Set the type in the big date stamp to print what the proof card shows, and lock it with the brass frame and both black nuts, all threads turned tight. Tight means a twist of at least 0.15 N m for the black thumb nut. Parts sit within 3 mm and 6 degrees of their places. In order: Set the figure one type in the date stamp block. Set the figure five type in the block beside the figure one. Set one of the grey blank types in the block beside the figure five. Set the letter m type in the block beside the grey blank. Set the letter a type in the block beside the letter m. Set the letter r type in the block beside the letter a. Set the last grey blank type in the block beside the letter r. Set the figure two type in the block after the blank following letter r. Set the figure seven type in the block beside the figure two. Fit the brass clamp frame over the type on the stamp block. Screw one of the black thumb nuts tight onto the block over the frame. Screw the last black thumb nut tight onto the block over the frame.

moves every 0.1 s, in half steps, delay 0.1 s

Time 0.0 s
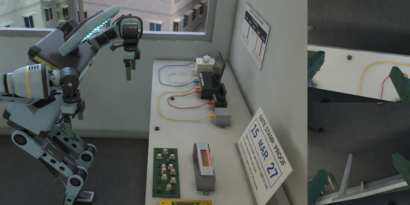C532 R427686502500600500513500599110e351631483 L477672593499600500513500599110e467631668

hold
B502499504
B506495516
B512490532
B517486546
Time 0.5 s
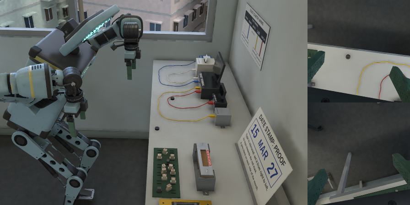C532 R434686503501600500508500600110e359631480 L479672596499600500508500600110e467631670

B522482558
B525480565
B527479570
B527479571
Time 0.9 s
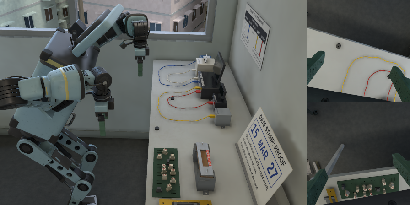C532 R464686507500600500489500599110e395631471 L490672607499600500489500599110e464631678

B526481566
B523483559
B519485549
B513489535
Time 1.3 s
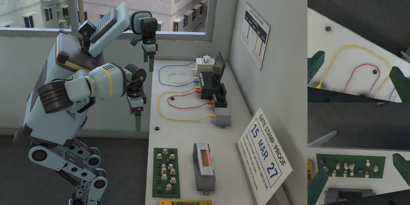C532 R491686517500600500472500596110e429631469 L499672620499600500471500596110e460632685

B507494520
hold
hold
hold
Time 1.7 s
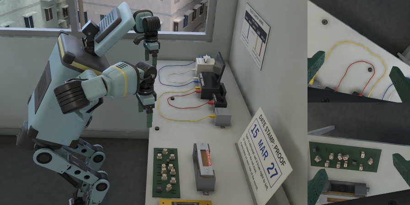C532 R496686520500600500468500595110e436631470 L500672623499600500468500595110e459632687

hold
hold
hold
hold
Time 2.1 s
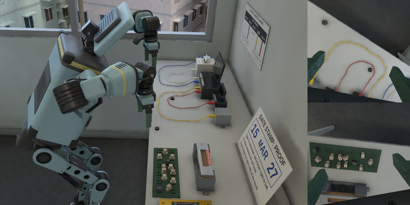C532 R495686519500600501468499595110e435631470 L500672623499600500468500595110e459631687

R515512505500482500489
R535526508500462500468
R558542511499440501500
R572552515499424501466e594544494
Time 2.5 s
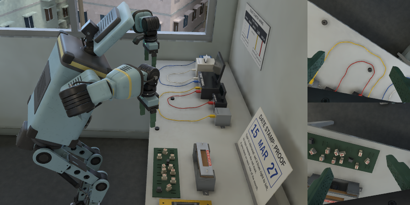C532 R500690521500600501451500587082e441634468 L500672623499600500468500595110e459631687

R576558519500418500500e592542504
R576558519499418499473e583530512
R572562517499420499500e574518520
R569570517500424500485e566508526
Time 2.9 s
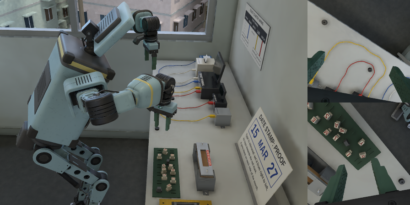C532 R516703524499600500410500544037e460642469 L500672623499600500468500595110e459632687

R558582514500438500500
R544590511499454499500
R525592506500474497500
R511588503501488499500
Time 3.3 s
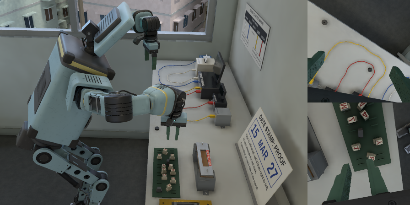C532 R528723527499600499400499503026e476645475 L500672623499600500468500595110e459632687

R503568500
R500546500
R500522500
hold
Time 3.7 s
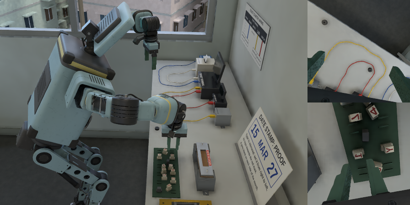C532 R528734527499600500400499501026e479648476 L500672623499600500468500595110e459632687

R500500500
hold
R500502500
R499512499500502500500
R499524499501504499500
R499530499
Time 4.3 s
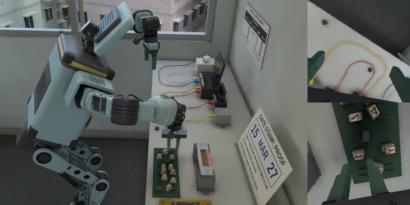C532 R528736527500600500400500502026e479649476 L500672623499600500468500595110e459632687

R499532499
R500530500500502500500
R500526500
R500516500
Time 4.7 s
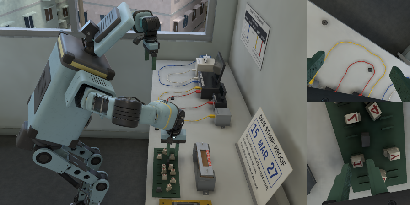C532 R528742526500600500400500504026e481650477 L500672623499600500468500595110e459632687

R500506500
hold
R500500500500500500483
R500500500
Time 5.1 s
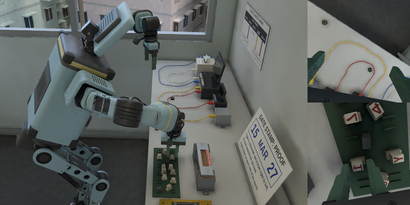C532 R528744526500600500400500504026e482651477 L500672623499600500468500595110e459632687

hold
hold
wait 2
R500500500500500500490
hold
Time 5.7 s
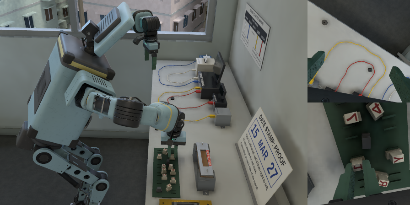C532 R528744526500600500400500504015e482651477 L500672623499600500468500595110e459632687

hold
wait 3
R500476500
R501450499
R504422496
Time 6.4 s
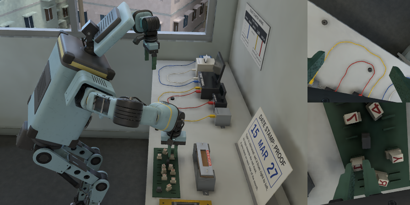C532 R528741526500600501400500504014e480650476 L500672623499600500468500595110e459632687

R510406490
R529408472
R548426455
R565452441
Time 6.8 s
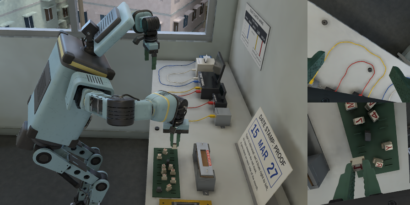C532 R531724523500600501400500504014e475647474 L500672623499600500468500595110e459632687

R577476433500498500500
R582492427
R582500427499498499500
R580502430
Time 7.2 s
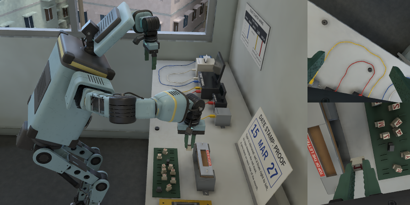C532 R548717507499600501400499503014e480646478 L500672623499600500468500595110e459632687

R571506438499498499500
R546518459
R523528481
R507520493
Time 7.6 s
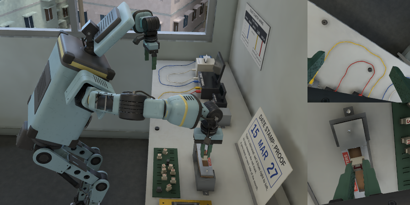C532 R561720496499600501400499502014e487648482 L500672623499600500468500595110e459632687

R501508499499500499500
R500502500
hold
R500502500
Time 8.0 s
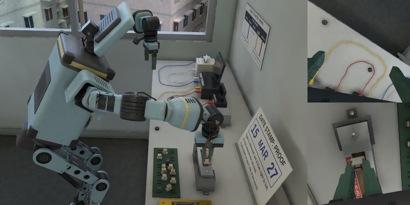C532 R561722495500600500400500502014e487649482 L500672623499600500468500595110e459632687

R499508499500502500500
R496512496500504500500
R497510494
R500506497
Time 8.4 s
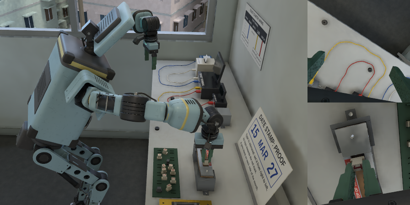C532 R561724495500600500400500504014e487649482 L500672623499600500468500595110e459632687

R500508500
R500508500
R500508500
R500508497
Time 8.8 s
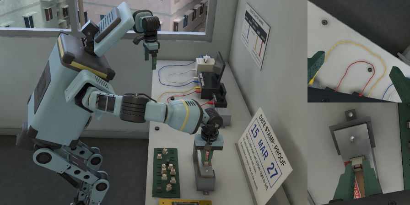C532 R561725495500600500400500504014e487650482 L500672623499600500468500595110e459632687

R500510497
R500510497
R500506500
hold
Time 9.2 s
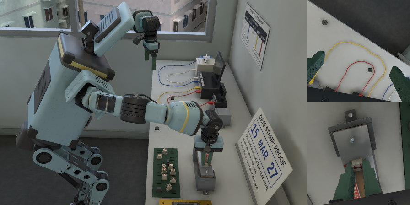C532 R561727494500600500400500504014e487651482 L500672623499600500468500595110e459632687

hold
R500502500500500500510
R500502500500500500509
hold
hold
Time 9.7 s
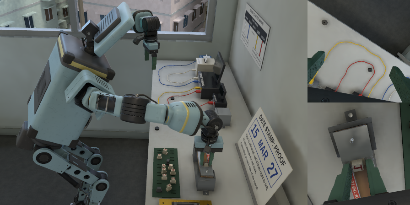C532 R561727494500600500400500504023e487651482 L500672623499600500468500595110e459632687

R500500500
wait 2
R500480500e498486504
R494460497500498500500
R465454486500484500500
R433466473501468501500
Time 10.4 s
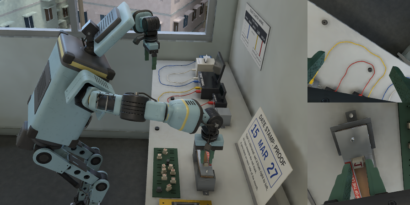C532 R561723494501600500400500503023e486648482 L500672623499600500468500595110e459631687

R422484470501462501500e424558426
R424498473501462501500e428606427
R430504476499462501500e441644441
R431502477499462501500e451654466
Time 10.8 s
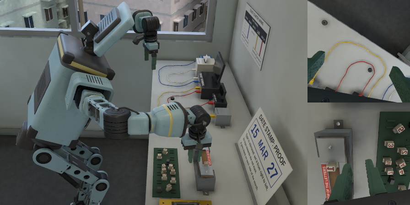C532 R545718488501600501403501478023e471661467 L500672623499600500468500595110e459632687

R430504476499462501500e458644488
R426518471500462503500e453620497
R423540471500460503500e438586496
R436562476500468503500e431550491
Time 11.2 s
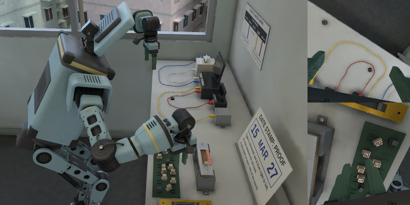C532 R530720483501600501413501451023e461692463 L500672623499600500468500595110e459632687

R461578485500480503500e442516489
R485572493e463498491
R494554497
R500528500500500500500
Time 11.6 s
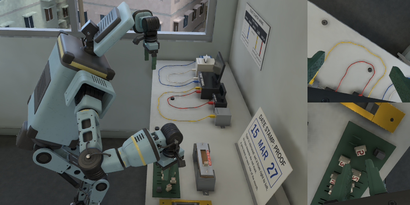C532 R520734479500600501422500438023e449698461 L500672623499600500468500595110e459632687

hold
hold
R499502499499500499503
R499512493
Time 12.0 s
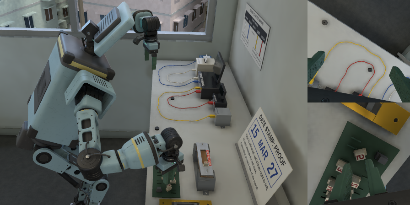C532 R520738479500600501422500438023e448698461 L500672623499600500468500595110e459632687

R499524487
R499530490
R500528497
R500518500
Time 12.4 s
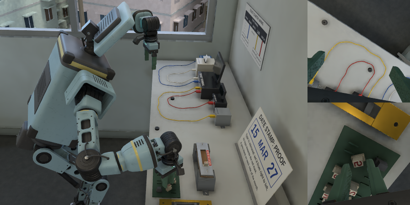C532 R520742477500600501422500438026e447700462 L500672623499600500468500595110e459632687

hold
hold
R500500500500500500483
hold
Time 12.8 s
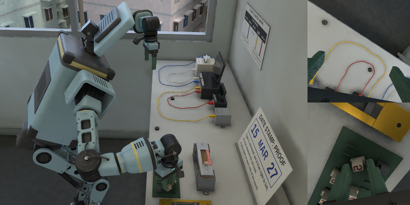C532 R520744477500600500422500438026e446700462 L500672623499600500468500595110e459632687

hold
hold
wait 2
R500476500500500500490
R501448501
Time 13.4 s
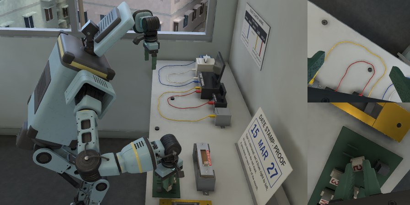C532 R520744477500600500422500438015e447700462 L500672623499600500468500595110e459632687

R506420503500504500500e516466493
R513406507500508500500e528448492
R536410521499520501500
R561428533499532501500
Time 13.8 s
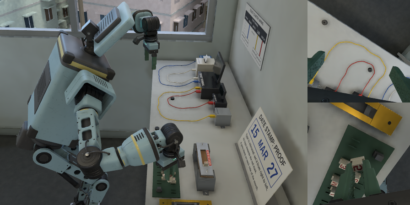C532 R522729478501600500420501440014e450694461 L500672623499600500468500595110e459632687

R584454542500540500500
R592480548501546499500
R596494549501550499500
R596500549500550497500
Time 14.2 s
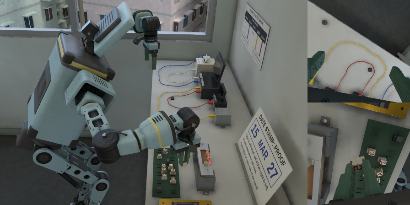C532 R541718488500600500405500469014e471669466 L500672623499600500468500595110e459632687

R594506546500548497500
R584514542501542499500
R553526527501526499500
R524532511
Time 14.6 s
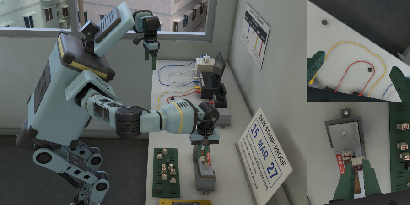C532 R558719497500600501400500499014e484658477 L500672623499600500468500595110e459632687

R504522499500502497500
R499508499
R500502500500500500500
hold
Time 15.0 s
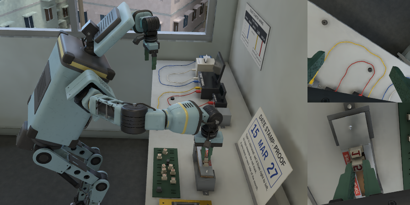C532 R561723498501600501400501504014e487658479 L500672623499600500468500595110e459632687

hold
R499500496
R497500491
R499502493501502499500
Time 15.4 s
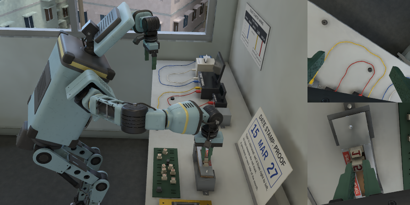C532 R561724498500600501400500504014e487659479 L500672623499600500468500595110e459632687

R500504497
R500506500500500500500
R500508500
R500508500
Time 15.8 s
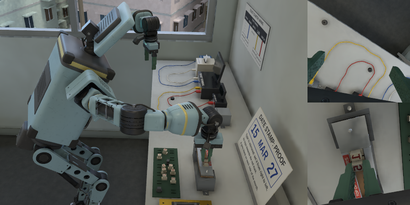C532 R561725497501600501400501504014e486659478 L500672623499600500468500595110e459632687

R499510499
R500510497
R501508499
R500504500
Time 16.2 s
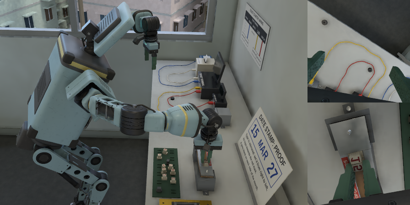C532 R561727497501600501400501504014e487659478 L500672623499600500468500595110e459632687

R500504500
hold
hold
R500504500500500500510
R500504500500500500509
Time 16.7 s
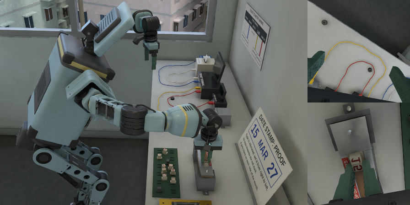C532 R561727497501600501400501504021e487660478 L500672623499600500468500595110e459632687

hold
hold
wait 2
R500480500
R494460497
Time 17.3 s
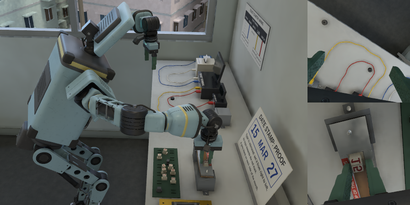C532 R561727497501600501400501504023e487660478 L500672623499600500468500595110e459632687

R466456485
R436468473
R415482462
R406496459500500503500
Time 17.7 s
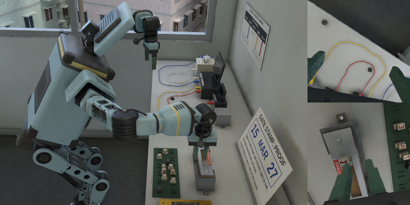C532 R549718492501600501400501504023e475664469 L500672623499600500468500595110e459632687

R406502459
R408502461e424602467
R405504461499500501500e428598480
R403510459e424582487
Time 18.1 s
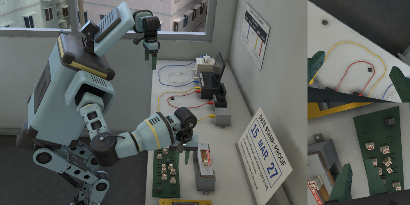C532 R529718483501600501400501504023e458686461 L500672623499600500468500595110e459632687

R412528462e421558490
R422548467e417534491
R445568477e428508491
R472576488500500503500e451502495
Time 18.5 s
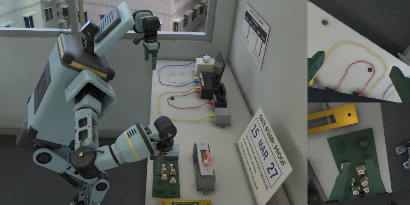C532 R512727476501600500400501505023e441694459 L500672623499600500468500595110e459631687

R489564494e477506499
R497542497e490508501
R500522500e494502500
hold
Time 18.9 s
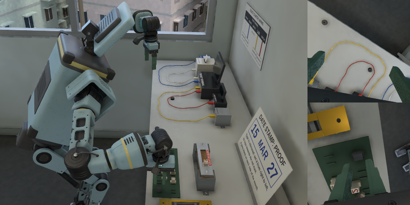C532 R511737475500600500400500505023e438695459 L500672623499600500468500595110e459632687

hold
hold
R500512497
R500524497500502500500
R500528497
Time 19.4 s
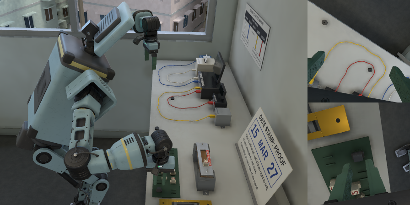C532 R511738475500600500400500505023e438695459 L500672623499600500468500595110e459631687

R499526499
R499516499
R500506500
hold
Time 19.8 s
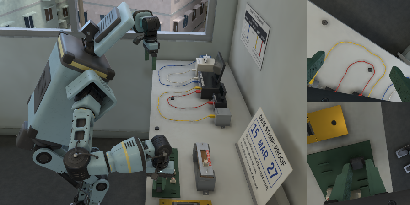C532 R511744475500600500400500506023e437696459 L500672623499600500468500595110e459632687

R501500501499500499486
hold
hold
hold
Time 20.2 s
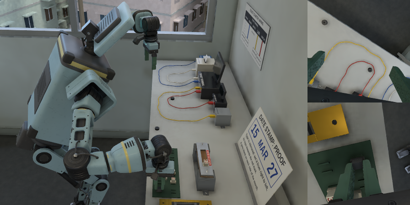C532 R511744475500600499400500506015e437696459 L500672623499600500468500595110e459631687

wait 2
R500476500500500500490
R500450500
R506424503
R514408506e531468495
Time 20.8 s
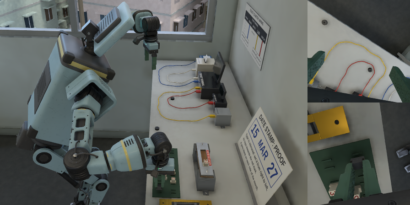C532 R511739475501600499400501506014e437696459 L500672623499600500468500595110e459631687

R536410518e552444494
R559426533
R578456542
R591480546500498500500
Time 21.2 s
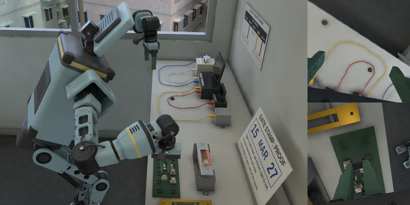C532 R518720479500600499400500506014e448686459 L500672623499600500468500595110e459632687

R596494549
R598498551
R595500550501500499500
R594500549
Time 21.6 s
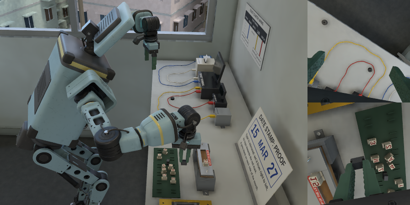C532 R539718489499600500400499505014e468673464 L500672623499600500468500595110e459632687

R591506546
R580514540500500497500
R552524525
R522530509
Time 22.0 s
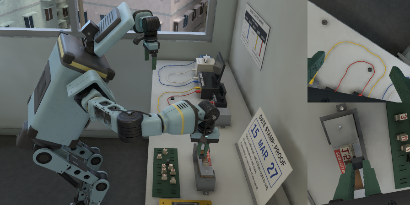C532 R558719499499600501400499504014e485664476 L500672623499600500468500595110e459632687

R504522499
R499510499
hold
hold
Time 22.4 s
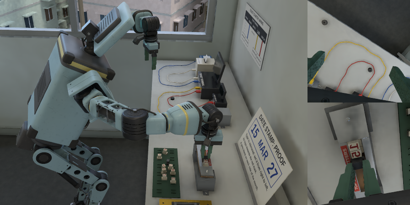C532 R561723500500600501400500504014e488664478 L500672623499600500468500595110e459632687

R499502496
R497504491
R499506493
R500506497
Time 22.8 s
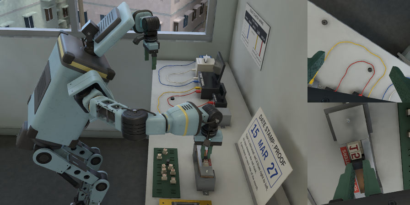C532 R561724500500600501400500504014e487664478 L500672623499600500468500595110e459632687

R500508500
R500510500
R501510499
R501508499
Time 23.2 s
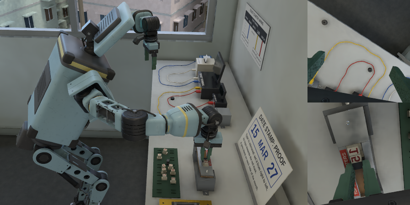C532 R561726499500600501400500504014e487665478 L500672623499600500468500595110e459632687

hold
R500504500
hold
hold
R500504500500500500510
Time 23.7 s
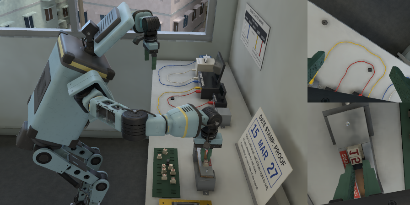C532 R561726499500600501400500504014e487665478 L500672623499600500468500595110e459632687

R500504500500500500509
hold
hold
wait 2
R499478499
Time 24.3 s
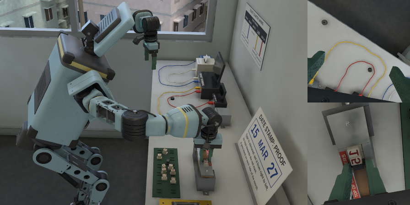C532 R561727499500600500400500504023e487665478 L500672623499600500468500595110e459632687

R493458498
R462456500
R426468498
R404484498
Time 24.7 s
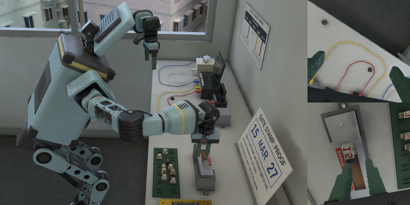C532 R555719499501600500400500504023e484664475 L500672623499600500468500595110e459632687

R397500499499498501500
R400524499
R408546499500500503503
R435568498
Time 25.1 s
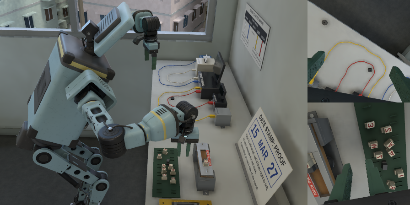C532 R534721499501600500400501504023e469673465 L500672623499600500468500595110e459632687

R466578499
R486568500e487506493
R496546501
R499522501
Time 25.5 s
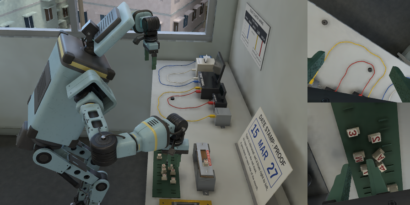C532 R527736499500600499400500504026e461679462 L500672623499600500468500595110e459631687

R500506500
hold
hold
R500514503
R500526506501502499500
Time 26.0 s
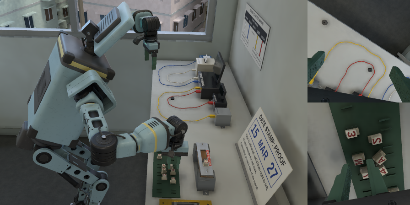C532 R527737499500600499400500504026e461679462 L500672623499600500468500595110e459632687

R501532504
R500528500
R500516500
R500504500
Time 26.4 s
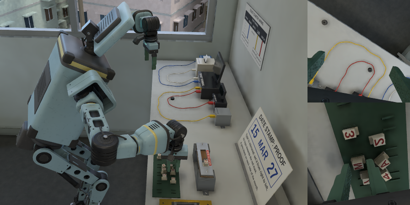C532 R527743500500600500400500505026e461680462 L500672623499600500468500595110e459632687

R500500500
R500500500500500500483
hold
hold
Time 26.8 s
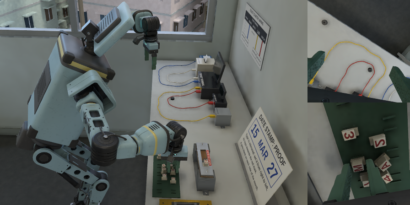C532 R527744500500600500400500505018e461680462 L500672623499600500468500595110e459632687

hold
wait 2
R500476500500500500490
R500450500
R507422502
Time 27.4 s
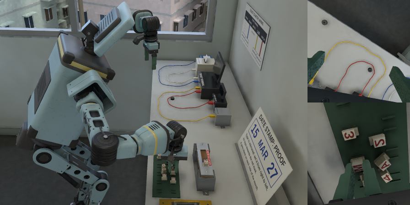C532 R527742500500600500400500505015e461680462 L500672623499600500468500595110e459632687

R518404502
R542408504
R571426507
R595454509
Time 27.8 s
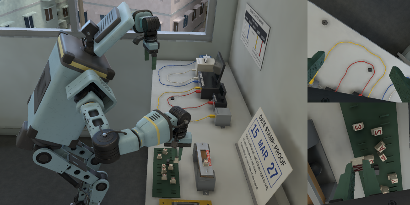C532 R533722500500600501400500505014e469673465 L500672623499600500468500595110e459632687

R604480511
R603500510e578460556
R595510509
R561526506
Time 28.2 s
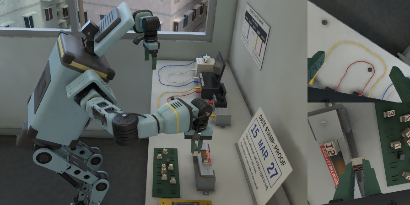C532 R553717502499600501400499505014e482664474 L500672623499600500468500595110e459631687

R527532502
R507524499
hold
hold
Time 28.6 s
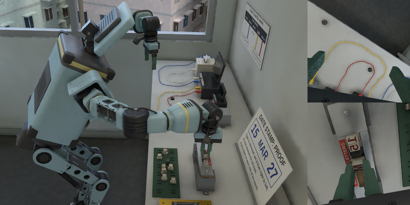C532 R561723503500600501400500505014e488663479 L500672623499600500468500595110e459631687

hold
R497504497499500499500
R497506494496500498500
R499506496
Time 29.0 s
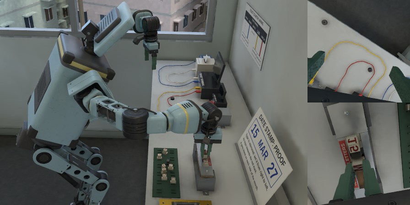C532 R561723502501600500400501505014e488664479 L500672623499600500468500595110e459631687

R499508499
R499510499
R500510497
R501510499
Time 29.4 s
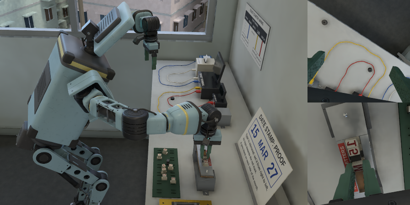C532 R561725502501600499400501505014e488664478 L500672623499600500468500595110e459631687

R501508499
R500506500
R499502499
hold
hold
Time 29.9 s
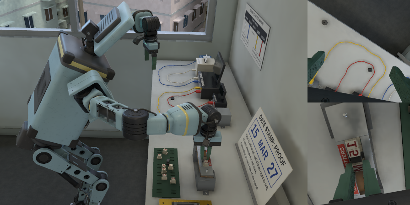C532 R561726502501600499400501505014e488664478 L500672623499600500468500595110e459631687

R500502500500500500510
R500502500500500500509
hold
hold
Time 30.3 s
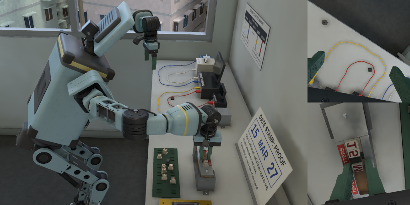C532 R561726502501600499400501505023e488664478 L500672623499600500468500595110e459631687

R500500500
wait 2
R500478500
R494458500500496500500
R463456499500486500500
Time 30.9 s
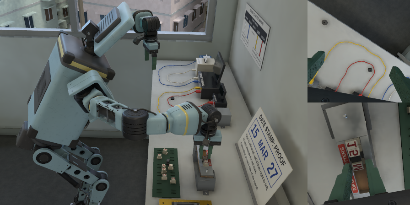C532 R560722502501600499400501503023e487663478 L500672623499600500468500595110e459631687

R428468497501474501500
R407484495501464501500
R398496495501460501500
R395502495500460503500
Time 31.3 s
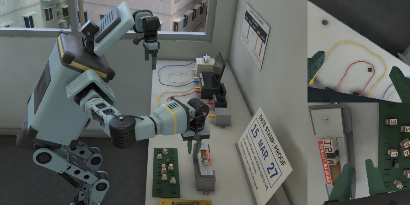C532 R545718501501600499401501483023e478666470 L500672623499600500468500595110e459631687

R395508495500460503500
R401526495501462501500
R415548495501466501500e427554476
R442570497500478503500
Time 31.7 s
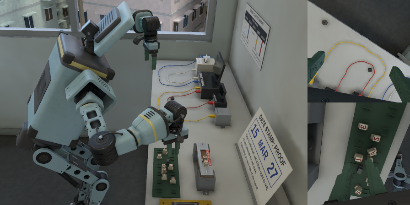C532 R524721500502600500410501457023e461679462 L500672623499600500468500595110e459632687

R469580499500488503500
R487566501
R496544498
R500520500
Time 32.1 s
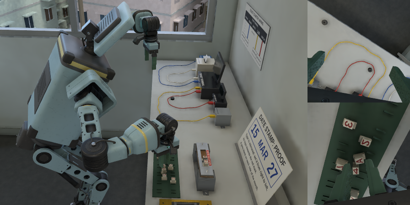C532 R517736500500600500414500449023e453685460 L500672623499600500468500595110e459631687

R500506500
hold
hold
R500514500
R500526497
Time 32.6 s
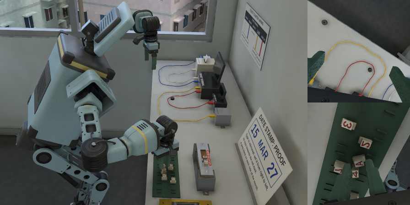C532 R517737500501600500414500449023e452685460 L500672623499600500468500595110e459631687

R500530497
R499528499
R500518500
hold
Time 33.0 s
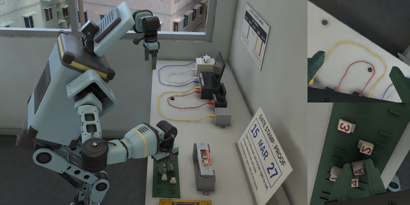C532 R517744499500600500414500449023e452685460 L500672623499600500468500595110e459631687

hold
R500498500500500500486
hold
hold
hold
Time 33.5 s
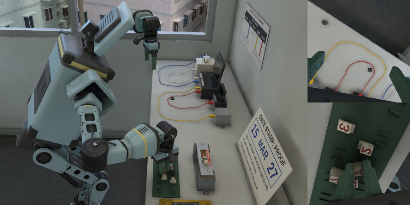C532 R517744499500600500414500449015e452685460 L500672623499600500468500595110e459631687

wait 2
R501478501500500500490
R501452501
R504424502500502500500
R513406502500506500500
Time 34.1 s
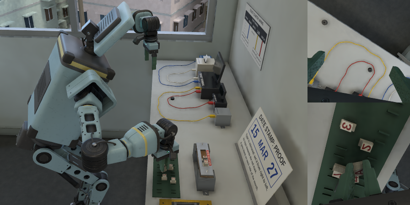C532 R517739500501600500414500449014e452685460 L500672623499600500468500595110e459631687

R538408505500516500500
R566424509499526501500
R589452512499532501500
R600478515500538500500
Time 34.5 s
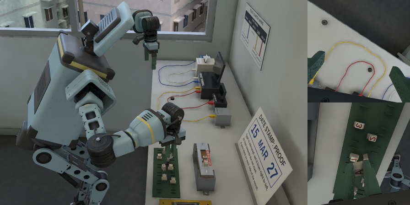C532 R528719501500600500407500462014e466675463 L500672623499600500468500595110e459631687

R606492515500540497500e584444545
R609500515500540497500
R603508515500540497500
R589514512500534497500
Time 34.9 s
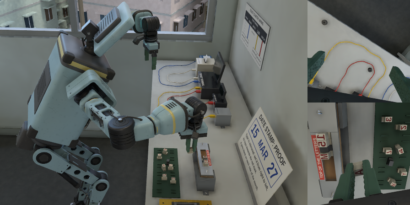C532 R551717504500600500400500491014e483664474 L500672623499600500468500595110e459631687

R556524507500522497500
R524532502
R504524499499502499500
hold
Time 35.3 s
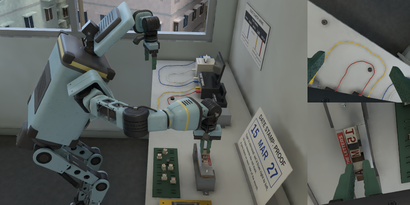C532 R561722506500600500400500504014e489662479 L500672623499600500468500595110e459631687

hold
hold
R502502496
R502506493
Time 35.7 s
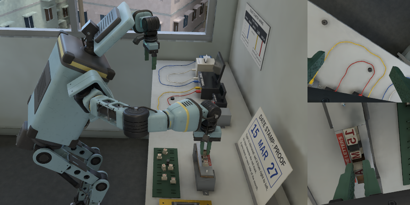C532 R561723505501600500400501504014e489663479 L500672623499600500468500595110e459631687

R500508494
R499508499
R500508500
R500510500
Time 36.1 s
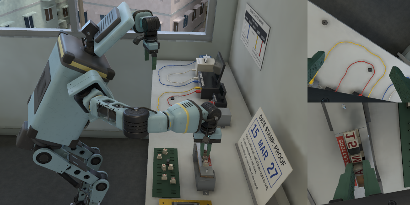C532 R561725505501600500400501504014e489663479 L500672623499600500468500595110e459631687

R500510500
R500508500
R500504500
R500502500
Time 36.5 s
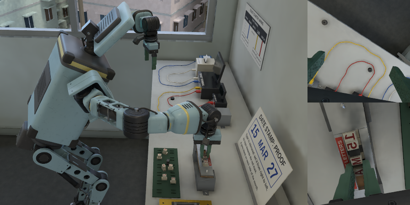C532 R561726505501600500400501504014e489664479 L500672623499600500468500595110e459632687

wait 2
R500502500500500500510
R500500500500500500509
R500500500
hold
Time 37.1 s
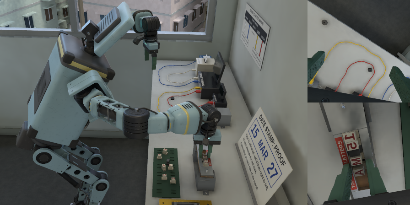C532 R561726505501600500400501504024e489664479 L500672623499600500468500595110e459632687

hold
hold
R500476500
R493454504499502499500
R463456525500512500500
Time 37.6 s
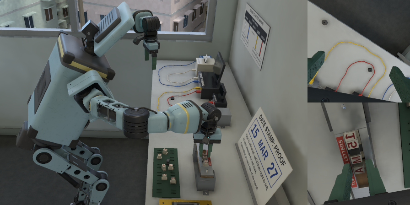C532 R560721505501600499400501505023e488662479 L500672623499600500468500595110e459631687

R428472543499522501500
R411486554500528500500
R407498558501530501500e465524469
R405502560501530501500e472524477
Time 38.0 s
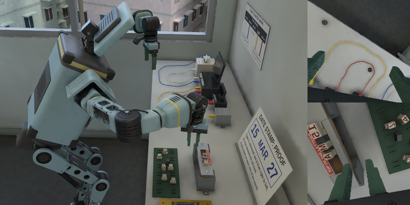C532 R546717515502600499402502521023e482663474 L500672623499600500468500595110e459632687

R404506558501530501503
R408520557501528501500
R415540553501526501500
R440566538501520501500
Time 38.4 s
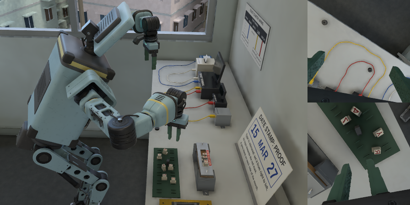C532 R526720527501600499409502541026e477667470 L500672623499600500468500595110e459632687

R465584522503512503500
R486574508
R494550503
R499524501
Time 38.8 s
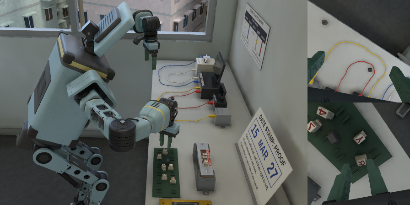C532 R520735531500600500412500548026e476670469 L500672623499600500468500595110e459632687

hold
hold
hold
R499514501
R497526503
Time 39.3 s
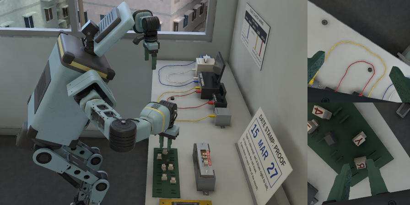C532 R520737532500600500412500548026e477670469 L500672623499600500468500595110e459632687

R499530501
R500528500
R500518500
hold
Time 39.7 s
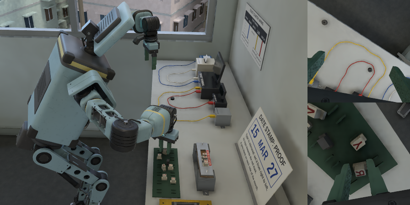C532 R519744532500600500412500548026e478671470 L500672623499600500468500595110e459632687

hold
R500498500500500500483
hold
R500500500
hold
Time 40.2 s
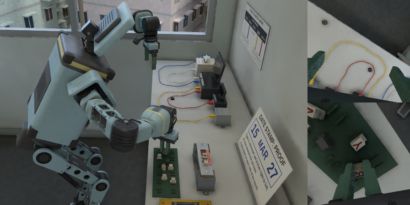C532 R519744532500600500412500548015e478671470 L500672623499600500468500595110e459632687

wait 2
R500478500500500500490
R500454500500502500500
R504426499500508500500
R511410495500520500500
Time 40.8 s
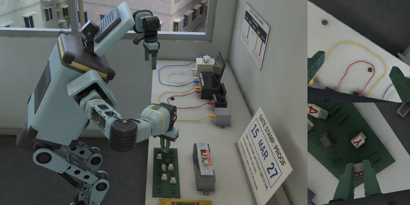C532 R519739532500600500413500548014e477670469 L500672623499600500468500595110e459632687

R526414487500544500500
R537432481500570500500
R544456477500582500500e510490507
R547472477500586500500e514496509
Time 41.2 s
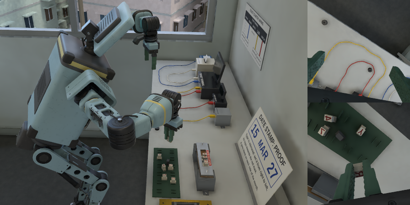C532 R524721529500600501432500573014e476667469 L500672623499600500468500595110e459632687

R547486477500586500500
R547494477500586500500
R547498477500586500500
R547498477499586499500
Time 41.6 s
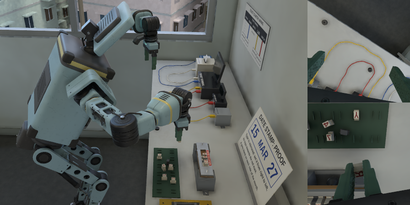C532 R534717524500600501491499600014e479665471 L500672623499600500468500595110e459631687

R549500476499588499500
R547500477500586497500
R547500477500586497500
R547498477500586497500
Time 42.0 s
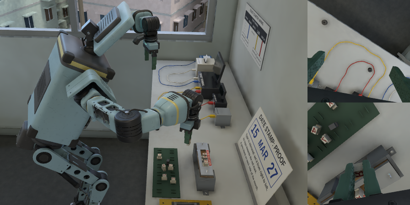C532 R546718518500600501559499581014e483662475 L500672623499600500468500595110e459631687

R547500477499586499500e519496517
R547502477499586499500
R547506477500584497500
R543510478500578497500
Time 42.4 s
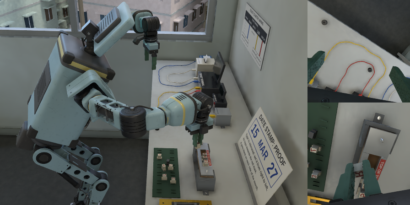C532 R555718514500600500593500536014e487661478 L500672623499600500468500595110e459632687

R527524485500552500500
R513530493500524500500
R504520499499508499500
hold
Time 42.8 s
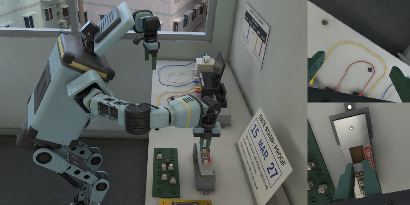C532 R561722511500600500600500497014e490661481 L500672623499600500468500595110e459632687

hold
hold
R499502499503500500500
R499504496
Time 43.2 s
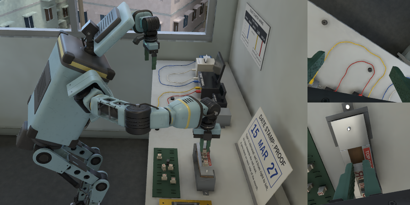C532 R561723511501600499600499496014e490661481 L500672623499600500468500595110e459632687

R499506496
R499508499
R500510500
R501510501
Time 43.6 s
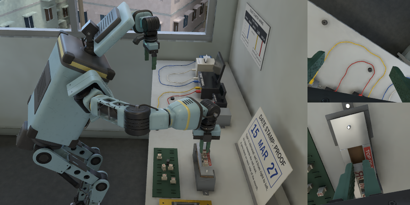C532 R561724510501600501600499496014e490661481 L500672623499600500468500595110e459632687

R501508501
R500506500
R499504496
R500502492
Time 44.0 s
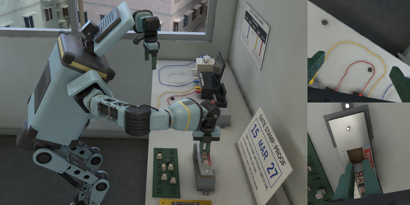C532 R561726510501600501600499496014e490662481 L500672623499600500468500595110e459632687

R499500490
R499500490
hold
R500500497
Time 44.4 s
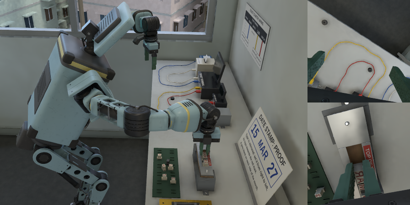C532 R561726508501600501600499495014e489662480 L500672623499600500468500595110e459632687

hold
hold
R500500500500500500510
R500500500500500500509
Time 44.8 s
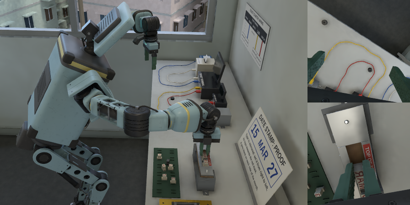C532 R561726508501600501600499496014e489662480 L500672623499600500468500595110e459632687

hold
hold
hold
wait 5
R500478500
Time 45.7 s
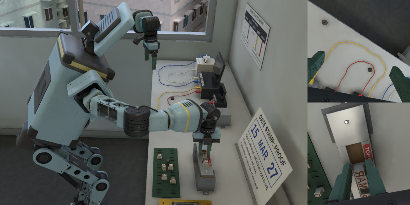C532 R561726508501600501600499496023e489662480 L500672623499600500468500595110e459632687

R493456501500494500500
R464456506500466500500
R433470511499436501500
R416486516499418501500
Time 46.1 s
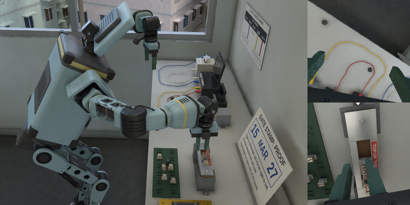C532 R556719509501600501599499513023e487661478 L500672623499600500468500595110e459632687

R412496518500412503500
R409502518500410503500
R409506518500410503503
R410524516499412501500
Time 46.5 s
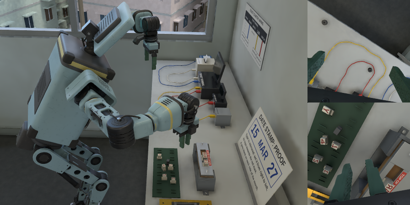C532 R534718514501600501565499576025e473668467 L500672623499600500468500595110e459632687

R419544516499418501500
R442568511500440503500
R466582508500466503500
R486570502
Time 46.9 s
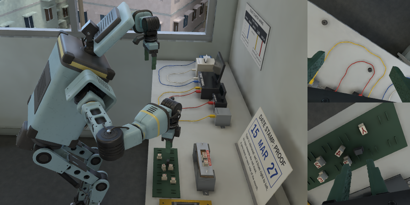C532 R522728516501600500527500596026e467675464 L500672623499600500468500595110e459632687

R496546501
R500524500500500500500
hold
R500500500
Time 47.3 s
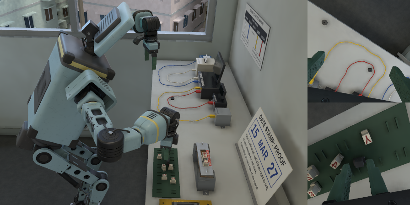C532 R521737516500600500523500597026e466677464 L500672623499600500468500595110e459632687

hold
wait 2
R500514500501500501500
R501528499504500502500
R501532499
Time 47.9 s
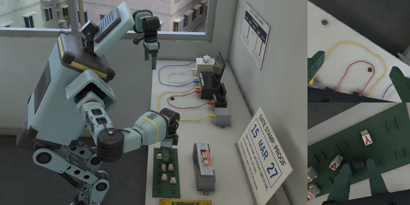C532 R521739516500600501523500597026e466677464 L500672623499600500468500595110e459632687

R500528500
R499516501
hold
R500500500
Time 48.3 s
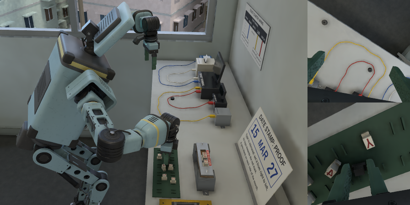C532 R521744516500600501524499597026e466677464 L500672623499600500468500595110e459632687

R500500500500500500483
hold
hold
hold
hold
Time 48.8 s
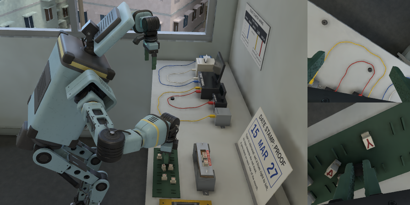C532 R521744516500600501524499597015e466677464 L500672623499600500468500595110e459632687

hold
R500476500500500500490
R501450499
R507420499500506500500
R516404499500516500500
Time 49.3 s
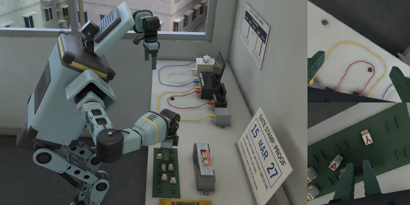C532 R521737516500600502524498597014e466677463 L500672623499600500468500595110e459632687

R541408497499540501500
R565428493499564501500e545454521
R584454492499580499500e552458528
R589478492499588499500
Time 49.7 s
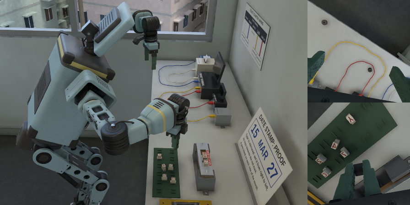C532 R531719515500600501556499583014e471671466 L500672623499600500468500595110e459632687

R592492492500592497500
R592500492499590496500
R591506491497588497500
R582512491499582499500
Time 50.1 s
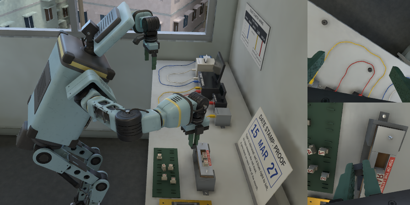C532 R551717513500600501596499529014e483662474 L500672623499600500468500595110e459632687

R554524493500554497500
R524532496500524497500
R507524496
hold
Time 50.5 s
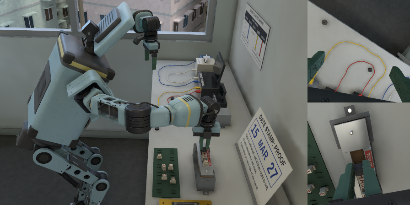C532 R561722512501600500600499496014e490660482 L500672623499600500468500595110e459632687

hold
hold
R500502500499500499500
R499504499
R499506499
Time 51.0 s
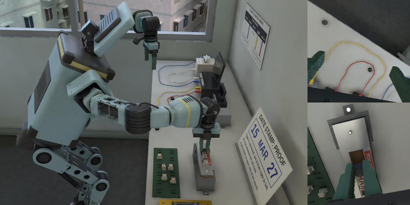C532 R561723512502600500600498496014e490660482 L500672623499600500468500595110e459632687

R500508500
R500510500e501510499
R500510497
R500510497
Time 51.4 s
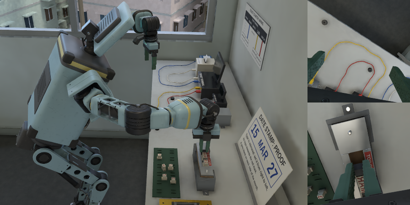C532 R561725512502600500600498496014e490661481 L500672623499600500468500595110e459631687

R500508497
hold
R500502500
hold
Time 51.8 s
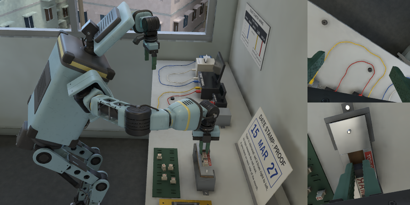C532 R561726511502600500600498496014e490662481 L500672623499600500468500595110e459631687

hold
R500500500500500500510
R500500500500500500509
hold
hold
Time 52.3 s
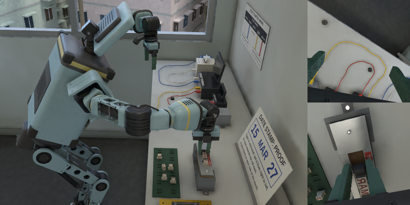C532 R561726511502600500600498496023e490662481 L500672623499600500468500595110e459631687

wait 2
R499476499
R492454497
R461456482
R426472463501500501500
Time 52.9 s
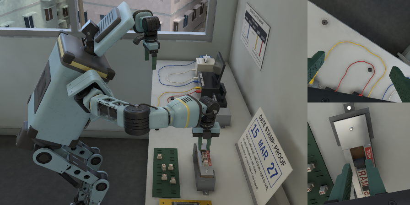C532 R557719510502600500600498496023e487661478 L500672623499600500468500595110e459631687

R406488451501498501500
R399496449500498503500
R398502451500498503500
R399504452501498504503
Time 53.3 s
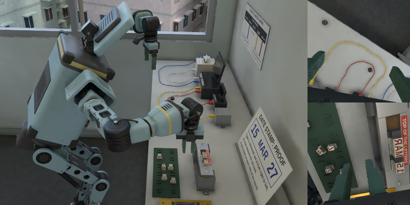C532 R536717499501600500600499497023e468672465 L500672623499600500468500595110e459631687

R405520452
R413542455e416574478
R439568470501498501500
R464584482
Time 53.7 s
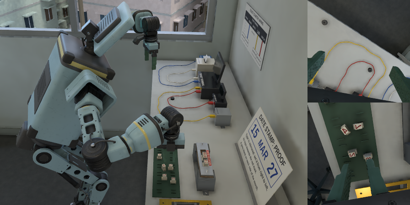C532 R520723491501600501600499497026e455686460 L500672623499600500468500595110e459632687

R486574491
R497550497
R500524500
hold
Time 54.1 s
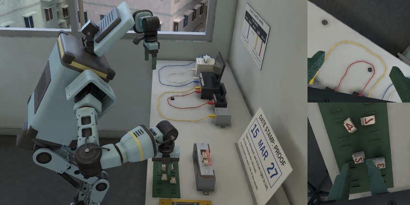C532 R517737490500600501600500498026e447691460 L500672623499600500468500595110e459632687

hold
R500514500
R501528499
R501532499
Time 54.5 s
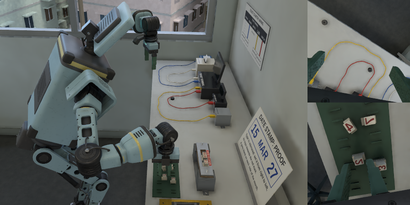C532 R517739490500600501600500498026e447691460 L500672623499600500468500595110e459631687

R500526500
R499516499
hold
hold
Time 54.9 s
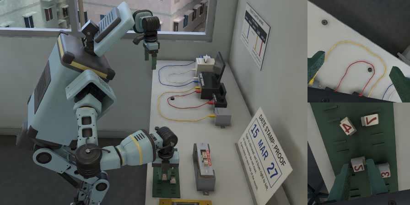C532 R517744489500600501600500498026e447692460 L500672623499600500468500595110e459632687

R500500500500500500483
hold
hold
hold
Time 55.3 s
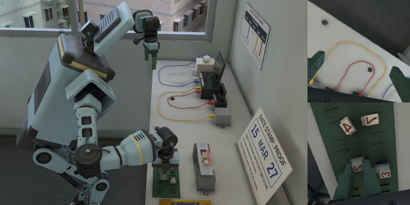C532 R517744489500600501600500498015e447692460 L500672623499600500468500595110e459632687

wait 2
R500476500500500500490
R501450501500498500500
R506424503500490500500
R511408506499478501500
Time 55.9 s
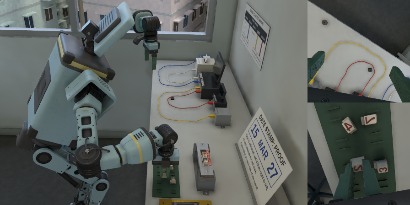C532 R517737490500600501600500499014e448691460 L500672623499600500468500595110e459632687

R524414513499452501500
R535432522499428501500
R542456524499416501500
R543474525499412501500
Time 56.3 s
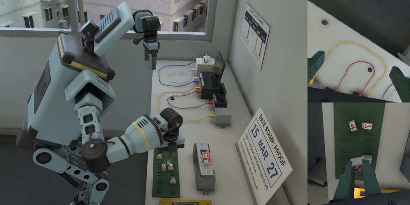C532 R523720493499600500592500540014e458683461 L500672623499600500468500595110e459631687

R543486525500410500500
R543494525500412500500
R543498525500412500500
R543500525500412500500
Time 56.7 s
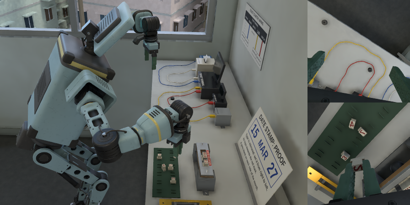C532 R532717499499600500548501588014e467673464 L500672623499600500468500595110e459631687

R543500525500410500500
R543498525500410500500e540472522
R543498525500410500500
R543500525500410500500
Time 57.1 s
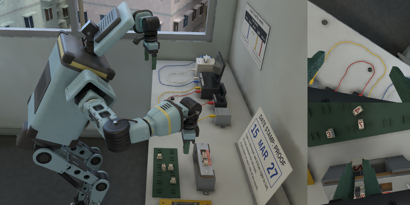C532 R542717504499600499483501599014e476667469 L500672623499600500468500595110e459631687

R545500527499412499500
R543500525499412499500
R543500525500410500500
R543500525500412500500
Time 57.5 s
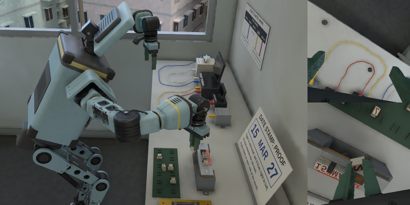C532 R550717509501600499431501573014e482662474 L500672623499600500468500595110e459631687

R543504525500412500500e537492533
R539512524500418500500e530498529
R526524516500444500500e522504520
R513530507499474499500
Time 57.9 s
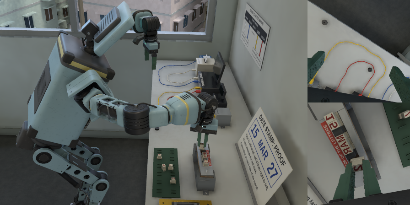C532 R559719514501600499401501517014e490660481 L500672623499600500468500595110e459631687

R504522502
R501508501501498499500
hold
hold
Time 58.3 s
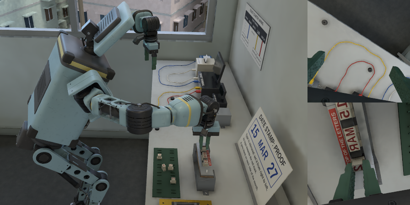C532 R561723515502600500400502505014e492661482 L500672623499600500468500595110e459631687

R499502496
R499504493497498500500
R499506496
R499508499
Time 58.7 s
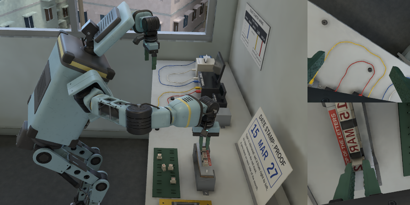C532 R561723514502600499400502504014e491661482 L500672623499600500468500595110e459631687

R499510499
R500510497
R500508497
R500508497
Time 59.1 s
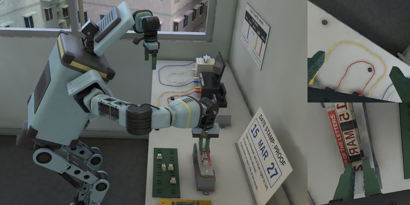C532 R561726514502600499400502504014e491662482 L500672623499600500468500595110e459631687

hold
hold
hold
R500500500500500500510
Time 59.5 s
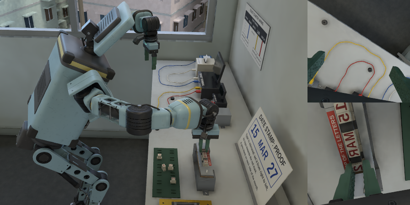C532 R561726514502600499400502504014e491662482 L500672623499600500468500595110e459631687

R500500500500500500509
hold
hold
hold
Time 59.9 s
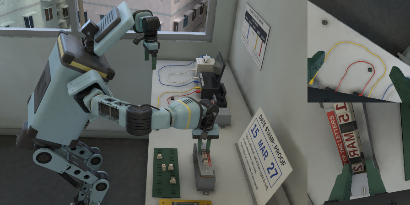C532 R561726514502600499400502504023e491662482 L500672623499600500468500595110e459631687

hold
R500476500
R493456498
R458456490
R419472478501502501497
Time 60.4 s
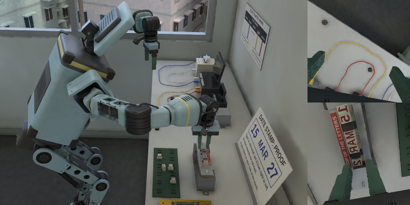C532 R557719513502600499400502504023e488661479 L500672623499600500468500595110e459631687

R399486472503502503500
R395500470
R396520472501502504500
R404540475
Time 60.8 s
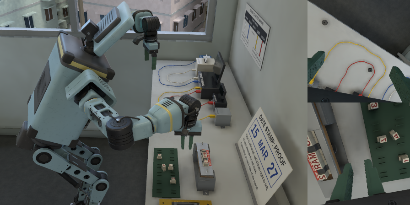C532 R538718508502600500400502505020e475667469 L500672623499600500468500595110e459631687

R430566481503500503500
R458582490
R483572497
R494550500
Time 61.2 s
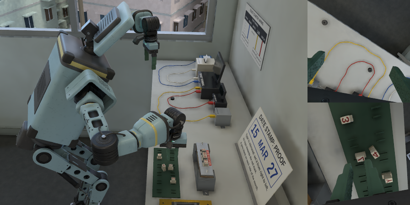C532 R525732505500600501400500506020e462679462 L500672623499600500468500595110e459631687

R500524500
hold
hold
hold
R499514501
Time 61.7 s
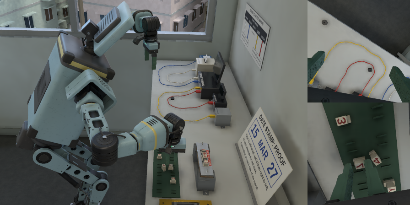C532 R525737505500600501400500506020e461680462 L500672623499600500468500595110e459631687

R500528503497502500500
R500532503
R500528500500500500500
R499518499
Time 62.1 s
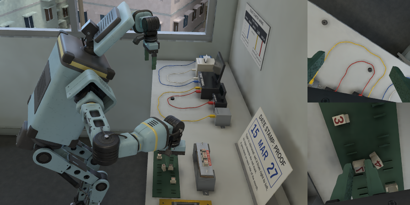C532 R525742505500600500400500506020e462679462 L500672623499600500468500595110e459631687

hold
R500500500
R500498500500500500489
hold
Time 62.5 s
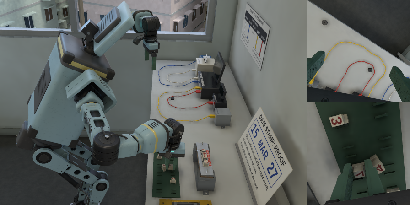C532 R525744505500600500400500506020e462680462 L500672623499600500468500595110e459631687

R500500500
hold
hold
R500500500500500500490
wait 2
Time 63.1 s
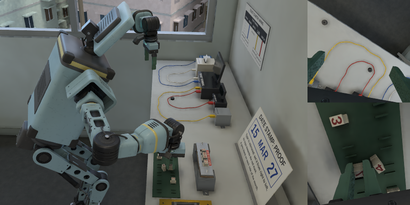C532 R525744505500600500400500506014e462680462 L500672623499600500468500595110e459631687

R500478500
R501452501500502500500
R506424503500512500500
R511410503500526500500
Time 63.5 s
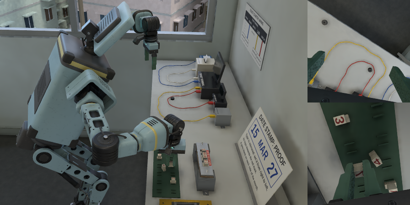C532 R525737505500600500400500508014e462680462 L500672623499600500468500595110e459631687

R521416508500552500500
R529438511499576501500
R535458514499586501500
R536474515500588500500
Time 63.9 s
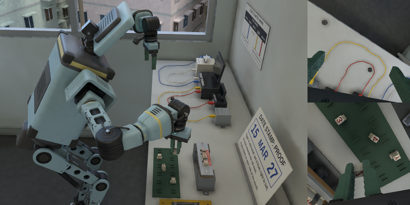C532 R531720507500600500417500556014e468672465 L500672623499600500468500595110e459631687

R536484512500588497500e531478515
R535490511500588497500e529484516
R534494512501588499500e528482518
R535494514501588499500e529480519
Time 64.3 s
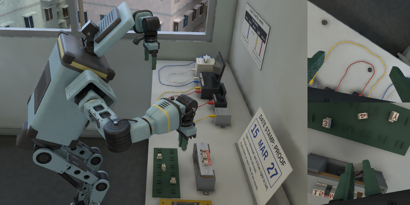C532 R538718510500600500461500592014e473669467 L500672623499600500468500595110e459632687

R535498514501588499500
R536500512501588499500
R536500512500588497500
R535500514499588499500
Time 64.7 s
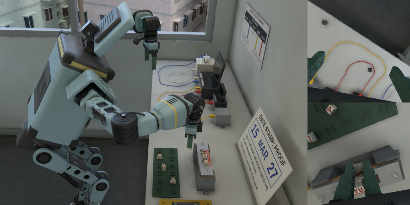C532 R546717512500600501526499596014e479664472 L500672623499600500468500595110e459632687

R535500514499588499500
R535500514501588499500
R535500514502588496500e525490523
R535500511500588497500e526494525
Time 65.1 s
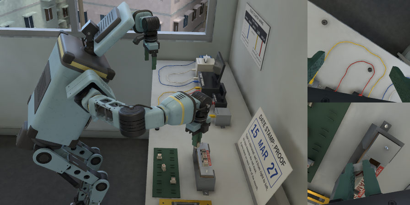C532 R553717515501600500580499560014e486660477 L500672623499600500468500595110e459632687

R535506511500586497500
R532512511500580497500
R521524508500556500500
R510528504501528499500
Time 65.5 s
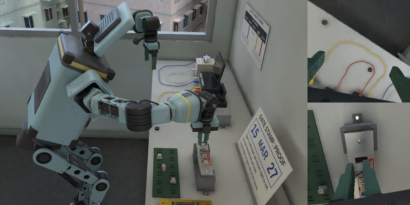C532 R560719518501600499600499503014e491658483 L500672623499600500468500595110e459632687

R503520500
R500506500500502500500
R500500500
hold
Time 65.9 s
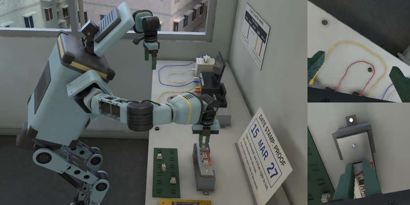C532 R561723518501600499600499496014e492659484 L500672623499600500468500595110e459632687

R500500500500500500500
R500502497
R500504497503500500500
R500508497
R500508500
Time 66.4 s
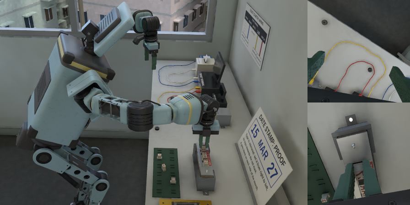C532 R561723518501600501600499496014e492659484 L500672623499600500468500595110e459632687

R500510500
R500510500
R500510500
R500508500
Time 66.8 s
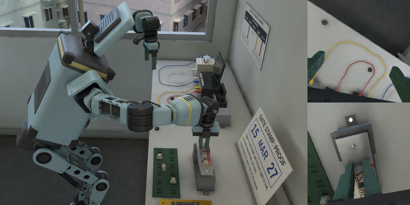C532 R561725518501600501600499496014e492660484 L500672623499600500468500595110e459632687

R500506500
hold
hold
R500502500501500501510
R500502500501500501509
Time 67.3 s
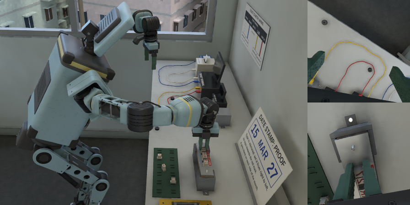C532 R561726518501600501600499496014e493660484 L500672623499600500468500595110e459632687

R500502500500500500500
hold
hold
hold
R500478500
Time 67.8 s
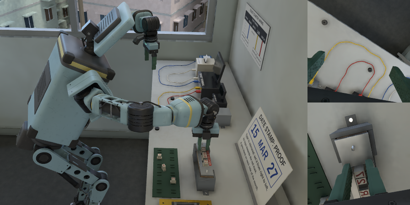C532 R561726518501600501600499496023e493660484 L500672623499600500468500595110e459632687

R499458496500496500504
R485450473500478500500
R469460444500458500507
R457480423499444501500
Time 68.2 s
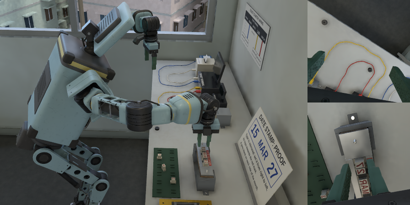C532 R560719515501600501600499503027e490658482 L500672623499600500468500595110e459632687

R450498412499434501505
R450506410500430503500
R450508410500428503506
R450508410499430501500
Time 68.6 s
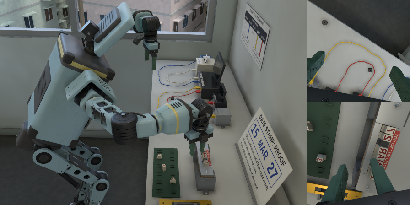C532 R550717497501600501588499547038e477665470 L500672623499600500468500595110e459632687

R451506408499430501505
R451506408499430501500
R453506410499430501505e448546477
R454506414499432501500e452540485
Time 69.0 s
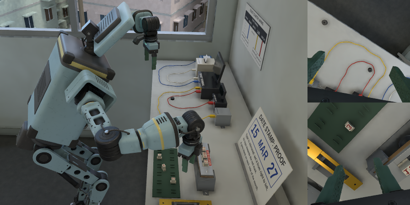C532 R538719477500600501552499585049e464677463 L500672623499600500468500595110e459632687

R458506421497440500500e458530488
R469504441497454500500e472526494
R478502460499470501500e483516497
R491500481499484501500
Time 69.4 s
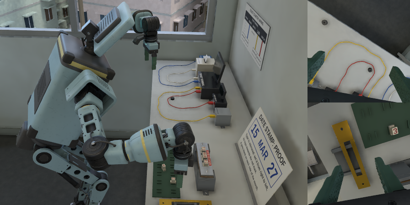C532 R529720460500600500508500600054e455685460 L500672623499600500468500595110e459631687

R497500494
R500500500500500500500
hold
R504502499
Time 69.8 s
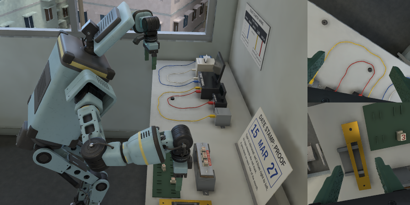C532 R528720458500600500504500600054e454685460 L500672623499600500468500595110e459631687

R520508492
R534522487500502500500
R534552487
R526576489
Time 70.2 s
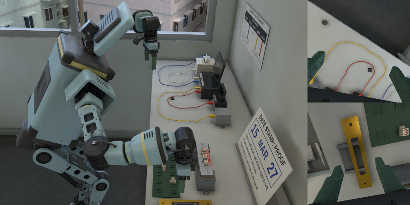C532 R532722457500600500504500600054e457683461 L500672623499600500468500595110e459631687

R513570493
R504548499
R500524500
hold
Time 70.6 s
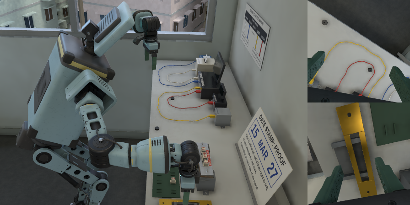C532 R535736455500600500505500600054e459682461 L500672623499600500468500595110e459631687

hold
hold
R500514500500502500500
R500528503501502501497
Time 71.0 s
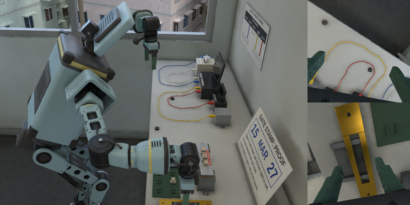C532 R535738455500600500505500600054e459682461 L500672623499600500468500595110e459631687

R500532503500500503500
R500528500
R499524499
R500518500
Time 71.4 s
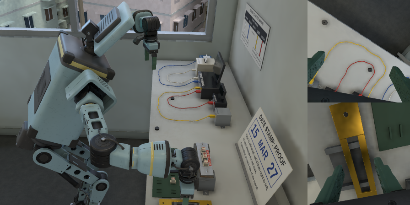C532 R535744456499600500505500600051e460682461 L500672623499600500468500595110e459631687

R500510500
hold
hold
R500500500500500500477
hold
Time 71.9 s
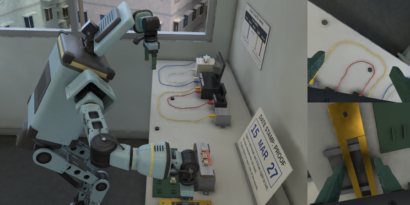C532 R535745456499600500505500600051e460682462 L500672623499600500468500595110e459631687

hold
hold
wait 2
R500480500
R501456501
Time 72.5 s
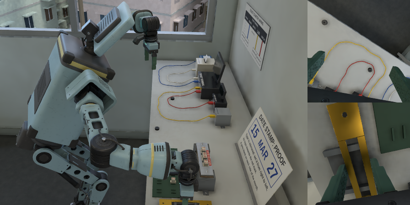C532 R535745456499600500505500600039e460682462 L500672623499600500468500595110e459631687

R501428501
R501408501500498500500
R505402511500490500500
R512410524500478500500
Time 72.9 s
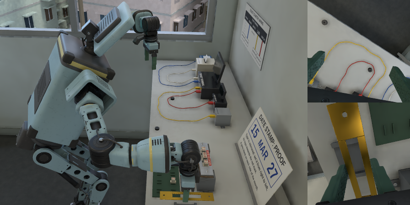C532 R535731456499600500505500600039e460681461 L500672623499600500468500595110e459631687

R522438543500458500500
R531468559500442500500
R535488566499436499500
R535496566499436499500
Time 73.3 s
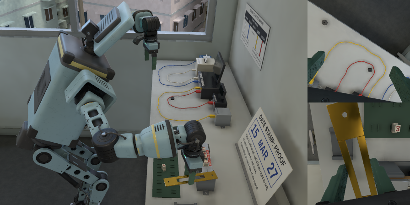C532 R540718464499600500476500597039e465676463 L500672623499600500468500595110e459631687

R534500565500438500500
R535498566500438500500e538472519
R535498566501438499500e538478522
R535500566501436499500
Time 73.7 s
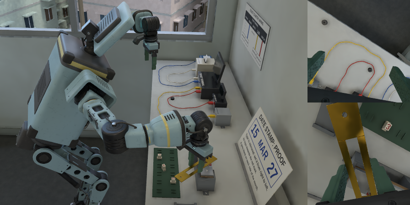C532 R548717479500600499434501575039e473669467 L500672623499600500468500595110e459631687

R535498566501436499500
R534500565500438500500
R535504563500438500500
R532510560500442500500
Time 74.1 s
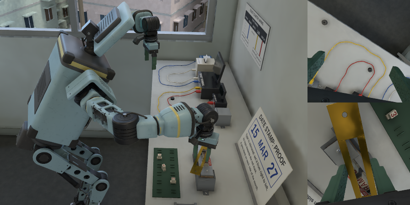C532 R555717493501600500407501536039e481663473 L500672623499600500468500595110e459631687

R522518540501460499500
R511522520501480499500
R503516506500492500500
R500504503500498500500
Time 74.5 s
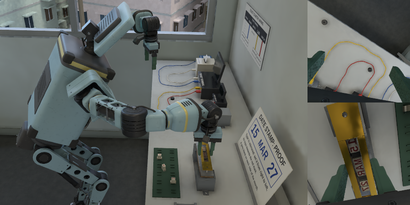C532 R561721502501600501400501505039e487661478 L500672623499600500468500595110e459632687

hold
R500498500
hold
hold
R500502497
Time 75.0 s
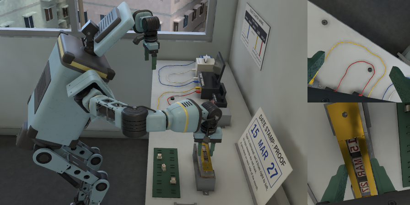C532 R561722502501600501400501504039e488661479 L500672623499600500468500595110e459632687

R500504497
R501508499497502500500
R500508500
R499510501500500500500
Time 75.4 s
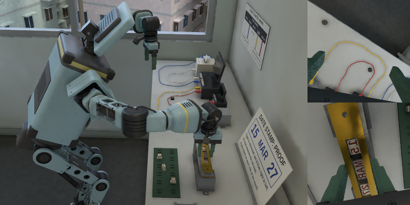C532 R561723502501600500400501505039e488662479 L500672623499600500468500595110e459632687

R500514500
R500516500
R500516500
R500516500
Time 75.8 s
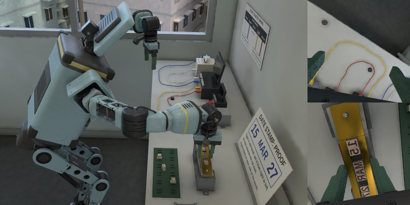C532 R561724502501600500400501505039e488662479 L500672623499600500468500595110e459632687

R500518500
R500520500
hold
hold
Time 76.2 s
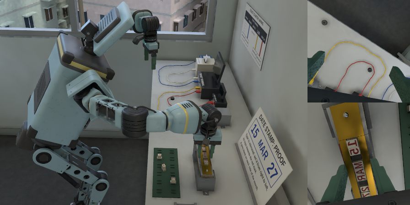C532 R561724502501600500400501505039e488662479 L500672623499600500468500595110e459632687

R500510500
R500500500
R500492500
R500484500
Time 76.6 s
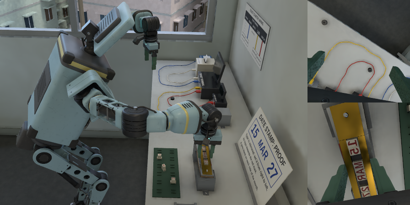C532 R561724502501600500400501505039e488662479 L500672623499600500468500595110e459632687

R500486500
hold
R500498500
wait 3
R500500500497500500500
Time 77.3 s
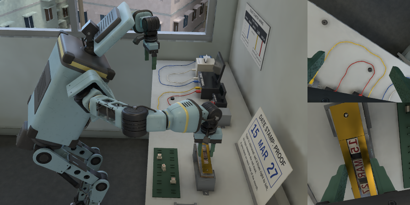C532 R561722502501600500400501505039e488661479 L500672623499600500468500595110e459631687

R499504501493498501500
R499506501
R500508500
R500510500
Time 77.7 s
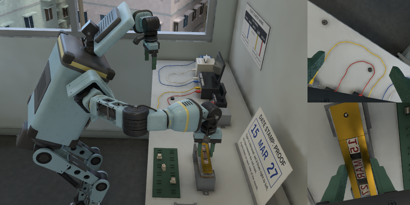C532 R561723502500600497400501504039e488661479 L500672623499600500468500595110e459632687

R500512500
R500510500
R500508500
R500510500
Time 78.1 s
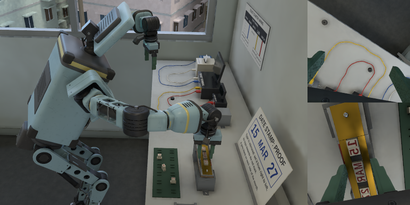C532 R561725502501600496400501504039e489661480 L500672623499600500468500595110e459631687

R500510500
hold
hold
hold
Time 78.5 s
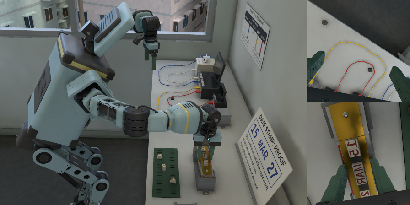C532 R561727502501600496400501504039e489662480 L500672623499600500468500595110e459632687

R500502500500500500513
hold
hold
hold
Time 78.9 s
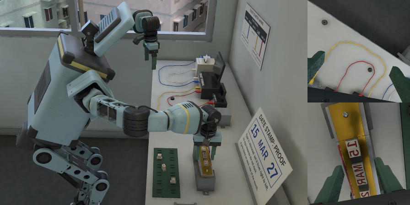C532 R561727502501600496400501504052e489662480 L500672623499600500468500595110e459632687

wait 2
R500476500 L490502521
R496452504500498500500e493494496 L478504543
R482436528500484500500 L463504568
R466438554501466501497 L454504585
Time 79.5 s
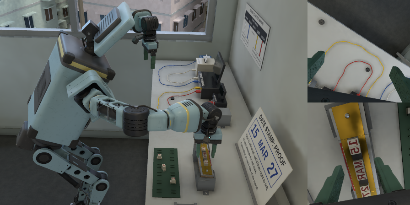C532 R560720503501600496400501502052e488660479 L497673629499600500468500595110e455632696

R451460582501448501500 L451506594e445510588
R440488599501436501500 L451508596e437510585
R434502604501432501500 L450506595
R434502604501432501500 L450506595
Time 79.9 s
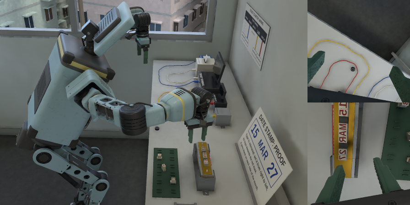C532 R551713519502600497405501468049e486658478 L488674647500600499468501595110e445634710

R434502607500432503500e518490519 L451506596501500499500
R434502607500432503497 L452506595
R432502606501432504500 L452506589
R432502606501430504500 L456506581
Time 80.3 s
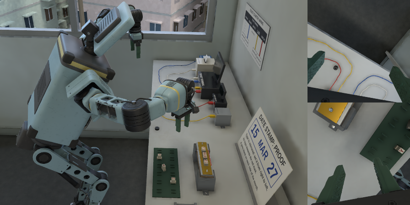C532 R537713542503600498433500426046e489656482 L477675668501600500468501595110e430641726

R434502607501430504500 L466504563
R434502607500432503500e541476563 L479504542e461510517
R437508602500434503500e542482570 L491502520
R438518597501436504497e542486576
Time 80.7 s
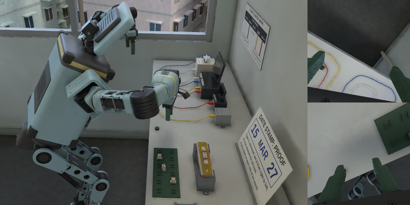C532 R521714568501600499485499401046e500649498 L469676682500600500468500595110e417646734

R451542579501448501500
R465568559501462501500 L500500500
R481584532501480501500
R494584511501494501500
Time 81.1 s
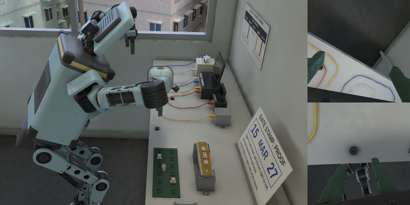C532 R511724584500600499520499402043e507651511 L469676682500600500468500595110e417646734

R500568500e514536509
R501546499501500499500
R500524500
hold
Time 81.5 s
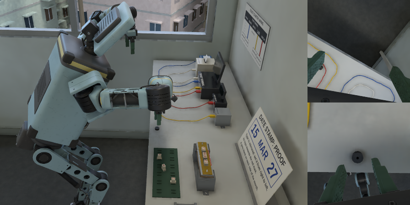C532 R511737584500600500521500402043e509656512 L469676682500600500468500595110e417646734

hold
hold
R501512501500502500494
R500526503500502500491
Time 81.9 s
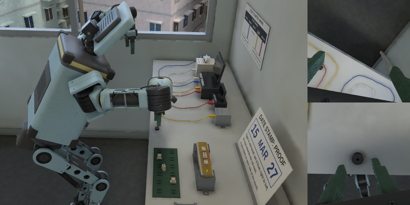C532 R511739584501600500521500402037e510657513 L469676682500600500468500595110e417646734

R500534503
R500532503500502500500
R499528501
R500522500
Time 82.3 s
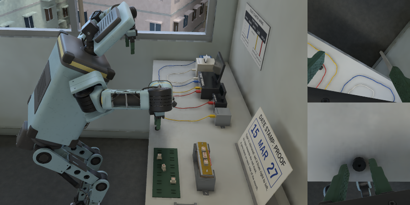C532 R511745585500600500520500402034e511660515 L469676682500600500468500595110e417646734

R500512500
R500504500
hold
R500500500500500500478
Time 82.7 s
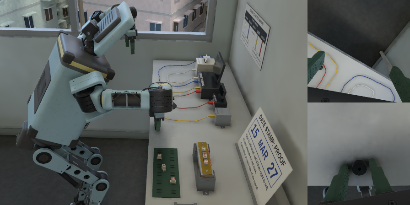C532 R511747585500600500519500402034e511660515 L469676682500600500468500595110e417646734

hold
hold
hold
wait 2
R500478500
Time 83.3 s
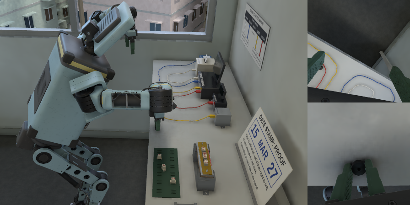C532 R511747585500600500519500402021e511660515 L469676682500600500468500595110e417646734

R500454500e492480486
R500426500e488472484
R500408497
R505400487499502501500
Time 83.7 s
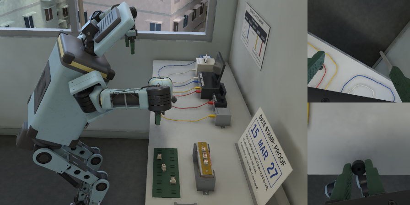C532 R511732585501600500520500402021e509654512 L469676682500600500468500595110e417646734

R512404472499504501500
R525418448500508500500
R536442425500510500500e461502424
R543468406501512501500e457522417
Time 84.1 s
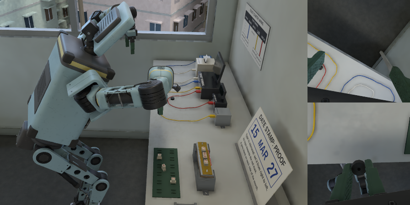C532 R515716576501600500516500401021e503648504 L469676682500600500468500595110e417646734

R548488397499512501500e455528421
R551498394499514501500e455532430
R549500395499514499500e455536435
R549500395499514499500
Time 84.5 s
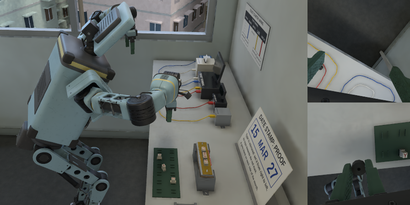C532 R526713551500600500505501400021e491656483 L469676682500600500468500595110e417646734

R551500394499514499500
R551500394500514500500
R552500395500512500500
R551500394499512499500
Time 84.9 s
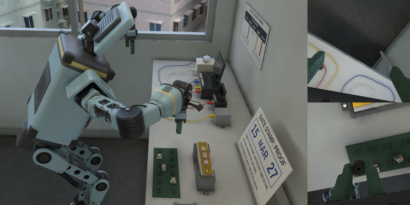C532 R535713531500600501495501400021e484661476 L469676682500600500468500595110e417646734

R551500394499514499500
R552498395499514499500
R552498395497514500500
R552498395499514499500e503506500
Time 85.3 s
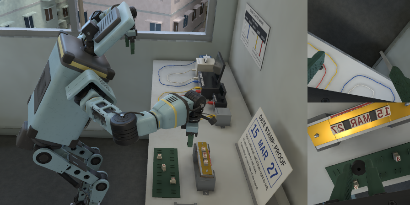C532 R546713507500600501485501401021e479664471 L469676682500600500468500595110e417646734

R549500398499514499500e506506503
R543512409499512499500
R537522426499510499500
R524530458
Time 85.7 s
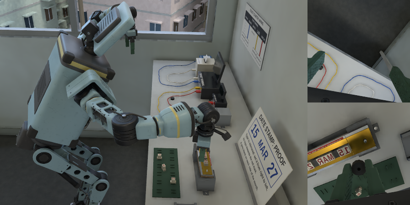C532 R556716484500600501475501403021e481665472 L469676682500600500468500595110e417646734

R510530488
R504520502
hold
hold
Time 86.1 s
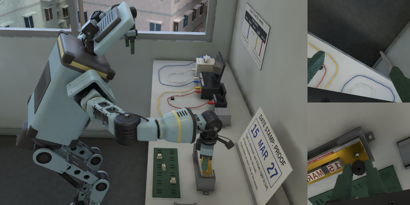C532 R557720483500600500474500403021e481666473 L469676682500600500468500595110e417646734

hold
R507502499
R514504498
R516506496
R513506496
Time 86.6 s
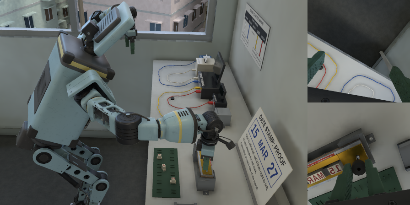C532 R559721482500600500475500403021e483665474 L469676682500600500468500595110e417646734

R509508497
R501508499
R500508500
R500510500
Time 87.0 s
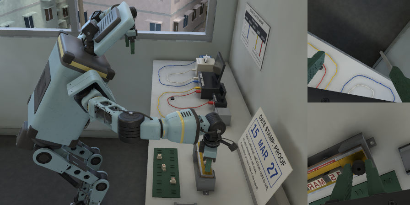C532 R560722482500600500475500403021e484665475 L469676682500600500468500595110e417646734

R500512500
R500512500
R500510500
hold
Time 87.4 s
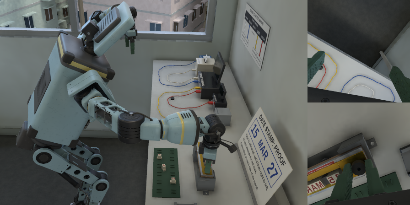C532 R560725482500600500475500403021e484666475 L469676682500600500468500595110e417646734

hold
R500502500500548500500
R500502500500596500500
R500502500500614500500
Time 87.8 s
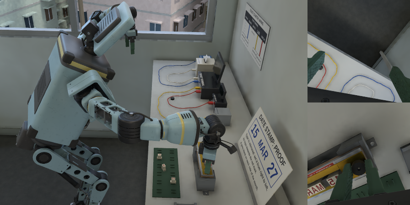C532 R560725482500600500462500408021e484665475 L469676682500600500468500595110e417646734

R500502500500614500500
R500502500500616497500e497502497
R500502500500616497500
R501502501500616497500
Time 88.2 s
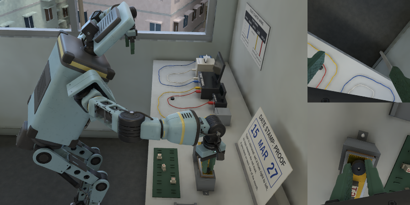C532 R560725482500600500402500478021e484665475 L469676682500600500468500595110e417646734

R501502501500616500500
R501500501500616500500e504504502
R503502500500614497500
R503500500500614497500
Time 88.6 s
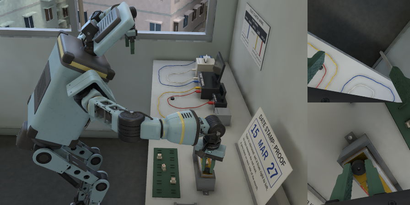C532 R560725482499600500414500551021e484665475 L469676682500600500468500595110e417646734

R503500500500616497500
R503500500499616499500
R503500500499616499500
R503500500500614497500
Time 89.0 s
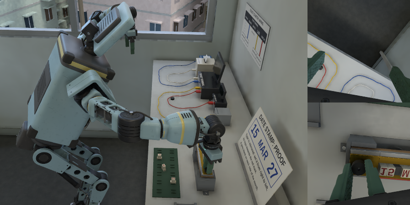C532 R560725482500600500483500598021e484664475 L469676682500600500468500595110e417646734

R501500499500614497500
R503500497499614499500e500502500
R503500497499614499500
R501500499500616497500
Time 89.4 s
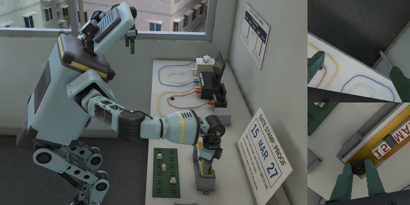C532 R560725482499600500563500578021e485664475 L469676682500600500468500595110e417646734

R501500499500616497500
R501500499499616499500
R501500499499614499500
R501500499500614497500e497504497
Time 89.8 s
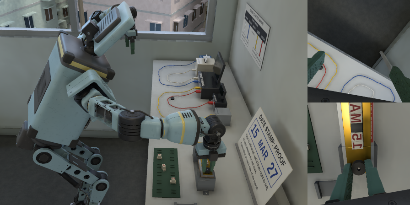C532 R560725482499600500600501503021e485663476 L469676682500600500468500595110e417646734

R501500499500614497500
R501500499499614499500
R501500499499608499500
R500500500499568499500
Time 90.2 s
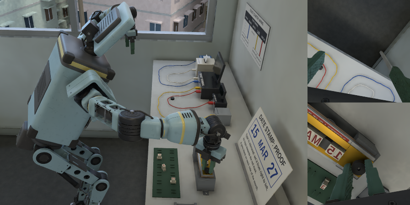C532 R560725482499600501560501420021e485663476 L469676682500600500468500595110e417646734

R500500500499524499500
R500500500497504500500
hold
hold
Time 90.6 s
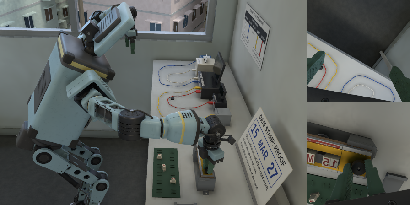C532 R560725482500600501543501410021e484663476 L469676682500600500468500595110e417646734

R500500500500500500510
R500500500500500500509
hold
hold
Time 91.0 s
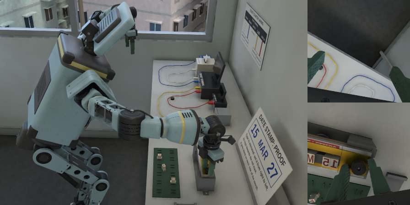C532 R560725482500600501543501410030e484663476 L469676682500600500468500595110e417646734

R500500500499492499500
R500500500500450500500
R499500499499406501500
R500500500499386501500e501508499
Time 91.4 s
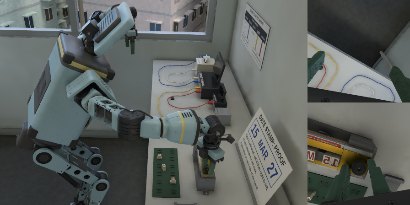C532 R560725482500600500556500417030e484663475 L469676682500600500468500595110e417646734

R500500500501382501500
R500502500501382501500
R500500500500380500500
R500500500499380501500
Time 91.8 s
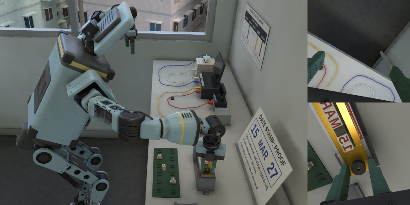C532 R560725482500600500599500489030e484664475 L469676682500600500468500595110e417646734

R500500500499380501500
R500500500501382501500
R500500500501382501500
R500500500499382501500
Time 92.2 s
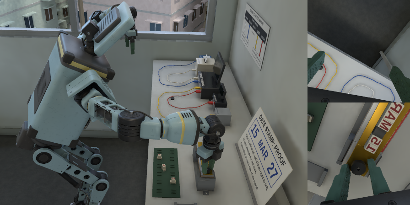C532 R560725482500600500571500570030e484664475 L469676682500600500468500595110e417646734

R501498501499380501500e500506500
R501498501501380501500
R499502499500382503500
R499500499499382501500
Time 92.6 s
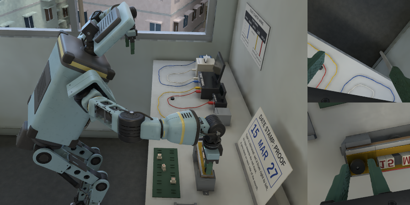C532 R560725482500600500489500599030e484665475 L469676682500600500468500595110e417646734

R500500500500382500500
R500500500500382500500
R500500500500382500500
R500500500499380501500
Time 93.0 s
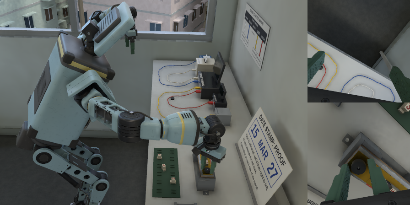C532 R560725482500600500417500555030e484665475 L469676682500600500468500595110e417646734

R500500500499382501500e503504500
R500500500501382501500
R500500500501382501500
R500500500500380500500
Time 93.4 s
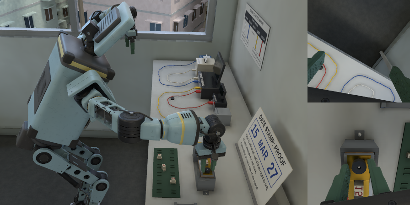C532 R560725482500600500409500459030e484665475 L469676682500600500468500595110e417646734

R500500500499382501500
R500500500499382501500e503506500
R500500500500390500500
R500500500500430500500
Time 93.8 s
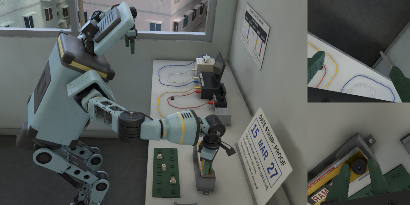C532 R560725482500600500463500407030e484665475 L469676682500600500468500595110e417646734

R500498500500474500500
hold
hold
R500500500500502500482
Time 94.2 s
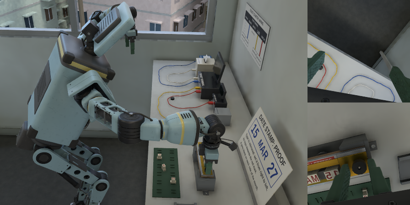C532 R560725482500600500494500400030e484666475 L469676682500600500468500595110e417646734

hold
hold
hold
R500500500500508500500
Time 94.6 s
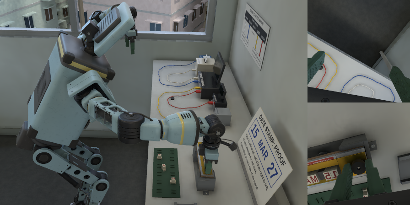C532 R560725482500600500493500400022e484666475 L469676682500600500468500595110e417646734

R500500500500550500500
R500500500501594499500
R500502500501614499500
R500502500501618499500
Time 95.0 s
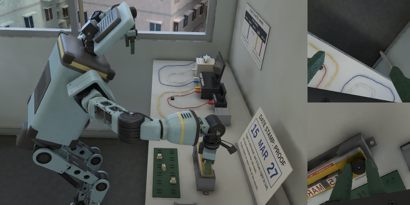C532 R560725482500600500449500414022e484665475 L469676682500600500468500595110e417646734

R500500500500618500500e500504500
R500500500500620500500
R500500500500618497500
R500500500500620497500
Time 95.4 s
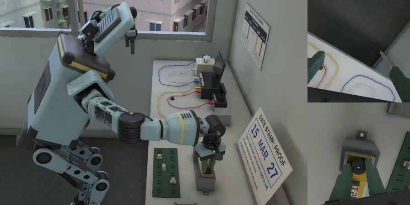C532 R560725482500600500403500474022e484665475 L469676682500600500468500595110e417646734

R500500500500620497500
R500502500500618500500
R501502499500618500500
R501502499499618499500e499506499
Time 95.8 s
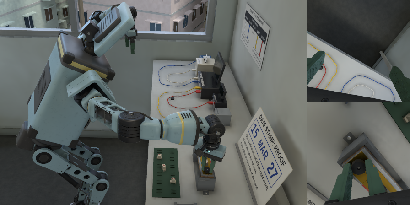C532 R560725482499600500426499567022e485664476 L469676682500600500468500595110e417646734

R500500500497620497500
R500500500500618497500
R500500500500620497500
R501500499499620499500
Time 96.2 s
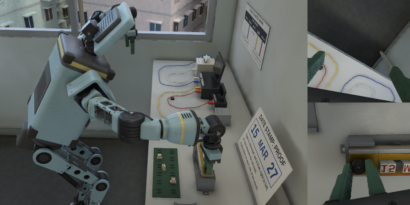C532 R560725482500600500494500600022e484665475 L469676682500600500468500595110e417646734

R501500499499620499500
R500500500499618499500
R500500500499618499500
R500500500500618500500
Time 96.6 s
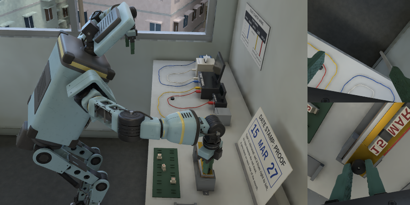C532 R560725482500600500574500567022e484664475 L469676682500600500468500595110e417646734

R500500500500620500500e500504500
R500500500500620497500
R500500500500618497500
R501500499500620497500
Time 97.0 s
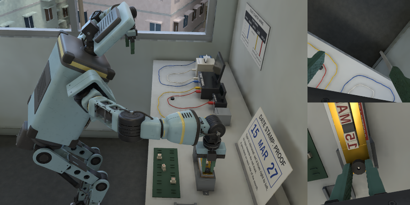C532 R560725482500600500596500474022e484664475 L469676682500600500468500595110e417646734

R501500499499620499500
R501500499499612499500
R501500499499570499500
hold
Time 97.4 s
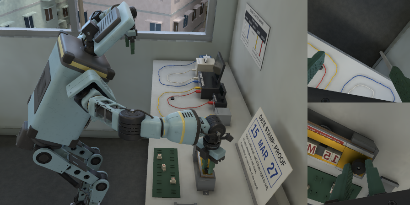C532 R560725482499600500547501411022e485663476 L469676682500600500468500595110e417646734

R500500500499504499500
hold
hold
R500500500499500499510
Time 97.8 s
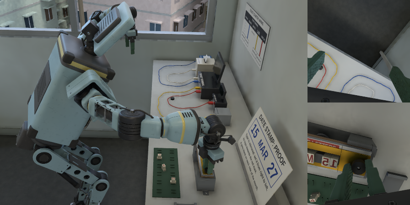C532 R560725482499600500542501409022e485663476 L469676682500600500468500595110e417646734

R500500500499500499508
hold
hold
R501500499500492500500
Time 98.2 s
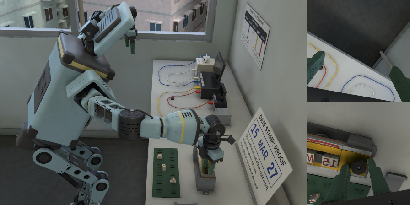C532 R560725482500600500542500409030e484663476 L469676682500600500468500595110e417646734

R501500499500450500500
R500500500500406500500
R499500501500386500500e500506497
R500500500500382503500
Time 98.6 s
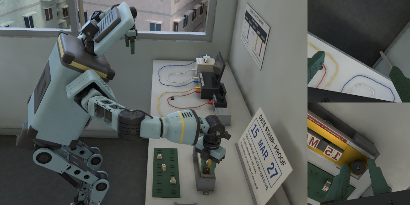C532 R560725482500600500579500438030e484663475 L469676682500600500468500595110e417646734

R500502500500382503500
R501500501500380500500
R500500500500380500500
R500500500499380501500e501508499
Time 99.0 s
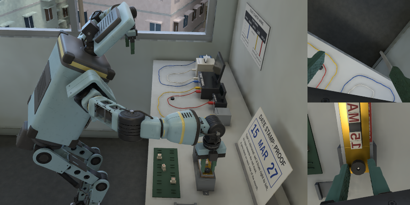C532 R560725482500600500594500533030e484664475 L469676682500600500468500595110e417646734

R500500500500382503500
R500502500500382503500
R500500500500382500500
R500500500500380500500
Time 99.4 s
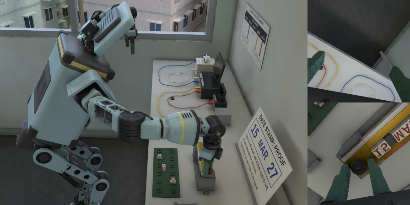C532 R560725482500600500534500594030e484664475 L469676682500600500468500595110e417646734

R500500500500382503500 L500500500
R500500500500380503500
R500500500500380500500
R500500500500382500500e497506497
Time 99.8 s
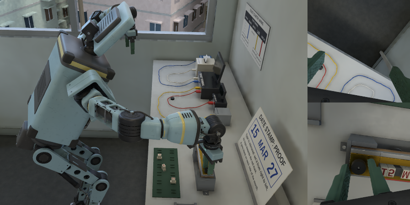C532 R560725482500600500448500586030e484664475 L469676682500600500468500595110e417646734

R500498500500382500500
R500500500499382501500
R500500500499380501500
R500500500500382503500
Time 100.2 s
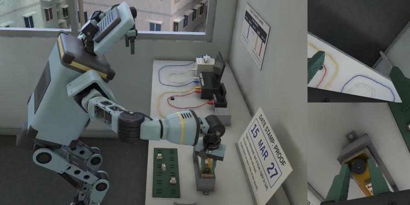C532 R560725482500600500403500525030e484665475 L469676682500600500468500595110e417646734

R500500500501382501500
R500500500500382500500e500508497
R500500500500380500500
R500502500499380501500
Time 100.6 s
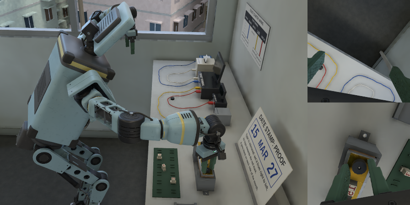C532 R560725482500600500427500432030e484666475 L469676682500600500468500595110e417646734

R500500500500382500500
R501500501501388501500
R500500500500430500500
R500500500500474500500
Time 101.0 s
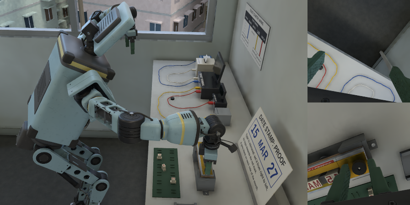C532 R561725482500600500489500401030e484665475 L469676682500600500468500595110e417646734

hold
hold
R500500500500502500482
hold
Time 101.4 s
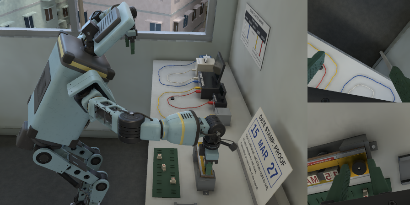C532 R560725482500600500494500400030e484665475 L469676682500600500468500595110e417646734

hold
hold
R500500500500508500500
R500500500500548500500
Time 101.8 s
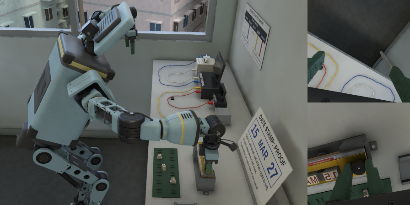C532 R560725482500600500491500400022e484665475 L469676682500600500468500595110e417646734

R500500500500594500500
R500500500499616499500e499504499
R500500500499618499500
R500500500500618500500
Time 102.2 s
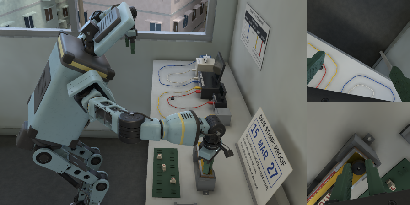C532 R560725482500600500431500427022e484665475 L469676682500600500468500595110e417646734

R501500501501618499500
R501500501500618497500
R501500501500618497500
R501500501500620497500
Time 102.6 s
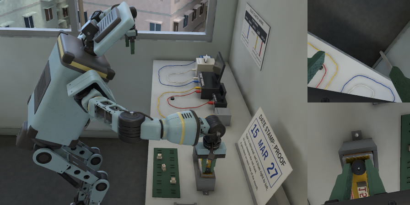C532 R560725482499600500402499518022e485665475 L469676682500600500468500595110e417646734

R501500501500618497500e497504497
R501500501500620497500
R501500501499620499500
R503500500499620499500
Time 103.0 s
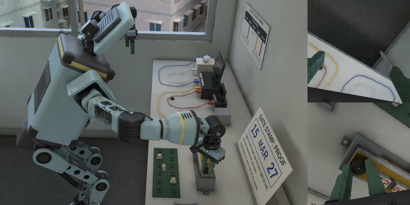C532 R560725482499600500443499582022e484665475 L469676682500600500468500595110e417646734

R503500500499620499500
R503500500497620497500
R503500500497618497500e497506497
R501500499499618499500
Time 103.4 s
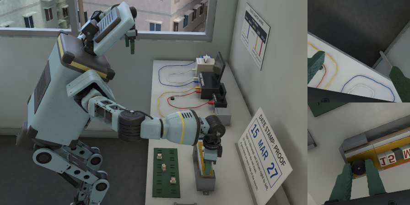C532 R560725482500600500528500596022e485664476 L469676682500600500468500595110e417646734

R501500499499618499500
R501500499499618499500
R501500499499620499500
R501500499499620499500
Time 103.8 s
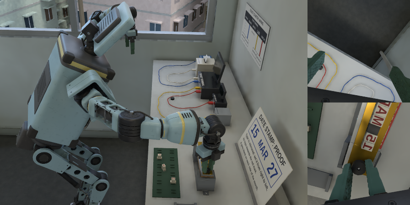C532 R560725482499600500592500539022e485664475 L469676682500600500468500595110e417646734

R501500499499620499500
R501500499499618499500
R501500499497618497500e497506497
R500500497497620497500
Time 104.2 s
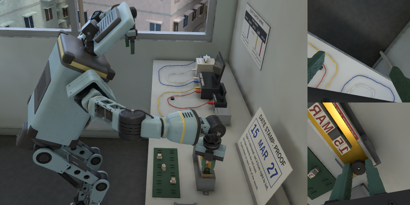C532 R560725482499600500588501453022e485663476 L469676682500600500468500595110e417646734

R500500497500612497500
R501500499499570499500
hold
R500500500499504499500
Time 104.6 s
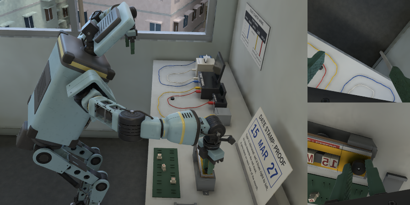C532 R560725482499600500542501409022e485664476 L469676682500600500468500595110e417646734

hold
hold
R500500500500500500510
R500500500500500500507
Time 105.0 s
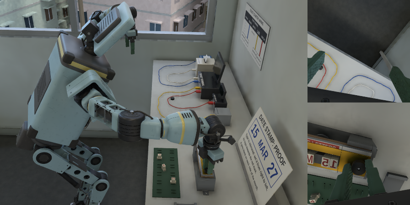C532 R560725482500600500542500409022e484664475 L469676682500600500468500595110e417646734

hold
hold
R500500500500492500500
R500500500500450500500
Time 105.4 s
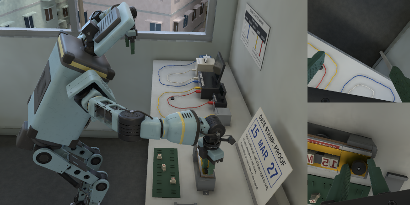C532 R560725482500600500544500410029e484664475 L469676682500600500468500595110e417646734

R500500500499406501500
R500500500499384501500
R500500500500380500500
R500500500501380501500
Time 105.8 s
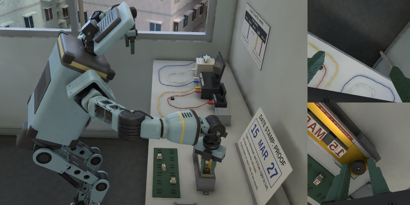C532 R560725482500600500590500457029e484664476 L469676682500600500468500595110e417646734

R500500500500380503500
R500500500499382501500
R500500500500382500500
R500500500501380501500e501508499
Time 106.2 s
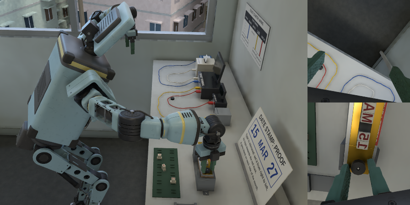C532 R560725482500600500585500553029e484664475 L469676682500600500468500595110e417646734

R500500500501382501500
R500500500499382501500
R500500500499380501500
R500500500501380501500
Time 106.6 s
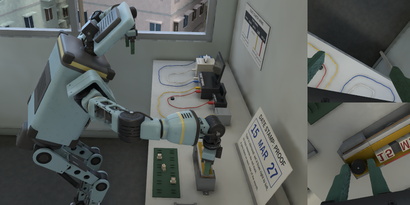C532 R560725482500600500512500599029e484664475 L469676682500600500468500595110e417646734

R500500500501382501500
R500500500499382501500
R500500500499380501500
R500500500500380500500e500508497
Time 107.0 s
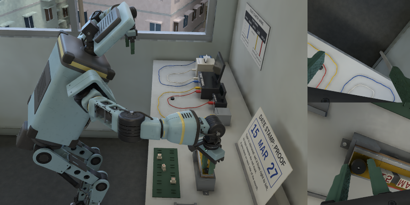C532 R560725482500600500431500572029e484664475 L469676682500600500468500595110e417646734

R500500500501380501500
R500500500499382501500
R500500500500382500500
R500500500500380500500
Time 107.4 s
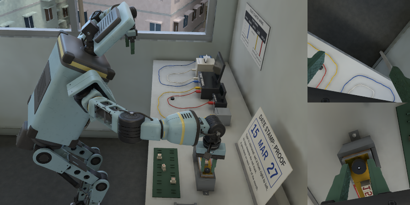C532 R560725482500600500400500491029e484665475 L469676682500600500468500595110e417646734

R500500500499380501500
R500500500499380501500
R500500500501382501500e499506499
R500500500501382501500
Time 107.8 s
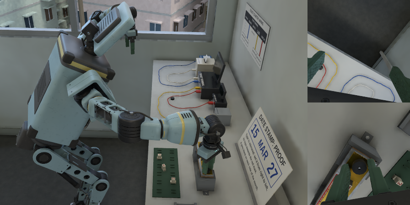C532 R560725482500600500444500417029e484665475 L469676682500600500468500595110e417646734

R500500500500390500500
R500500500500430500500
R500500500500474500500
hold
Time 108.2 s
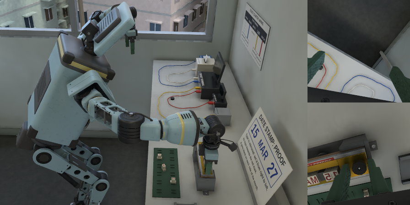C532 R560725482500600500494500400029e484666475 L469676682500600500468500595110e417646734

hold
R500500500500500500482
hold
hold
hold
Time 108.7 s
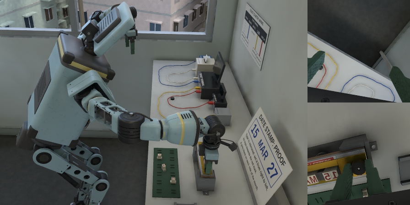C532 R560725482500600500494500400021e484666475 L469676682500600500468500595110e417646734

R500500500500528500500
R500500500500574500500
R500500500500606500500
R500500500500618500500e500504500
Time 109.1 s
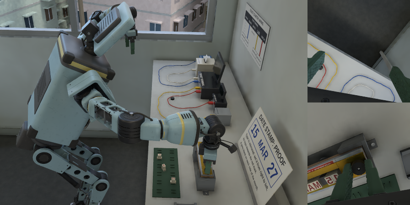C532 R560725482500600500459500409021e484665475 L469676682500600500468500595110e417646734

R500500500499618499500
R500500500499618499500
R500500500500620497500
R501500501500620497500
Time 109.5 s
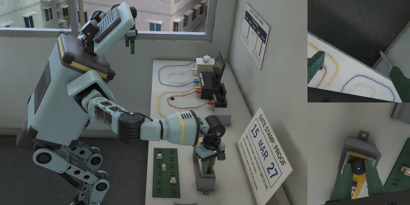C532 R560725482500600500407500463021e484665475 L469676682500600500468500595110e417646734

R501500501501620499500
R501500501501618499500
R500500500499618499500e499502499
R500500500499620499500
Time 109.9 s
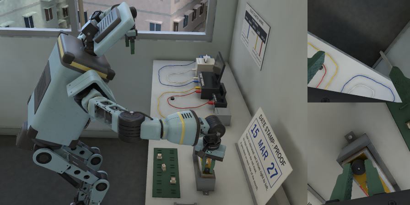C532 R560725482500600500413500549021e484665475 L469676682500600500468500595110e417646734

R501500499500618497500
R501500499500618497500
R501500499499620499500
R501500499499620499500
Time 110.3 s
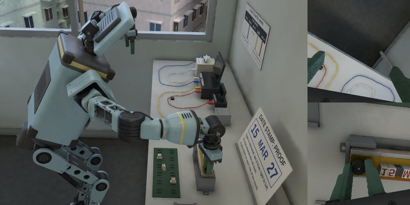C532 R560725482500600500483499598021e484664475 L469676682500600500468500595110e417646734

R501500499499620499500e499504499
R501500499499618499500
R501500499499620499500
R501500499499620499500
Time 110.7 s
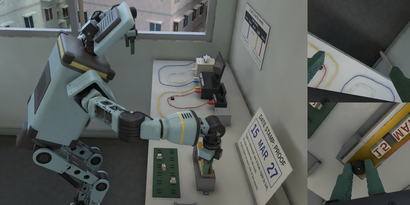C532 R560725482499600501566500575021e484665475 L469676682500600500468500595110e417646734

R501500499499620499500
R501500499499618499500
R501500499499618499500e499502499
R500500497499620499500
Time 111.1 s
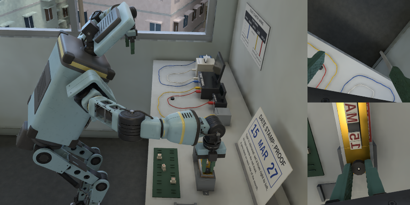C532 R560725482500600501600500496021e484664476 L469676682500600500468500595110e417646734

R500500497499620499500
R500500500499620499500
R500500500499592499500
R500500500499544499500
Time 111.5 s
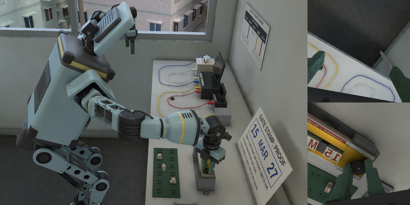C532 R560725482500600501552501415021e484663476 L469676682500600500468500595110e417646734

hold
hold
R500500500499500499510
R500500500499500499509
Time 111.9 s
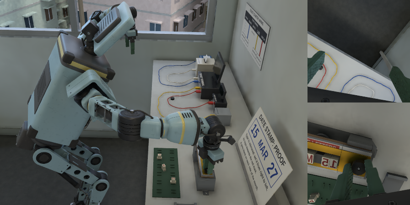C532 R560725482500600501543501410021e484663476 L469676682500600500468500595110e417646734

hold
hold
R500500500500492500500
R500500500499450501500
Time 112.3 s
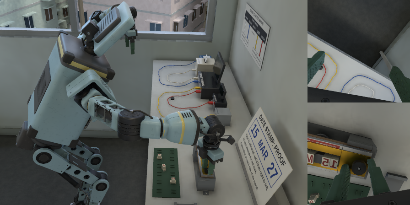C532 R560725482500600500543500410030e484663475 L469676682500600500468500595110e417646734

R500500500499406501500
R500500500500386503500e503510500
R500500500501382501500
R500500500501380501500
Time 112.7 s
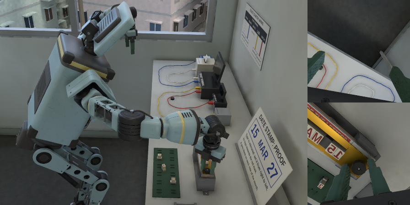C532 R560725482500600500590500457030e484664475 L469676682500600500468500595110e417646734

R500500500500382500500
R500500500500382500500
R500500500499380501500
R500500500500382503500
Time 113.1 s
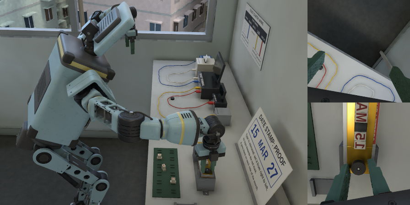C532 R560725482500600500590500543030e484664475 L469676682500600500468500595110e417646734

R500500500500380503500
R500500500500382500500
R500500500500382500500
R500500500500380503500e500508500
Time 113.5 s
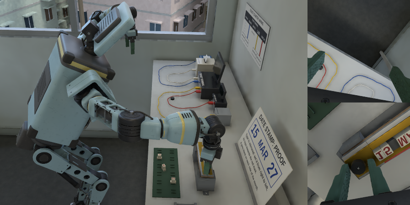C532 R560725482500600500534500594030e484664475 L469676682500600500468500595110e417646734

R501500501500382503500
R500502500500382500500
R500500500500380500500
R499500499499380501500
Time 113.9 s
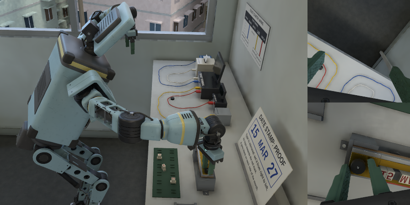C532 R560725482500600500449500586030e484665475 L469676682500600500468500595110e417646734

R500500500499382501500
R500500500501382501500
R500500500501380501500
R500500500499380501500
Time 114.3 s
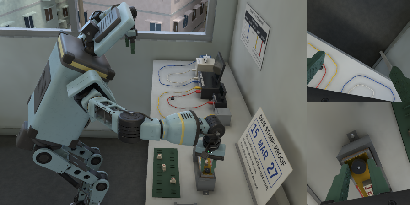C532 R560725482500600500401500514030e484665475 L469676682500600500468500595110e417646734

R500500500499382501500
R500500500500382500500e500508497
R500500500500382500500
R499500499501382501500
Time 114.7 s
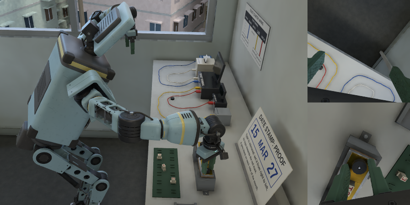C532 R560725482500600500427500432030e484665475 L469676682500600500468500595110e417646734

R500500500501390501500
R501500501500430500500
hold
hold
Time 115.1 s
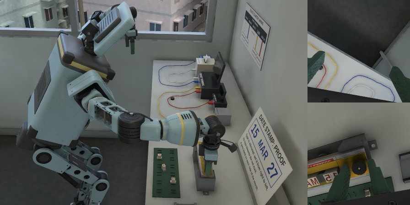C532 R560725482500600500492500400030e484666475 L469676682500600500468500595110e417646734

hold
R499500499500500500482
hold
R500500500
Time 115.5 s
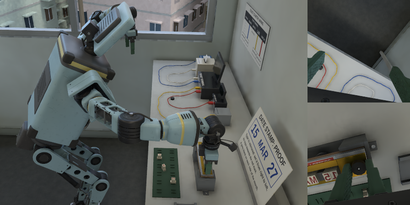C532 R560725482500600500493500400023e484666475 L469676682500600500468500595110e417646734

hold
R500500500500526500500
R500500500500570500500
R500500500500600500500
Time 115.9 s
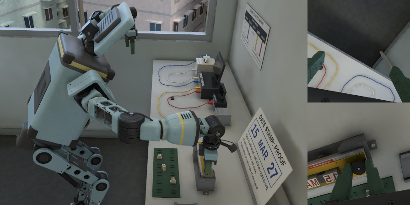C532 R560725482500600500479500402022e484666475 L469676682500600500468500595110e417646734

R500500500500612500500e500504500
R500500500499612499500
R500500500499612499500
R500500500500612497500
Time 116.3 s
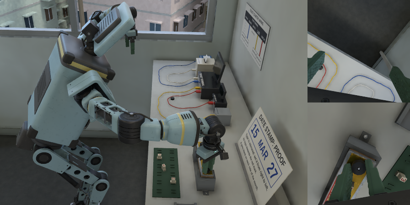C532 R560725482500600500414500448022e484666475 L469676682500600500468500595110e417646734

R501500501500612497500
R501500501501612499500
R501500501501612499500
R500500500499614499500
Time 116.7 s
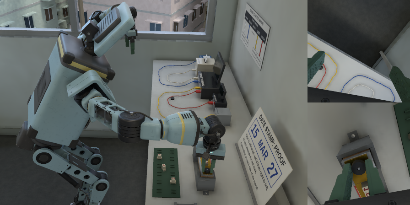C532 R560725482499600500408499539022e484665475 L469676682500600500468500595110e417646734

R500500500499614499500e497506497
R501500499500612497500
R501500499500612497500
R501500499499612499500
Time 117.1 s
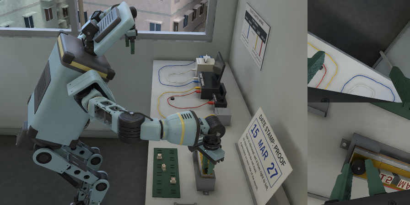C532 R560725482500600501468499595022e484665475 L469676682500600500468500595110e417646734

R501500499499612499500
R501500499499612499500
R501500499499612499500
R501500499499612499500
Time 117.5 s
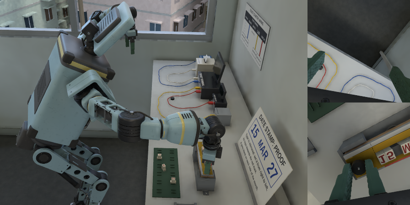C532 R560726482500600501549499587022e484664475 L469676682500600500468500595110e417646734

R501500499499612499500e499504499
R500500497499612499500
R500500497499614499500
R500500500500614500500
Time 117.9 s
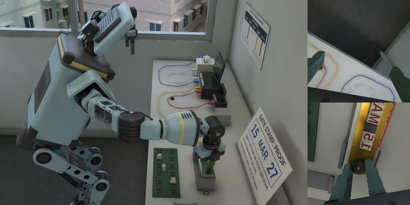C532 R560726482500600500594500533021e484665475 L469676682500600500468500595110e417646734

R500500500500614500500
R500500500499614499500
R500500500499614499500
R501500501500590497500
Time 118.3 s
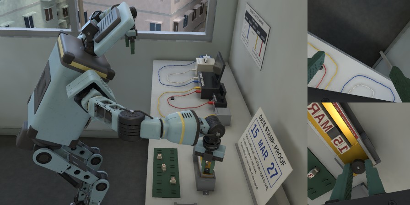C532 R560726482500600500588500453022e484664475 L469676682500600500468500595110e417646734

R501500499501546499500
R501500499
hold
hold
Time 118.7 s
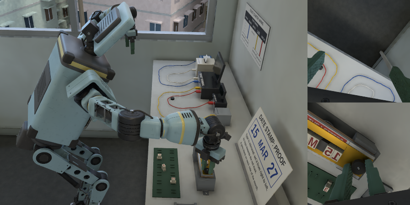C532 R560726482500600500570500429022e484663475 L469676682500600500468500595110e417646734

R500500500499530499500e497504497
R500500500499556499500
R501500499500542500500
hold
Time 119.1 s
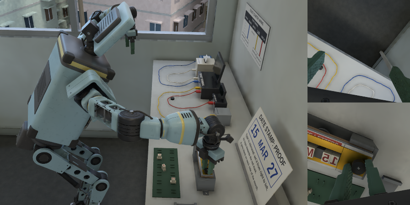C532 R560726482500600500551500414022e484664475 L469676682500600500468500595110e417646734

R500500500500504500500
hold
hold
R500500500500500500510
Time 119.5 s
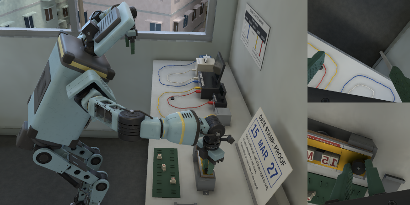C532 R560726482500600500548500413022e484663475 L469676682500600500468500595110e417646734

R500500500500500500508
hold
hold
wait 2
R500478500
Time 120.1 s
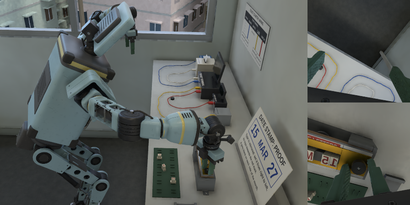C532 R560726482500600500548500413030e484663475 L469676682500600500468500595110e417646734

R499454501500496500500
R495438518500474500500
R491438537499446501503
R486462555499422501500
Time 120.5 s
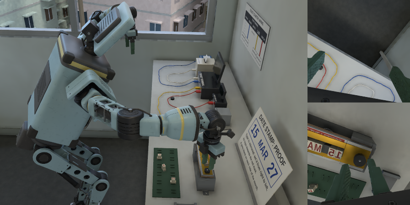C532 R560716484500600500560500420030e483660475 L469676682500600500468500595110e417646734

R481490565500406500500e496502496
R480504569501398501500e501506499
R480506569500396503500e501502501
R481504570500396503500e506498506
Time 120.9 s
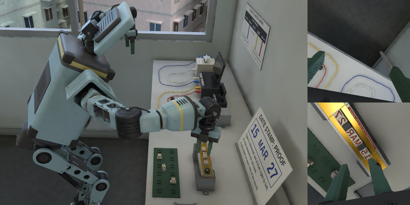C532 R556713496500600500595500469033e483660475 L469676682500600500468500595110e417646734

R481502570500396503503
R480504569501396501500
R480504569501396501500
R481504570501396501500
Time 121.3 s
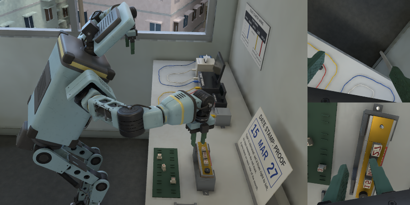C532 R552713512500600500589500545036e485659477 L469676682500600500468500595110e417646734

R481504570500396503500
R481504570500398503500e521498519
R481502570501396501503
R481504567501396501500
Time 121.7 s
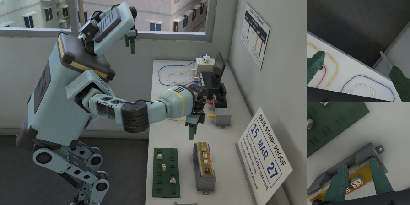C532 R548714527500600500532501595036e488657480 L469676682500600500468500595110e417646734

R481502570500396500504
R480502572500396500500
R480504569501398501505
R481504567500396503500e526496533
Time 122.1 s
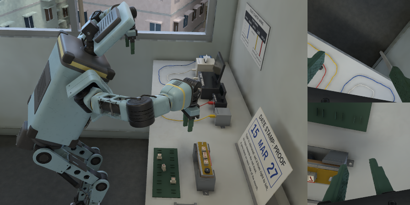C532 R545714543501600500456501590036e493655486 L469676682500600500468500595110e417646734

R483504569499396501500e527500535
R481504570499396501500
R481502570501398501500
R483502566501402501500
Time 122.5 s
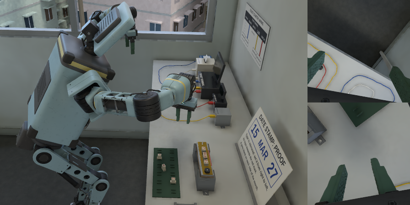C532 R541715557500600499405500532041e499654494 L469676682500600500468500595110e417646734

R483504558501410501503
R488504545499432501500
R491502531500454500500
R495500515500478500500e506506506
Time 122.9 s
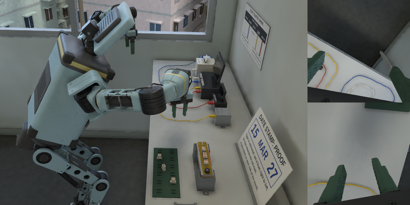C532 R537716570500600499405500469044e504652502 L469676682500600500468500595110e417646734

hold
R501500499
hold
hold
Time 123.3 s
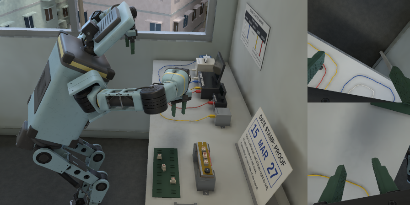C532 R537716572500600499409500460044e505653504 L469676682500600500468500595110e417646734

hold
B501501504
B503505514
B506511530
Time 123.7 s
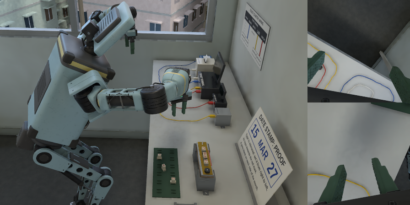C532 R537716573500600500409500459044e505653504 L468676683500600500467500594110e417646734

B510517545
B513521557
B514524565
B514525570
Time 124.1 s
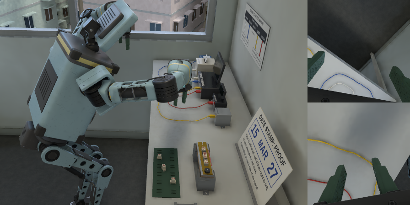C532 R540716603500600500416500446044e517653525 L457676701500600500454500589110e401646743

B514525570
B514525568
B513522560
B511518549
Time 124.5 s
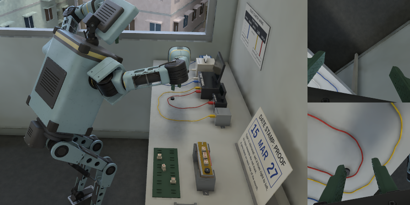C532 R537716645500600499429500430044e530653565 L435676724500600500437500577110e371646753

B507512535
B504507520
hold
hold
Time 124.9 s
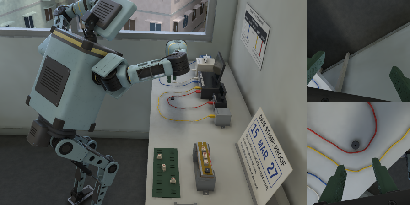C532 R533716663500600499435500424044e534653587 L424676733500600500430500571110e355646756

hold
hold
hold
R501524501
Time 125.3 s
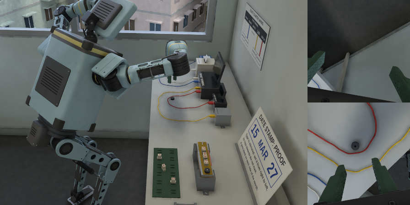C532 R533716662500600500435500424044e534653586 L424676732500600500430500571110e355646756

R506554503
R508580506500498500500
R508590506
R507578504501498501500
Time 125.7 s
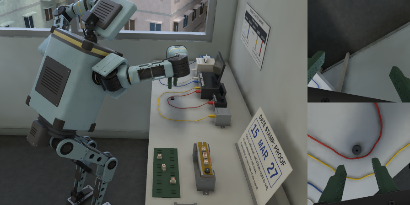C532 R534729663500600499436500424044e535656588 L424676732500600500430500571110e355646756

R506552503
R503526500e503516503
Re501508499
hold
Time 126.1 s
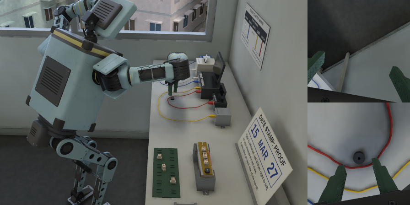C532 R535738664500600500436500423044e536661591 L424676732500600500430500571110e355646756

hold
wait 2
R500512500500500500493
R500526500500500500490
R501532499
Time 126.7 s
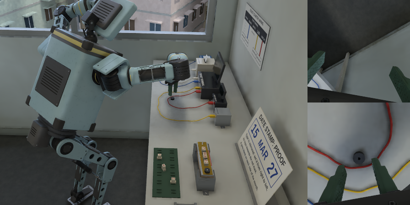C532 R535739664500600500436500423037e536662590 L424676732500600500430500571110e355646756

R503530500
R500526500
R499520501
R500512500
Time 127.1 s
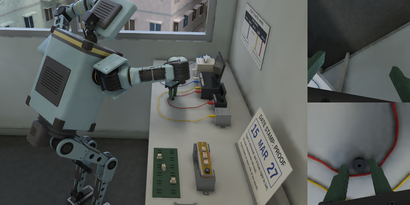C532 R535746664500600500436500423034e536665592 L424676732500600500430500571110e355646756

hold
hold
R500500500501500499478
hold
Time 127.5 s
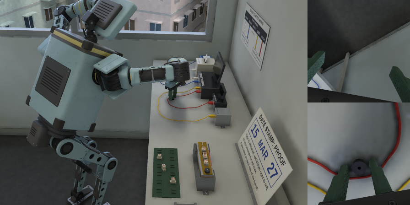C532 R535747664500600500436500423034e536665592 L424676732500600500430500571110e355646756

hold
hold
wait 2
R500478500
R500454500e499488490
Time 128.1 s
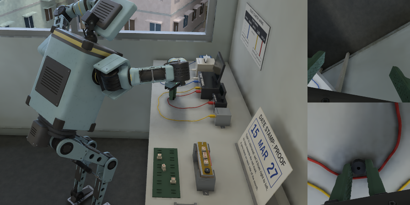C532 R535747664500600501436501423022e536665592 L424676732500600500430500571110e355646756

R500426500
R500408497
R502396490
R503400475497498500500
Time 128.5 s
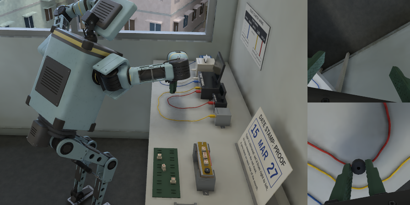C532 R536730663500600501436501423022e535657587 L424676732500600500430500571110e355646756

R508416448497494500500
R513436421499492501500e491498418
R520462399499490501500
R523486390499488501500
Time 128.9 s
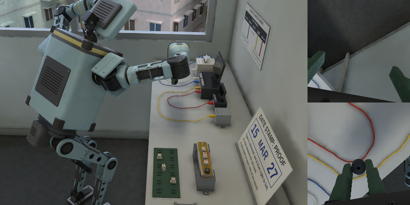C532 R537714653500600500439501421022e533654576 L424676733500600500430500571110e355646756

R523496387499486501500
R523500385499486501500
R521502383500488500500
R523502385500488500500
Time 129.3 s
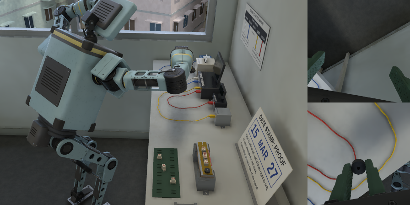C532 R542712625500600500448500415022e525664548 L424676732500600500430500571110e355646756

R523500385500486500500
R521500386499486501500
R524502386497488500500
R526500385499488499500e445554442
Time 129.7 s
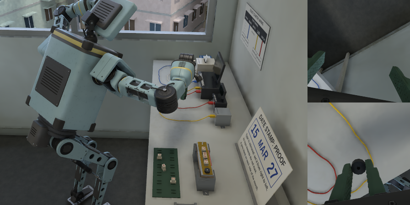C532 R546712603500600501455501411022e517674534 L424676732500600500430500571110e355646756

R524500383500486500500
R524500383497486500500
R524502386497488500500e451532466
R525502387500488500500e450506465
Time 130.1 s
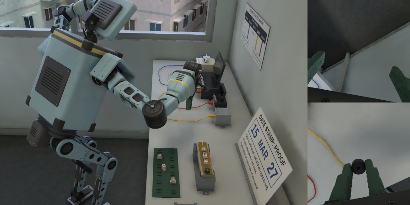C532 R551712578500600501464501407022e505685524 L424676732500600500430500571110e355646756

R526502385500488500500e449484463
R524502383500488500500e451472466
R524502386499488499500e457472472
R525502387499488499500
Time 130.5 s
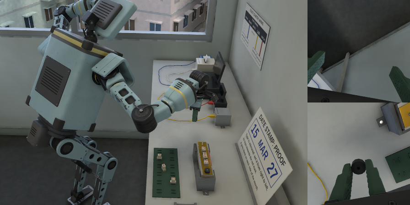C532 R555712553500600501473501404022e494684516 L424676732500600500430500571110e355646756

R522504396499488499500
R519510413499490499500
R511520448499494499500
R506528480
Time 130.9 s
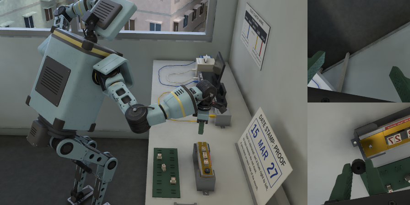C532 R559713530500600501481501402022e489682513 L424676732500600500430500571110e355646756

R503520497
hold
hold
R500500500
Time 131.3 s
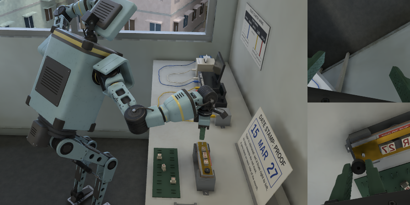C532 R560717528500600500482500402022e488683513 L424676732500600500430500571110e355646756

R501502499
R503506494
R503510489
R505510487
R503510489
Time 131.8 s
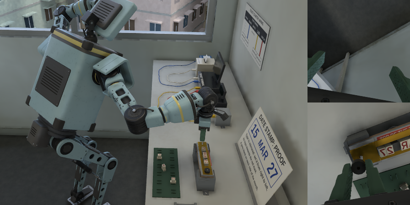C532 R560719526500600500482500402022e488683513 L424676732500600500430500571110e355646756

R503512494
R501514499
R500514500
R500512500
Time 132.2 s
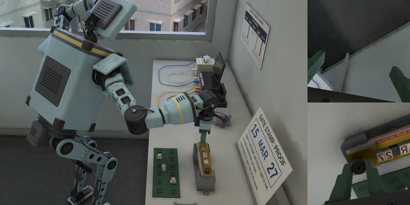C532 R561721525500600500482500402022e488683513 L424676732500600500430500571110e355646756

R500510500
R500510500
R500508500
hold
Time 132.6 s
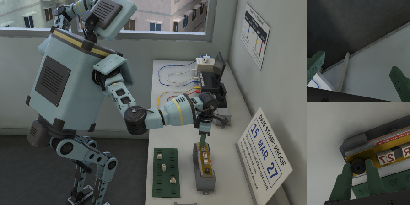C532 R561724525500600500482500402022e487684513 L424676732500600500430500571110e355646756

hold
R500500500500548500500e503496500
R500500500500596500500
R500500500500614500500
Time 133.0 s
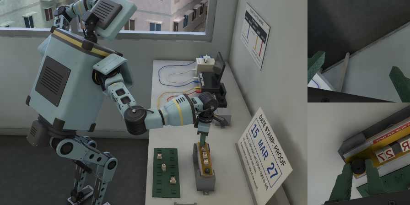C532 R561724525500600500459500409022e487684513 L424676732500600500430500571110e355646756

R500500500499612501500e504500502
R500500500500614503500
R500500500500616500500
R500500500499614501500
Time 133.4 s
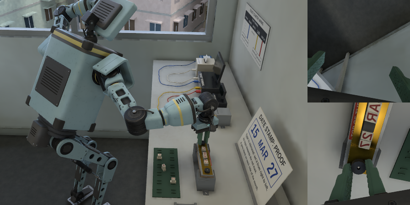C532 R561724525500600500404500471022e487685513 L424676732500600500430500571110e355646756

R500500500499616501500e501502501
R500500500499616501500
R499500499499614501500
R499500499501614501500
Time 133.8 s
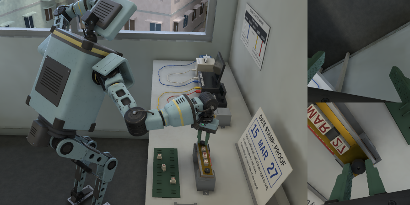C532 R561724525500600500421500562022e488686513 L424676732500600500430500571110e355645756

R500498500501616501500e501504501
R500498500499616501500
R500498500500614500500
R500498500500614500500e499508501
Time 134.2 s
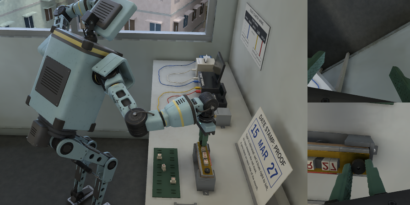C532 R561724525500600500496500600022e488688514 L424676732500600500430500571110e355646756

R500498500500614500500
R500498500500616500500
R500498500500616500500e501506501
R501498501500614500500
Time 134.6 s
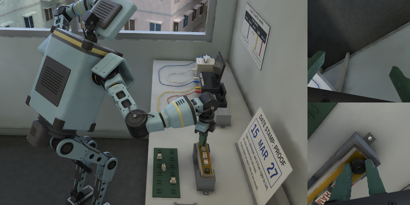C532 R561724525500600500565500576022e489689514 L424676732500600500430500571110e355646756

R501498501499614501500
R499498501499616501500e503506503
R499498501499614499500
R500498500499614499500
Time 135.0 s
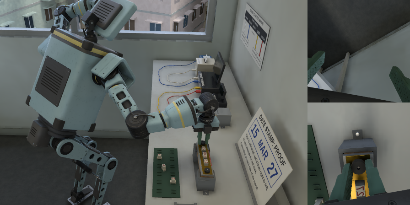C532 R561724525499600500600501501022e489691515 L425676732500600500430500571110e355646756

R500496500500616500500e501504501
R500496500500616500500
R500496500500606500500
R503498500499568499500
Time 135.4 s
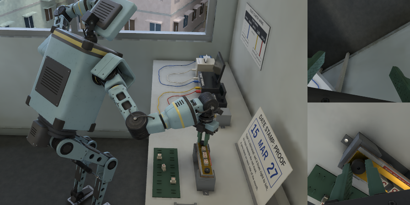C532 R561724525500600501559501419022e489693515 L424676732500600500430500571110e355646756

R503498500
hold
hold
R501498499499500499510
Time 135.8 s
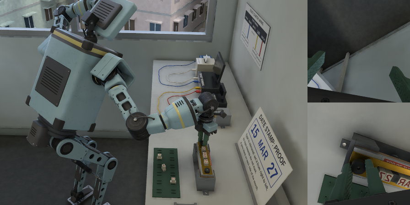C532 R561724525500600500550501413022e489694516 L424676732500600500430500571110e355646756

R503498500499500499507
hold
R500500500
R499500499500474500500
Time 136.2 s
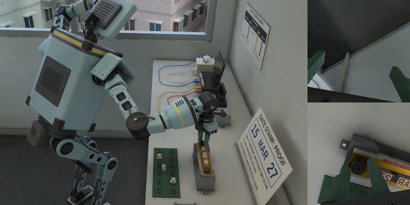C532 R561724525500600500550500413029e490694516 L424676732500600500430500571110e355646756

R499500499500426500500
R500502500500394500500e496490496
R500502500500384500500
R500500500500382500500
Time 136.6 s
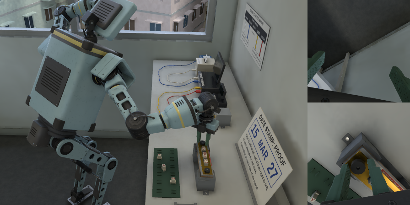C532 R561724525500600500593500464029e489692515 L424676732500600500430500571110e355646756

R499500501500382500500e499486496
R499500501500382500500
R500500500500382500500
R500500500500382500500
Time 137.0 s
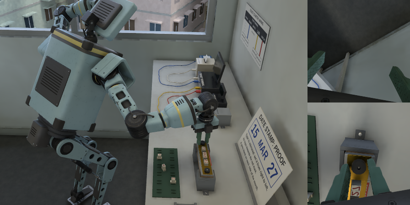C532 R561724525500600500592500540029e488690514 L424676732500600500430500571110e355646756

R500500500500382500500e500488497
R500500500500382500500
R500500500500380500500
R500500500500382500500
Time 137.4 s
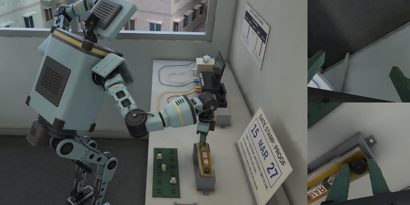C532 R561724525501600500528500596029e488689514 L424676732500600500430500571110e355646756

R500500500500382500500e497488497
R500500500500382500500
R500500500500382500500
R500502500500382500500
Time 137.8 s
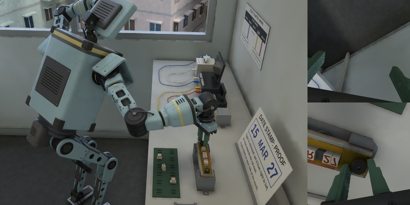C532 R561724525500600500443500582029e488687513 L424676732500600500430500571110e355646756

R500500500500384500500e501490499
R500500500500384500500
R499500501500382500500
R500500500500382500500e499492499
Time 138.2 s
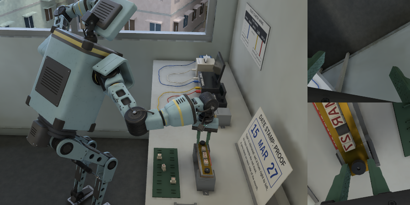C532 R561724525500600500400500498029e488685513 L424676732500600500430500571110e355646756

R500500500500380500500
R500500500501380499500
R501500501501382499500e499494499
R500500500501382499500
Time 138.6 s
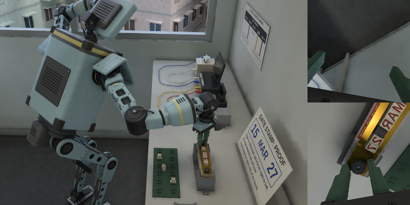C532 R561724525500600500439500421029e487684513 L424676732500600500430500571110e355646756

R500500500500384500500
R500500500500408500500
R500500500500454500500
hold
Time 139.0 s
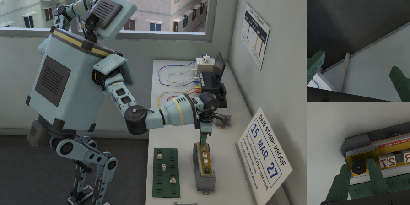C532 R561724525500600500498500400029e488684513 L424676732500600500430500571110e355646756

hold
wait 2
R500500500500500500482
hold
hold
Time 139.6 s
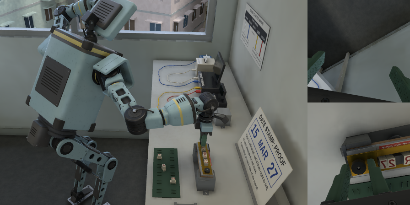C532 R561724525500600500498500400024e487684513 L424676732500600500430500571110e355646756

hold
R500500500500526500500e499494499
R500500500500574500500
R500500500500606500500
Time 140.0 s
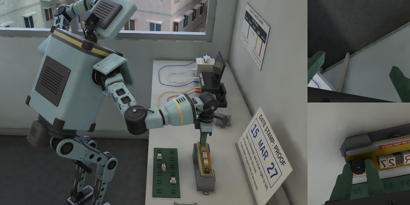C532 R561724525500600500491500400022e487683513 L424676732500600500430500571110e355646756

R500500500500616500500
R500500500500618500500e500502500
R500500500500618500500
R500500500499618501500
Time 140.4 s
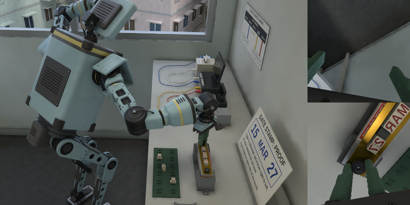C532 R561724525500600500420500440022e487684513 L424676732500600500430500571110e355646756

R500500500499618501500
R500500500500620500500e500500500
R500500500500620500500
R500500500500618500500
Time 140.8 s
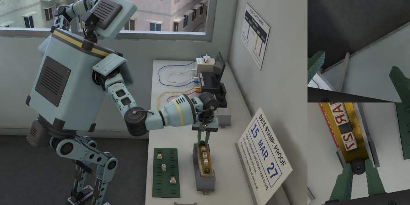C532 R561724525500600500403500524022e487685513 L424676732500600500430500571110e355646756

R500500500500618500500
R500500500500618500500
R500500500500618500500e501506501
R500498500500618500500
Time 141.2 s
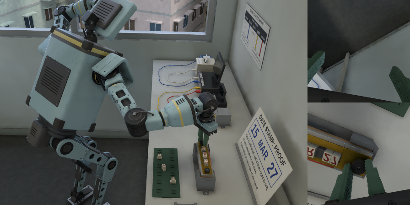C532 R561724525500600500467500594022e488688514 L424676732500600500430500571110e355646756

R500498500500618500500
R500498500500618500500e500500500
R500498500500618500500
R500498500500618500500
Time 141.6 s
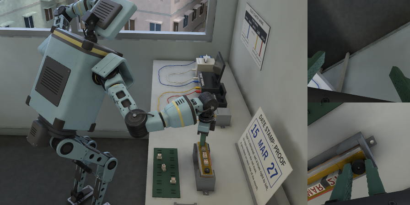C532 R561724525500600500542500591022e488688514 L424676732500600500430500571110e355646756

R500498500500618500500
R500498500500618500500
R500498500500620500500e503508503
R500498500500620500500
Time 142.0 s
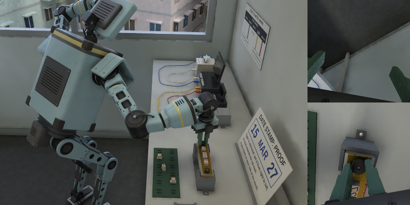C532 R561724525500600500597500525022e489691514 L424676732500600500430500571110e355646756

R500498500500618500500
R500498500500618500500e503506503
R500496500500618500500
R500496500500592500500
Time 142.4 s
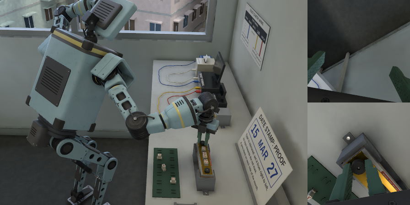C532 R561724525500600500581500441022e489692515 L424676732500600500430500571110e355646756

R500498500500544500500
hold
hold
hold
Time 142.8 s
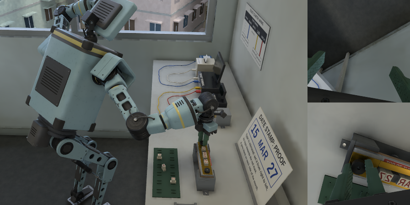C532 R561724525500600500549500413022e490694516 L424676732500600500430500571110e355646756

hold
R500498500500500500510
R500498500500500500508
hold
R500500500
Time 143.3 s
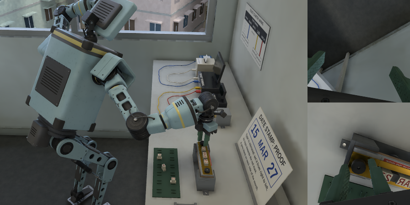C532 R561724525500600500549500413030e490694516 L424676732500600500430500571110e355646756

R500500500500474500500
R500500500500426500500
R500500500500392500500e494486494
R500500500500382500500
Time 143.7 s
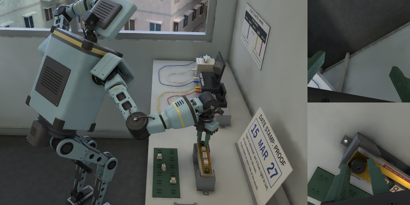C532 R561724525500600500583500445030e489692515 L424676732500600500430500571110e355646756

R500500500500382500500
R501500501501382499500
R500502500500382500500e496490496
R499502499500382500500
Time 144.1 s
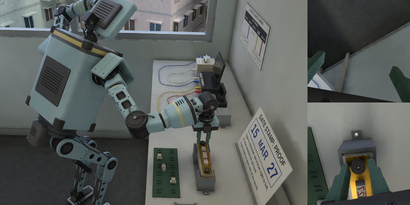C532 R561724525500600500598500519030e489691515 L424676732500600500430500571110e355646756

R499500501500382500500
R500500500500382500500e497490497
R500500500500382500500
R500500500500382500500
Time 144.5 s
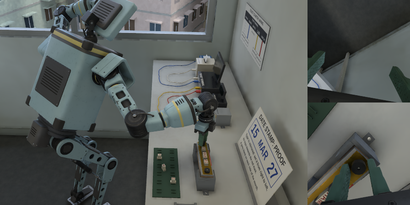C532 R561724525500600500538500592030e488689514 L424676732500600500430500571110e355645756

R500500500500382500500e500486497
R500500500500382500500
R500500500500380500500
R500500500500382500500
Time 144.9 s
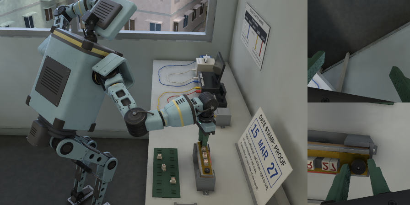C532 R561724525500600500463500593030e488687513 L424676732500600500430500571110e355646756

R500500500500382500500
R500500500500382500500e501490499
R500500500500382500500
R499502501500382500500
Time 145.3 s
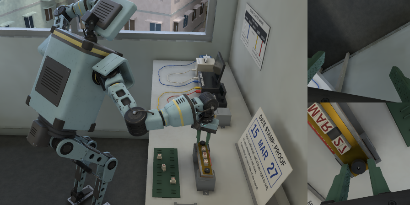C532 R561724525500600500405500530030e488686513 L424676732500600500430500571110e355646756

R500500500500382500500e499492499
R500500500500382500500
R500500500501380499500
R500500500501382499500
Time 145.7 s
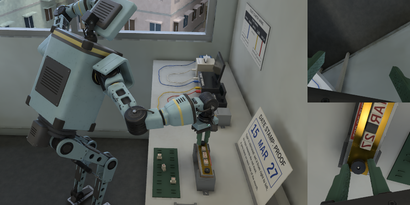C532 R561724525500600500423500436030e487684513 L424676732500600500430500571110e355645756

R500500500500382500500e494490497
R500500500500382500500
R500500500500408500500
R500500500500456500500
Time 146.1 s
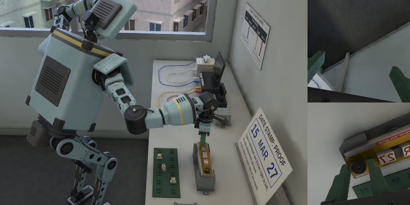C532 R561724525500600500488500401030e487683513 L424676732500600500430500571110e355646756

hold
hold
hold
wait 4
R500500497500500500482
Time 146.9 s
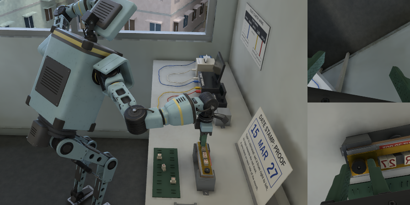C532 R561724525500600500498500400030e487683513 L424676732500600500430500571110e355646756

hold
R500500500
hold
R500500500500526500500
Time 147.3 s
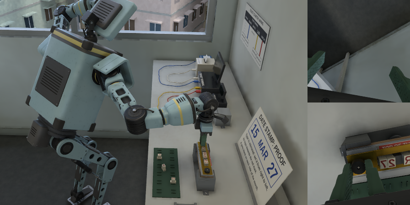C532 R561724525500600500498500400021e487683513 L424676732500600500430500571110e355646756

R500500500500572500500
R500500500500606500500e500502500
R500500500500618500500
R500500500500618500500
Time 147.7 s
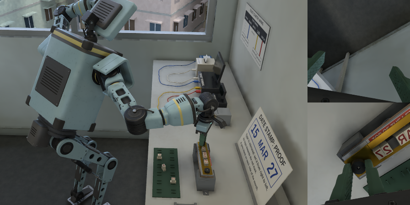C532 R561724525500600500444500417021e487684513 L424676732500600500430500571110e355646756

R500500500500618500500e500502500
R499500499500618500500
R499500499499618501500
R500500500499618501500
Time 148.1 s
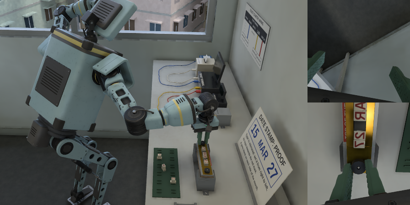C532 R561724525500600500400500502021e487685513 L424676732500600500430500571110e355646756

R500500500500616500500
R500500500500618500500e500502500
R500500500499618501500
R500500500499618501500
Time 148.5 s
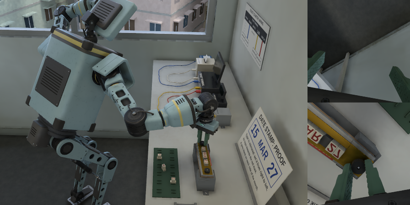C532 R561724525500600500438500578021e488686513 L424676732500600500430500571110e355646756

R500500500500618500500
R500500500500616500500e501504501
R500498500500618500500
R500498500500618500500
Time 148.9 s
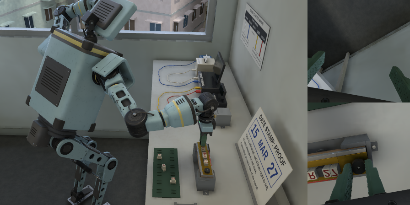C532 R561724525500600500521500598021e488688514 L424676732500600500430500571110e355645756

R500498500500618500500e501506501
R500498500500618500500
R501498501499618499500
R501498501499620499500
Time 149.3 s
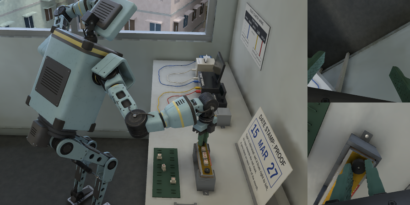C532 R561724525500600500583500556021e488689514 L424676732500600500430500571110e355646756

R499498501500618500500e501504501
R499498501500618500500
R500498500500618500500
R500498500500618500500
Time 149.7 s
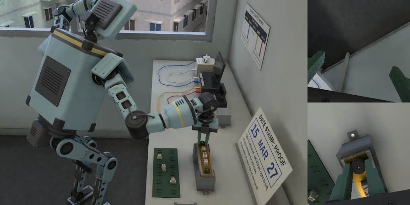C532 R561724525500600500596500471021e489691515 L424676732500600500430500571110e355646756

R500496500500618500500e504510504
R500496500500592500500
R500498500499546499500
hold
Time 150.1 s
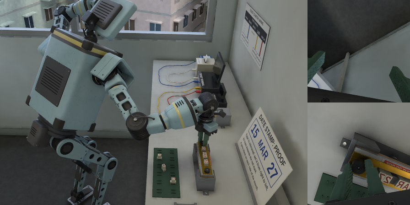C532 R561724525500600500550500414021e489694516 L424676732500600500430500571110e355646756

hold
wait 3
R501494499
hold
hold
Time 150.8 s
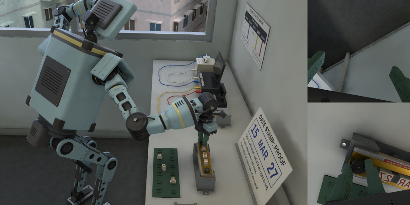C532 R561724525500600500550500413021e490694516 L424676732500600500430500571110e355646756

hold
R501498501500500500510
R501498501500500500508
hold
hold
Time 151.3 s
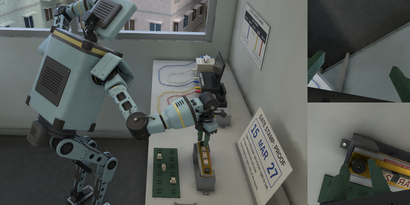C532 R561724525499600500550500413029e490693516 L424676732500600500430500571110e355646756

R499500499500474500500
R499500499500426500500e492490494
R500500500500394500500
R500500500500382500500
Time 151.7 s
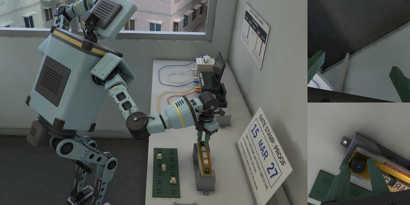C532 R561724525500600500570500428029e489693515 L424676732500600500430500571110e355646756

R500500500501382499500
R500502500501382499500e494486494
R500502500500382500500
R500500500500382500500
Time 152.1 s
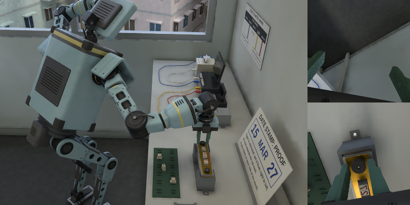C532 R561724525500600500598500519029e488690514 L424676732500600500430500571110e355646756

R500500500500382500500
R500500500500382500500
R500500500500382500500e497490497
R500500500500382500500
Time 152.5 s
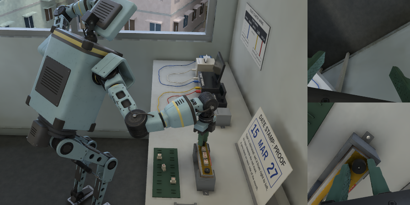C532 R561724525500600500547500588029e488688514 L424676732500600500430500571110e355646756

R500500500500382500500
R500500500500382500500e497490497
R500500500500382500500
R500500500500382500500
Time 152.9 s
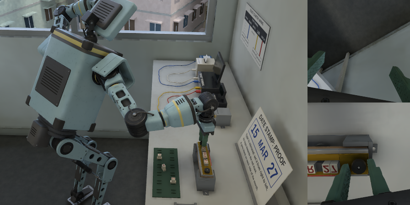C532 R561724525500600500473500596029e488687513 L424676732500600500430500571110e355646756

R500500500500382500500
R500502500500380500500e494490497
R500500500500382500500
R500500500500382500500
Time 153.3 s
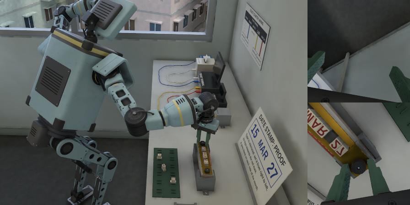C532 R561724525500600500405500530029e488685513 L424676732500600500430500571110e355645756

R500500500500382500500
R500500500500382500500e494492497
R500500500501382499500
R500500500501382499500
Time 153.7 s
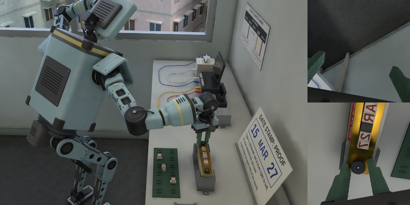C532 R561724525500600500411500455029e488684513 L424676732500600500430500571110e355646756

R500500500500382500500
R500502500500382500500e499492499
R500500500500406500500
R500500500500456500500
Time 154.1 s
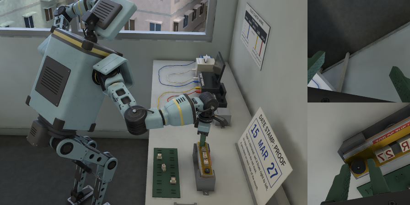C532 R561724525500600500479500402029e487683513 L424676732500600500430500571110e355646756

R500500500
hold
R500500500500500500500
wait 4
R500502500
hold
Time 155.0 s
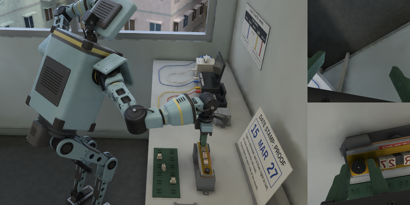C532 R561724525500600500498500400029e487683513 L424676732500600500430500571110e355646756

hold
hold
R500500500500500500482
hold
hold
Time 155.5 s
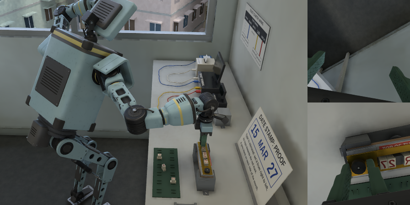C532 R561724525500600500498500400023e487683513 L424676732500600500430500571110e355646756

hold
R500500500500526500500
R500500500500574500500
R500500500500606500500e500502500
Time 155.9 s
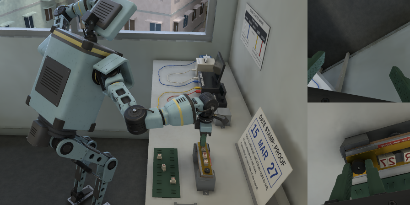C532 R561724525500600500473500404022e487684513 L424676732500600500430500571110e355646756

R500500500500616500500
R500500500500618500500
R500500500500618500500
R500500500500618500500e500502500
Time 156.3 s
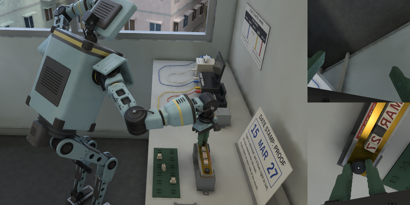C532 R561724525500600500409500458022e487685513 L424676732500600500430500571110e355646756

R499500499499620501500
R499500499499618501500
R500500500499618501500
R500500500500618500500e500500500
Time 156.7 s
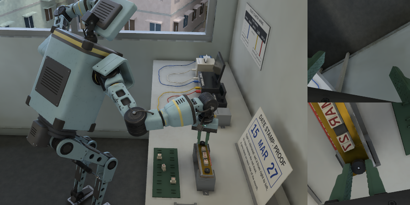C532 R561724525500600500406500534022e487686513 L424676732500600500430500571110e355646756

R500500500500618500500
R500500500500618500500
R500500500500618500500
R500498500500618500500
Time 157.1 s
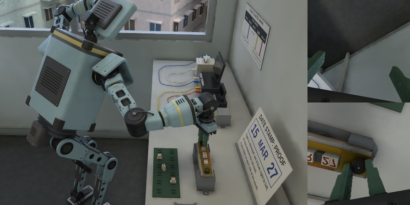C532 R561724525500600500466500594022e488687513 L424676732500600500430500571110e355646756

R500498500500620500500e500500500
R500498500500620500500
R500498500500620500500
R500498500500618500500
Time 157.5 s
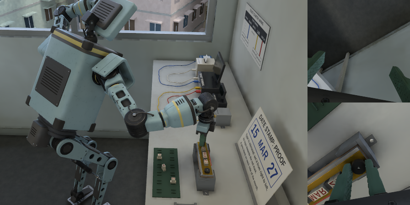C532 R561724525500600500552500585022e488688514 L424676732500600500430500571110e355646756

R500498500500616500500
R500498500500618500500e503508503
R500498500500620500500
R500498500500618500500e506504503
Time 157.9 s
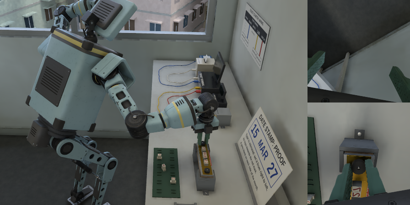C532 R561725525500600500600500503022e489691515 L424676732500600500430500571110e355646756

R500498500500618500500
R500498500500620500500
R500496500500620500500e504510504
R500496500500592500500
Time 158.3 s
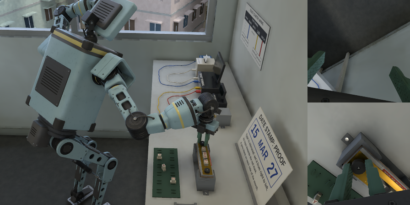C532 R561725525500600500574500432022e489693515 L424676732500600500430500571110e355646756

R500498500500546500500
hold
hold
hold
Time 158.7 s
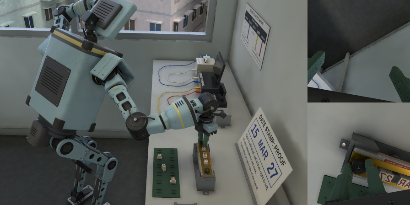C532 R561725525499600500550500413022e489694516 L424676732500600500430500571110e355646756

hold
R501496501
hold
hold
R501496501499500499510
R501496501499500499507
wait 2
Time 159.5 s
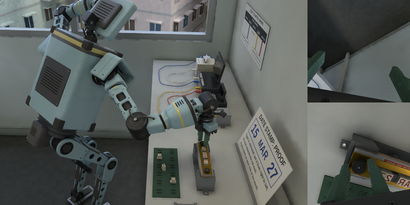C532 R561724525500600500550500413029e490693516 L424676732500600500430500571110e355646756

R499500499500476500500
R499500499500432500500
R500502500501400501500e499486496
R500502500501390501500e493470490
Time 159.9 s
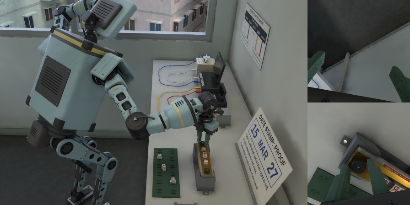C532 R561724525500600500575500434029e489693515 L424676732500600500430500571110e355646756

R499502499500390500500e489454486
R497502500500390500500
R499500501500388500500e496482496
R501500501501390499500
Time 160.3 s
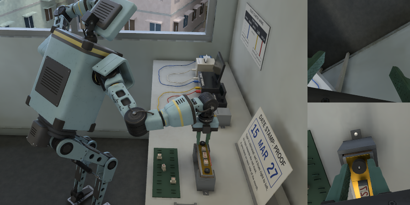C532 R561724525500600500599500511029e488686513 L424676732500600500430500571110e355646756

R500500500501392501500
R500502500500390500500
R500500500500388500500e499494499
R500500500500390500500
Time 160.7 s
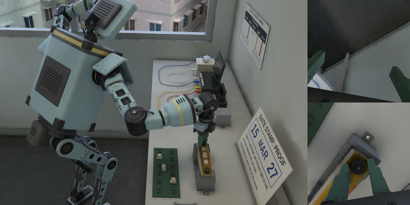C532 R561724525500600500560500580029e487685513 L424676732500600500430500571110e355645756

R500500500500390500500
R500500500500388500500e499492499
R499500499500390500500
R500500500500390500500
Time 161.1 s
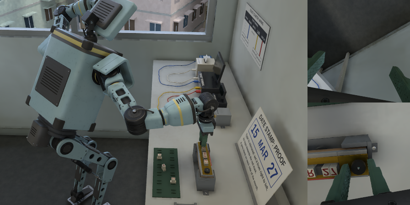C532 R561724525500600500471500596029e487683513 L424676732500600500430500571110e355645756

R500500500500388500500e499494499
R500500500500390500500
R500500500500390500500
R500500500500390500500
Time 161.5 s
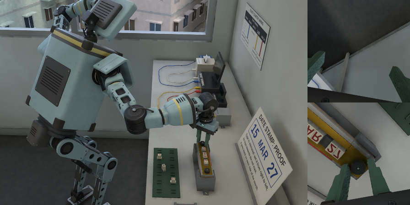C532 R561724525500600500410500544029e487683513 L424676732500600500430500571110e355645756

R500500500500390500500
R500500500500388500500
R500500500500414500500
R500500500500458500500
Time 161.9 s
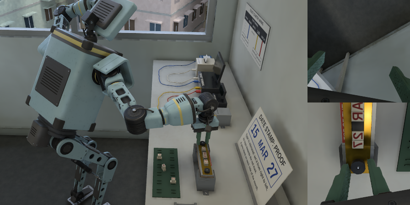C532 R561724525500600500405500470029e487683513 L424676732500600500430500571110e355645756

hold
hold
hold
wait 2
R501502499
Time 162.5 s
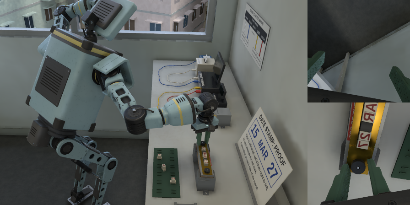C532 R561724525500600500406500465029e487683513 L424676732500600500430500571110e355645756

hold
hold
hold
R499500501501500501482
hold
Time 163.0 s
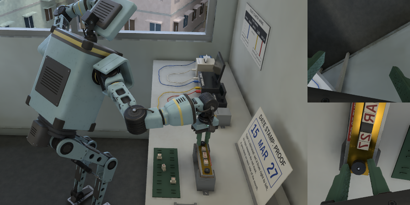C532 R561724525500600500406500465025e487683513 L424676732500600500430500571110e355645756

R500500500500500500500
hold
R500500500500526500500
R500500500500572500500
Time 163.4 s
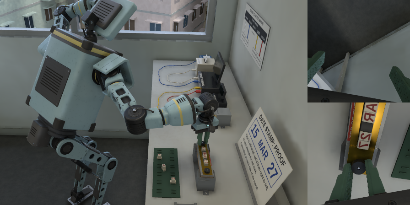C532 R561724525500600500404500472022e487683513 L424676732500600500430500571110e355645756

R500500500500604500500e496500498
R500500500500614500500
R500500500499616501500
R499500499499616501500
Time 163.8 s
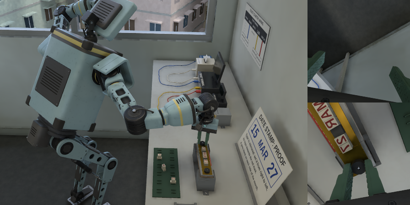C532 R561724525500600500408500540021e487684513 L424676732500600500430500571110e355646756

R499500499500618500500e500504500
R499500499500618500500
R500500500500618500500
R500500500500618500500e500500500
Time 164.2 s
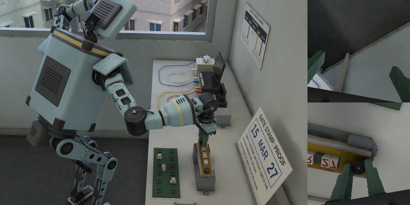C532 R561724525500600500471500596021e487685513 L424676732500600500430500571110e355646756

R500500500500618500500
R500500500500618500500
R499500499501618501500
R499500499501616501500
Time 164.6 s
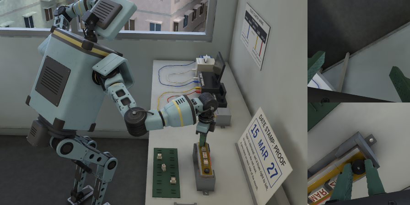C532 R561724525500600500554500584021e487686513 L424676732500600500430500571110e355646756

R500500500499618501500e501504501
R500498500499618501500
R500498500500594500500
R500500497500548500500
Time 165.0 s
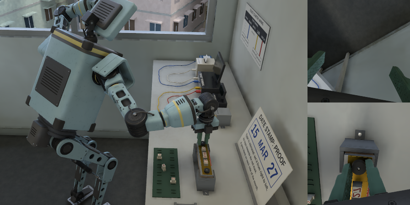C532 R561724525500600500599500511023e488688514 L424676732500600500430500571110e355646756

R500500500
hold
hold
R500500500500530500500e494478494
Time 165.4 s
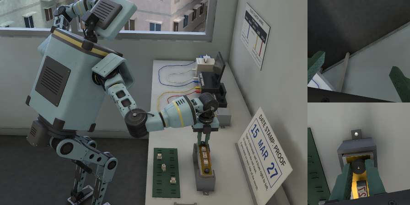C532 R561724525500600500600500505022e488688514 L424676732500600500430500571110e355646756

R500500500500554500500
R499500501500540500500
R500500500
hold
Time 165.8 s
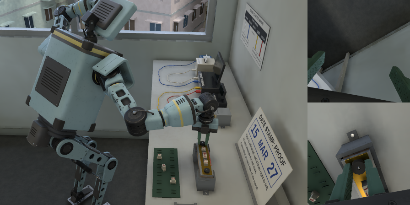C532 R561724525500600500598500479021e487686513 L424676732500600500430500571110e355646756

R500500500500502500500
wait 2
R500500500500500500510
R500500500500500500509
hold
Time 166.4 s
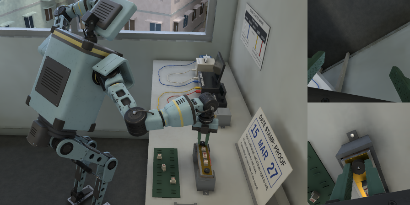C532 R561724525500600500598500479022e488686513 L424676732500600500430500571110e355646756

hold
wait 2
R500480500
R499456501
R494434517500496500500e510478502
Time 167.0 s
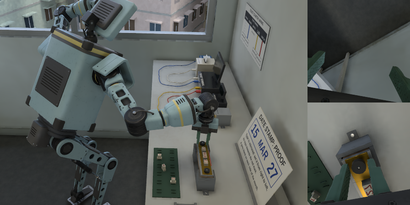C532 R561723525500600500598500479030e488686513 L424676732500600500430500571110e355646756

R488424536500492500500e508468500
R477440569499484501500e507478502
R468464597499478501500e514492506
R463478609500474500500e515496507
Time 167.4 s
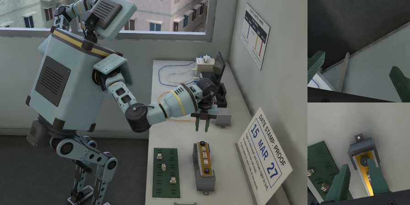C532 R557708536500600500599500488030e490681514 L424676732500600500430500571110e355646756

R463482612501474501500
R462484611501474501500
R463484612501474501500
R463484612501474501500
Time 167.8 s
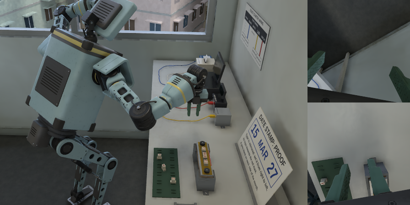C532 R551704557500600499600500505030e494680516 L424676732500600500430500571110e355646756

R462484614500474500500
R462482614500474500500
R463482612501474501500
R465484611501474501500
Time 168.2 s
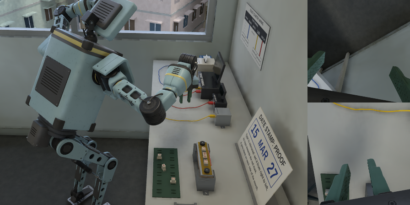C532 R543701581501600499597499524030e505677523 L424676732500600500430500571110e355646756

R466484609501474501500
R466484601500476500500
R471488586500480500500
R480490560501486501500
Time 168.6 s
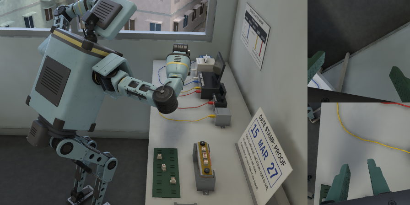C532 R535697607500600499590500544030e521669540 L424676732500600500430500571110e355646756

R488494539501492501500
R494498520
R497500506501498499500
R500500500
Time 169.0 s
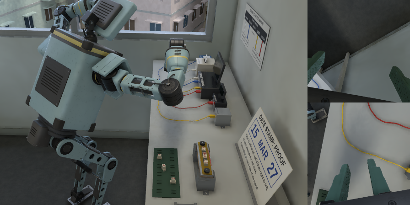C532 R533696615500600500587500548030e524667544 L424676732500600500430500571110e355646756

R501500499500500500500
hold
R500500500
hold
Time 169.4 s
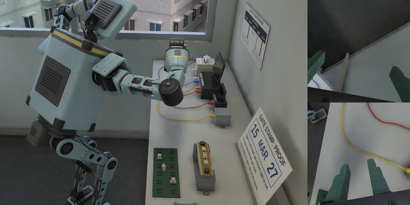C532 R533696615500600500587500549030e524667544 L424676732500600500430500571110e355646756

hold
hold
hold
hold
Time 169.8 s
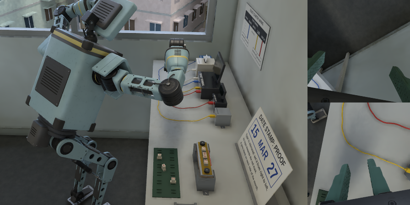C532 R533696615500600500587500549030e524667544 L424676732500600500430500571110e355646756

hold
hold
hold
hold
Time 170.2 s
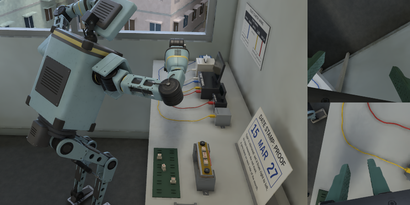C532 R533696615500600500587500549030e524667544 L424676732500600500430500571110e355646756

done
